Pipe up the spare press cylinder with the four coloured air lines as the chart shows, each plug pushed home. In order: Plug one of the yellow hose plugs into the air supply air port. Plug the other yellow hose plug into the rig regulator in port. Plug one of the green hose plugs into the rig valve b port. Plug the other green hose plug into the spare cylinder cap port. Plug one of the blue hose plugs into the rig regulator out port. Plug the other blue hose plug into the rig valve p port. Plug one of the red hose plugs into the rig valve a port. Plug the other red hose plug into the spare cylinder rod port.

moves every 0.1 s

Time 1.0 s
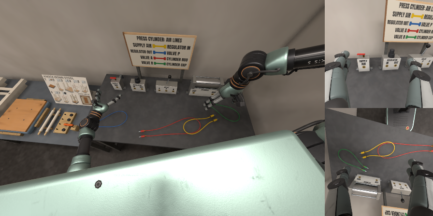C561 R573619328500600500402500482126t500425646i512574647m488574647e624513288 L414651367523507597597500477126t500575645i512426647m488426647e421623237

R500499498t500501500i500499500m500499500 L500499499t500499500i500501500m500501500
Rt500509500i500491500m500491500 L502496498501502503500t500491500i500509500m500509500
Rt500512500i500488500m500488500 L505491498504504509500t500488500i500512500m500512500
Rt500511499i500489499m500489499 L509486496506507516500t500489500i500511500m500511500
R500499499t500508499i500490499m500490499 L514482495509510522500t500492500i500511500m500511500
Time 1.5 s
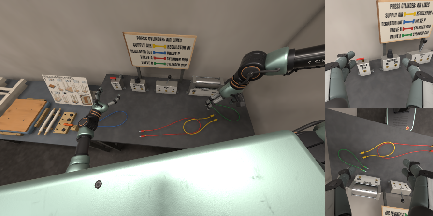C561 R573619328500600500402500482105t500438646i512560647m488560647e624513288 L417647367529506595594518470106t500562646i512439647m488439647e420623237

Rt500506500i500489500m500489500 L517478493511512527500t500494500i500511500m500511500
Rt500506500i500488500m500488500 L519477491513513530500t500494500i500511500m500511500
Rt500506500i500488500m500488500 L521477488515514532500t500494500i500511500m500511500
Rt500507500i500488500m500488500 L522479487516515532500t500493500i500511500m500511500
Rt500508500i500488500m500488500 L521481486516515532500t500492500i500511500m500511500
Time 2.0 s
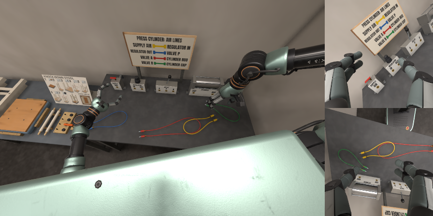C561 R573619328500600500402500482078t500448646i512542647m488542647e624513288 L428636361549504587559571463079t500552646i512456647m488456647e417622234

Rt500509500i500488500m500488500 L521483485516515532500t500492500i500511500m500511500
Rt500509500i500488500m500488500 L520485483517515532500t500491500i500512500m500512500
Rt500509500i500488500m500488500 L519487482517515531500t500491500i500512500m500512500
Rt500509500i500488500m500488500 L518489481517515530500t500491500i500512500m500512500
Rt500512500i500489500m500489500 L517490480518515529500t500489500i500512500m500512500
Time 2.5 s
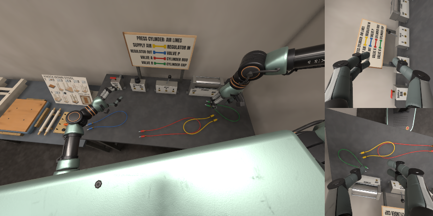C561 R573619328500600500402500482046t500462646i512525647m488525647e624512288 L439630352567513573500598482049t500539646i512474647m488474647e414621231

Rt500512500i500495500m500495500 L516492479518516529500t500488500i500506500m500506500
Rt500512500i500496500m500496500 L515494479519517530500t500487500i500505500m500505500
Rt500509500i500499500m500499500 L514496478519517529500t500490499i500501499m500501499
Rt500511497i500490497m500490497 L512497478519518529500t500488496i500511497m500511497
Rt500504500i500499500m500499500 L510498478518518528500t500495500i500501500m500501500
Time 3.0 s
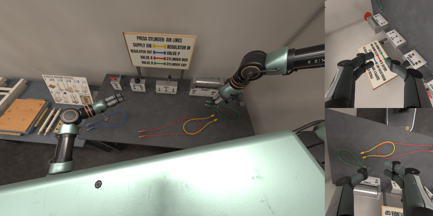C561 R573619328500600500402500482020t500479644i512516645m488516645e624512289 L447628341576529558450583523021t500521644i512483645m488483645e410619228

Rt500510497i500493498m500493498 L508498477519519528500t500489497i500508498m500508498
Rt500500501i500504501m500504501 L506500477518519527500t500478491i500515494m500515494
L505501476518520527500t500502501i500497501m500497501
L503501476518521527500
L501501477518521526500
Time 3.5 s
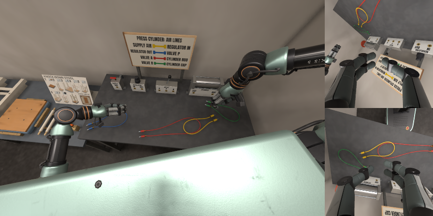C561 R573619328500600500402500482022t500480645i512519646m488519646e624512289 L450629329574550544435538566017t500517644i512484646m488484646e407617226

L499501479517520524500
L498501481514518520500
L498500485510515516500
L498500489507511512500
L498500493505507508500
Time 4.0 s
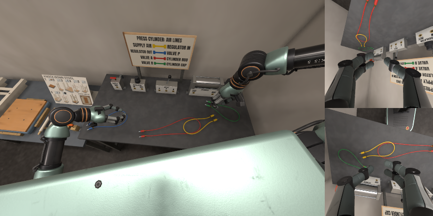C561 R573619328500600500402500482022t500480645i512519646m488519646e624512289 L449630321568564537450503586022t500520645i512481647m488481647e404616224

L499500495503504505500
L500499496502502502500
L500499498501501501500
hold
hold
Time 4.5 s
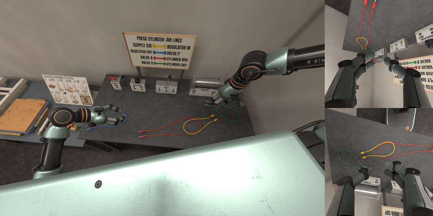C561 R573619328500600500402500482022t500480645i512519646m488519646e624512289 L448630320566566536452500588022t500520645i512481647m488481647e404616223

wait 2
R500499498 L500498498
R500498497
hold
L499499498
hold
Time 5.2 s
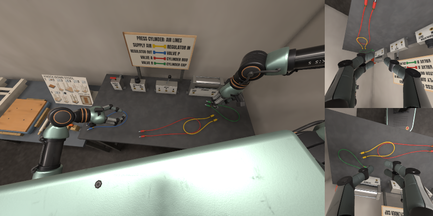C561 R573618328500600500402500482022t500480645i512519646m488519646e624513288 L448630320566566536452500588022t500520645i512481647m488481647e403615223

hold
hold
R499499498
R497500497500499502500
R495500496499498503500
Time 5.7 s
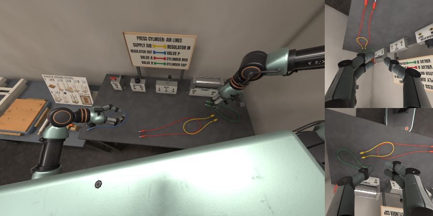C561 R573619327498600500402498481022t500480645i512519646m488519646e625513288 L448630320566566536452500588022t500520645i512481647m488481647e403615223

R492501496499497505500
R489501495499496506500
R486501494499495508500
R483501493499495510500
R480500493500494512500
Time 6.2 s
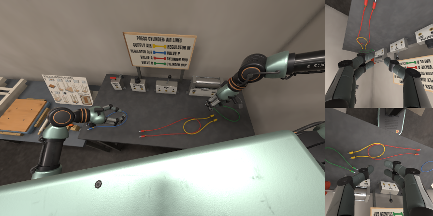C561 R565619325484599497405484474022t500480645i512519646m488519646e627517287 L448630320566566536452500588022t500520645i512481647m488481647e403615223

R478499493500493513500
R475499493500492515500
R474498494501492515500
R471495495503493517500
R470492495504493518500
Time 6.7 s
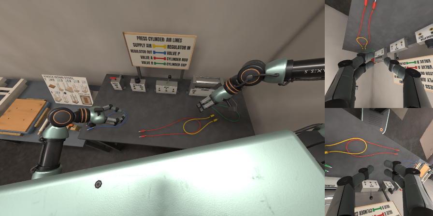C561 R551618322458591496417460460022t500480645i512519646m488519646e630523285 L448630320566566536452500588022t500520645i512481647m488481647e403615223

R470490496506493520500
R471488499507493520500
R471486501509494520500
R471484504511496520500
R471481506512497521500e509529487
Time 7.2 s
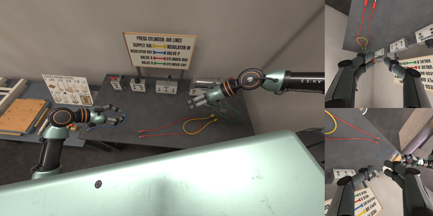C561 R534610324428570503441442444022t500480645i512519646m488519646e634534281 L448630320566566536452500588022t500520645i512481647m488481647e403615223

R475479508513499520500e506525488
R479478511515501519500e506526489
R482477514517503519500e505528487
R486478516517505517500e504529486
R491479518517508515500e503529486
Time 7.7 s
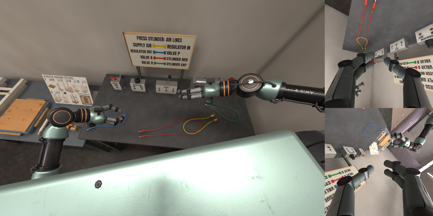C561 R524598332411540522457443430022t500480645i512519646m488519646e637548275 L448630320566566536452500588022t500520645i512481647m488481647e403615223

R495479520518510512500e501529485 L500499499
R499481521518512510500e500529485
R504484521517513508500e499530486
R508488522515515506500e497530484
R511492521514516503500
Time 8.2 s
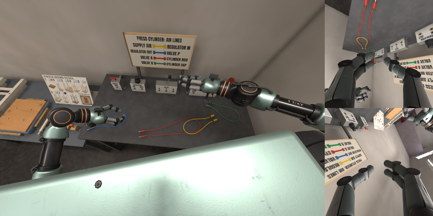C561 R526590345416515551447458426022t500480645i512519646m488519646e637563267 L448630320566566536452500588022t500520645i512481647m488481647e403615223

R513497519512516500500
R516501517510516498500e493527484
R517505516507516496500e492528483
R517509513505516494500e490527482
R517513510503515492500e489525483
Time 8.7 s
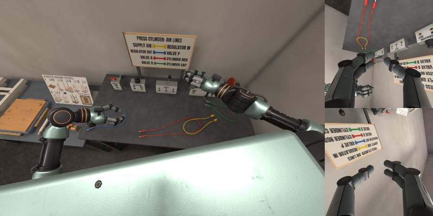C561 R535593354435512575426472440022t500480645i512519646m488519646e633578259 L448630320566566536452500588022t500520645i512481647m488481647e403615223

R516517506501513490500
R515520503499511489500
R512522500497508489500
R510523497496507489500
R508524494495505489500
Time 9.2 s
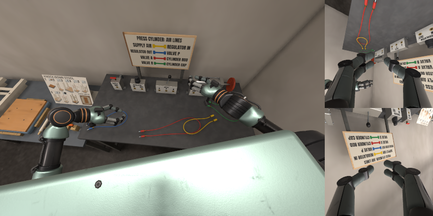C561 R542605356452526584412485454022t500480645i512519646m488519646e626590250 L448630320566566536452500588022t500520645i512481647m488481647e403615223

R505523491494502489500
R502523489494500489500
R500523488493499490500
R497522486493498491500
R495519485494496492500
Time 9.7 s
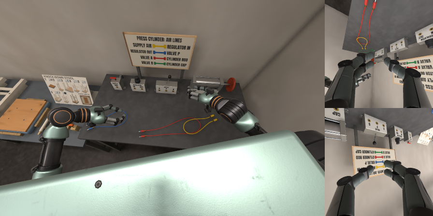C561 R542618350457544579411495455022t500480645i512519646m488519646e618599243 L448630320566566536452500588022t500520645i512481647m488481647e403615224

R494517484494495493500
R494515484494494493500
R493514484494493494500
R492512485495493495500
R492510486496493496500
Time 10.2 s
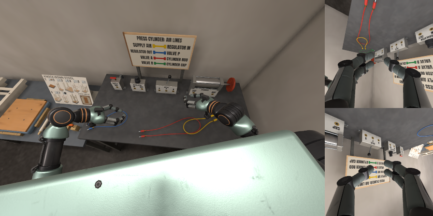C561 R538626342454556569417500445022t500480645i512519646m488519646e612604238 L448630320566566536452500588022t500520645i512481647m488481647e403615224

R492508487496494497500
R492507488497494498500
R493505489498494498500
R495504491498495498500
R496502493498497499500
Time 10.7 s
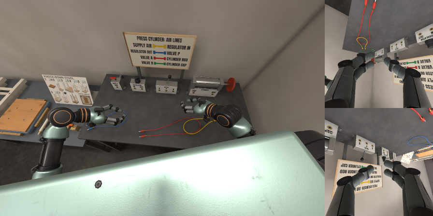C561 R535630337450561562423500437022t500480645i512519646m488519646e608607236 L448630320566566536452500588022t500520645i512481647m488481647e404615224

R497501494499498500500
R498500496500498500500
hold
R500500499
hold
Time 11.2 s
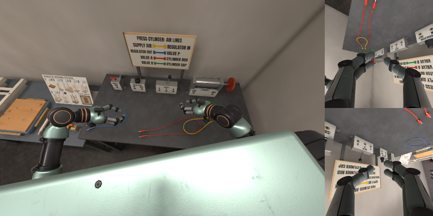C561 R534630336449561560424500435022t500480645i512519646m488519646e607607235 L448630320566566536452500588022t500520645i512481647m488481647e403615224

hold
R508505501497503500500
R517512503493506501500
R529520506487512502500
R537526509482518503500
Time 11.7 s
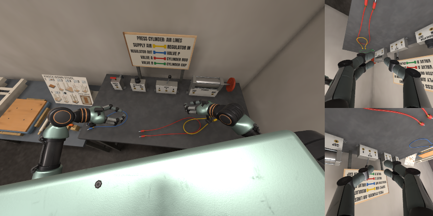C561 R543637338455569557416490446022t500480645i512519646m488519646e615602240 L448630320566566536452500588022t500520645i512481647m488481647e404615224

R541530511478524503500
R540530510476528503500
R538528509477531502500
R538528509478534501500
R536527509481535499500
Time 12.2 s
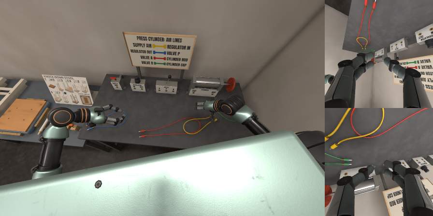C561 R564653343479588543403475504022t500480645i512519646m488519646e617601249 L448630320566566536452500588022t500520645i512481647m488481647e403615224

R536526509483535498500
R536527509485536496500
R537527509487538495500
R538528509490538494500
R539529510492536492500
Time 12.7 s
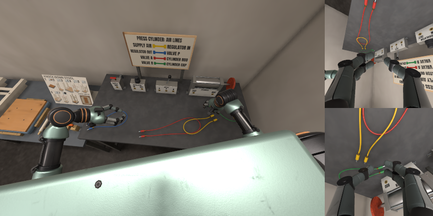C561 R584669348509597524428489568022t500480645i512519646m488519646e604612257 L448630320566566536452500588022t500520645i512481647m488481647e404615223

R538528509494532492500
R535526508496527493500
R529520506499519494500
R521514505500512495500
R514508503500507497500
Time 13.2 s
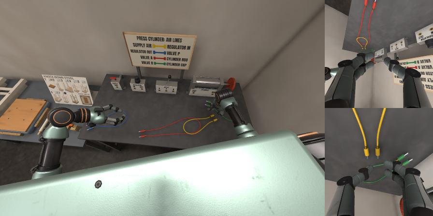C561 R600680351526596512458500591022t500480645i512519646m488519646e596616265 L448630320566566536452500588022t500520645i512481647m488481647e403615223

R508504502500504498500
R504502500
R502500499
R501499499
hold
hold
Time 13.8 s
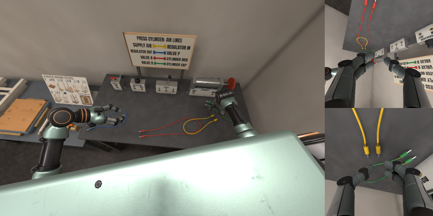C561 R602681352527596511460501592022t500480645i512519646m488519646e596616267 L448630320566566536452500588022t500520645i512481647m488481647e403615223

R498506498499500504500
R495515497497499509500
R495523496493499515500
R495528496492499519500
R497527497494499516500
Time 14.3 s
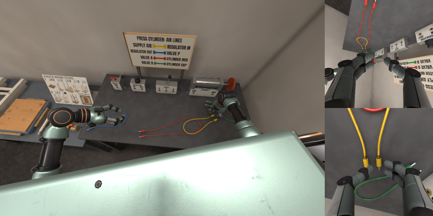C561 R599692350505600502459500591022t500480645i512519646m488519646e597614271 L448630320566566536452500588022t500520645i512481647m488481647e403615223

R498522498497499509500
R498517499
R499513498
R500509499
R500506499
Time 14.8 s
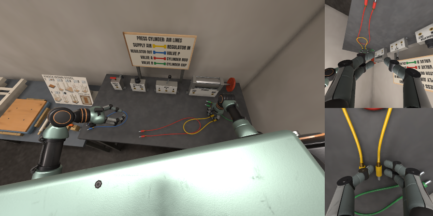C561 R599700350500600500458500591022t500480645i512519646m488519646e594615275 L448630320566566536452500588022t500520645i512481647m488481647e403615223

hold
hold
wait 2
R500500499
R500501499
R500501499
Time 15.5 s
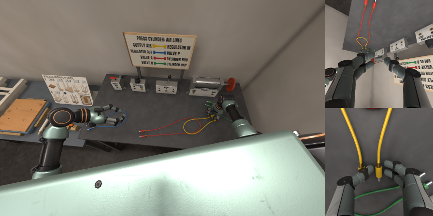C561 R598701350500600500458500591022t500480645i512519646m488519646e594615275 L448630320566566536452500588022t500520645i512481647m488481647e403615223

hold
hold
R501500499500501500500
R502500499500502500500
R502501499t500499501
R501502499i500500501
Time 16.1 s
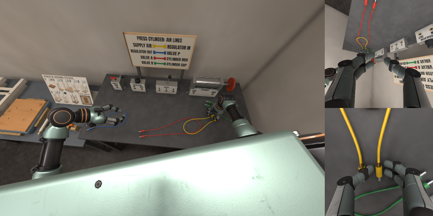C561 R599701350500600500460500592022t500480645i512519646m488519646e594615276 L448630320566566536452500588022t500520645i512481647m488481647e404615223

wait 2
Rt500498500
R501503499i500501500
hold
Rt500503500i500496500m500497500
Rt500504500m500496500
hold
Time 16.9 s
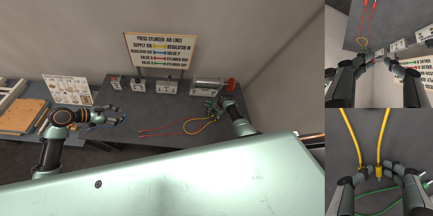C561 R599701351500600500460500592020t500480645i512517646m488517646e594615276 L448630320566566536452500588022t500520645i512481647m488481647e404615224

Rt500504500i500496500m500496500
Rt500504500i500496500m500496500
Rt500504500i500496500m500496500
Rt500505500i500496500m500496500
Ri500496500m500499500
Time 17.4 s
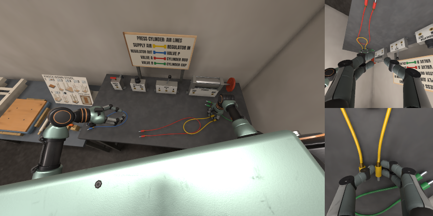C561 R599701351500600500460500592012t500483646i512512646m488513647e594615276 L448630320566566536452500588022t500520645i512481647m488481647e404615224

Rt500499500i500495500m500501500
Rt500508497i500495498m500494498
Rt500525487i500483491m500481491
Rt500538475i500473484m500471484
Rt500540472i500469481m500468481
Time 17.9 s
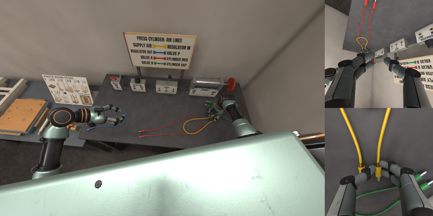C561 R599701351500600500460500592007t500486644i512509646m488511646e594615276 L448630320566566536452500588022t500520645i512481647m488481647e404615224

R500500499i500470481
R500498499t500538473
R500492499
R500486499
R500481499
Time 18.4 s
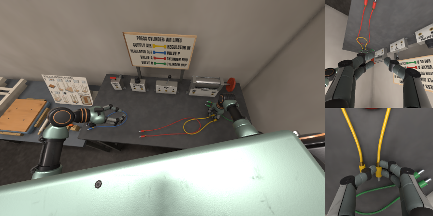C561 R599698350500600500460500592006t500487644i512509646m488511646e595614274 L448630320566566536452500588022t500520645i512481647m488481647e403615223

R500480498
R500483499
R500489499
hold
R500498499
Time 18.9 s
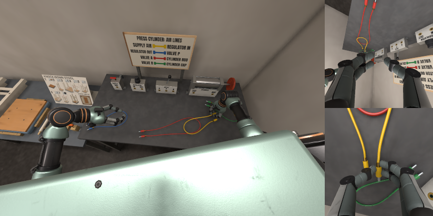C561 R599692350500600500460500592006t500487644i512509646m488511646e598613273 L448630320566566536452500588022t500520645i512481647m488481647e403615223

hold
hold
R495492497
R490485495502499500500
R484482492508498499500
R480483489514496499500
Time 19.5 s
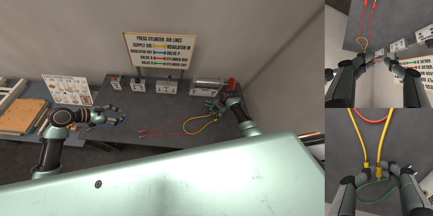C561 R595687349501600505459496591006t500487644i512509646m488511646e600613267 L448630320566566536452500588022t500520645i512481647m488481647e403615223

R475484485521494499500
R472484484526493498500
R470486484528493497500
R471488485529493497500
R471489486529493496500
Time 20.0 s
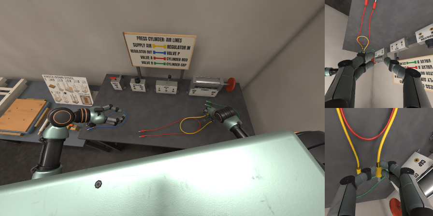C561 R581679343502587549447460575006t500487644i512509646m488511646e603611240 L448630320566566536452500588022t500520645i512481647m488481647e403615224

R471489486528493495500
R474490487524495495500
R477492488520496496500
R482494491514497497500
R486496493509498498500
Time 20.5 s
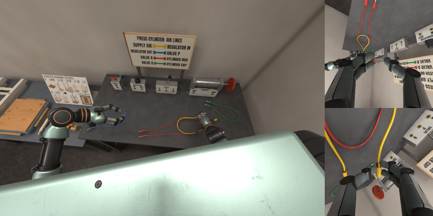C561 R568674337503562579438439550006t500487644i512509646m488511646e587613219 L448630320566566536452500588022t500520645i512481647m488481647e404615224

R492497496505499499500
R496498498503500499500
R498499498
hold
hold
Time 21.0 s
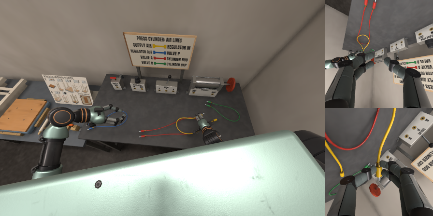C561 R566673336503558582437438546006t500487644i512509646m488511646e582613216 L448630320566566536452500588022t500520645i512481647m488481647e404615224

hold
hold
R501499500
R501500500
R501500500
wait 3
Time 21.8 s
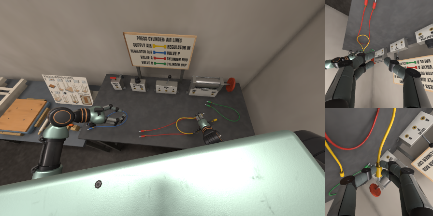C561 R566674336503558582437438546006t500487644i512509646m488511646e582613216 L448630320566566536452500588022t500520645i512481647m488481647e404615224

B505504506
B513510517
B522519530
B530526541
B537533551
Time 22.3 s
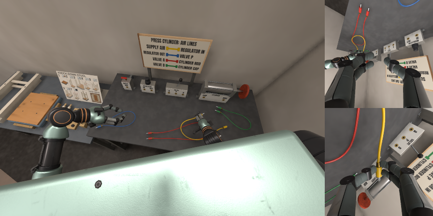C560 R565674337503557582437438546006t500487644i512509646m488511646e582613214 L448629321566566536452499588022t500520645i512481647m488481647e404615225

B543539560
B546542565
B548544567
B549545569
B549545569
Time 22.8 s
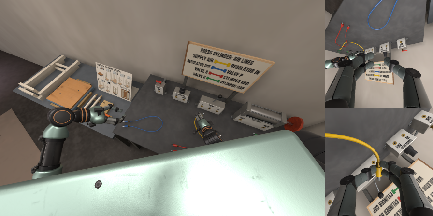C561 R566674336503558582437438546006t500487644i512509646m488511646e584613211 L448630320566566536452500588022t500520645i512481647m488481647e406615223

B546543566
B543539561
B538534554
B532528544
R502499498 B523520532
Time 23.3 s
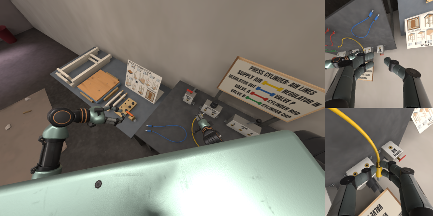C561 R567673336503558582436438546006t500487644i512509646m488511646e585612212 L449630320567565536452500588022t500520645i512481647m488481647e406615222

B516513522
hold
hold
hold
hold
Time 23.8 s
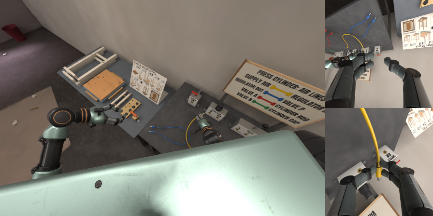C560 R566673336503557582437438546006t500487644i512509646m488511646e581613216 L448630320566566536452500588022t500520645i512481647m488481647e403615224

hold
hold
hold
hold
hold
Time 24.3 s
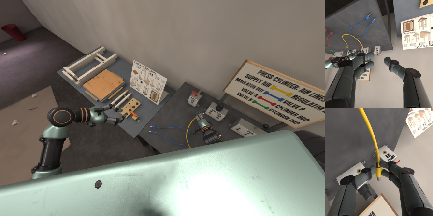C561 R566673336503558582437438546006t500487644i512509646m488511646e582613216 L448630320566566536452500588022t500520645i512481647m488481647e404615223

hold
hold
R496500504497500500500
R492500510494499499500
R488500516489498498500
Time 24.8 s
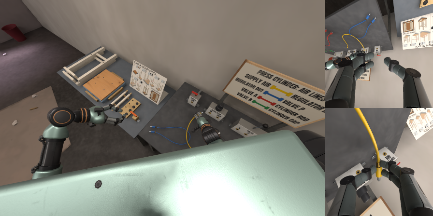C561 R564674339503562578436441549006t500487644i512509646m488511646e580615218 L448630320566566536452500588022t500520645i512481647m488481647e404615224

R485502519484497498500
R483502522480496498500
R483502522478496498500
R482502523475495497500
R483505523473494498500
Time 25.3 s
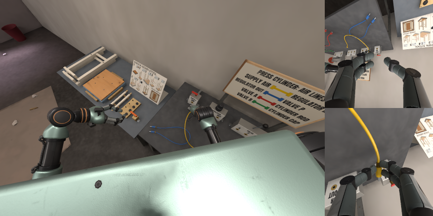C561 R554676351501587549429466562006t500487644i512509646m488511646e571624240 L448630320566566536452500588022t500520645i512481647m488481647e404615224

R484509523473494499500
R487513522473494499500
R491518518475494499500
R496521514478494500500
R501521510483496501500
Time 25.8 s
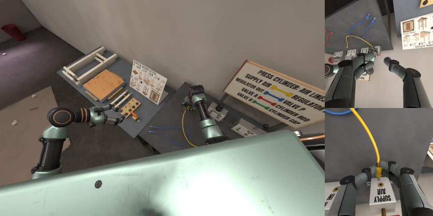C561 R549686359499600506422495562006t500487644i512509646m488511646e563623275 L448630320566566536452500588022t500520645i512481647m488481647e404615223

R505519508489498501500
R508516508494499500500
R510512510
R509506510
R507502508
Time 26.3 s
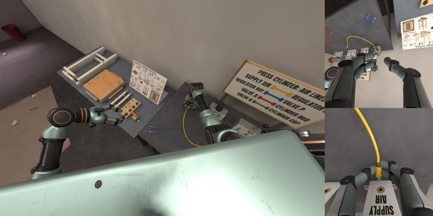C561 R553693364499600498421500561006t500487644i512509646m488511646e563618287 L448630320566566536452500588022t500520645i512481647m488481647e403615223

R505500505
R503499502
R502499500
R501499500
hold
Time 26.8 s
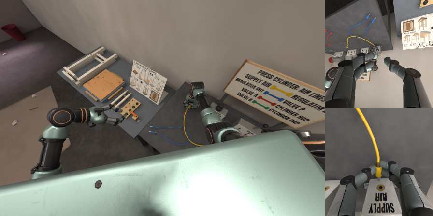C561 R554693366499600498421500561006t500487644i512509646m488511646e564618289 L448630320566566536452500588022t500520645i512481647m488481647e403615223

hold
hold
R502499501
R503499504501499500500
R504499506
R504499507
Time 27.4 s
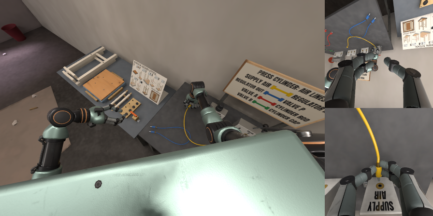C561 R555693367499600499420500560006t500487644i512509646m488511646e564617291 L448630320566566536452500588022t500520645i512481647m488481647e403615223

R504499507501500500500
R504499505
R504499504
R504498504
R504499503
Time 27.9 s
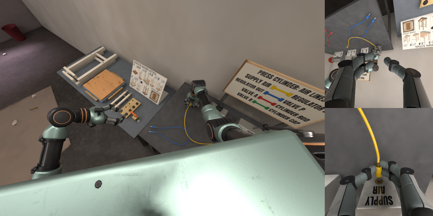C561 R557693371499600499420499560006t500487644i512509646m488511646e564615294 L448630320566566536452500588022t500520645i512481647m488481647e403615223

R503499503
R504499504
R506498507
R508498509
R509498511
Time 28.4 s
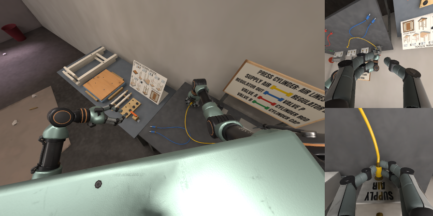C561 R559693373499600499420500560006t500487644i512509646m488511646e565613298 L449630320566565536452500588022t500520645i512481647m488481647e404615224

R510497512
R512497514
R514497516
R514497517
R514497517
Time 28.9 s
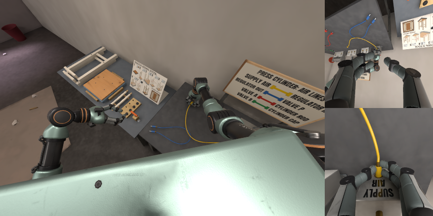C560 R561693376498600497420500560006t500487644i512509646m488511646e566610303 L449630321566565536452500588022t500520645i512481647m488481647e405616225

R513497516
R509498511
R505498506
R502499501
R500499498
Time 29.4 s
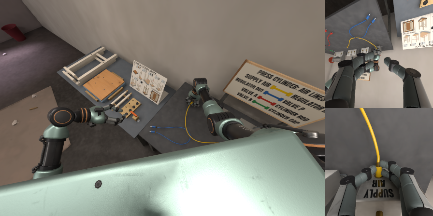C561 R560693374499600499420500560006t500487644i512509646m488511646e565612299 L449630320566565536452500588022t500520645i512481647m488481647e404616224

R499499498
hold
hold
hold
R499499498
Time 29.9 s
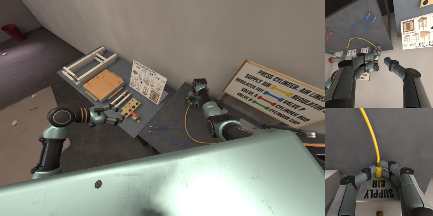C561 R559693374499600500420499560006t500487644i512509646m488511646e565613297 L448630320566566536452500588022t500520645i512481647m488481647e403615223

R499499497
R498499497
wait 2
Rt500535477i500473484m500471484
R499499498t500520490i500487493m500485493
Rt500500499i500504499m500502499
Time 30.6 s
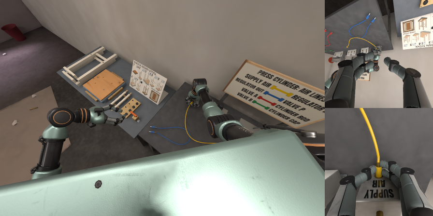C561 R559693373499600500420499560007t500487644i512510646m488512646e565613297 L448630320566566536452500588022t500520645i512481647m488481647e403615223

Rt500493502i500510501m500508501
R497498497t500492502i500511501m500508501
R497495495t500492502i500508501m500507501
R497491494t500497500i500503500m500503500
R497488493
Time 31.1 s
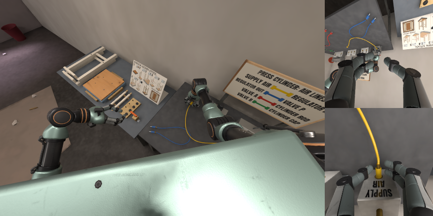C561 R558690372499600500420499560025t500478646i512520646m488520647e565614295 L448630320566566536452500588022t500520645i512481647m488481647e404615223

R495483490501501500500t500501500i500499500m500499500
R494480486502502500500t500501500
R494480482507505500500
R496481479512510500500
R499484475516514501500
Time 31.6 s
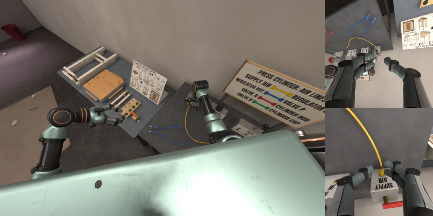C561 R555681364500599513427491568023t500479646i512519646m488520647e567621280 L448630320566566536452500588022t500520645i512481647m488481647e404615223

R502486473520516502500
R505489472523518503500
R507492472524518505500
R509494471525518507500
R510495471525517509500
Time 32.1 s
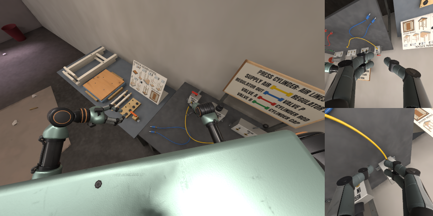C561 R558676351502585552454455576023t500479646i512519646m488519647e574624246 L448630320566566536452500588022t500520645i512481647m488481647e404615223

R511496472524516510500
R512497472523515511500
R511497475521512510500
R510497478517508509500
R508497482512505507500
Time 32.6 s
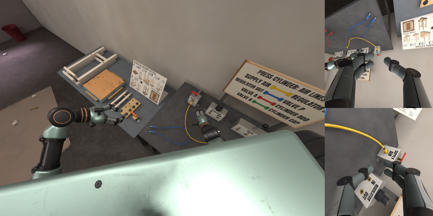C561 R564674338503562578480424562023t500479646i512519646m488519647e580615220 L448630320566566536452500588022t500520645i512481647m488481647e404615224

R506498487508503504500
R504499492504502502500
R502499496502501501500
R501499498
hold
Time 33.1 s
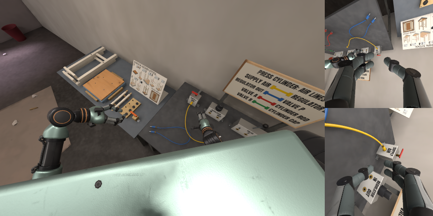C561 R565673335503558582484420557023t500479646i512519646m488519647e581612215 L448630320566566536452500588022t500520645i512481647m488481647e404615224

hold
B500500499
B496498489
B490496472
B483494455
B479492444
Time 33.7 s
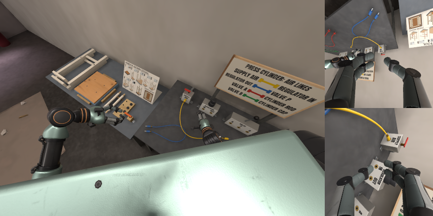C561 R566673335504558581484420558023t500479646i512519646m488519647e582612216 L449630320566565536452500588022t500520645i512481647m488481647e404615221

B478492444
B482493452
B489496469
hold
hold
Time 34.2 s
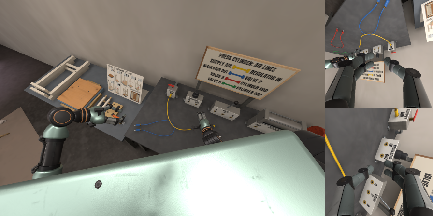C560 R565673336503557582484420557023t500479646i512519646m488519647e580612216 L448630321566566536452499588022t500520645i512481647m488481647e403616225

hold
hold
hold
hold
hold
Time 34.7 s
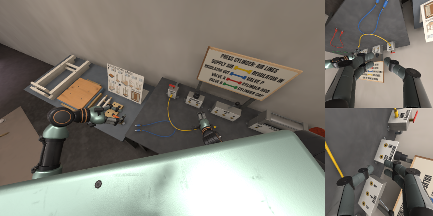C561 R565673335503558582484420557023t500479646i512519646m488519647e581612215 L448630320566566536452500588022t500520645i512481647m488481647e403615224

hold
hold
R509497497497502502500
R519495493492504505500
R528493490487508508500
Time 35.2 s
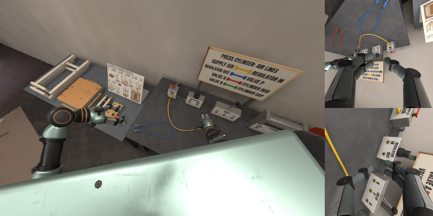C561 R571672333504564577490424564023t500479646i512519646m488519647e588610216 L448630320566565536452500588022t500520645i512481647m488481647e404615224

R531492489483511510500
R531492489480513510500
R530492490479515510500
R530492491478517510500
R532492490476519509500
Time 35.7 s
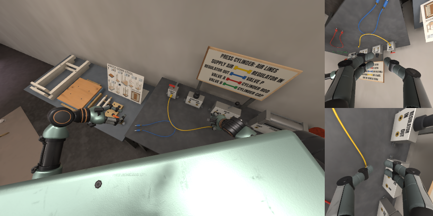C561 R586669327506588547523453586023t500479646i512519646m488519647e620594233 L448630320566566536452500588022t500520645i512481647m488481647e403615224

R533493490475521507500
R535494489474522505500
R534495489476521504500
R532497489480519502500
R526500489484514501500
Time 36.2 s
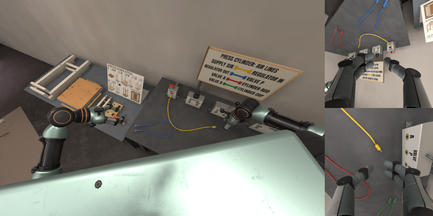C561 R604668321508600505556492582023t500479646i512519646m488519647e635573256 L448630320566566536452500588022t500520645i512481647m488481647e403615223

R521502490488510500500
R515503493493506500500
R509503496496504499500
R505502497
R502501498
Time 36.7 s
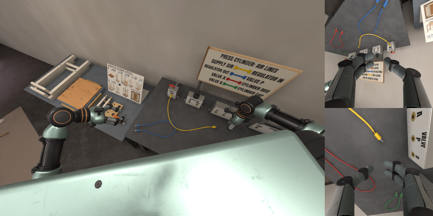C561 R610670318508599493563500577023t500479646i512519646m488519647e634576257 L448630320566566536452500588022t500520645i512481647m488481647e403615223

R501500498500500500500
hold
R499499499
hold
hold
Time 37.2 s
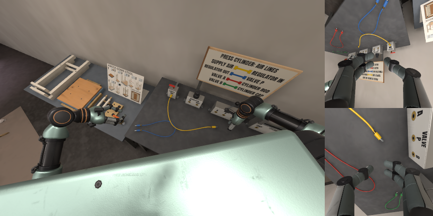C561 R610670318508599493563500577023t500479646i512519646m488519647e634576257 L448630320566566536452500588022t500520645i512481647m488481647e403615223

R497504501500497500500
R494510503500494501500
R490518506501486503500
R486526509501478504500
R483530510501472504500
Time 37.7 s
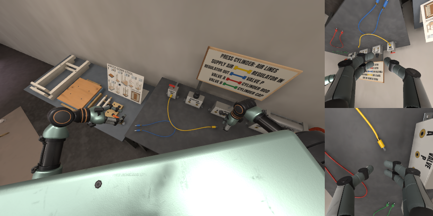C561 R605679322505600495543502590023t500479646i512519646m488519647e625592253 L448630320566566536452500588022t500520645i512481647m488481647e403615224

R482530510502469504500
R483530510502470504500
R483530510502473503500
R487527508502481502500
R491523504501489501500
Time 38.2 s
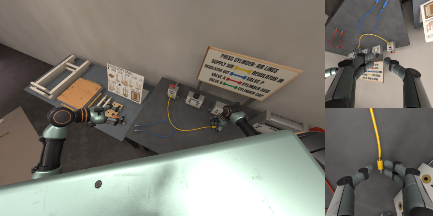C561 R597695327500600499499501600023t500479646i512519646m488519647e608610253 L448630320566566536452500588022t500520645i512481647m488481647e404615223

R496517501
R499513500501499500500
R500510499
R501506499
R500503500
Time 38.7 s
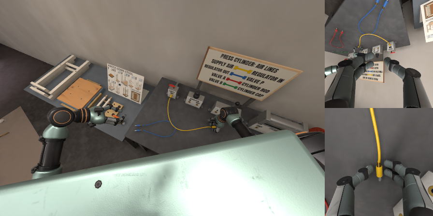C561 R597701328500600500497500600023t500479646i512519646m488519647e603613254 L448630320566566536452500588022t500520645i512481647m488481647e403615223

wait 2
Rt500501500
Rt500503500i500498500m500498500
Rt500505500i500496500m500495500
Ri500496500
Rt500506500i500496500m500495500
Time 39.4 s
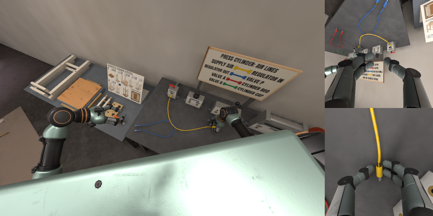C561 R597701328500600500497500600018t500481646i512516646m488515647e603613254 L448630320566566536452500588022t500520645i512481647m488481647e404615224

Rt500506500i500496500m500495500
Rt500506500i500496500m500495500
Rt500506499i500496500m500495500
Rt500501499i500496500m500500499
Rt500506498i500497499m500496498
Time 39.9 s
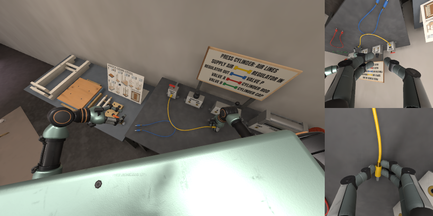C561 R597701328500600500496500600011t500484646i512512647m488512647e603613254 L448630320566566536452500588022t500520645i512481647m488481647e404615224

Rt500523489i500485493m500483492
Rt500537477i500474486m500472485
Rt500541470i500469481m500466480
hold
R500500499
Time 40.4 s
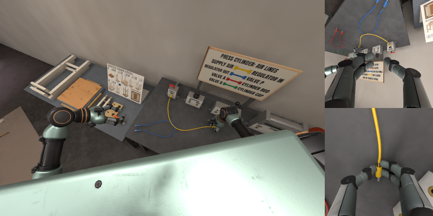C561 R597701328500600500497500600006t500488644i512510646m488511646e602613254 L448630320566566536452500588022t500520645i512481647m488481647e404615224

R500498499
R500493499
R500487499
R500481499
R500479499
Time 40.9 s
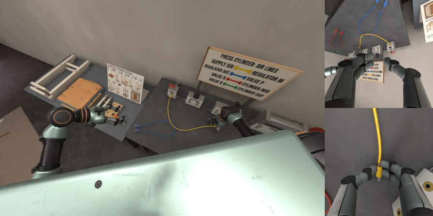C561 R596696328500600500497500600006t500489644i512511646m488512647e605611253 L448630320566566536452500588022t500520645i512481647m488481647e403615223

R500483498
R501488499
R500494499
hold
R500499499
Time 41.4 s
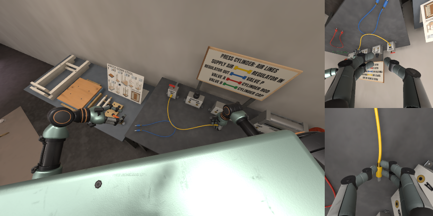C561 R597691328500600500497500600006t500489644i512511646m488512647e609609252 L448630320566566536452500588022t500520645i512481647m488481647e403615223

hold
R500498499
R495493502
R490487507501499499500
R482483512507494497500
R475482513514489495500
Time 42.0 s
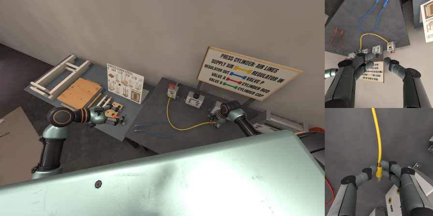C561 R591686331503600506491494599006t500489644i512511646m488512647e607610252 L448630320566566536452500588022t500520645i512481647m488481647e403615223

R471483513519485494500
R470485513522483493500
R468488514523480492500
R466490516522478492500
R462491520515474492500
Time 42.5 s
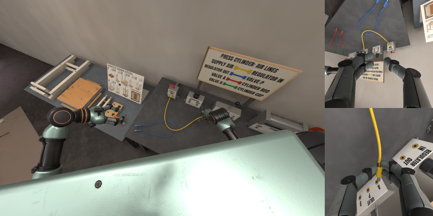C561 R575679341506589545455462581006t500489644i512511646m488512647e595616240 L448630320566566536452500588022t500520645i512481647m488481647e403615224

R457492523507471491500
R458495524496472492500
R461498524486473493500
R467502522480476494500
R470506521477479495500
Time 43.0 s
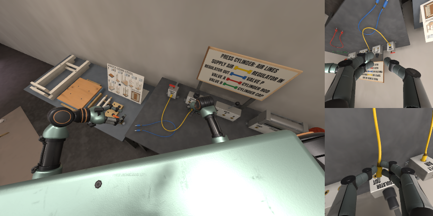C561 R554679353498596529418482555006t500489644i512511646m488512647e573625255 L448630320566566536452500588022t500520645i512481647m488481647e404615223

R478514518477483496500
R486520515479486497500
R495522511484489498500
R501522510488491499500
R505518509
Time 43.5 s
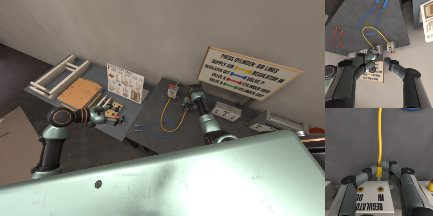C561 R550690360499600498407500538006t500489644i512511646m488512647e562621281 L448630320566566536452500588022t500520645i512481647m488481647e404615223

R507513511
R507506511500500500500
R506502509
R504500506
R502499503
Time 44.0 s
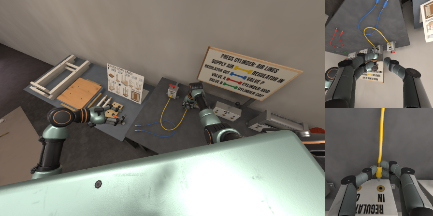C561 R552693365499600497407500538006t500489644i512511646m488512647e562618288 L448630320566566536452500588022t500520645i512481647m488481647e403615223

R502499502
hold
hold
hold
R500499502
R501499505
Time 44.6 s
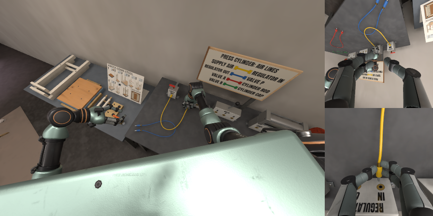C561 R552693366499600498407500538006t500489644i512511646m488512647e562617289 L448630320566566536452500588022t500520645i512481647m488481647e403615223

R501498506
R501498506501499500500
R502499506
R503499505
R503498505
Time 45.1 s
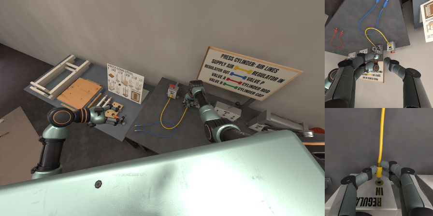C561 R553693369499600498407500537006t500489644i512511646m488512647e562616293 L448630320566566536452500588022t500520645i512481647m488481647e404615223

R502499504
R502499504
R502499504
R503498505
R505498507
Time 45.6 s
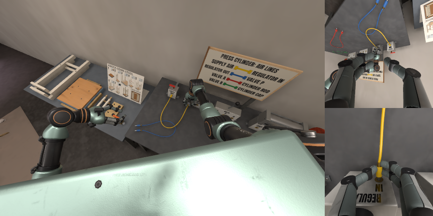C561 R554693372499600498407500537006t500489644i512511646m488512647e562614296 L448630320566566536452500588022t500520645i512481647m488481647e404615223

R506498510
R507497513
R507498513
R508497515
R510496518
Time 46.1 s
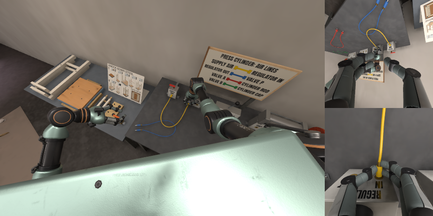C560 R556693376499600497407500537005t500489644i512511646m488512647e563611302 L449630321566565536452500588022t500520645i512481647m488481647e404615225

R511496520
R510497518
R509497517
R507498511
R504499505
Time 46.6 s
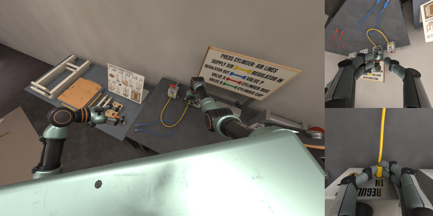C560 R556693376499600497407500537005t500489644i512511646m488512647e563609304 L449630321566565536452500588022t500520645i512481647m488481647e405616225

R501499500
R500499497
R500500497
R500500497
hold
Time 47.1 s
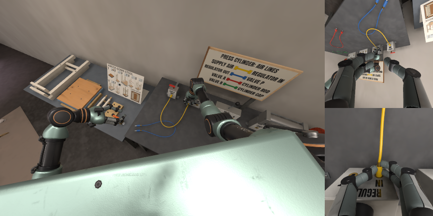C561 R555692374499600499407500537005t500489644i512511646m488512647e562612298 L448630320566566536452500588022t500520645i512481647m488481647e404615223

hold
R500500498t500537473m500466479
R501500499t500528483i500478488m500474486
Rt500508496i500495497m500492496
Rt500493501i500507500m500506499
R500498497t500490502i500509501m500507500
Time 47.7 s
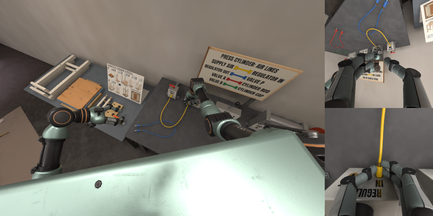C561 R555693374499600499407500537009t500487644i512513646m488514647e562612298 L448630320566566536452500588022t500520645i512481647m488481647e403615223

R499496496t500490502i500509501m500507500
R498492495t500494501i500505501m500504500
R497488493t500499500i500501500m500501500
R497483490
R498481486501500500500i500499500
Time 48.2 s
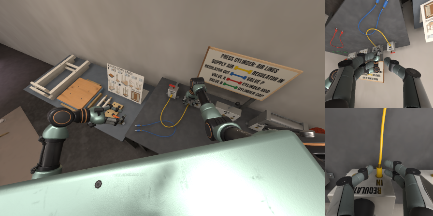C561 R554688371499600499407500537025t500479645i512520647m488520647e563615293 L448630320566566536452500588022t500520645i512481647m488481647e403615223

R501483484508497500500
R503486483515494499500
R505488482521492498500
R506489480524491498500
R509491479526490496500
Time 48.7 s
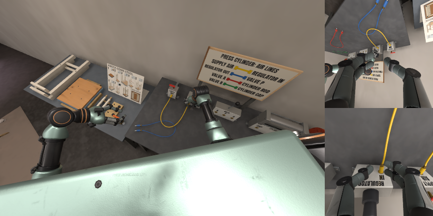C561 R556681363500596526404493526024t500479645i512520647m488520647e569624269 L448630320566566536452500588022t500520645i512481647m488481647e403615223

R511492479526488494500
R514493476525486491500
R517493474523484488500
R522493469520482482500
R524493466518482479500
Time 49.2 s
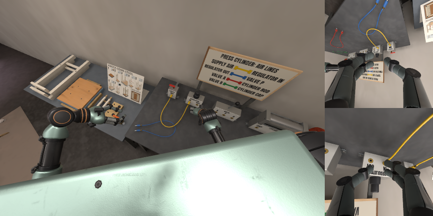C561 R564677351505576564400507498024t500479645i512520647m488520647e579622236 L448630320566566536452500588022t500520645i512481647m488481647e404615223

R521493468516486481500
R517495472514490485500
R511496480510494490500
R507497486506496494500
R504497492504498497500
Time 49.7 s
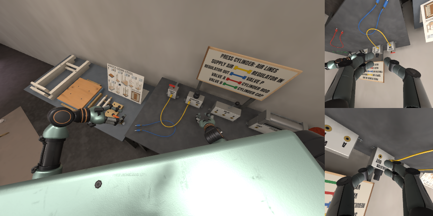C561 R572674339509559580407533486024t500479645i512520647m488520647e586613219 L448630320566566536452500588022t500520645i512481647m488481647e404615224

R502498495
R501500497501500499500
R500500499
hold
hold
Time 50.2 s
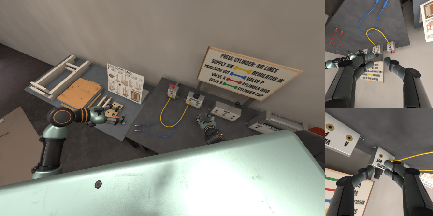C561 R572674338509558581407535486024t500479645i512520647m488520647e586612218 L448630320566566536452500588022t500520645i512481647m488481647e404615224

hold
B497494496
B491483490
B484470483
B477458476
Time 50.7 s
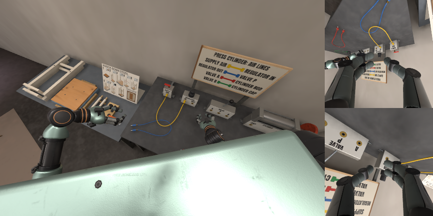C561 R574673337510558581408536486024t500479645i512520647m488520647e586612218 L450630320567565536452500588022t500520645i512481647m488481647e404615222

B473450471
B470446468
B469444467
B469445467
B472450470
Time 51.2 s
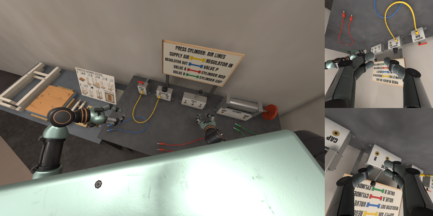C561 R572674338509558581407535486024t500479645i512520647m488520647e582612219 L448630320566566536452500588022t500520645i512481647m488481647e400615223

B477459475
R498498500500500500500 B482467480
B489480487
B496492495
hold
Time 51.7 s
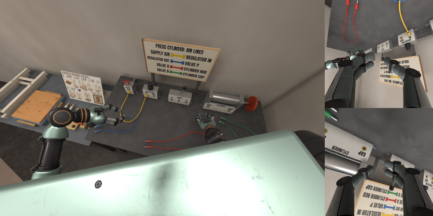C560 R571674338508558581407534486024t500479645i512520647m488520647e583612218 L447629320566566536452499588022t500520645i512481647m488481647e401615224

R495499501
hold
hold
hold
hold
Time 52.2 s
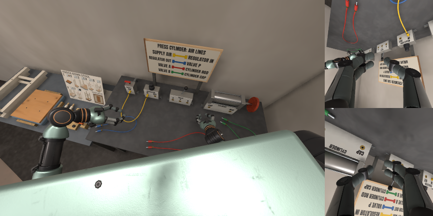C561 R572674338509558581407535486024t500479645i512520647m488520647e585612218 L448630320566566536452500588022t500520645i512481647m488481647e403615224

hold
hold
hold
hold
R508500499497499499500
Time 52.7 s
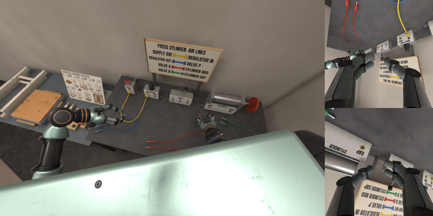C561 R572674337509558581407535485024t500479645i512520647m488520647e586612218 L448630320566566536452500588022t500520645i512481647m488481647e404615224

R516500500494497498500
R523501500491495497500
R527502501487493496500
R529501501483491495500
R530501502481489494500
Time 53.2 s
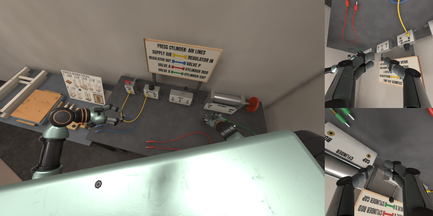C561 R585675338504575566413536466024t500479645i512520647m488520647e607605228 L448630320566566536452500588022t500520645i512481647m488481647e403615224

R528501501481488495500
R527502501481488496500
R527502500480488497500
R527502501480487498500
R529503501480485498500
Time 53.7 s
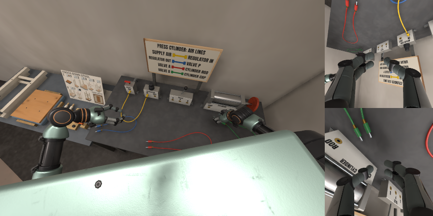C561 R600677338498593536427523436024t500479645i512520647m488520647e625591246 L448630320566566536452500588022t500520645i512481647m488481647e403615224

R531504501480484499500
R529506500482486501500
R525506500486489502500
R520506500490491502500
R514506499493494501500
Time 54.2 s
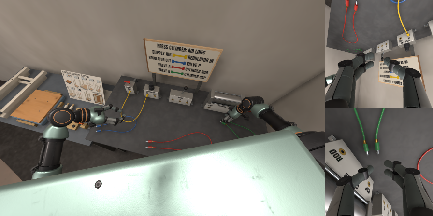C561 R613681338491599510443503418024t500479645i512520647m488520647e624592258 L448630320566566536452500588022t500520645i512481647m488481647e403615223

R509505499496496500500
R505503499498498500500
R503501499
hold
R500499499500500499500
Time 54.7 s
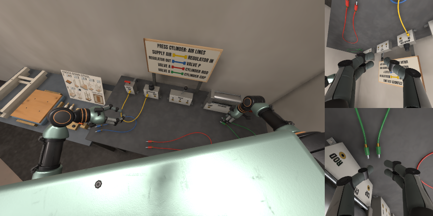C561 R615682338490599507445500417024t500479645i512520647m488520647e622595260 L448630320566566536452500588022t500520645i512481647m488481647e403615223

hold
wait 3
R499499499
R499498498
hold
hold
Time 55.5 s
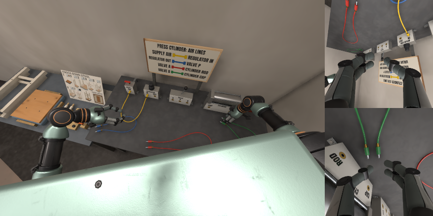C561 R615682338491599506445500417024t500479645i512520647m488520647e623595260 L448630320566566536452500588022t500520645i512481647m488481647e403615223

hold
R503506497499500499500
R507513494498499497500
R511522492497499495500
R513528491496498493500
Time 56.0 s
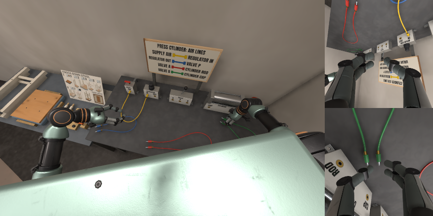C561 R619689335496600503446500416024t500479645i512520647m488520647e619599260 L448630320566566536452500588022t500520645i512481647m488481647e403615223

R508528493497499495500
R504524496498499497500
R501517498
R500513499
R500509499
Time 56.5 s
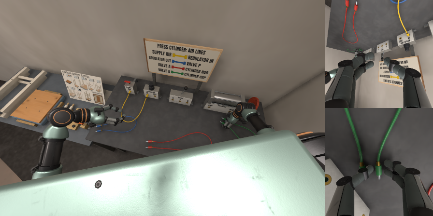C561 R621700334499600500447500415024t500479645i512520647m488520647e611606263 L448630320566566536452500588022t500520645i512481647m488481647e403615223

R500506499
R500503498
hold
R500501499
hold
Rt500504500i500496500m500496500
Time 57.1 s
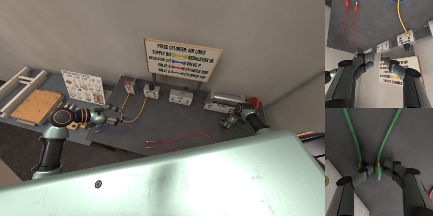C561 R621701334500600500447500415023t500479645i512519646m488520646e610607264 L448630320566566536452500588022t500520645i512481647m488481647e404615224

Ri500495500m500495500
Rt500504500
Rt500504500i500495500m500495500
Rt500504500i500495500m500495500
Rt500504500i500495500m500495500
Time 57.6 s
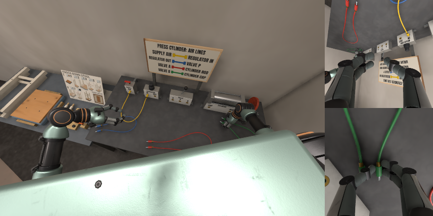C561 R621701334500600500447500415012t500484645i512512647m488513647e610607264 L448630320566566536452500588022t500520645i512481647m488481647e404615224

Rt500502500i500495500m500498500
Rt500499500i500498500m500501500
Rt500516493i500489495m500487495
Rt500531482i500477488m500475488
Rt500540470i500469480m500467480
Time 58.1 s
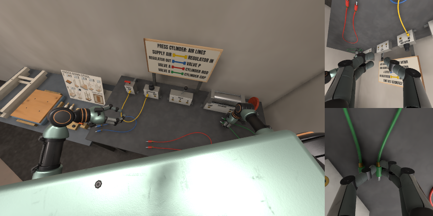C561 R621701334500600500447500415007t500487644i512510646m488512646e610607264 L448630320566566536452500588022t500520645i512481647m488481647e404615224

R500499498t500539472i500468481
R500497499
R500491499t500537473
R500485499
R500481498
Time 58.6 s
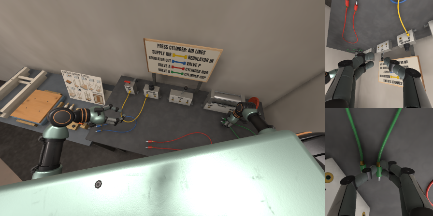C561 R621697334500600500447500415006t500488644i512510646m488512646e612605262 L448630320566566536452500588022t500520645i512481647m488481647e403615223

R500480499
R500483499
R500489499
R499495499
hold
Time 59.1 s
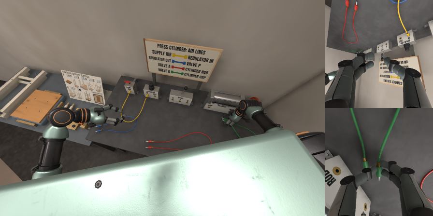C561 R621691334500600500447500415006t500488644i512510646m488512646e617601261 L448630320566566536452500588022t500520645i512481647m488481647e403615223

hold
hold
R493493502
R485487504502502499500
R477483505508505495500
R472483505515508492500
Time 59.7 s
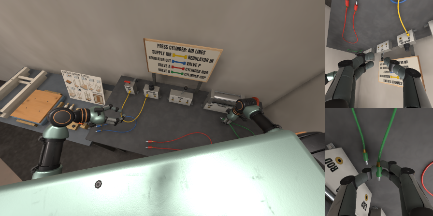C561 R614686336504600507443509418006t500488644i512510646m488512646e617601258 L448630320566566536452500588022t500520645i512481647m488481647e403615223

R469483504522510492500
R468485503527511493500
R468488503529511495500
R468489504530512498500
R469490505531512502500
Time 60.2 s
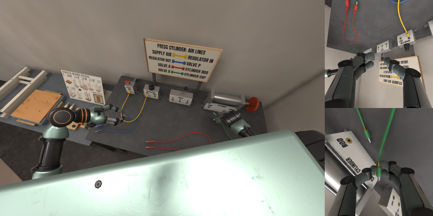C561 R598679340519584551431548446006t500488644i512510646m488512646e612604241 L448630320566566536452500588022t500520645i512481647m488481647e403615224

R467491505531512506500
R462491506528512512500
R456492507525512519500
R453493510514513526500
R452495512502513530500
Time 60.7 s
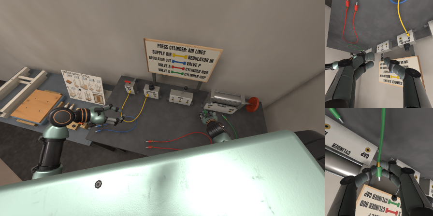C561 R576675345512564576408536485006t500488644i512510646m488512646e590615227 L448630320566566536452500588022t500520645i512481647m488481647e404615224

R457496513490513528500
R462499512480512524500
R465502512474511519500
R469505511472510514500
R471508510471511510500
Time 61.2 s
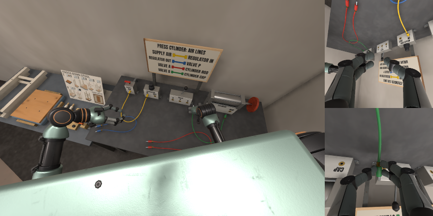C561 R556677351499590544400498501006t500488644i512510646m488512646e575624244 L448630320566566536452500588022t500520645i512481647m488481647e404615224

R474511511471511506500
R478517511472511503500
R484522511474510501500
R492524510480508499500
R498522510486507499500
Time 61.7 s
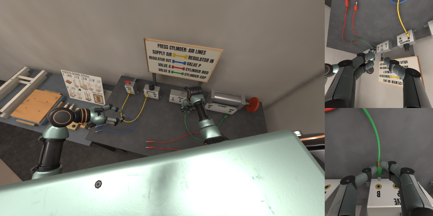C561 R547688356500600501402499520006t500488644i512510646m488512646e561623274 L448630320566566536452500588022t500520645i512481647m488481647e404615223

R502518510
R504512512498501500500
R505506511
R504502510
R503500506
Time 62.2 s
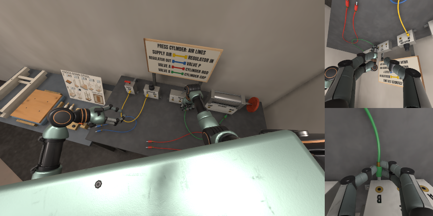C561 R548693362500600497403500522006t500488644i512510646m488512646e560619286 L448630320566566536452500588022t500520645i512481647m488481647e403615223

R502499504
hold
hold
hold
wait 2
R501500499
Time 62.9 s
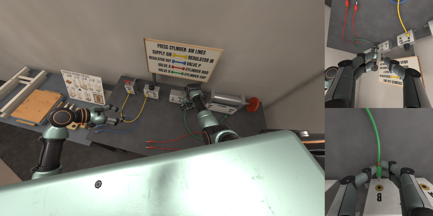C561 R549693363500600497403500522006t500488644i512510646m488512646e560619287 L448630320566566536452500588022t500520645i512481647m488481647e404615223

hold
hold
hold
R501499502
R502498505
R503498507
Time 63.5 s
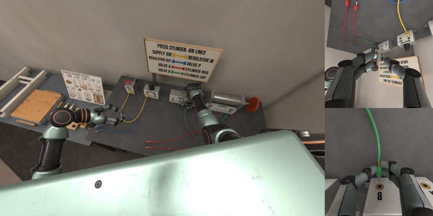C561 R549693364500600497403500522006t500488644i512510646m488512646e560618288 L448630320566566536452500588022t500520645i512481647m488481647e404615223

R502499507
R502499506
R502498506
R502498505
R502499504
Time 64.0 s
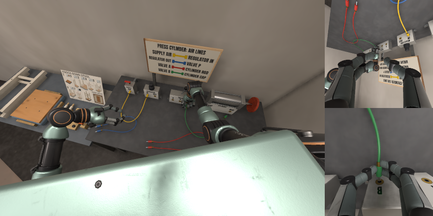C561 R550693367500600497403500522006t500488644i512510646m488512646e560616292 L448630320566566536452500588022t500520645i512481647m488481647e404615223

R502499504
R501499505
R502499506
R503498508501500500500
R504497510
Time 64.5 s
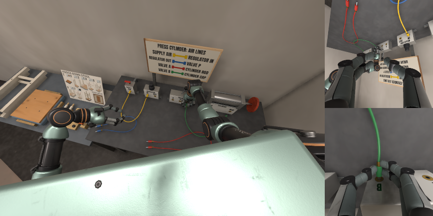C561 R551693371499600497403500522006t500488643i512510646m488512646e560614295 L448630320566566536452500588022t500520645i512481647m488481647e404615223

R504497513
R504498513
R505497516
R506496518
R507496521
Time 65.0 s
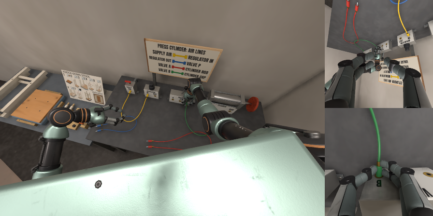C560 R552693374499600496402500521006t500488643i512510646m488512646e560611302 L448630321566565536452500588022t500520645i512481647m488481647e404615225

R506497519
hold
R504497512
R503498506
R501498501
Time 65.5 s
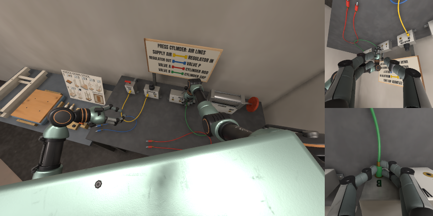C560 R552693373500600498402500521006t500488643i512510646m488512646e560612299 L449630320566565536452500588022t500520645i512481647m488481647e404616224

R500499497
R500499497
R500499497
hold
hold
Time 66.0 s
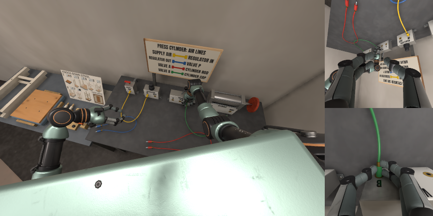C561 R551693372500600498402500522006t500488643i512510646m488512646e560614296 L448630320566566536452500588022t500520645i512481647m488481647e403615223

R501499498t500536474i500469481m500468481
R501499499t500528483i500477487m500476487
Rt500508496i500495496m500493496
Rt500493502i500508500m500506500
R500497497t500491502i500509500m500507500
R499495495t500490502i500509501m500507500
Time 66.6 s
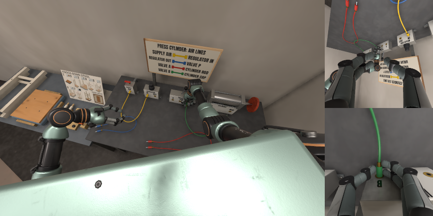C561 R551693371500600498402500522016t500483645i512516646m488517646e560614296 L448630320566566536452500588022t500520645i512481647m488481647e403615223

R499491494t500495501i500505501m500504500
R499487492t500499500i500501500m500501500
R500482488
R502479484502501500500t500501500
R506478481509503501500
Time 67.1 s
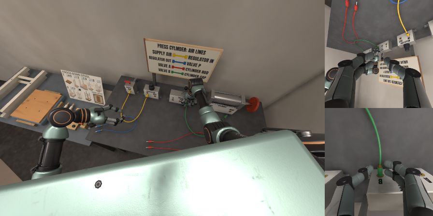C561 R551685367500600499403500523024t500479645i512520646m488520646e562618288 L448630320566566536452500588022t500520645i512481647m488481647e404615223

R511480478515504501500
R517484476521505501500
R521487476526506502500
R525490476529507501500
R528492478531508500500
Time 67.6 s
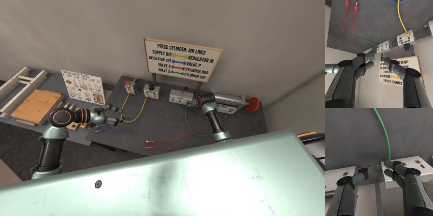C561 R560677356500592538405487530023t500479645i512520646m488520646e577624256 L448630320566566536452500588022t500520645i512481647m488481647e403615223

R531495480530508500500
R535498481528509499500
R543502482521512499500
R551505482513515499500
R554508486498516501500
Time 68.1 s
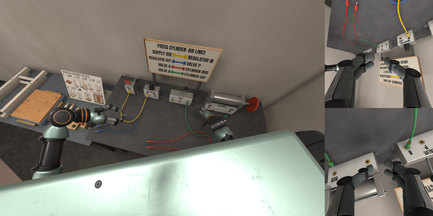C561 R581676347513569571412475541023t500479645i512520646m488520646e594615232 L448630320566566536452500588022t500520645i512481647m488481647e404615224

R553510491484515504500
R545509496476513507500
R539509497472511509500
R535509496471509511500
R533509496472507511500
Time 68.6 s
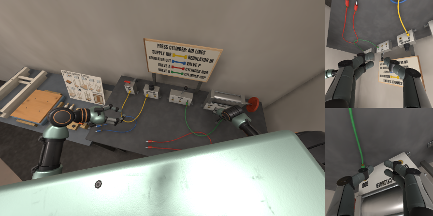C561 R604683343515593534427487567023t500479645i512520646m488520646e614604249 L448630320566566536452500588022t500520645i512481647m488481647e403615223

R529509496476506511500
R524508495480505510500
R520507494485504507500
R514506495491503505500
R510505496495502503500
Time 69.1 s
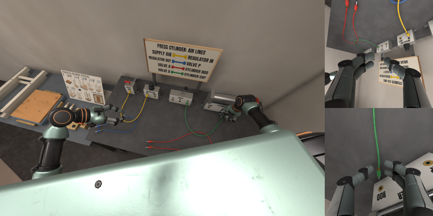C561 R617688340501600502433499575023t500479645i512520646m488520646e614603263 L448630320566566536452500588022t500520645i512481647m488481647e403615223

R507503496497501501500
hold
R501500498
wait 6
R499499499
hold
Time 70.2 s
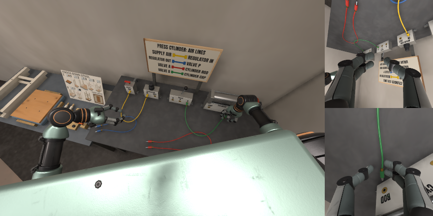C561 R618689339500600499434501575023t500479645i512520646m488520646e614603265 L448630320566566536452500588022t500520645i512481647m488481647e403615223

hold
hold
R499504502
R498510504
R497517505501500500500
R497521505
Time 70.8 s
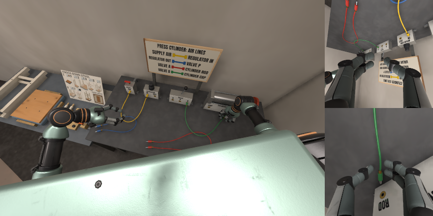C561 R618695341500600500434500575023t500479645i512520646m488520646e610606267 L448630320566566536452500588022t500520645i512481647m488481647e403615223

R497519503
R498514501
R499509499
R500506499
R500502499
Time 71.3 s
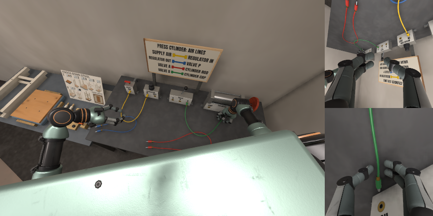C561 R617701342500600500434500575023t500479645i512520646m488520646e605609270 L448630320566566536452500588022t500520645i512481647m488481647e403615223

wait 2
Rt500504500i500497500m500497500
Rt500505500i500496500m500496500
Rt500505500m500496500
Rt500505500i500496500m500496500
Rt500505500i500496500m500496500
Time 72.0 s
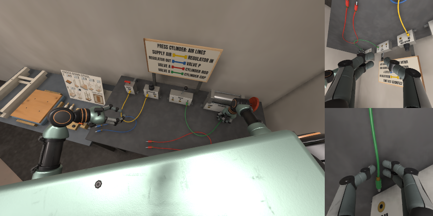C561 R617701342500600500434500575014t500485645i512516646m488516646e605610271 L448630320566566536452500588022t500520645i512481647m488481647e403615223

Rt500505500i500496500m500496500
Rt500505500i500496500m500496500
Rt500505500i500496500m500496500
Rt500505500i500496500m500496500
Rt500505500i500496500m500495500
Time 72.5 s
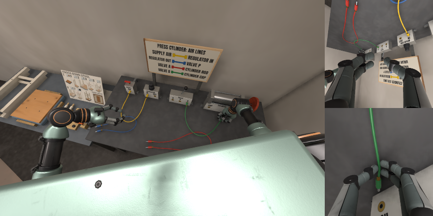C561 R617701342500600500434500575003t500490646i512511647m488511647e605609271 L448630320566566536452500588022t500520645i512481647m488481647e403615223

Rt500506499i500495500m500495500
Rt500507499i500494500m500494500
Rt500503499i500493499m500493499
Ri500492499m500492499
Rt500503498i500491498m500497498
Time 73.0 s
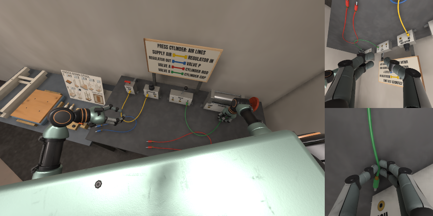C561 R617700342500600500434500575001t500490647i512508648m488508648e605609271 L448630320566566536452500588022t500520645i512481647m488481647e404615224

Rt500514494i500491495m500490495
Rt500530483i500479488m500478488
Rt500542469i500469479m500467479
Rt500544464i500466476m500464476
R498500495t500542465i500466477
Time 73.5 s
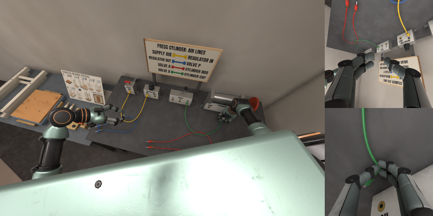C561 R617701342500600500434500575000t500493646i512506647m488507647e605609271 L448630320566566536452500588022t500520645i512481647m488481647e403615223

R497499490501500500500m500465477
R496498482
R495498478
R495499479
R496499484
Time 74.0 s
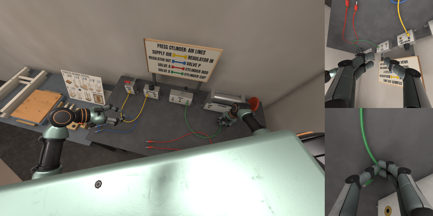C561 R615700334500600501434500575000t500492646i512505647m488506647e609608262 L448630320566566536452500588022t500520645i512481647m488481647e403615223

R497499490
R498500494
hold
hold
R500499498
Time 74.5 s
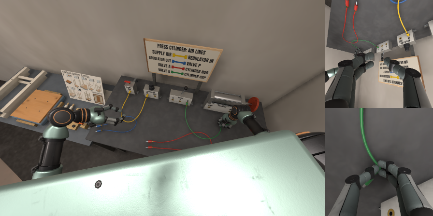C561 R614701331500600501434499575000t500492646i512505647m488505646e610608259 L448630320566566536452500588022t500520645i512481647m488481647e403615223

hold
hold
hold
hold
Rt500539470i500470481m500471482
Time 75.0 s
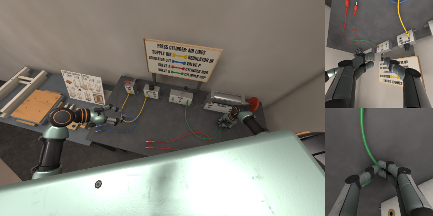C561 R614701331500600501434499575000t500492646i512505647m488505646e610608259 L448630320566566536452500588022t500520645i512481647m488481647e403615223

Rt500521485i500487491m500487492
Rt500497497i500507499m500507500
Rt500488499i500514500m500515501
Rt500486500i500516501m500518502
Rt500488501i500513501m500515502
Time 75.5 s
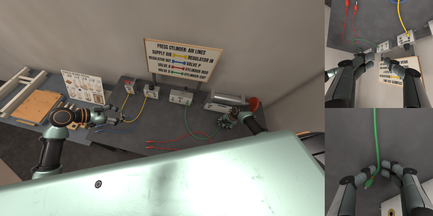C561 R614701331500600501434499575017t500482645i512516646m488516646e610608259 L448630320566566536452500588022t500520645i512481647m488481647e403615223

Rt500496501i500504501m500505501
Rm500499500
Rt500502500i500498500m500498500
hold
Rt500501500
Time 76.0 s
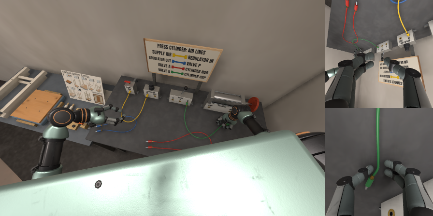C561 R614701331500600501434499575024t500479645i512520647m488520647e610608259 L448630320566566536452500588022t500520645i512481647m488481647e403615223

hold
hold
R500491496
R500482493501500499500
R500476488505500496500
R499474484509500494500
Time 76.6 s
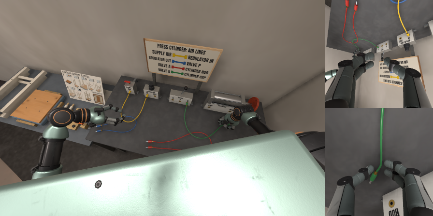C561 R614693328504600505434499575023t500479646i512520647m488520646e616603254 L448630320566566536452500588022t500520645i512481647m488481647e403615223

R498471478512500492500
R497471475514500490500
R496475475513500491500
R496481478510500494500
R497487483507500496500
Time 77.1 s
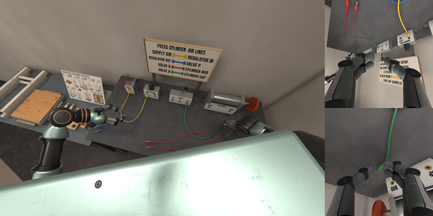C561 R614681317518595526433493574023t500479646i512520647m488520646e631580245 L448630320566566536452500588022t500520645i512481647m488481647e403615224

R498492488504500497500
R499496493502500499500
hold
hold
hold
Rt500497501i500502501m500502501
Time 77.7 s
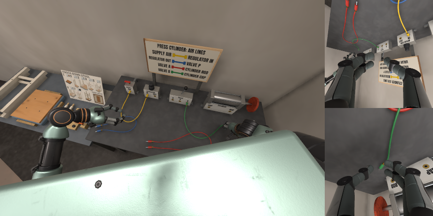C561 R613680314519594528433491574024t500479646i512520647m488520647e634575245 L448630320566566536452500588022t500520645i512481647m488481647e403615224

Rt500484504i500515504m500515504
Rt500469505i500534504m500534504
Rt500456500i500542500m500542500
Rt500462496i500539496m500539496
Rt500476494
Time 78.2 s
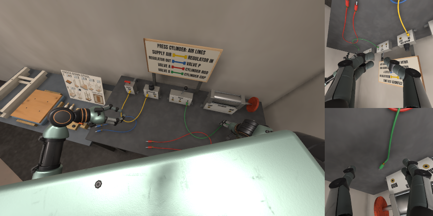C561 R613680314519594528433491574119t500431648i512568649m488567649e634575245 L448630320566566536452500588022t500520645i512481647m488481647e403615224

Rt500489497
hold
hold
hold
R505497507499505500500t500509500i500492500m500492500
R512496516498510500500t500512500i500488500m500488500
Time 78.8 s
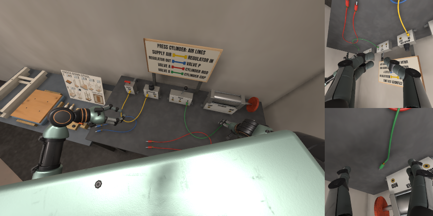C561 R614679316520594528435492576126t500427646i512572647m488571647e633575246 L448630320566566536452500588022t500520645i512481647m488481647e403615224

R518496524496518500500t500510499i500490499m500489499
R520497527496523500500t500508499i500490499m500490499
R520499528496525500500t500507499i500490499m500489499
R518502524496522499500t500506500i500489500m500488500
R512504518498516499500t500506500i500488500m500487499
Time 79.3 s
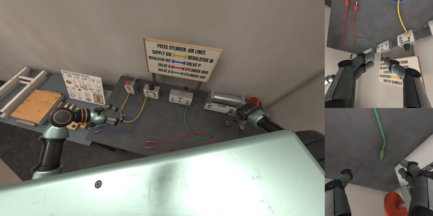C561 R624679329527596511467498595093t500442645i512553646m488552646e626591251 L448630320566566536452500588022t500520645i512481647m488481647e403615223

R509505513499511498500t500507500i500487496m500487494
R506505507499506498500t500508500i500488492m500487489
R503504503500503499500t500509500i500486485m500487486
R501502501t500509497i500489488m500489490
R501501500500501500500t500509493i500490493m500490495
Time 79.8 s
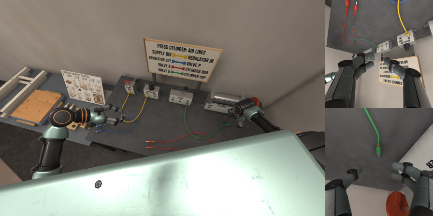C561 R627682333530595507479500598059t500454645i512531633m488530632e620598255 L448630320566566536452500588022t500520645i512481647m488481647e403615223

Rt500509489i500490497m500491498
Rt500512487i500494499m500494499
Rt500511491i500495500m500495500
Rt500508495i500497500
Rt500506498
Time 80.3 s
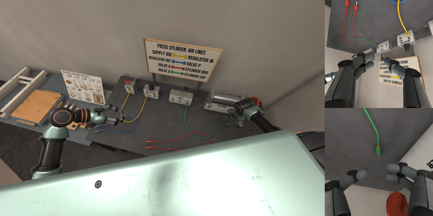C561 R627682333530595506479500598033t500471630i512522631m488521631e619599255 L448630320566566536452500588022t500520645i512481647m488481647e403615223

Rt500505500
R499500499t500505500
R498505499t500507498i500496498m500496498
R498512498500500502500t500501500i500499500m500499500
R497520498500500504500t500505498i500495498m500496498
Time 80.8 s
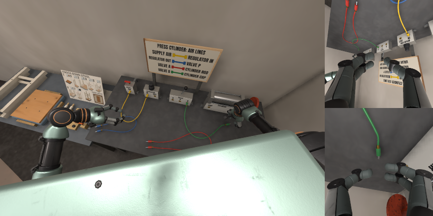C561 R627685333529596506479500598023t500479628i512519630m488518630e618601255 L448630320566566536452500588022t500520645i512481647m488481647e403615223

R496526498499500506500t500499501i500501501m500502501
R496529499499500507500
R497529499499500506500
R498525498
R498519498500500501500
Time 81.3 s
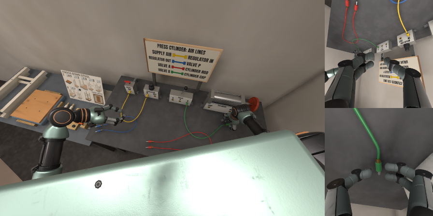C561 R625699332519598504479500598024t500478629i512520630m488520631e610608258 L448630320566566536452500588022t500520645i512481647m488481647e403615223

R499514499
R500510499
R500507499
R500504499
R500502499
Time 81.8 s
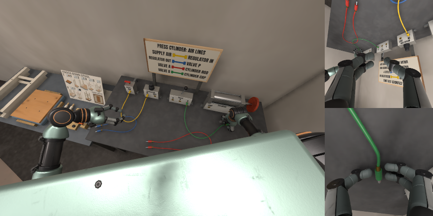C561 R625705333519598504479500598024t500478629i512519630m488520631e607610260 L448630320566566536452500588022t500520645i512481647m488481647e403615223

hold
Ri500502502
hold
Rt500505500i500498502m500496500
Ri500497501m500495500
Rt500505500i500496501m500495500
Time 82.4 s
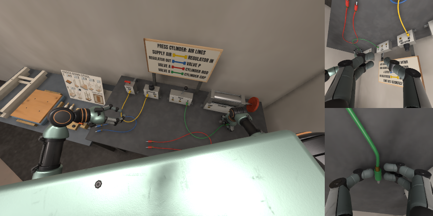C561 R625705333519598505479499598017t500482629i512517629m488516631e607610260 L448630320566566536452500588022t500520645i512481647m488481647e404615223

R501501497t500503500i500496501m500495500
Rt500503500i500496501m500495500
Rt500503500i500497501m500495500
Rt500498500i500497502m500500499
Ri500497502
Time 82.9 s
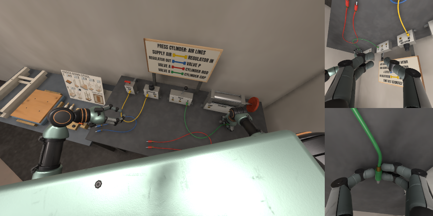C561 R625705333519598505479499598012t500484630i512512630m488513631e607610260 L448630320566566536452500588022t500520645i512481647m488481647e404615223

Ri500496501
Ri500496501
Ri500496501m500500501
Rt500507497i500498499m500497499
Rt500517491i500491495m500489494
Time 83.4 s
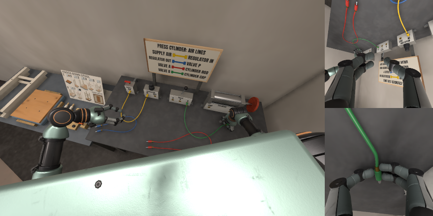C561 R625705333519598505479499598009t500484629i512509629m488512630e607610260 L448630320566566536452500588022t500520645i512481647m488481647e404615223

Rt500524483i500484489m500482488
Rt500524482i500481488m500479487
R500499498
R500497498t500523482i500480487
R500491498t500524482i500479487m500478486
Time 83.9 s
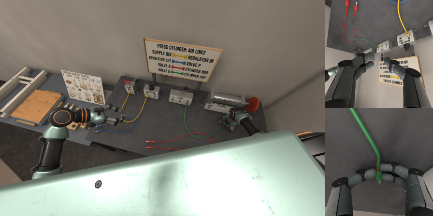C561 R625704333519598504479500598006t500487629i512509630m488512631e607610260 L448630320566566536452500588022t500520645i512481647m488481647e403615223

R501485498t500522484i500481489m500480487
R500481499t500519487i500483491m500482490
R499480499i500484491
R500484499
R500489500
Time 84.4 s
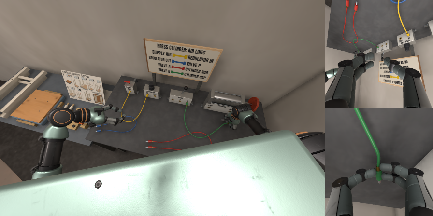C561 R625696332519598504479500598006t500487629i512509631m488512632e612606257 L448630320566566536452500588022t500520645i512481647m488481647e403615223

hold
hold
R500499499
hold
R499497499
R495491501500499500500
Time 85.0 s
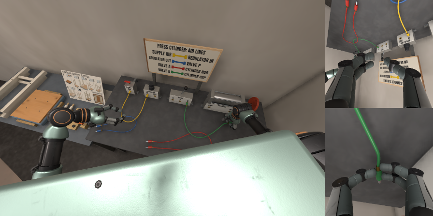C561 R625695333519598504479500598006t500487629i512509631m488512632e613605257 L448630320566566536452500588022t500520645i512481647m488481647e403615223

R489483504501496500500
R479477506504488499500
R469476507506480498500
R462478507507472497500
R459482508507468496500
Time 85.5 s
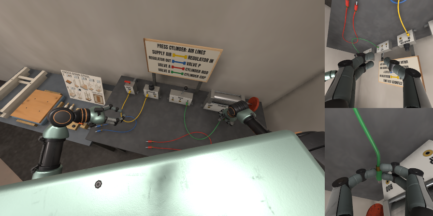C561 R610684337519596519448493585006t500487629i512509631m488512632e615603252 L448630320566566536452500588022t500520645i512481647m488481647e403615223

R457487509503464497500
R458494511499464497500
R462505513495465498500t500520486i500482489m500481488
R468517514492468500500
R480526514492473501500t500519487i500483490m500482489
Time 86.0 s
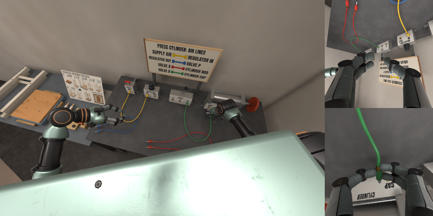C561 R591686344507597522408498539006t500487629i512509631m488512632e603613253 L448630320566566536452500588022t500520645i512481647m488481647e404615224

R492530513494479501500t500521484i500481488m500481487
R500525513497488500500t500523482i500480487m500479486
R503516513t500525480i500478485m500477484
R504507512
R503502509t500523483i500480487m500479486
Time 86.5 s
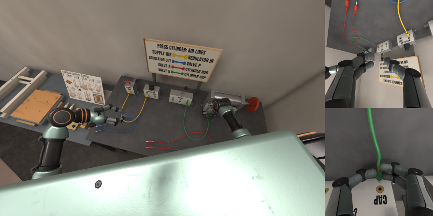C561 R591696351504598519403499525006t500487629i512509631m488512632e594617263 L448630320566566536452500588022t500520645i512481647m488481647e403615223

R502500507t500520485i500483489m500481488
R501499504t500519487i500483490m500482489
hold
hold
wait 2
R502500502
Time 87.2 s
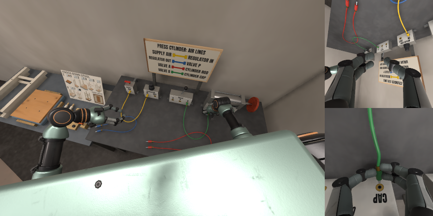C561 R591696353504598519403499525006t500487630i512509631m488512632e593618265 L448630320566566536452500588022t500520645i512481647m488481647e403615223

R503500505499500500500
R502500506499501500500
R502499506
R502499506
R502499506
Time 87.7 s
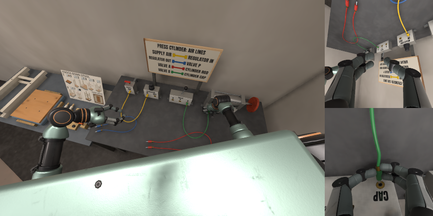C561 R592697356505598518404500526006t500487630i512509631m488512632e592617269 L448630320566566536452500588022t500520645i512481647m488481647e403615223

R501499505
R502499504
R502499504
R501499505
R502498507t500521484i500481487m500480487
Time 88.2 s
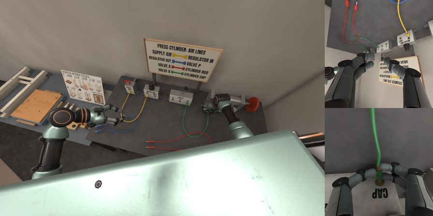C561 R593697359505598518403500526006t500487630i512509631m488512632e592617272 L448630320566566536452500588022t500520645i512481647m488481647e404615224

R503499508t500523482i500479486m500478486
R504498510t500525479i500478484m500477484
R504497513
R504497513
R505497516501500499500
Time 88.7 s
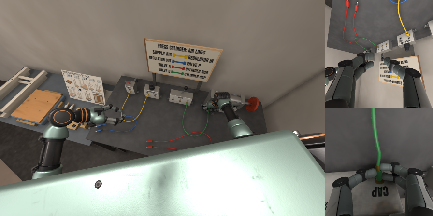C560 R594697362504599516404500526006t500488629i512509631m488512632e591617277 L448630321566565536452500588022t500520645i512481647m488481647e404615225

R506497519
R506497521
R507497524
R507498523
R507498524
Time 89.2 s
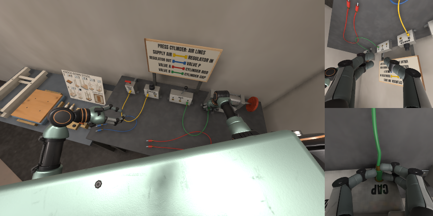C560 R595697365505599516404501526006t500488629i512509631m488512632e590616282 L449630321566565537452499588022t500520645i512481647m488481647e405616226

R507498523
R505498516
R503499508
R502499502
R500500498
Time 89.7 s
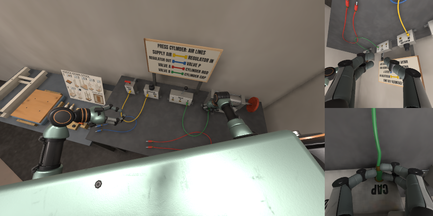C561 R594697362505598517404501526006t500488629i512509631m488512632e590617276 L448630320566566536452500588022t500520645i512481647m488481647e404616224

R500500498
hold
hold
R500500498
R500500497t500524481i500478485
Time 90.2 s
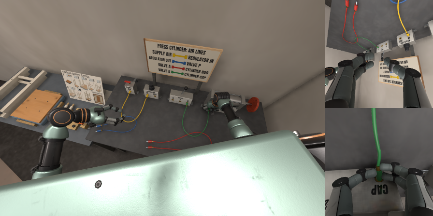C561 R594696361505598518404501526006t500488629i512509631m488512632e590617275 L448630320566566536452500588022t500520645i512481647m488481647e404615223

R500500496t500521484i500481488m500480487
hold
R500500495t500523482i500479486m500478485
Rt500525479i500477484m500476483
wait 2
R500500496t500523482i500480486m500479485 L492505499496496500500
Rt500511491i500492493m500490492 L483512500490491499500
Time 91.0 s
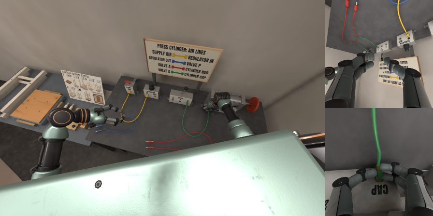C561 R593696361505598518403500526006t500488629i512509631m488512632e591617274 L447631320565566536450502587022t500520645i512481647m488481647e402615223

R500500497t500497498i500506498m500503497 L475518502484485499500
Rt500491501i500511500m500508499 L471521503479480499500
R499498495t500490501i500511500m500509499 L469522503475475499500
R499494494 L468523503473471500500
R498489493t500497500i500503500m500502500 L470522504473469501500
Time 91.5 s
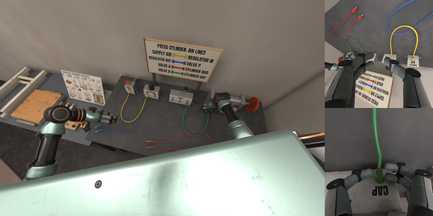C561 R593696360505598517404501526025t500478629i512520630m488521630e591617273 L432642322554579531423532555022t500520645i512481647m488481647e399613226

R496484491t500500501 L473520504475468501500
R492477487500497501500t500501500i500499500 L474519503476467502500
R486469483500492503500 L475519502478466503500
R475461479499484506500 L476519503479465504500
R466458478499476509500 L476518503481464504500
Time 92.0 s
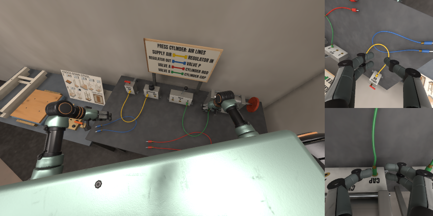C561 R587682353499598518401497515025t500478629i512520630m488521630e599615264 L418653324535591521409538486022t500520645i512481647m488481647e403616234

R460458480501469511500 L475518503482463505500
R458460483503466512500 L475518503484463506500
R458463484505465513500 L475518503486462507500
R460466486507466513500 L475519503488462508500
R460467487510466514500 L474519503489461509500
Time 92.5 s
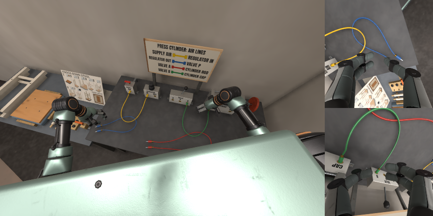C561 R565662344470594515412479457025t500478629i512520630m488521630e608609259 L404664326514598510438517423022t500520645i512481647m488481647e409618242

R460467488512466514500 L474520503491461509500
R460468488514468514500 L472521504493461510500
R458468488516469514500 L470522504494462511500
R455466487518470514500 L470521503496466511500
R455465487518473514500 L473519503498472509500
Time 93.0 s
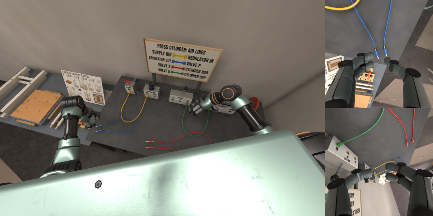C561 R542645338440579512457482411025t500478629i512520630m488521630e610608258 L388675328493600499501499400022t500520645i512481647m488481647e412618251

R458468488516478512500 L476516503500478508500
R465473489513484509500 L481512502500484506500
R473479492510489507500 L488508500500490504500
R481485494507494504500 L493504500501495502500
R488490496504497503500 L496502499501498501500
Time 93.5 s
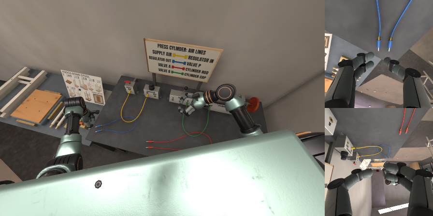C561 R525632333426567510485499401025t500478629i512520630m488521630e601614258 L380682329484599495527500404022t500520645i512481647m488481647e413616256

R494494497
R498497498500499501500 L500499499
hold
hold
hold
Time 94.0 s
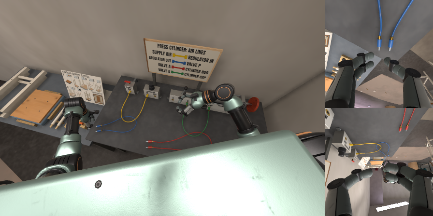C561 R523630333425565510487500401025t500478629i512520630m488521630e599615258 L379682329484599496528500404022t500520645i512481647m488481647e412616256

hold
L500499499
R501500498
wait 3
L503506500500499498500
L507514501501499495500
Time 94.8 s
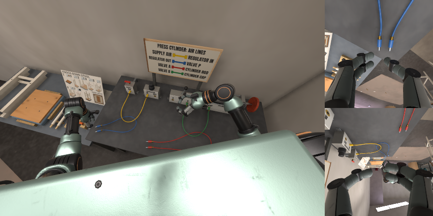C561 R523630333425565510486500401025t500478629i512520630m488521630e600615258 L379683330485599496528500404022t500520645i512481647m488481647e412616257

L510523502503499491500
L511528503504500489500
R500499499 L508528501503500491500
L504524500502500495500
L502518499
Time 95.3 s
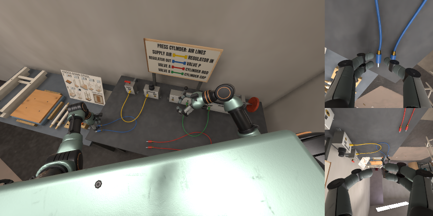C561 R523630333425565510486500401025t500478629i512520630m488521630e600615258 L384697331499600500529500404022t500520645i512481647m488481647e412615260

L501512500
L500508499500500500500
L500505499
L500502499
Lm500499500
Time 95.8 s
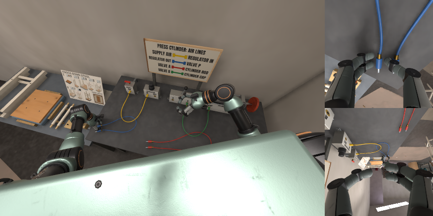C561 R523630333425565510486500401025t500478629i512520630m488521630e600615258 L384701331500600500529500404022t500520645i512482646m488481646e413614262

Li500499500
hold
Lt500497500i500503500m500503500
Lt500496500i500504500m500504500
hold
L500502499t500495500i500504500m500504500
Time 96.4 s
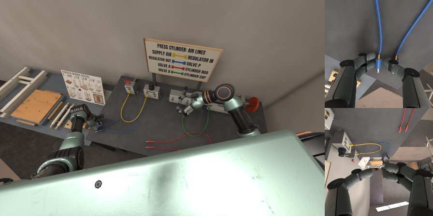C561 R523630333425565510486500401025t500478629i512520630m488521630e599615258 L384701331500600500529500404016t500518645i512485646m488485646e413614263

Li500504500m500504500
Lt500495500i500504500m500504500
Lt500495500i500504500m500504500
Lt500499500i500504500m500499500
Li500505500m500499500
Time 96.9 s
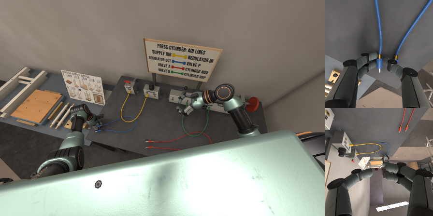C561 R523631333425565510486500401025t500478629i512520630m488521630e599615258 L384701331500600499529499404012t500517646i512490647m488487647e412614263

Lt500483492i500511495m500513495
Lt500467481i500522488m500525488
Lt500458470i500530481m500533481
Lt500460471i500530481m500532481
L500500498
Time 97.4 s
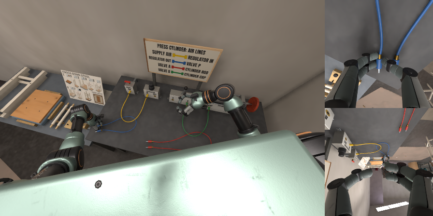C561 R523630333425565510486500401025t500478629i512520630m488521630e599615258 L384701331500600500529500404006t500513644i512491646m488489646e413614263

L500497498t500461472
L500492499
L500485499
L500480499
L500480498
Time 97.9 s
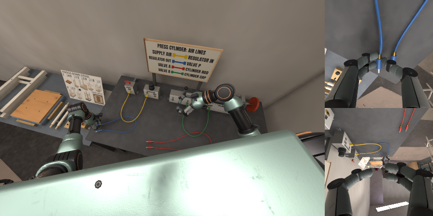C561 R523630333425565510486500401025t500478629i512520630m488521630e600615258 L384695331500600500529500404006t500513644i512491646m488489646e412615260

L501484499
L501489499
L500495499
hold
hold
hold
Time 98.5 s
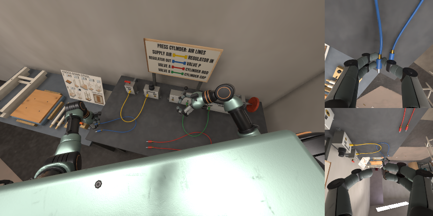C561 R523630333425565510486499401025t500478629i512520630m488521630e600615258 L384691331500600500529500404006t500513644i512491646m488489646e411615258

L504493497
L508487495501501500500
L512484493505505502500
L514485491509510504500
L518486489514515506500
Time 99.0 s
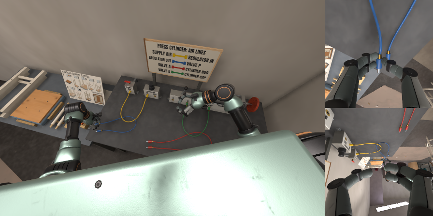C561 R523630332425565510487499401025t500478629i512520630m488521630e600615257 L388686328497600506522507403006t500513644i512491646m488489646e412618248

L521486487518519508500
L522487486519522511500
L522489487520522514500
L521490488520521515500
L521491488519521517500
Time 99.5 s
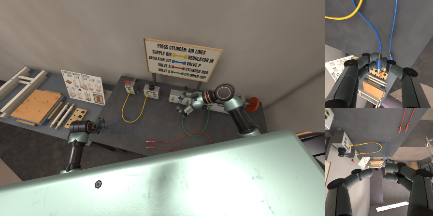C561 R523630333425565510486500401025t500478629i512520630m488521630e600615258 L399680323486589543480540411006t500513644i512491646m488489646e418621219

L521491488518519519500
L521492488517518520500
L521493488516515519500
L519493489513512517500
L516494490510509513500
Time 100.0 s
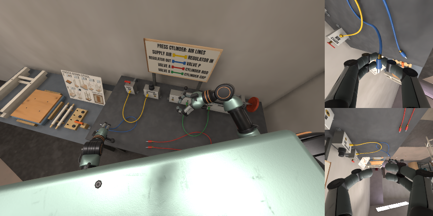C561 R523630333425565510486500401025t500478629i512520630m488521630e599615258 L409675318476566571441548436006t500513644i512491646m488489646e433618200

L513495492507507510500
L509497495505504506500
L506497497503502503500
hold
hold
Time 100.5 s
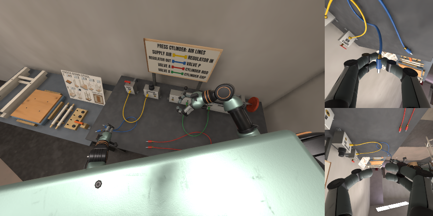C561 R523630333425565510486500401025t500478629i512520630m488521630e599615258 L414673316475558578431546444006t500513644i512491646m488489646e439617195

hold
hold
B500499499
B504492492
B511480480
B519466466
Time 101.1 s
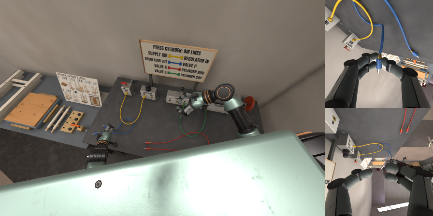C560 R524630334425566510486500401025t500478629i512520630m488521630e600615260 L415674317476557578432547444006t500513644i512491646m488489646e440617195

B524456457
B526450451
B526450451
B522458458
B516469469
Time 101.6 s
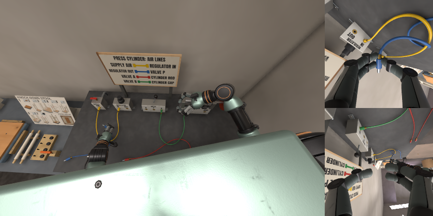C561 R522631332424565510487499401025t500478629i512520630m488521630e595615256 L413673315475558578431546444006t500513644i512491646m488489646e436616191

L495500493501500500500 B509482482
hold
hold
hold
hold
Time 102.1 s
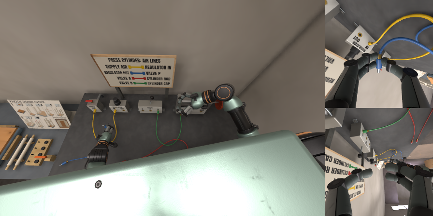C560 R523630333425565510486500401025t500478629i512520630m488521630e600615259 L414674316475557578431546444006t500513644i512491646m488489646e440616196

hold
hold
hold
L499499499
hold
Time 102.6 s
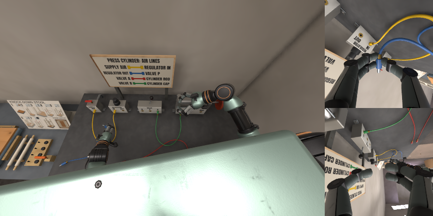C561 R523631333425565510486499401025t500478629i512520630m488521630e599615258 L414673316475557578431546444006t500513644i512491646m488489646e439617195

hold
hold
L503500505496502501500
L506501510492504503500
L509501516486507505500
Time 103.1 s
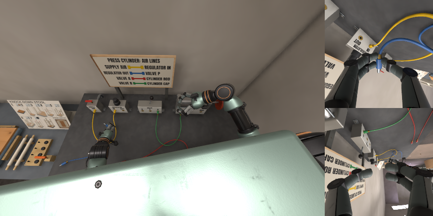C561 R523630333425565510486500401025t500478629i512520630m488521630e599615258 L415674319476563574428539443006t500513644i512491646m488489646e440618198

L510502519481510506500
L511502522476514506500
L511503521473517506500
L510504521472520505500
L509507520473521503500
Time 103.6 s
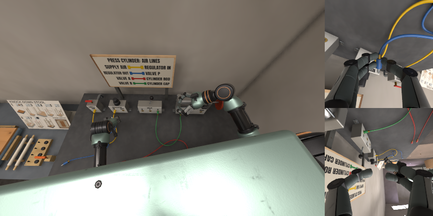C561 R523631333425565510486500401025t500478629i512520630m488521630e599615258 L421677330486588545410507457006t500513644i512491646m488489646e444625221

L508510518473522502500
L507514515474522500500
L504518513475522498500
L502522513477521496500
L500521511482516496500
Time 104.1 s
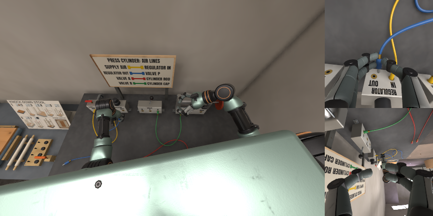C561 R523631333425565510486500401025t500478629i512520630m488521630e599615258 L424687337498600506400498495006t500513644i512491646m488489646e440623253

L500519510488511497500
L500514510
L500510511499502500500
L500505510
L500501509
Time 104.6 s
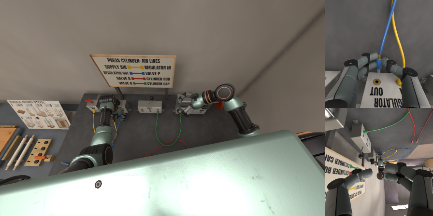C561 R523630333425565510486500401025t500478629i512520630m488521630e600615258 L424693343500600498400500502006t500513644i512491646m488489646e438618266

L500499506
L500499503
L500499501
L500499500
hold
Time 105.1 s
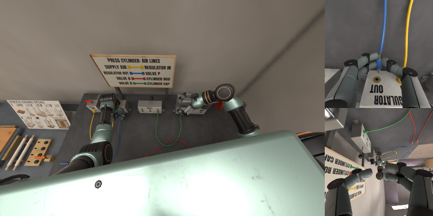C561 R523630333425565510486500401025t500478629i512520630m488521630e600615258 L424693344500600498400500502006t500513644i512491646m488489646e437617268

hold
hold
hold
hold
hold
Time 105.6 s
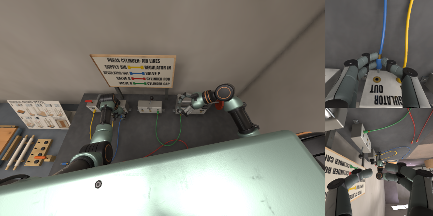C561 R523631333425565510486499401025t500478629i512520630m488521630e600615258 L424693344500600498400500502006t500513644i512491646m488489646e438617268

L500499502
L501499505
L501499507499500499500
L501499507
L501498507
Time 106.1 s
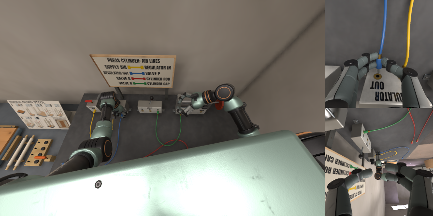C561 R523631333425565510486499401025t500478629i512520630m488521630e600615257 L425693347500600497400501502006t500513644i512491646m488489646e437615272

L501499506
L500499505
L500499504
L500499504
L500499504
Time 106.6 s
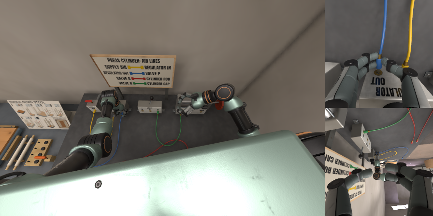C561 R523630333425565510486500401025t500478629i512520630m488521630e600615258 L425693351500600497400501502006t500513644i512491646m488489646e437613276

L500498506
L500498508
L499498511
L499497514
L499497513
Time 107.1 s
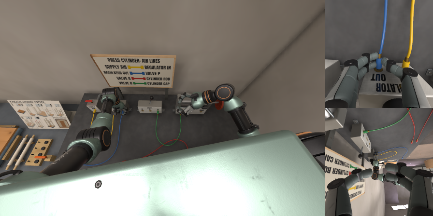C560 R523630333425565510486500401025t500478629i512520630m488521630e599615259 L425693354501600495400501502006t500513644i512491646m488489646e436609282

L500496516
L500496520
L499496522
L499497519
hold
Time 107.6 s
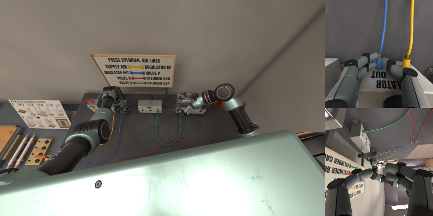C560 R523630334425565510486500401025t500478629i512520630m488521630e599615261 L425693357501600494400501503006t500513644i512491646m488489646e435604290

L499498512
L499498505
L499499500
L499499497
L500499497
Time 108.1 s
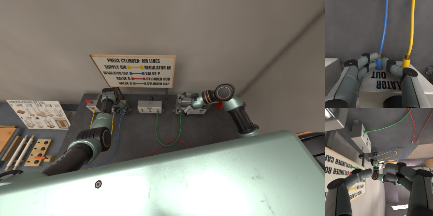C561 R523631333425565510486499401025t500478629i512520630m488521630e599615258 L425693354500600497400501502006t500513644i512491646m488489646e436609281

L500499497
hold
hold
L500500498t500462473i500529482
L499500499t500471482i500521488m500524487
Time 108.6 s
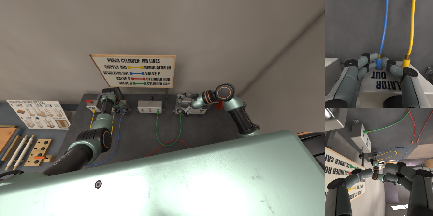C561 R523630332425565510486499401025t500478629i512520630m488521630e600615257 L425693354500600497400501502006t500513644i512491646m488489646e436610280

Lt500490495i500504496m500506496
L499499498t500506501i500491500m500494500
L500498497t500508502i500489501m500492500
L500496495t500509502i500489502m500493501
L500492494t500505501i500495501
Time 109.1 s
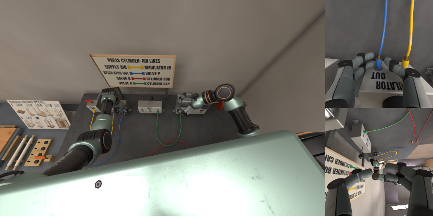C561 R523630332425565510486499401025t500478629i512520630m488521630e600615257 L425692353500600497400501502024t500521646i512480647m488480647e437610279

L499489493t500501500i500499500m500499500
L498485490i500501500
L496482485501499500500
L492480480504496501500
L489480476508492503500
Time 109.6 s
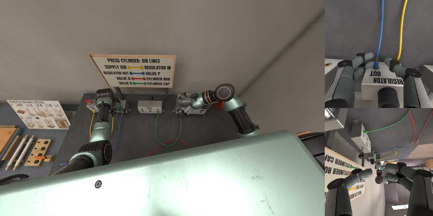C561 R523631332425565510487499401025t500478629i512520630m488521630e600615257 L423683346499600501400499499024t500521645i512480647m488480646e437617269

L484482472513489504500
L481485470518487504500
L477488469522485504500
L475490469524484505500
L474492469526483505500
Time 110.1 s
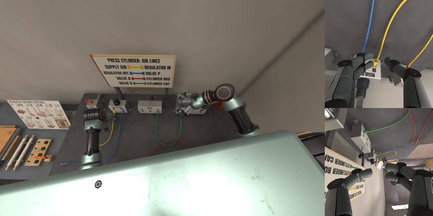C561 R523630333425565510487499401025t500478629i512520630m488521630e600615258 L412677332487593535404497472024t500521645i512480647m488480646e433625236

L474494471527482504500
L473495470527481503500
L472496470526481502500
L472497471524481500500
L473498471522482499500
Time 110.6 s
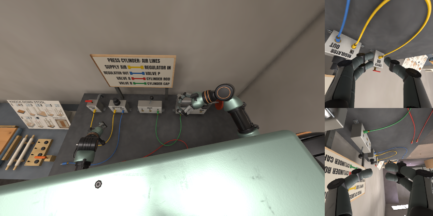C561 R523630333425565510486500401025t500478629i512520630m488521630e599615258 L396674317466569565419514443024t500521645i512480647m488480646e425619204

L473499472519482497500
L472500472516481495500
L469500470512478492500
L465501466509475489500
L461501465503473485500
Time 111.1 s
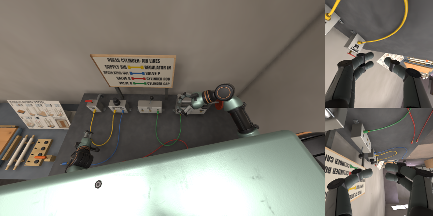C561 R523630333425565510486500401025t500478629i512520630m488521630e599615258 L379674301450560562449538423024t500521645i512480647m488480646e415610192

L461501465498472482500
L462502467493472481500
L466503470489474482500
L467503472487475482500
L469504473486476482500
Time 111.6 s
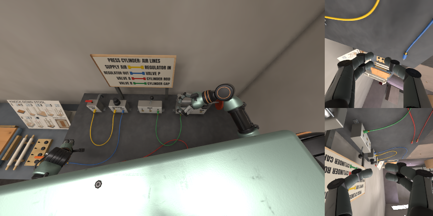C561 R523630333425565510486500401025t500478629i512520630m488521630e600615258 L361677284452584526503531405024t500521645i512480647m488480646e390594196

L468504472486477483500
L468505471486478483500
L469506472487480485500
L473507474489482488500
L479506478493487492500
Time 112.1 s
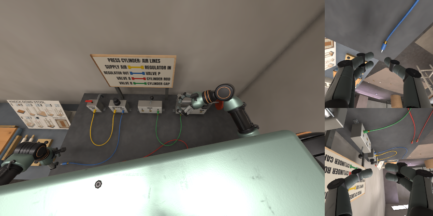C561 R523630333425565510486500401025t500478629i512520630m488521630e600615258 L345681269472596491543504410024t500521645i512480647m488480646e377584207

L485505482496491495500
L490503488498495498500
L495502492499497499500
L498501496
hold
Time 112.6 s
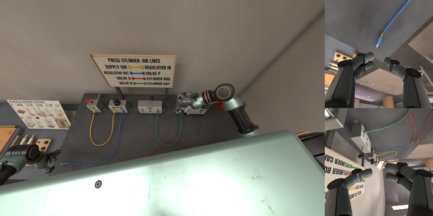C561 R523630333425565510486500401025t500478629i512520630m488521630e600615258 L341682265477596487549500413024t500521645i512480647m488480646e376584209

L500499499
hold
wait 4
L502499500
hold
L502498499
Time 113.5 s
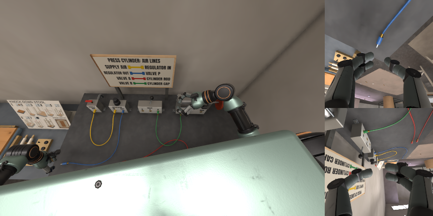C561 R523630333425565510486500401025t500478629i512520630m488521630e600615258 L341682265477596487549500413024t500521645i512480647m488480646e376584209

hold
hold
L503504500501503498500
L506510501502507494500
L508515502503513490500
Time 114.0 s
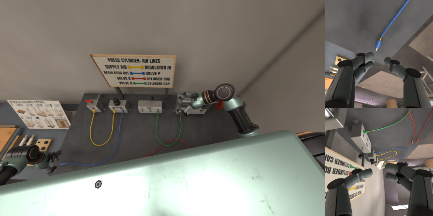C561 R523630333425565510486500401025t500478629i512520630m488521630e600615258 L342685265481598490543499410024t500521645i512480647m488480646e377585208

L508518502504517487500
L507521501506519486500
L506522501506517488500
L504521500504511492500
L503517500502505497500
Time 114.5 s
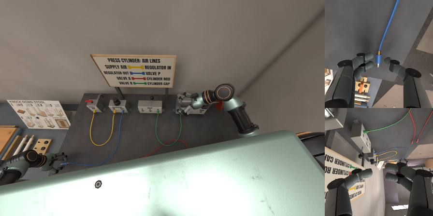C561 R523630333425565510486500401025t500478629i512520630m488521630e600615258 L346697267500600500517500402024t500521645i512480647m488480646e381593211

L502514499
L501510499
L500506499
L501504499
hold
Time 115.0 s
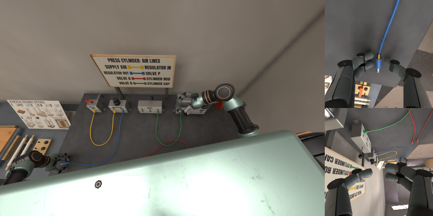C561 R523630333425565510486500401025t500478629i512520630m488521630e599615258 L346701267500600500517500401024t500521645i512480647m488480646e384598213

L501501499
hold
Lt500499500
Lt500496500i500504500m500504500
Li500505500m500505500
Lt500495500
Lt500495500i500505500m500505500
L500502500t500495500i500505500m500505500
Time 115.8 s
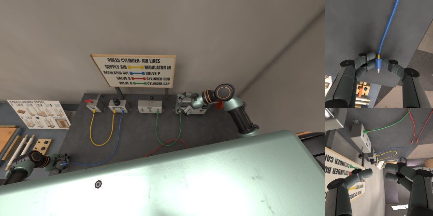C561 R523630333425565510486500401025t500478629i512520630m488521630e599615258 L346701267500600500517500401015t500517646i512485647m488485647e384598213

Lt500495500i500505500m500505500
Lt500495500i500505500m500505500
Lt500500499i500505500m500500499
Lt500483492i500512494m500512494
Lt500468481i500523487m500524487
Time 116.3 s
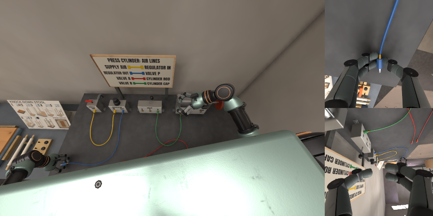C561 R523631333425565510486500401025t500478629i512520630m488521630e599615258 L345701267500600500517500401009t500516645i512491647m488489646e384598214

L501501499t500459471i500531480m500533481
L501499499m500532481
L501497499
L501491499
L501485500
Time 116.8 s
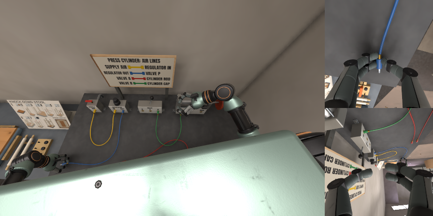C561 R523630333425565510486500401025t500478629i512520630m488521630e600615258 L346700267500600500517500401006t500513644i512491646m488489646e384596212

L500481499
L500480499
L501483499
L502489499
L501495499
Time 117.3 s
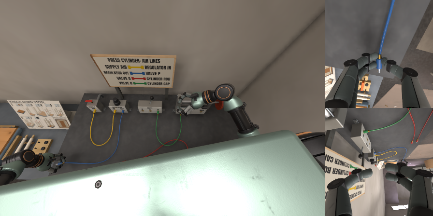C561 R523630333425565510486500401025t500478629i512520630m488521630e600615258 L346692267500600500517501401006t500513644i512491646m488489646e379588209

hold
hold
L507492504
L513485509502502502500
L521481515507507506500
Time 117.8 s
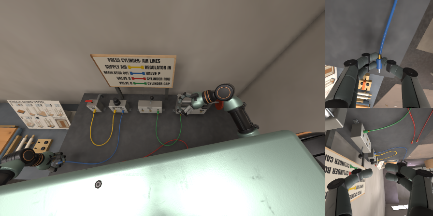C561 R523630333425565510486500401025t500478629i512520630m488521630e600615258 L348689269499600501516502401006t500513644i512491646m488489646e377585208

L529481518511511510500
L533483519514514513500
L532486518515514514500
L530489518514514515500
L527491516513514515500
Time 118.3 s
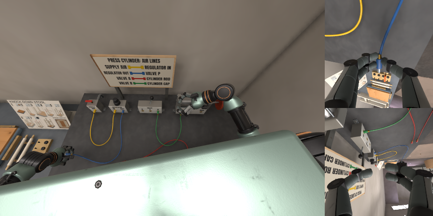C561 R523630333425565510486499401025t500478629i512520630m488521630e600615258 L363681279479594526490525404006t500513644i512491646m488489646e375576202

L526492516513514517500
L526491517513514519500
L528491519513513521500
L530491520513513522500
L530491520511511521500
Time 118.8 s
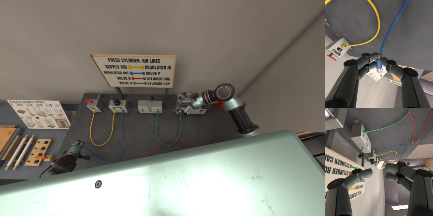C561 R523630333425565510486500401025t500478629i512520630m488521630e600615258 L377677290460574554457536418006t500513644i512491646m488489646e397595189

L527492518508508518500
L522494515506506513500
L516496511504504509500
L510497507503502506500
L506498504502501503500
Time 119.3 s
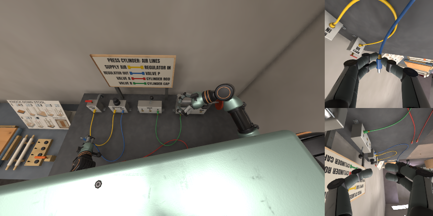C561 R523630333425565510486500401025t500478629i512520630m488521630e599615258 L387673297451558565441533426006t500513644i512491646m488489646e419607186

hold
hold
hold
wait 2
L499500500
hold
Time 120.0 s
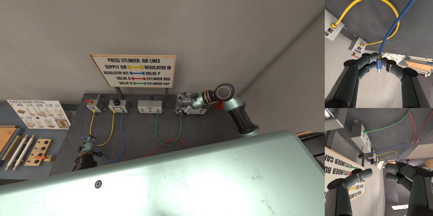C561 R523630333425565510486500401025t500478629i512520630m488521630e599615258 L387673298451558565440533427006t500513644i512491646m488489646e421608187

hold
hold
B498499496
B493497484
B486494468
L502498497 B478491453
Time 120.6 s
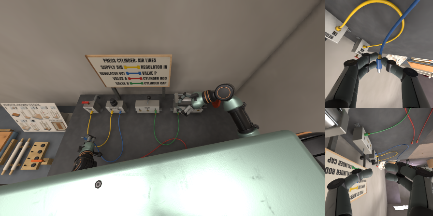C561 R523631332425566510486499401025t500478629i512520630m488521630e601615257 L388674297451558565441533427006t500513644i512491646m488489646e422608185

L503497496 B472489441
B468487432
B468487429
B469488432
B473490441
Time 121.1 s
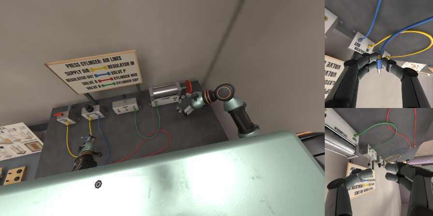C560 R523630333425565510487500401025t500478629i512520630m488521630e598615259 L387673298451557566440533427006t500513644i512491646m488489646e419608187

B478491451
B485493464
B493497482
hold
hold
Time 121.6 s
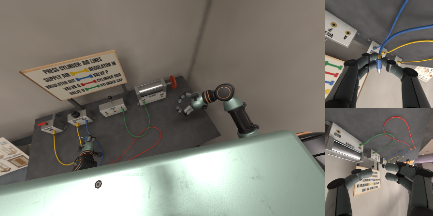C560 R523630333425565510486500401025t500478629i512520630m488521630e598615259 L387673298451557566440533427006t500513644i512491646m488489646e420608188

hold
hold
hold
L506498503498501500500
L510499509495502500500
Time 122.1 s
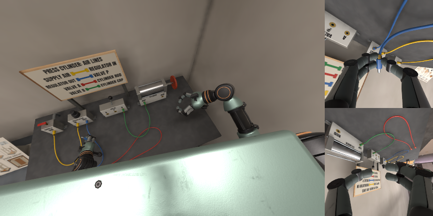C561 R523630333425565510486500401025t500478629i512520630m488521630e599615259 L388673298451558565440532427006t500513644i512491646m488489646e421608188

L514500517492503499500
L517501522488505498500
L521501527483507497500
L525501530479510496500
L527500532476513495500
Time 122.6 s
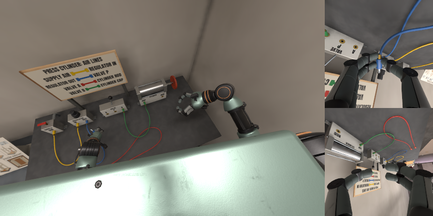C561 R523630333425565510486500401025t500478629i512520630m488521630e599615258 L398675310460575553433516427006t500513644i512491646m488489646e430618201

L528501533474516494500
L526502532475517493500
L525504531476517491500
L524508531477517490500
L523512531479517490500
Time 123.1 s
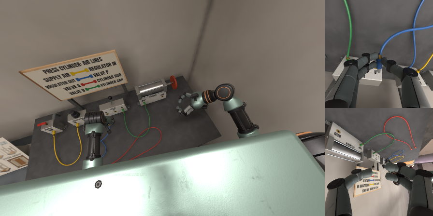C561 R523631333425565510486500401025t500478629i512520630m488521630e599615258 L413678327484596522415498448006t500513644i512491646m488489646e436626235

L518518528482515490500
L512523522486512491500
L504525516490508494500
L498523512494505496500
L495516511
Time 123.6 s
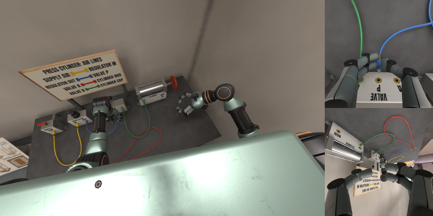C561 R523631332425565510486499401025t500478629i512520630m488521630e600615257 L418690338499600500406499466006t500513644i512491646m488489646e434621260

L494509511500501499500
L495504510
L496501508
L497499505
L498499502
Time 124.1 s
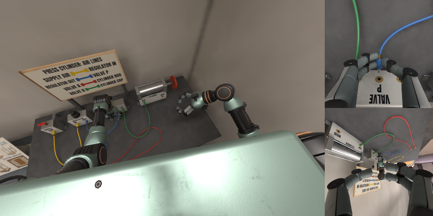C561 R523631332425565510486499401025t500478629i512520630m488521630e600615257 L416692343500600500406500467006t500513644i512491646m488489646e432618266

hold
hold
hold
hold
L499500502
L497500504
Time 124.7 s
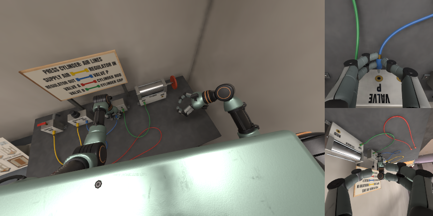C561 R523630333425565510486500401025t500478629i512520630m488521630e600615258 L416693344500600500406500467006t500513644i512491646m488489646e432617267

L496499506
L496500505
L497499506500500500500
L497499505
L498499505
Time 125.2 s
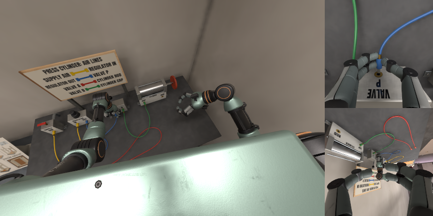C561 R523630333425565510486500401025t500478629i512520630m488521630e600615258 L414693347500600500406500467006t500513644i512491646m488489646e431615272

L498499504
L498499503
L498499504
L497499506
L496498507
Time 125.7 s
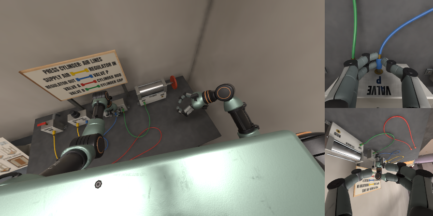C561 R523630333425565510486500401025t500478629i512520630m488521630e599615258 L413693350500600499406500467006t500513644i512491646m488489646e430612275

L495497510
L494497513
L493497515
L493497515
L491496518
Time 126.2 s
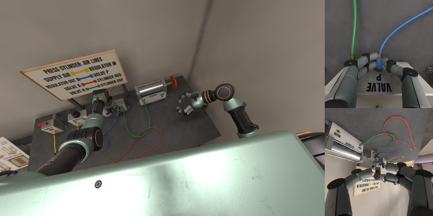C560 R523630333425565510486500401025t500478629i512520630m488521630e598615259 L412693353501600497406500467006t500513643i512491646m488489646e428608282

L490496521
L490496521
hold
L494498510
L497498504
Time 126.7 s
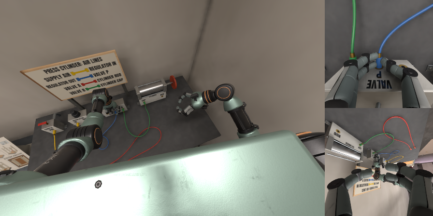C560 R523630333425565510486500401025t500478629i512520630m488521630e598615260 L411693354500600499405500468005t500512643i512491646m488489646e427607284

L499499499
L501499496
L501499496
hold
hold
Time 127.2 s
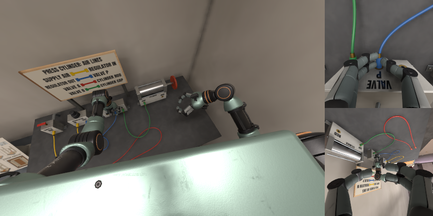C561 R523630332425565510487499401025t500478629i512520630m488521630e600615257 L412693352500600500406500467005t500512643i512491646m488489646e429611277

hold
L500500497t500464475
Lt500472484i500522488m500524487
L500500497t500491496i500504497m500506496
Lt500507502i500491501m500493500
L501498496t500509502i500490500m500492500
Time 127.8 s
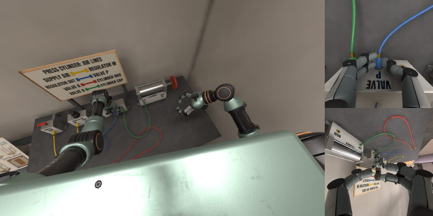C561 R523630332425565510486500401025t500478629i512520630m488521630e600615257 L412693352500600500406500467009t500513643i512488646m488486646e429610278

L502496495t500510503i500490501m500493501
L502492495t500505501i500495500m500496500
L502489493t500501500i500499500m500499500
L503485489
L503481485501499500500t500499500
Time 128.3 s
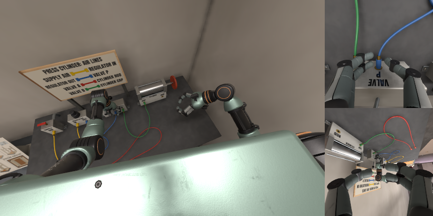C561 R523631332425565510486499401025t500478629i512520630m488521630e600615257 L413688349500600500406500467024t500521645i512480646m488480646e430614272

L503480480505495502500
L503481476510492503500
L502483472515489503500
L501485470520487504500
L500488468524486504500
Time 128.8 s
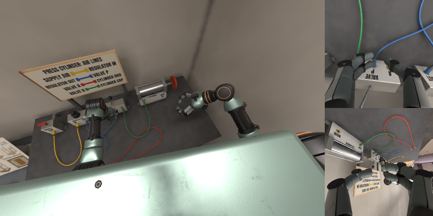C561 R523630332425565510487499401025t500478629i512520630m488521630e600615258 L414679337494598520412504453023t500521646i512480646m488480646e433624247

L499490465527484503500
L498492465528484501500
L497494464529483500500
L496495464528482498500
L496496463527482496500
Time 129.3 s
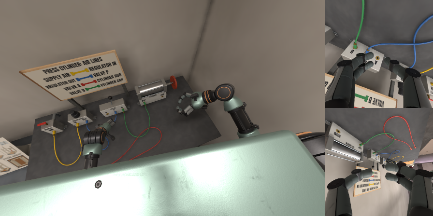C561 R523630333425565510486500401025t500478629i512520630m488521630e599615258 L413675320479577560429531437023t500521646i512480646m488480646e436621207

L496497463524482493500
L497498462521482491500
L497499461517482488500
L496501459511481485500
L495501457502478482500
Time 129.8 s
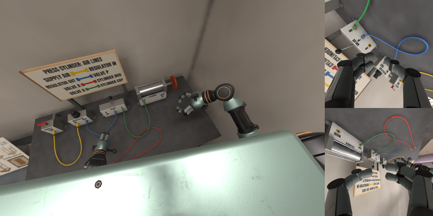C561 R523630333425565510486500401025t500478629i512520630m488521630e599615258 L410674300469559574460563433023t500521646i512480646m488480646e437609184

L493501455495475479500
L493502459489475479500
L494503464484476481500
L495504467480478482500
L496504469479480484500
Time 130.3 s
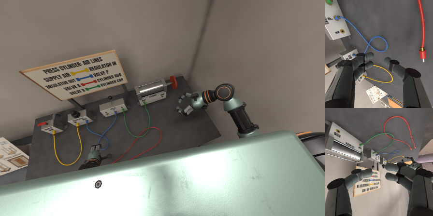C561 R523630333425565510486500401025t500478629i512520630m488521630e599615259 L407676279467583544515551415023t500521646i512480646m488480646e428602178

L496505470478480485500
L496506470478481485500
L495507471479483487500
L495507473482486489500
L496507477487489492500
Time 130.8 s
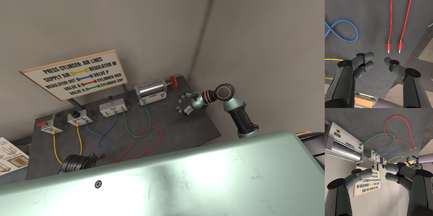C561 R523630333425565510486500401025t500478629i512520630m488521630e599615258 L406679262482598502550511414023t500521646i512480646m488480646e409601185

L498506481491491494500
L499504487495494497500
L499503491498497498500
L500502495499499499500
L500501497
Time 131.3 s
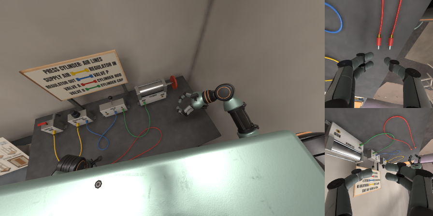C561 R523630333425565510486500401025t500478629i512520630m488521630e599615258 L405682256488599491559500419023t500521646i512480646m488480646e403598186

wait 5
L500499500
hold
hold
L501499500
hold
L501500500
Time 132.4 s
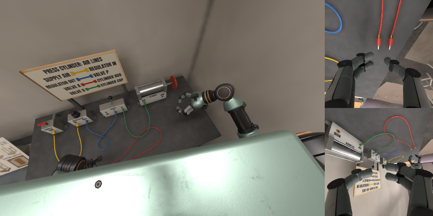C561 R523630333425565510486500401025t500478629i512520630m488521630e599615258 L405682256488599491559500419023t500521646i512480646m488480646e403598186

L503506502501500499500
L507513505503500497500
L510522508505500494500
L511529509507500491500
L508528506505500493500
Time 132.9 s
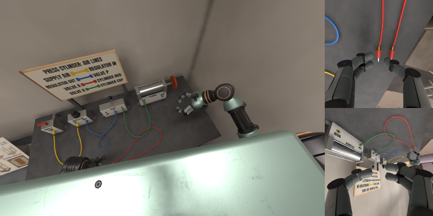C561 R523630333425565510486500401025t500478629i512520630m488521630e599615258 L409692259498600498559500419023t500521646i512480646m488480646e409603187

L504524503503500496500
L502518501
L501514500
L501510500
L500506499
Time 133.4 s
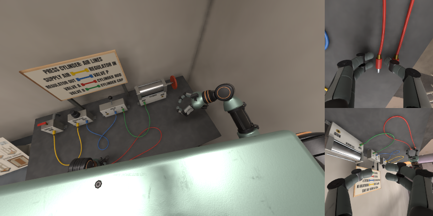C561 R523630333425565510486500401025t500478629i512520630m488521630e599615258 L410701260500600500559500419023t500521646i512480646m488480646e415607189

hold
hold
Lt500496500i500503500m500504500
Lt500495500i500504500m500505500
Li500504500
Lt500495500i500504500m500505500
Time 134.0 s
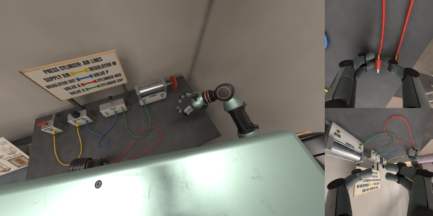C561 R523630333425565510486500401025t500478629i512520630m488521630e599615258 L410701260500600500559500419017t500517646i512484646m488484646e415608189

L499502500t500495500i500504500m500505500
Lt500495500i500504500m500505500
Lt500499500i500504500m500499500
Li500504500m500499499
Li500505500
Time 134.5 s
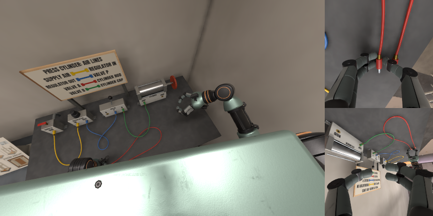C561 R523630333425565510486500401025t500478629i512520630m488521630e599615259 L410701260500600499559499419012t500516646i512489647m488486647e415608190

L499502500t500482492i500511495m500514495
Lt500467481i500521488m500526488
Lt500459470i500530480m500533481
Li500530481
L499499499
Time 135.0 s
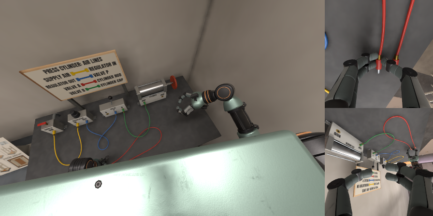C561 R523630333425565510486500401025t500478629i512520630m488521630e599615258 L410701260500600500559500419006t500512644i512491646m488488646e415608190

L499497499t500462472
L500491499
L501486499
L500482499
L500480500
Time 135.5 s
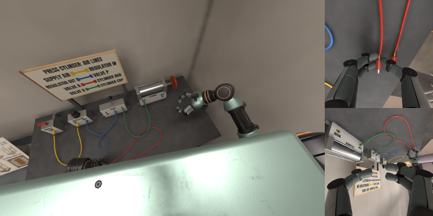C561 R523630333425565510486500401025t500478629i512520630m488521630e599615258 L410696260500600500559500419006t500512644i512491646m488488646e412605188

L500483499
L500490500
L500495500
hold
hold
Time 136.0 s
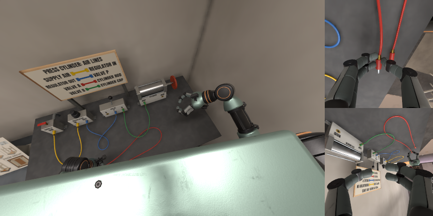C561 R523630333425565510486500401025t500478629i512520630m488521630e599615258 L410691260500600500559500419006t500512644i512491646m488488646e409602187

hold
L499493507501501501500
L499487515503502502500
L498483521508507506500
L499483524513512511500
L500484524518515515500
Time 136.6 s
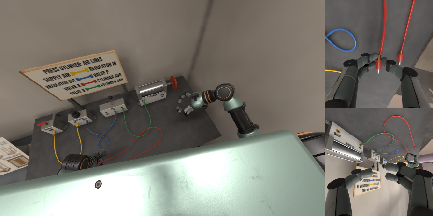C561 R523630333425565510486500401025t500478629i512520630m488521630e600615258 L409685269492599511550514414006t500512644i512491646m488488646e411603186

L500486523520516518500
L500488523521517519500
L499490523520518520500
L498491524519519522500
L498492526517519523500
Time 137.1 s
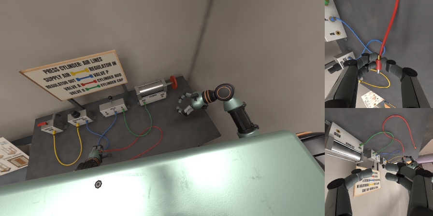C561 R523630333425565510486500401025t500478629i512520630m488521630e599615259 L408679283470581550510555417006t500512644i512491646m488488646e428604179

L499492530514521524500
L498492535510523525500
L497493538502523523500
L496494538494522520500
L495496536487520516500
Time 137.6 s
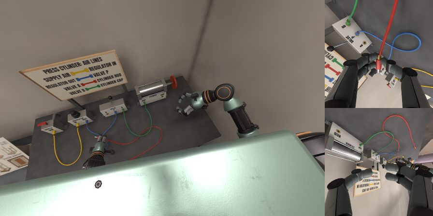C561 R523630333425565510486500401025t500478629i512520630m488521630e599615258 L407675302466561572454556431006t500512644i512491646m488488646e434610186

L495498533481519511500
L497500532477519507500
L498502532473519504500
L497505530472519501500
L497506529471518499500
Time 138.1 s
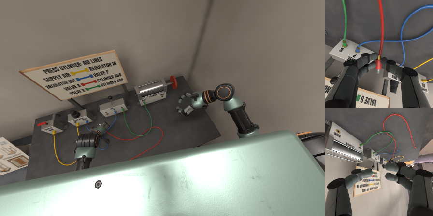C561 R523630333425565510486500401025t500478629i512520630m488521630e599615258 L405676319480584551426520436006t500512644i512491646m488488646e426621210

L496510526472517497500
L497513525472517495500
L497517520474516494500
L496519517477514494500
L496521514483512495500
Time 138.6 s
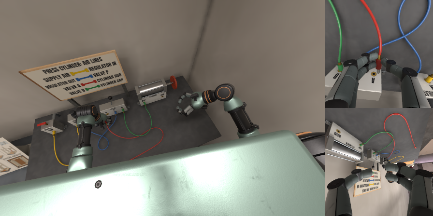C561 R523631333425565510486500401025t500478629i512520630m488521630e600615258 L404685330497600509410501456006t500512644i512491646m488488646e423622246

L496520512489509496500
L496516510
L495510511499501500500
L495505510
L496501508
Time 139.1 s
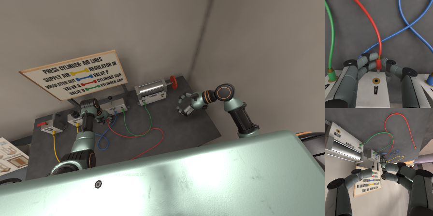C561 R523630333425565510486500401025t500478629i512520630m488521630e600615258 L401692336500600499407500464006t500512644i512491646m488488646e422618261

L498500505
L499500502500500500500
L499499501
hold
hold
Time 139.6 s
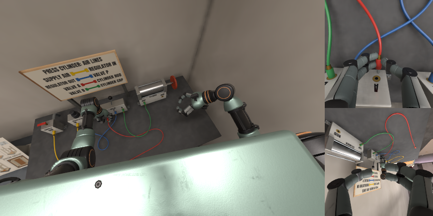C561 R523630333425565510486500401025t500478629i512520630m488521630e600615258 L401693338500600499407500464006t500512644i512491646m488488646e422617263

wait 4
L500499498
hold
hold
hold
L499499504
L498498508499501500500
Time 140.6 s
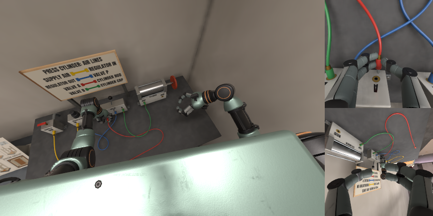C561 R523630333425565510486500401025t500478629i512520630m488521630e600615258 L401693338500600499407500463006t500512644i512491646m488488646e422617264

L498498509
L498499509
L498499506
L498499504
L498499503
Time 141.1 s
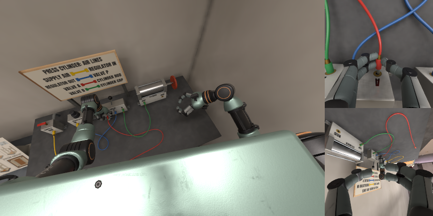C561 R523630332425565510486500401025t500478629i512520630m488521630e600615257 L399693342500600498407500464006t500512644i512491646m488488646e422614269

L498499504
L497498506
L496498508
L495497510
L494496511
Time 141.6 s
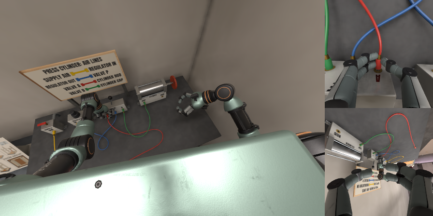C561 R523630333425565510486500401025t500478629i512520630m488521630e599615258 L398693345501600497407500464006t500512644i512491646m488488646e421611275

L494497512
L493496515
L492496518
L491497518
L491496518
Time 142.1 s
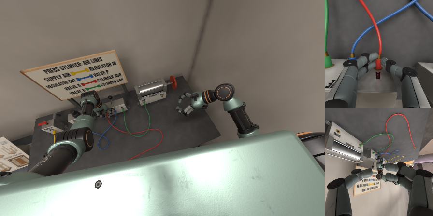C560 R523630334425565510486500401025t500478629i512520630m488521630e598615260 L397693349501600496406500465006t500511643i512490646m488487646e419607282

L491496517
L494497511502499501500
L496497505
L498498500
L500498497
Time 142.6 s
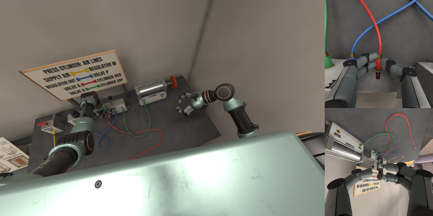C561 R523630333425565510486500401025t500478629i512520630m488521630e599615258 L398693347501600498406500465006t500511643i512490646m488487646e420609277

L500498497
hold
hold
hold
Lt500463474i500530482
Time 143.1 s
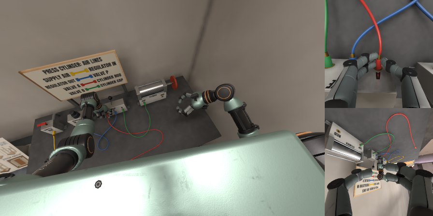C561 R523630332425565510487499401025t500478629i512520630m488521630e600615257 L398693346501600498407500464006t500511643i512490646m488487646e421611274

L499499498t500472483i500522488m500525487
Lt500492496i500505497m500508496
Lt500507502i500492501m500495500
L500498497t500510502i500490501m500494500
L501496496t500510502i500491501m500494500
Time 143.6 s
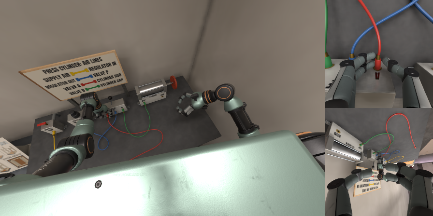C561 R523630332425565510486500401025t500478629i512520630m488521630e600615257 L398692346500600498407500464019t500518645i512482647m488482646e421611274

L502493495t500505501i500495500
L502490494i500499500m500499500
L503485491t500499500
L505482487i500501500
L506481484504500501500
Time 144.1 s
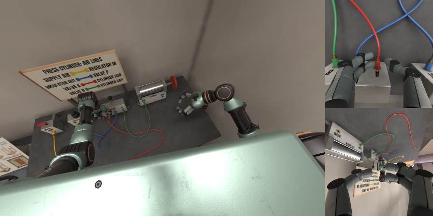C561 R523631332425565510486499401025t500478629i512520630m488521630e600615257 L400686342500600499407500464024t500521645i512480647m488480647e421615267

L506482482508500503500
L506484479511500505500
L506485477514500506500
L507486473516500506500
L508487468516500506500
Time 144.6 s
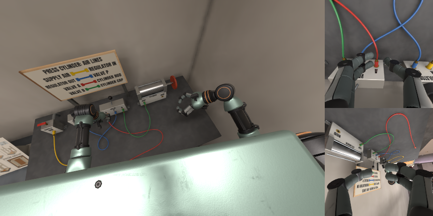C561 R523630333425565510487499401025t500478629i512520630m488521630e600615258 L403678330491597522407499464023t500521645i512480647m488480647e422623242

L509487460513500505500
L510486453509500504500
L510488455502500501500
L508491461498500500500
L505494471
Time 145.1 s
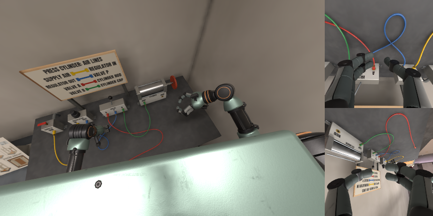C561 R523630333425565510486500401025t500478629i512520630m488521630e599615258 L407672309486594531407498464023t500521645i512480647m488480647e420620214

L504496480498500499500
L502498490
L501499496
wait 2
Lt500503501i500497501m500498501
Lt500516505i500484504m500485504
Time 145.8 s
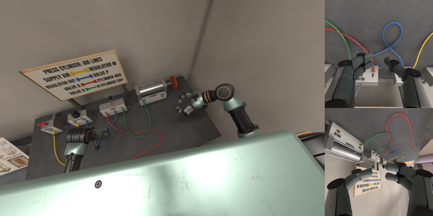C561 R523630333425565510486500401025t500478629i512520630m488521630e599615258 L408671305487595529407499464024t500521646i512480647m488480647e419619209

Lt500533505i500465504m500466504
Lt500546499i500455499m500458500
Li500462496m500461496
Lt500523495
hold
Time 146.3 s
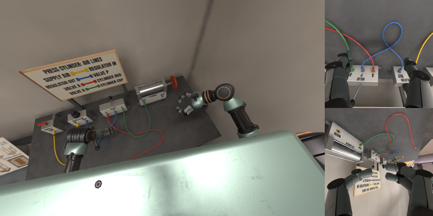C561 R523631333425565510486500401025t500478629i512520630m488521630e599615258 L408671305487595529407499464124t500570647i512429648m488429648e419619209

hold
Li500499499
L500500494502497500500t500492500i500508500m500508500
L501501484504492499500t500488500i500511500m500512500
L502502474507485499500t500489499i500511499m500510499
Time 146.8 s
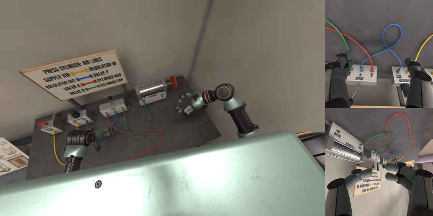C561 R523631333425565510486499401025t500478629i512520630m488521630e599615258 L408672302486594531409500459116t500567646i512434647m488434648e418617205

L503503467512479498500t500492499i500510499m500509499
L503504463516473497500t500494499i500510499m500510499
L503505461518469495500t500494500i500512500m500512500
L504505461518466493500t500494500i500512500m500512500
L504505462517464490500t500493500i500513495m500513496
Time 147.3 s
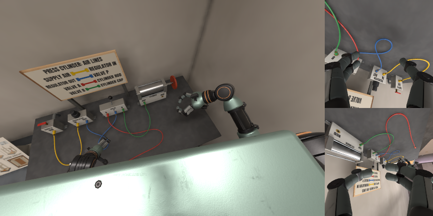C561 R523630333425565510486500401025t500478629i512520630m488521630e599615259 L409674285474585545439522424088t500556646i512451646m488451647e424605182

L503505463513463487500t500492500i500512490m500512491
L502505464507463485500t500492500i500513485m500514485
L502505466500464483500t500491497i500511489m500511488
L501505469495465483500t500491493i500510494m500510493
L500505472490468484500t500490489i500510498m500510498
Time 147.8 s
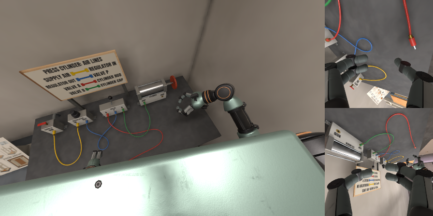C561 R523630333425565510486500401025t500478629i512520630m488521630e599615259 L410677266470589533506536407055t500543643i512471631m488471631e427597173

L501505473487471485500t500488487i500506500m500505500
L501505475486474486500t500489491i500505500m500505500
L500506477486477488500t500492495i500503500m500503500
L500506480487482491500t500494499m500503500
L500506484490487494500t500495500
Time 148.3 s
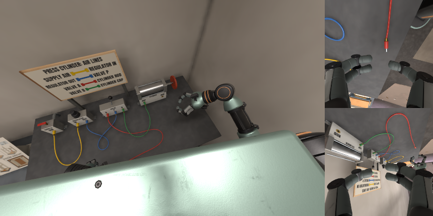C561 R523630333425565510486500401025t500478629i512520630m488521630e599615258 L411680253483599500552508415031t500527629i512479631m488479631e413597178

L501505488494491496500t500495500
L501504492497494497500t500492497i500504498m500503498
L501502494498497499500t500499499i500501499m500501499
L500501496t500496498i500505498m500505498
L500500499500499500500t500501501i500498501m500499501
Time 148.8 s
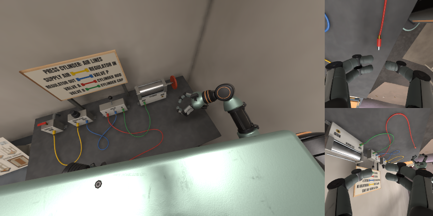C561 R523630333425565510486500401025t500478629i512520630m488521630e599615258 L411682249488599491560500420022t500521628i512482629m488481629e411597180

L500500500m500498501
hold
Lt500501501
hold
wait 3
L501500500
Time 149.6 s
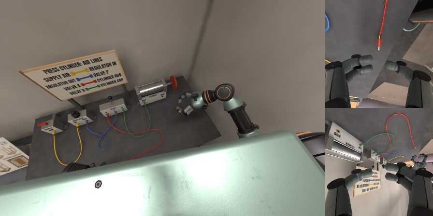C561 R523630333425565510486500401025t500478629i512520630m488521630e599615258 L411682249488599492561501421025t500522629i512480630m488480630e410597180

hold
hold
hold
L502505501
L504512503
L506520505499500501500
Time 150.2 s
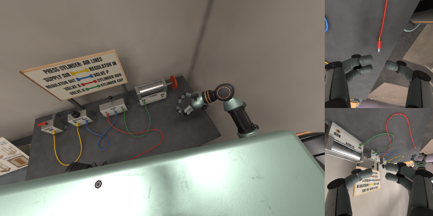C561 R523630333425565510486500401025t500478629i512520630m488521630e600615258 L412685249488599491561500421025t500522629i512480630m488480630e415600180

L508526506498500502500
L509529506498501502500
L508528505499501502500
L504525503499500501500
L501520501
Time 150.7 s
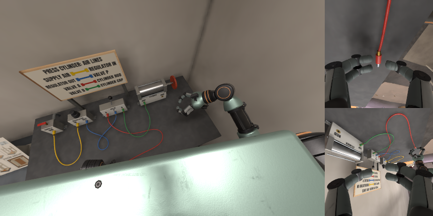C561 R523630333425565510486500401025t500478629i512520630m488521630e599615258 L416699252485598489560500420025t500522629i512480630m488480630e432610186

L500515500
L500511499
L500507499
L500505500
hold
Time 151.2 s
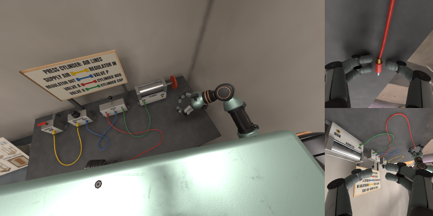C561 R523630333425565510486500401025t500478629i512520630m488521630e599615258 L416705252485598489560500420025t500522629i512480629m488480630e434612189

hold
hold
Lt500494500i500503502m500505500
hold
Li500503502m500505500
Lt500497500i500504501m500505500
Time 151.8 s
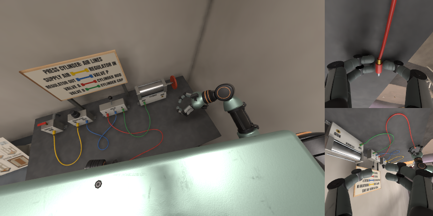C561 R523631333425565510486500401025t500478629i512520630m488521630e599615258 L416705253485598489560500420015t500516629i512484629m488485630e434612188

Lt500497500i500504501m500505500
Lm500505500
Lt500502500i500503502m500499500
Li500503502
Li500504501
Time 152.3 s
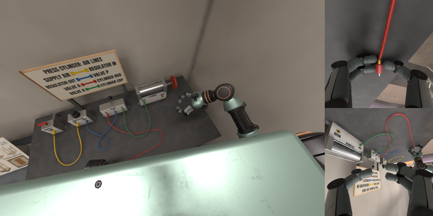C561 R523631333425565510486500401025t500478629i512520630m488521630e599615258 L416705253485598489560500420013t500517630i512488630m488486631e434612189

Li500504501
L500502497i500504501
Lt500494497i500502499m500504498
Lt500484491i500509495m500512494
Lt500476483i500515490m500519489
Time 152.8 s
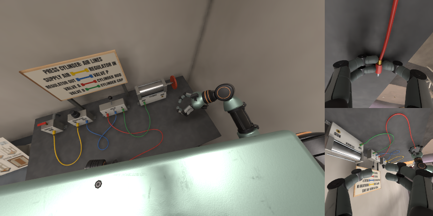C561 R523631333425565510486500401025t500478629i512520630m488521630e599615258 L416705253485598489560500420008t500514628i512491629m488488630e434612188

L500500498t500476481i500519488m500520487
L500498498t500477483
L500494498m500521487
L500489499t500479485i500518489m500519488
L500484499t500482488i500516491m500517490
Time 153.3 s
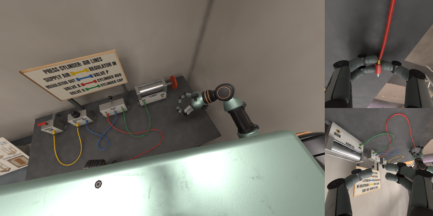C561 R523630333425565510486500401025t500478629i512520630m488521630e599615258 L416702252485598489560500420006t500512628i512490629m488487630e433611188

L500480500t500483489i500515492m500516491
L500482499
L500487499
L500493500
L500497500
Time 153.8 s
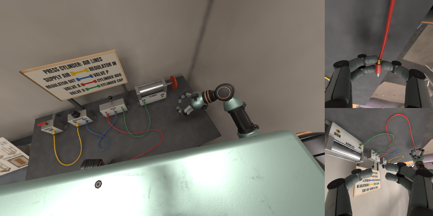C561 R523630333425565510486500401025t500478629i512520630m488521630e599615258 L416695252485598489560500420007t500512629i512490630m488487631e431609185

hold
hold
L499492506501501501500
L498484513503502501500
L497479522509507502500
L497479527516512504500
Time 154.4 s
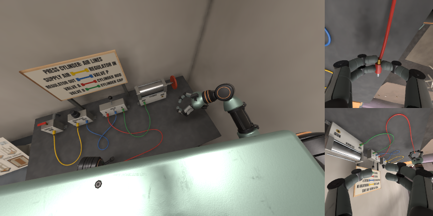C561 R523630333425565510486500401025t500478629i512520630m488521630e599615258 L415690258483598495557505418007t500512629i512490630m488487631e430609185

L497480529521515507500
L497482528523517510500t500482487i500517490m500518490
L497485527523517511500
L497486527523517512500
L496488528522515514500t500479485i500519489m500520488
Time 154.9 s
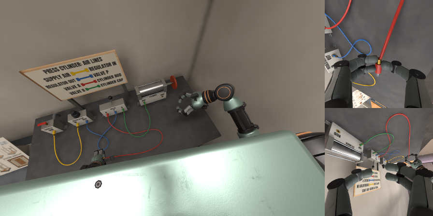C561 R523630333425565510486500401025t500478629i512520630m488521630e599615259 L413681274472588539527546415006t500512629i512490630m488488631e433603177

L496489529522515515500t500481487i500517490m500518489
L496489528520513514500t500479484i500519488m500520487
L497489526517510513500t500477482i500521486m500522486
L498491522512507510500
L499493518509505507500t500480485i500518489m500519488
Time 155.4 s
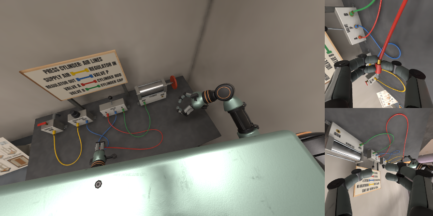C561 R523630333425565510486500401025t500478629i512520630m488521630e599615258 L411675289466563570496573432006t500512629i512491630m488488631e439603177

L499495512505503504500t500482488i500516491m500517490
L499497507503502502500
L499498503i500516490
L499499500501500501500
hold
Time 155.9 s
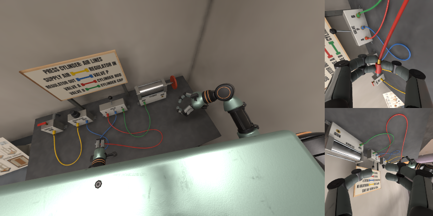C561 R523630333425565510486500401025t500478629i512520630m488521630e599615258 L411673293465557574491577437006t500513629i512491631m488488631e439605179

hold
hold
hold
B500501494
B500502484
B500503472
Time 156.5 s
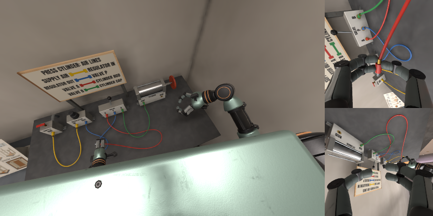C561 R523630333425565510486500401025t500478629i512520630m488521630e599615258 L411673293465557574490577437006t500513629i512491631m488488631e439605178

B500504462
B500505451
B500506442
B500507435
B500508427
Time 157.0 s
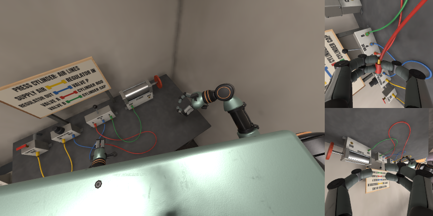C561 R523630333425565510486500401025t500478629i512520630m488521630e599615258 L411673293465557574490577437006t500513629i512491631m488488631e439605178

B500508423
B500509422
B500509421
B500509419
B500508420
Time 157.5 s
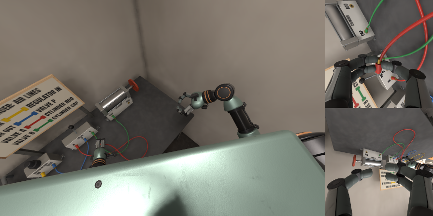C561 R523630333425565510486500401025t500478629i512520630m488521630e599615258 L411673293465557574491577437006t500513629i512491631m488488631e440605179

B500507427
B500507432
B500506440
B500506448
B500505457
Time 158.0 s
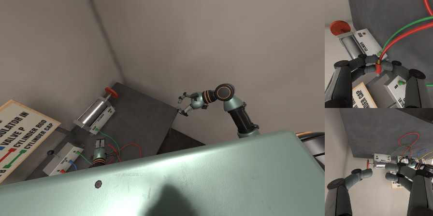C561 R523630333425565510486500401025t500478629i512520630m488521630e599615258 L411673293465557574490577437006t500513629i512491631m488488631e440605179

B500504468
B500502480
hold
hold
hold
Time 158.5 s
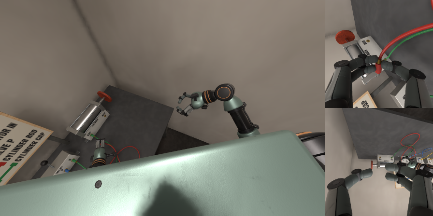C561 R523630333425565510486500401025t500478629i512520630m488521630e599615258 L411674293465557574491577437006t500513629i512491631m488488631e440605179

L501500506498500500500 B500500499
L501501513496501500500
L502502524491502500500
L503504532486503500500
L504505541481505500500t500480486i500517489m500518489
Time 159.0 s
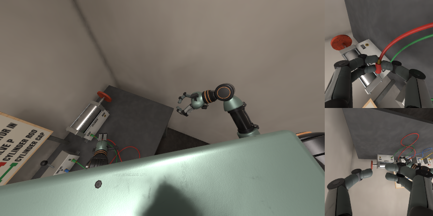C561 R523630333425565510486500401025t500478629i512520630m488521630e599615259 L412675302467566568489568428006t500513629i512491631m488488631e442612188

L505506545477507500500
L506506547474509499500t500478483i500519487m500520487
L505506545473510497500t500476481i500521485m500522485
L504508544473510496500t500476480i500522485
L503511543474510496500
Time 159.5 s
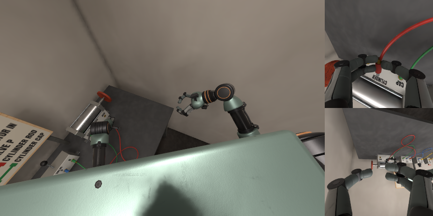C561 R523631333425565510486500401025t500478629i512520630m488521630e599615258 L415680325477590536477531408006t500512629i512491631m488488631e442626226

L501516539477510496500m500523484
L499521533480509496500
L496524521485507496500
L493525512490505497500
L488522506494502498500
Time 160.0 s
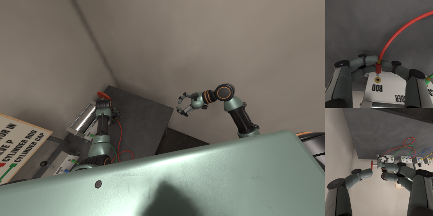C561 R523631332425565510486499401025t500478629i512520630m488521630e600615257 L414692339487599507464502407006t500512629i512491631m488488631e436622257

L486516505
L486509504500500500500
L488504503t500478483i500520487m500521487
L492500502t500481486i500517489m500518489
L495499501t500482487i500516490
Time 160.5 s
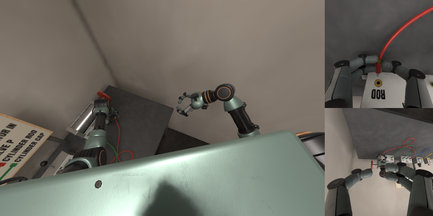C561 R523631333425565510486500401025t500478629i512520630m488521630e600615258 L408697342487599505463500407006t500512629i512491631m488488631e432619263

L498499500
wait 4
L500499498
hold
hold
hold
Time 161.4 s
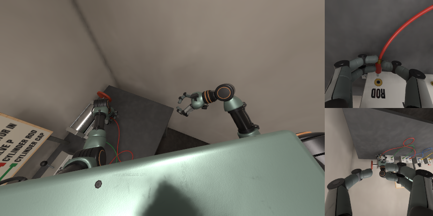C561 R523630333425565510486500401025t500478629i512520630m488521630e600615258 L408697342487599505463500407006t500512629i512491631m488488631e431619263

L496499499
L492499500500501500500
L490499500
L489499500
L490499501
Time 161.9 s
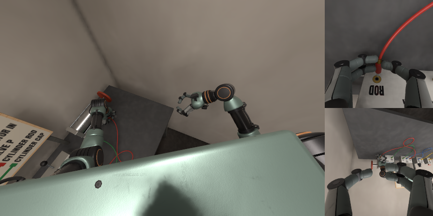C561 R523630333425565510486500401025t500478629i512520630m488521630e600615258 L403697342487599505463500407006t500512629i512491631m488488631e429618264

L491499502
L494499501
L495499501
L495499501500500501500
L495499501
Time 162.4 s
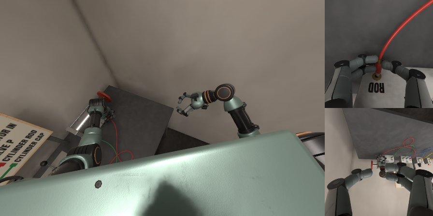C561 R523630333425565510486500401025t500478629i512520630m488521630e599615258 L401697343487599505463500407006t500512629i512491631m488488631e427617266

L492498503t500479485i500518488m500519488
L488498504t500477482i500520486m500521486
L485497505t500475480i500522485m500523484
L482497506
L479497508
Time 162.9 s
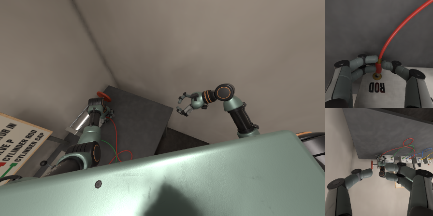C560 R522631333425565510486500401025t500478629i512520630m488521630e597615259 L399697344488599504463499407006t500512629i512491631m488488631e424616269

L476496509
L472496510
L469496511
L468496511
L466497512
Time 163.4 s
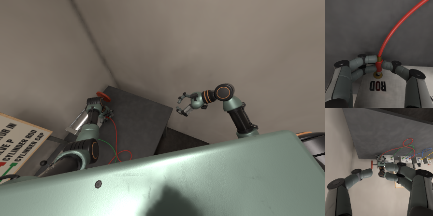C560 R521630333425565510486500401025t500478629i512520630m488521630e595616259 L396697346489599504463499407006t500512629i512490631m488489631e421614272

L465497512
L466496510
L473497506
L480497503
L486498501
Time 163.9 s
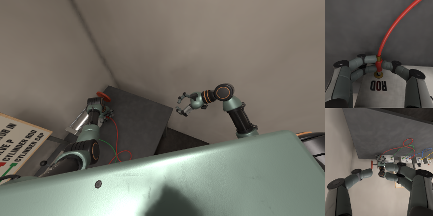C561 R521630333425565510486500401025t500478629i512520630m488521630e596616258 L397697345488599505463500407006t500512629i512489631m488489631e423615270

L490498499
L490498499
hold
hold
hold
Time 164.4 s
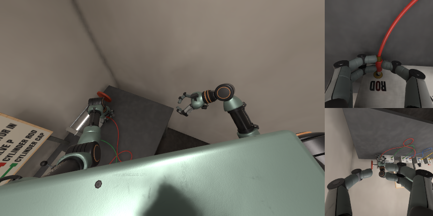C561 R522631333425565510486499401025t500478629i512520630m488521630e598615258 L399697345487599505462500407006t500512629i512489631m488489631e425616268

L486497502
L483497504
L479496506
L476496507
L472496508
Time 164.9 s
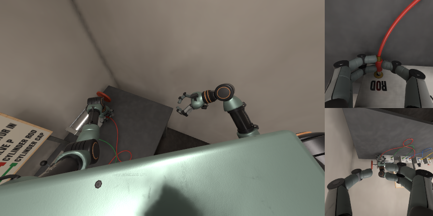C560 R522630333425565510486500401025t500478629i512520630m488521630e596615259 L397697346489599504463499407006t500513629i512489631m488489631e423615271

L469496510
L466496511
L463496512
L462496512502501503500
L494504502500500499500 B500500500
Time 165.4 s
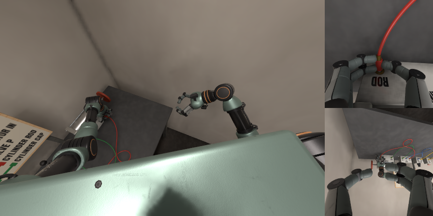C560 R521630333425565510486500401025t500478629i512520630m488521630e595616259 L394697347488599504463499407007t500513630i512489631m488489631e420613274

hold
L501504500
hold
hold
hold
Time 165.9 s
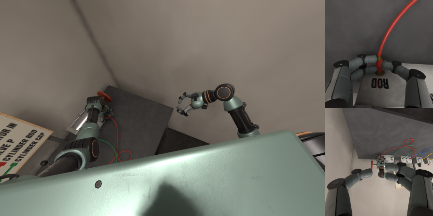C561 R523631333425565510486500401025t500478629i512520630m488521630e599615259 L397697347489599504463500407006t500513629i512489631m488489630e424614272

L503504498
L507504497
L511504495
L516505493
L520504492
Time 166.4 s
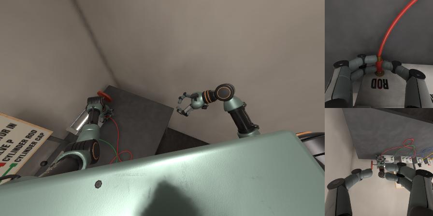C561 R523630333425566510486500401025t500478629i512520630m488521630e601615258 L401697345490599504463500407006t500512629i512489631m488489630e427615270

L523504490
L513498494t500476481m500520487
L509497495t500479484i500521487m500518489
L505499496t500481486i500518489m500516490
L503500497
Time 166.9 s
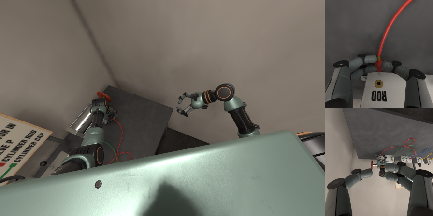C561 R523630333425565510486500401025t500478629i512520630m488521630e600615258 L406698343490599504463500407007t500513630i512489632m488489631e429617266

L502499499
hold
hold
hold
hold
hold
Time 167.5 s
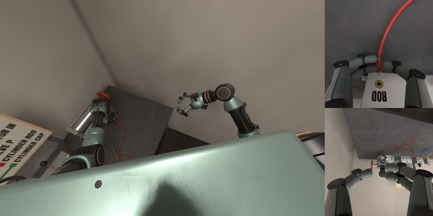C561 R523630333425565510486500401025t500478629i512520630m488521630e600615258 L407698343490599504463500407007t500513630i512489632m488489631e430618266

L505500495500499501500
L511501491501497502500
L515506488501495504500
L515510488502494505500
L511512492502495504500
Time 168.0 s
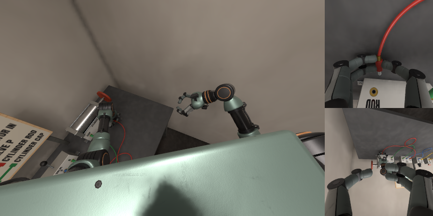C561 R523630333425565510486500401025t500478629i512520630m488521630e599615258 L412701338484599504470500405007t500513630i512489632m488489631e435620261

L507512495501496503500
L502510498501498502500
L500506499501499501500
L500503499
Lt500478484i500520488m500518489
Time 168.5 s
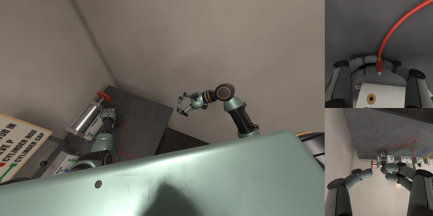C561 R523630333425565510486500401025t500478629i512520630m488521630e599615258 L413704338481598506473500404007t500513630i512489631m488489631e437621261

Lt500476481i500522486m500520487
Lt500474479i500524484m500521485
L500500500500500500500
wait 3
L500499499
hold
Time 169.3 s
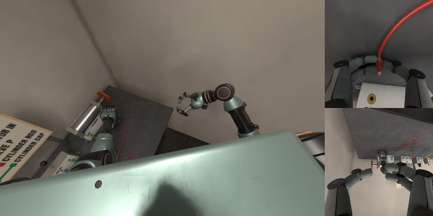C561 R523630333425565510486500401025t500478629i512520630m488521630e599615258 L413704338481598506473500404006t500513630i512489631m488489631e437621261

hold
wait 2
Lt500478482i500521486m500519487
Lt500489491i500509493m500508494
Lt500503499i500496499m500496499
Lt500507501i500493500m500492500
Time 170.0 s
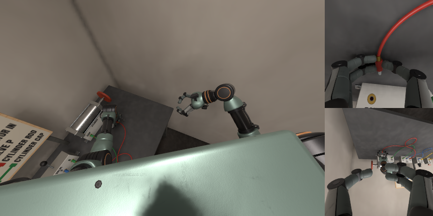C561 R523630333425565510486500401025t500478629i512520630m488521630e600615258 L413704338482598506473500404011t500515629i512487631m488488630e437621261

Lt500507501i500492500m500491501
Li500495500m500494501
Lt500502500i500497500m500498500
Li500499500
Lt500499500i500501500m500501500
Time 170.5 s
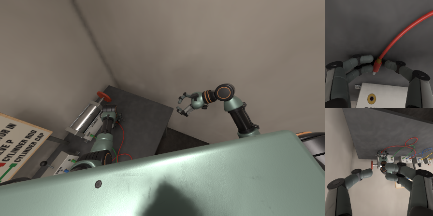C561 R523630333425565510486500401025t500478629i512520630m488521630e600615258 L413704338481598506473500404023t500520630i512481631m488481631e437621261

Li500501500
hold
hold
L499492499t500502500i500498500m500498500
L499483498500501500500
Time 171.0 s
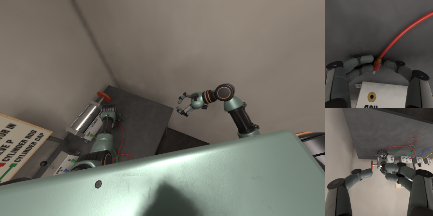C561 R523630333425565510486499401025t500478629i512520630m488521630e600615258 L413702338481598506473500404023t500520630i512481631m488481631e437621260

L500471498500505502500
L501463498501510504500
L500459501502512505500
L497461501502513506500
L494472503502510505500
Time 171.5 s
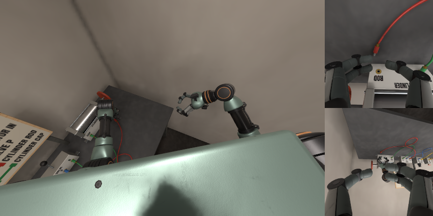C561 R523630333425565510487500401025t500478629i512520630m488521630e599615258 L412684339476596512455500411025t500521630i512480631m488480631e440623254

L492484504501507503500
L493496502500504501500
L496502501500502501500
L499504499
hold
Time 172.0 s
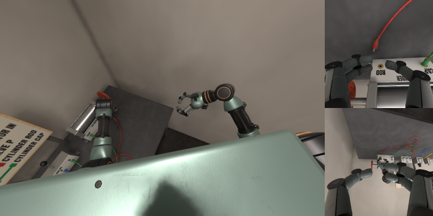C561 R523630333425565510486499401025t500478629i512520630m488521630e600615258 L411683340474596514451499413025t500521630i512480631m488480631e440623253

L500500499
hold
hold
hold
L500505499500502499500
L501512500499505498500
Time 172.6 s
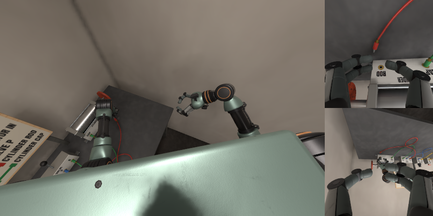C561 R523631333425565510486499401025t500478629i512520630m488521630e599615258 L411684340475596514449500414025t500521630i512480631m488480631e439623253

L501520501497511497500
L502525503497515495500
L501528503497516494500
L501528501498514495500
L500524500499510497500
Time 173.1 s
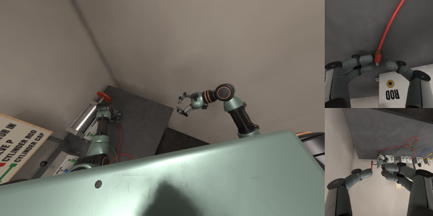C561 R523631333425565510486499401025t500478629i512520630m488521630e600615258 L412699341486598514430500429025t500521630i512480631m488480631e435622257

L501519499
L500513500
L501510500
L500507499
L500504499
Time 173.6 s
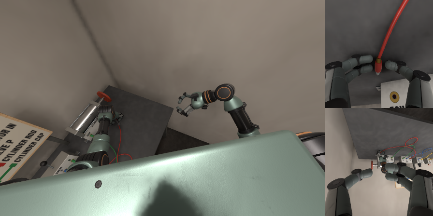C561 R523630333425565510486500401025t500478629i512520630m488521630e599615258 L412705342487598514428501430025t500521630i512480630m488480631e434621260

L500502498
hold
Li500499502
hold
Lt500495500i500503502m500505500
L499502498i500504502
Lt500495500i500504501m500505500
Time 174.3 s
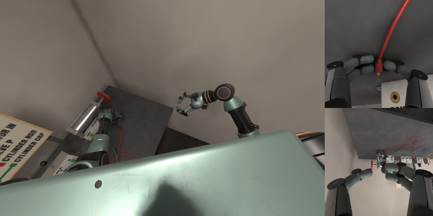C561 R523631333425565510486500401025t500478629i512520630m488521630e599615258 L412705342487598514428501430017t500517630i512483630m488483631e434621260

Lt500497500i500504501m500505500
Lt500497500i500504501m500505500
Lt500497500m500505500
Lt500502499i500503501m500500499
Li500504501
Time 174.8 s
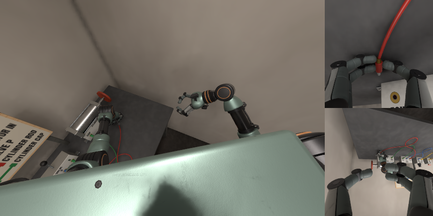C561 R523631333425565510486500401025t500478629i512520630m488521630e599615258 L412705342487598514428501430012t500516630i512488629m488487631e434621260

Lt500496497i500502499m500505497
Lt500484491i500508496m500514493
Lt500477484i500514491m500520488
Lt500476482i500518489m500521486
hold
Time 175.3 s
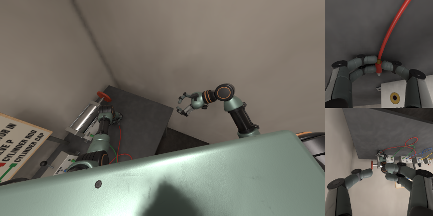C561 R523630333425565510486500401025t500478629i512520630m488521630e599615258 L412705342487598514428501430007t500512628i512489628m488488630e434621260

L500499498m500522486
L500497498t500477482
L500491498t500478483i500518490m500522487
L499485499t500481486i500516492m500519489
L500481499t500483488i500514493m500518490
L500480499t500482488
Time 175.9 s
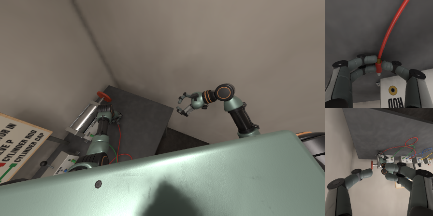C561 R523630333425565510486500401025t500478629i512520630m488521630e600615258 L412700341487598514428500430007t500512629i512489630m488488631e435621258

L500483499
L499490499
L500495499
hold
hold
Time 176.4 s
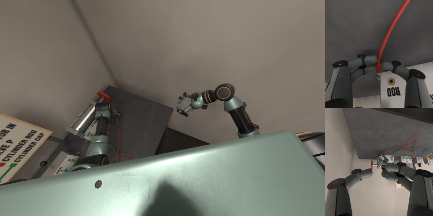C561 R523630333425565510486499401025t500478629i512520630m488521630e600615258 L412695341487598514428500430007t500512629i512489630m488488631e435622257

hold
L500489499500499500500
L500478497500497500500
L502473492499489500500
L504478488499481499500
L500500493499478499500t500481486i500515491m500519489
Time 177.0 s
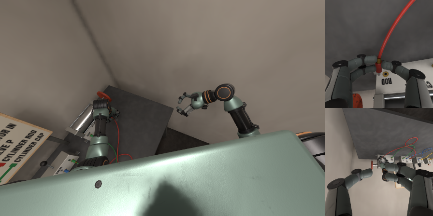C561 R523630333425565510486500401025t500478629i512520630m488521630e600615258 L413686339486598511439500420007t500512629i512489630m488488631e436623254

L493523500499481499500
L487528505499489500500t500482487m500518490
L484520506t500480485i500516490m500520488
L485510505501499500500t500478482i500518488m500522486
L488503503i500518489
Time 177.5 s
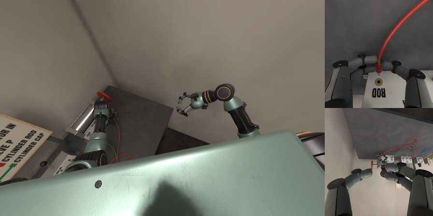C561 R523631333425565510486499401025t500478629i512520630m488521630e600615257 L407697340484599507455499411007t500512629i512489630m488489631e432620260

L493499501t500480486i500515491m500519489
L497499500t500482487i500514492m500518489
L498499500
hold
hold
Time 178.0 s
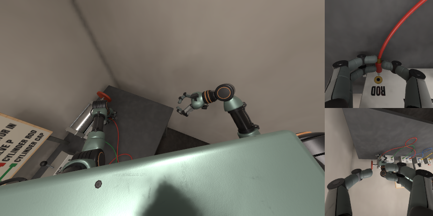C561 R523631333425565510486499401025t500478629i512520630m488521630e600615258 L405697342484598508455500411007t500513629i512489630m488489631e431620262

hold
L496499501
L492499503
L490498505500499500500
L491499504
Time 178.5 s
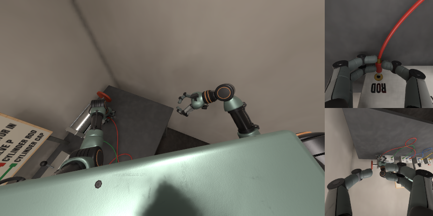C561 R523630333425565510486500401025t500478629i512520630m488521630e600615258 L402697343484598507456500410007t500513629i512489630m488489631e429618264

L493499502
L495499501
L495499501
L495499501
L494499501
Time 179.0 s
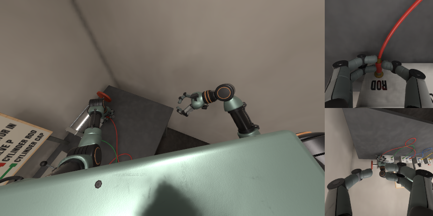C561 R523630333425565510486500401025t500478629i512520630m488521630e599615258 L399697344485599507456500410007t500513629i512489630m488489631e427617266

L491498502t500479485i500517490m500520488
L488498503t500477482i500518488m500522486
L486498504t500475480i500520487m500524484
L486498504
L484497506
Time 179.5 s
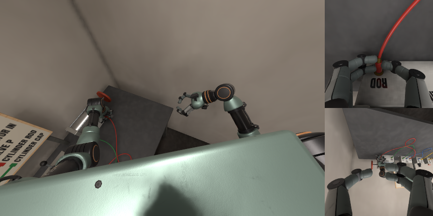C561 R523630333425565510486500401025t500478629i512520630m488521630e598615258 L396697346485599507456500410006t500512629i512489630m488488631e424616268

L481497507
L478497508
L479497508
L476497509
L475497509
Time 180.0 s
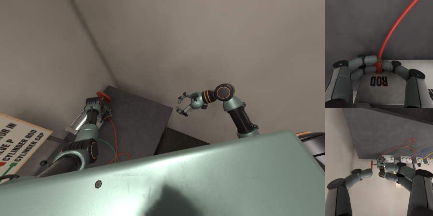C560 R522630333425565510486500401025t500478629i512520630m488521630e596616259 L394697347486599506456500410006t500512629i512489630m488489631e421614272

L476497509
L483498506
L490498503
L496499500
L500499498
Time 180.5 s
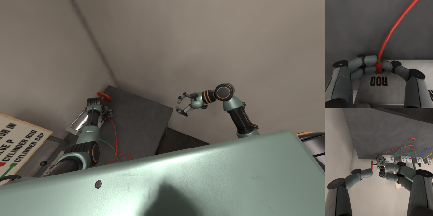C561 R522630333425565510486500401025t500478629i512520630m488521630e598616258 L396697346484599507456500410006t500512629i512489630m488488631e425616268

L500499498
hold
hold
L500499498
L501500498
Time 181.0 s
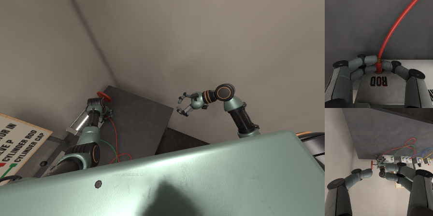C561 R523630333425565510486499401025t500478629i512520630m488521630e600615258 L397696345484598507456500410006t500512629i512489630m488488632e426616267

L503500497t500478482i500518488m500522485
Lt500479484i500517490m500521487
Lt500477481i500519488m500523485
Lt500475479i500521486m500524483
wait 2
Lt500478483i500518489m500521486
L502500498t500492492i500504495m500507493
Lt500509499i500489500m500490498
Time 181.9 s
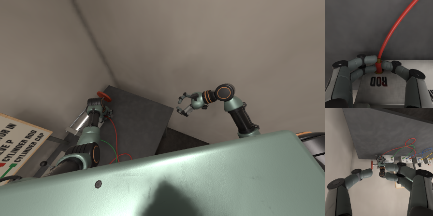C561 R523630332425565510486500401025t500478629i512520630m488521630e600615257 L397697345484598507456500410008t500513629i512488629m488488631e426616267

L503499498t500517502i500483501m500484500
L504496497t500519503i500482502m500483501
L504494497t500511502i500490501m500490501
L506490496t500503500i500497500m500496500
L508485497t500499499
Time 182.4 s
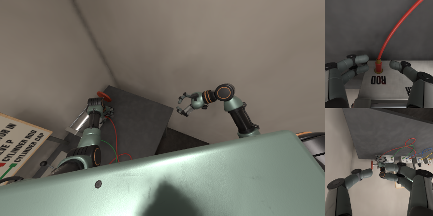C561 R523630333425565510486500401025t500478629i512520630m488521630e600615258 L399694344484598508456500410042t500530630i512472631m488471631e427617265

L512479494502500500500t500499499
L516475492505501500500m500501500
L520472489511501500500
L524470487517501499500
L527470484523502499500
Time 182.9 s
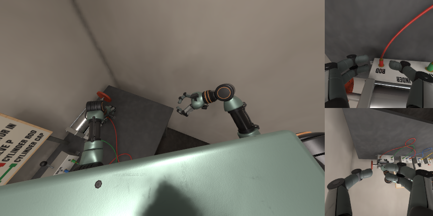C561 R523630332425565510487499401025t500478629i512520630m488521630e600615258 L409680340485595527455517413040t500529630i512472631m488472631e432623249

L530469483528503499500
L531469483531503499500
L531469484531502498500
L529471486528502498500
L527474487524502499500
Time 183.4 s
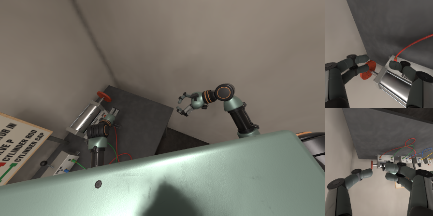C561 R523630333425565510486500401025t500478629i512520630m488521630e599615258 L425664333489570570452558434040t500529630i512472631m488472631e443624216

L523478489518501500500
L517482491512501500500
L510489494507501500500
L506494496504500500500
hold
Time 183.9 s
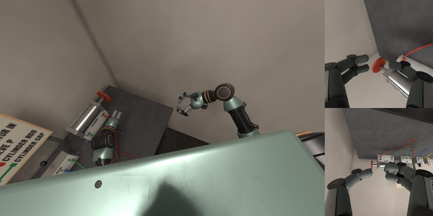C561 R523630333425565510486500401025t500478629i512520630m488521630e599615258 L432657330490558581452568445040t500529630i512472631m488472631e454620205

hold
hold
hold
hold
hold
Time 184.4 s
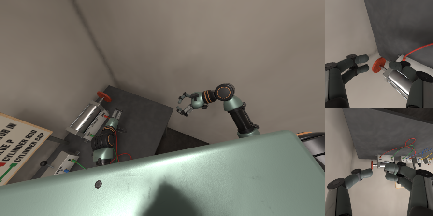C561 R523631333425565510486500401025t500478629i512520630m488521630e599615258 L432657330490558581452568445040t500529630i512472631m488472631e455620205

hold
hold
hold
hold
hold
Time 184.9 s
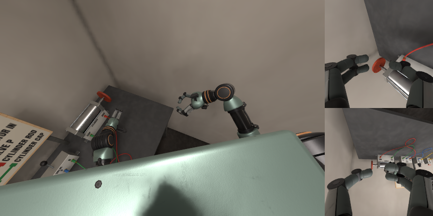C561 R523631333425565510486500401025t500478629i512520630m488521630e599615258 L432657330490558581452568445040t500529630i512472631m488472631e455620205

done
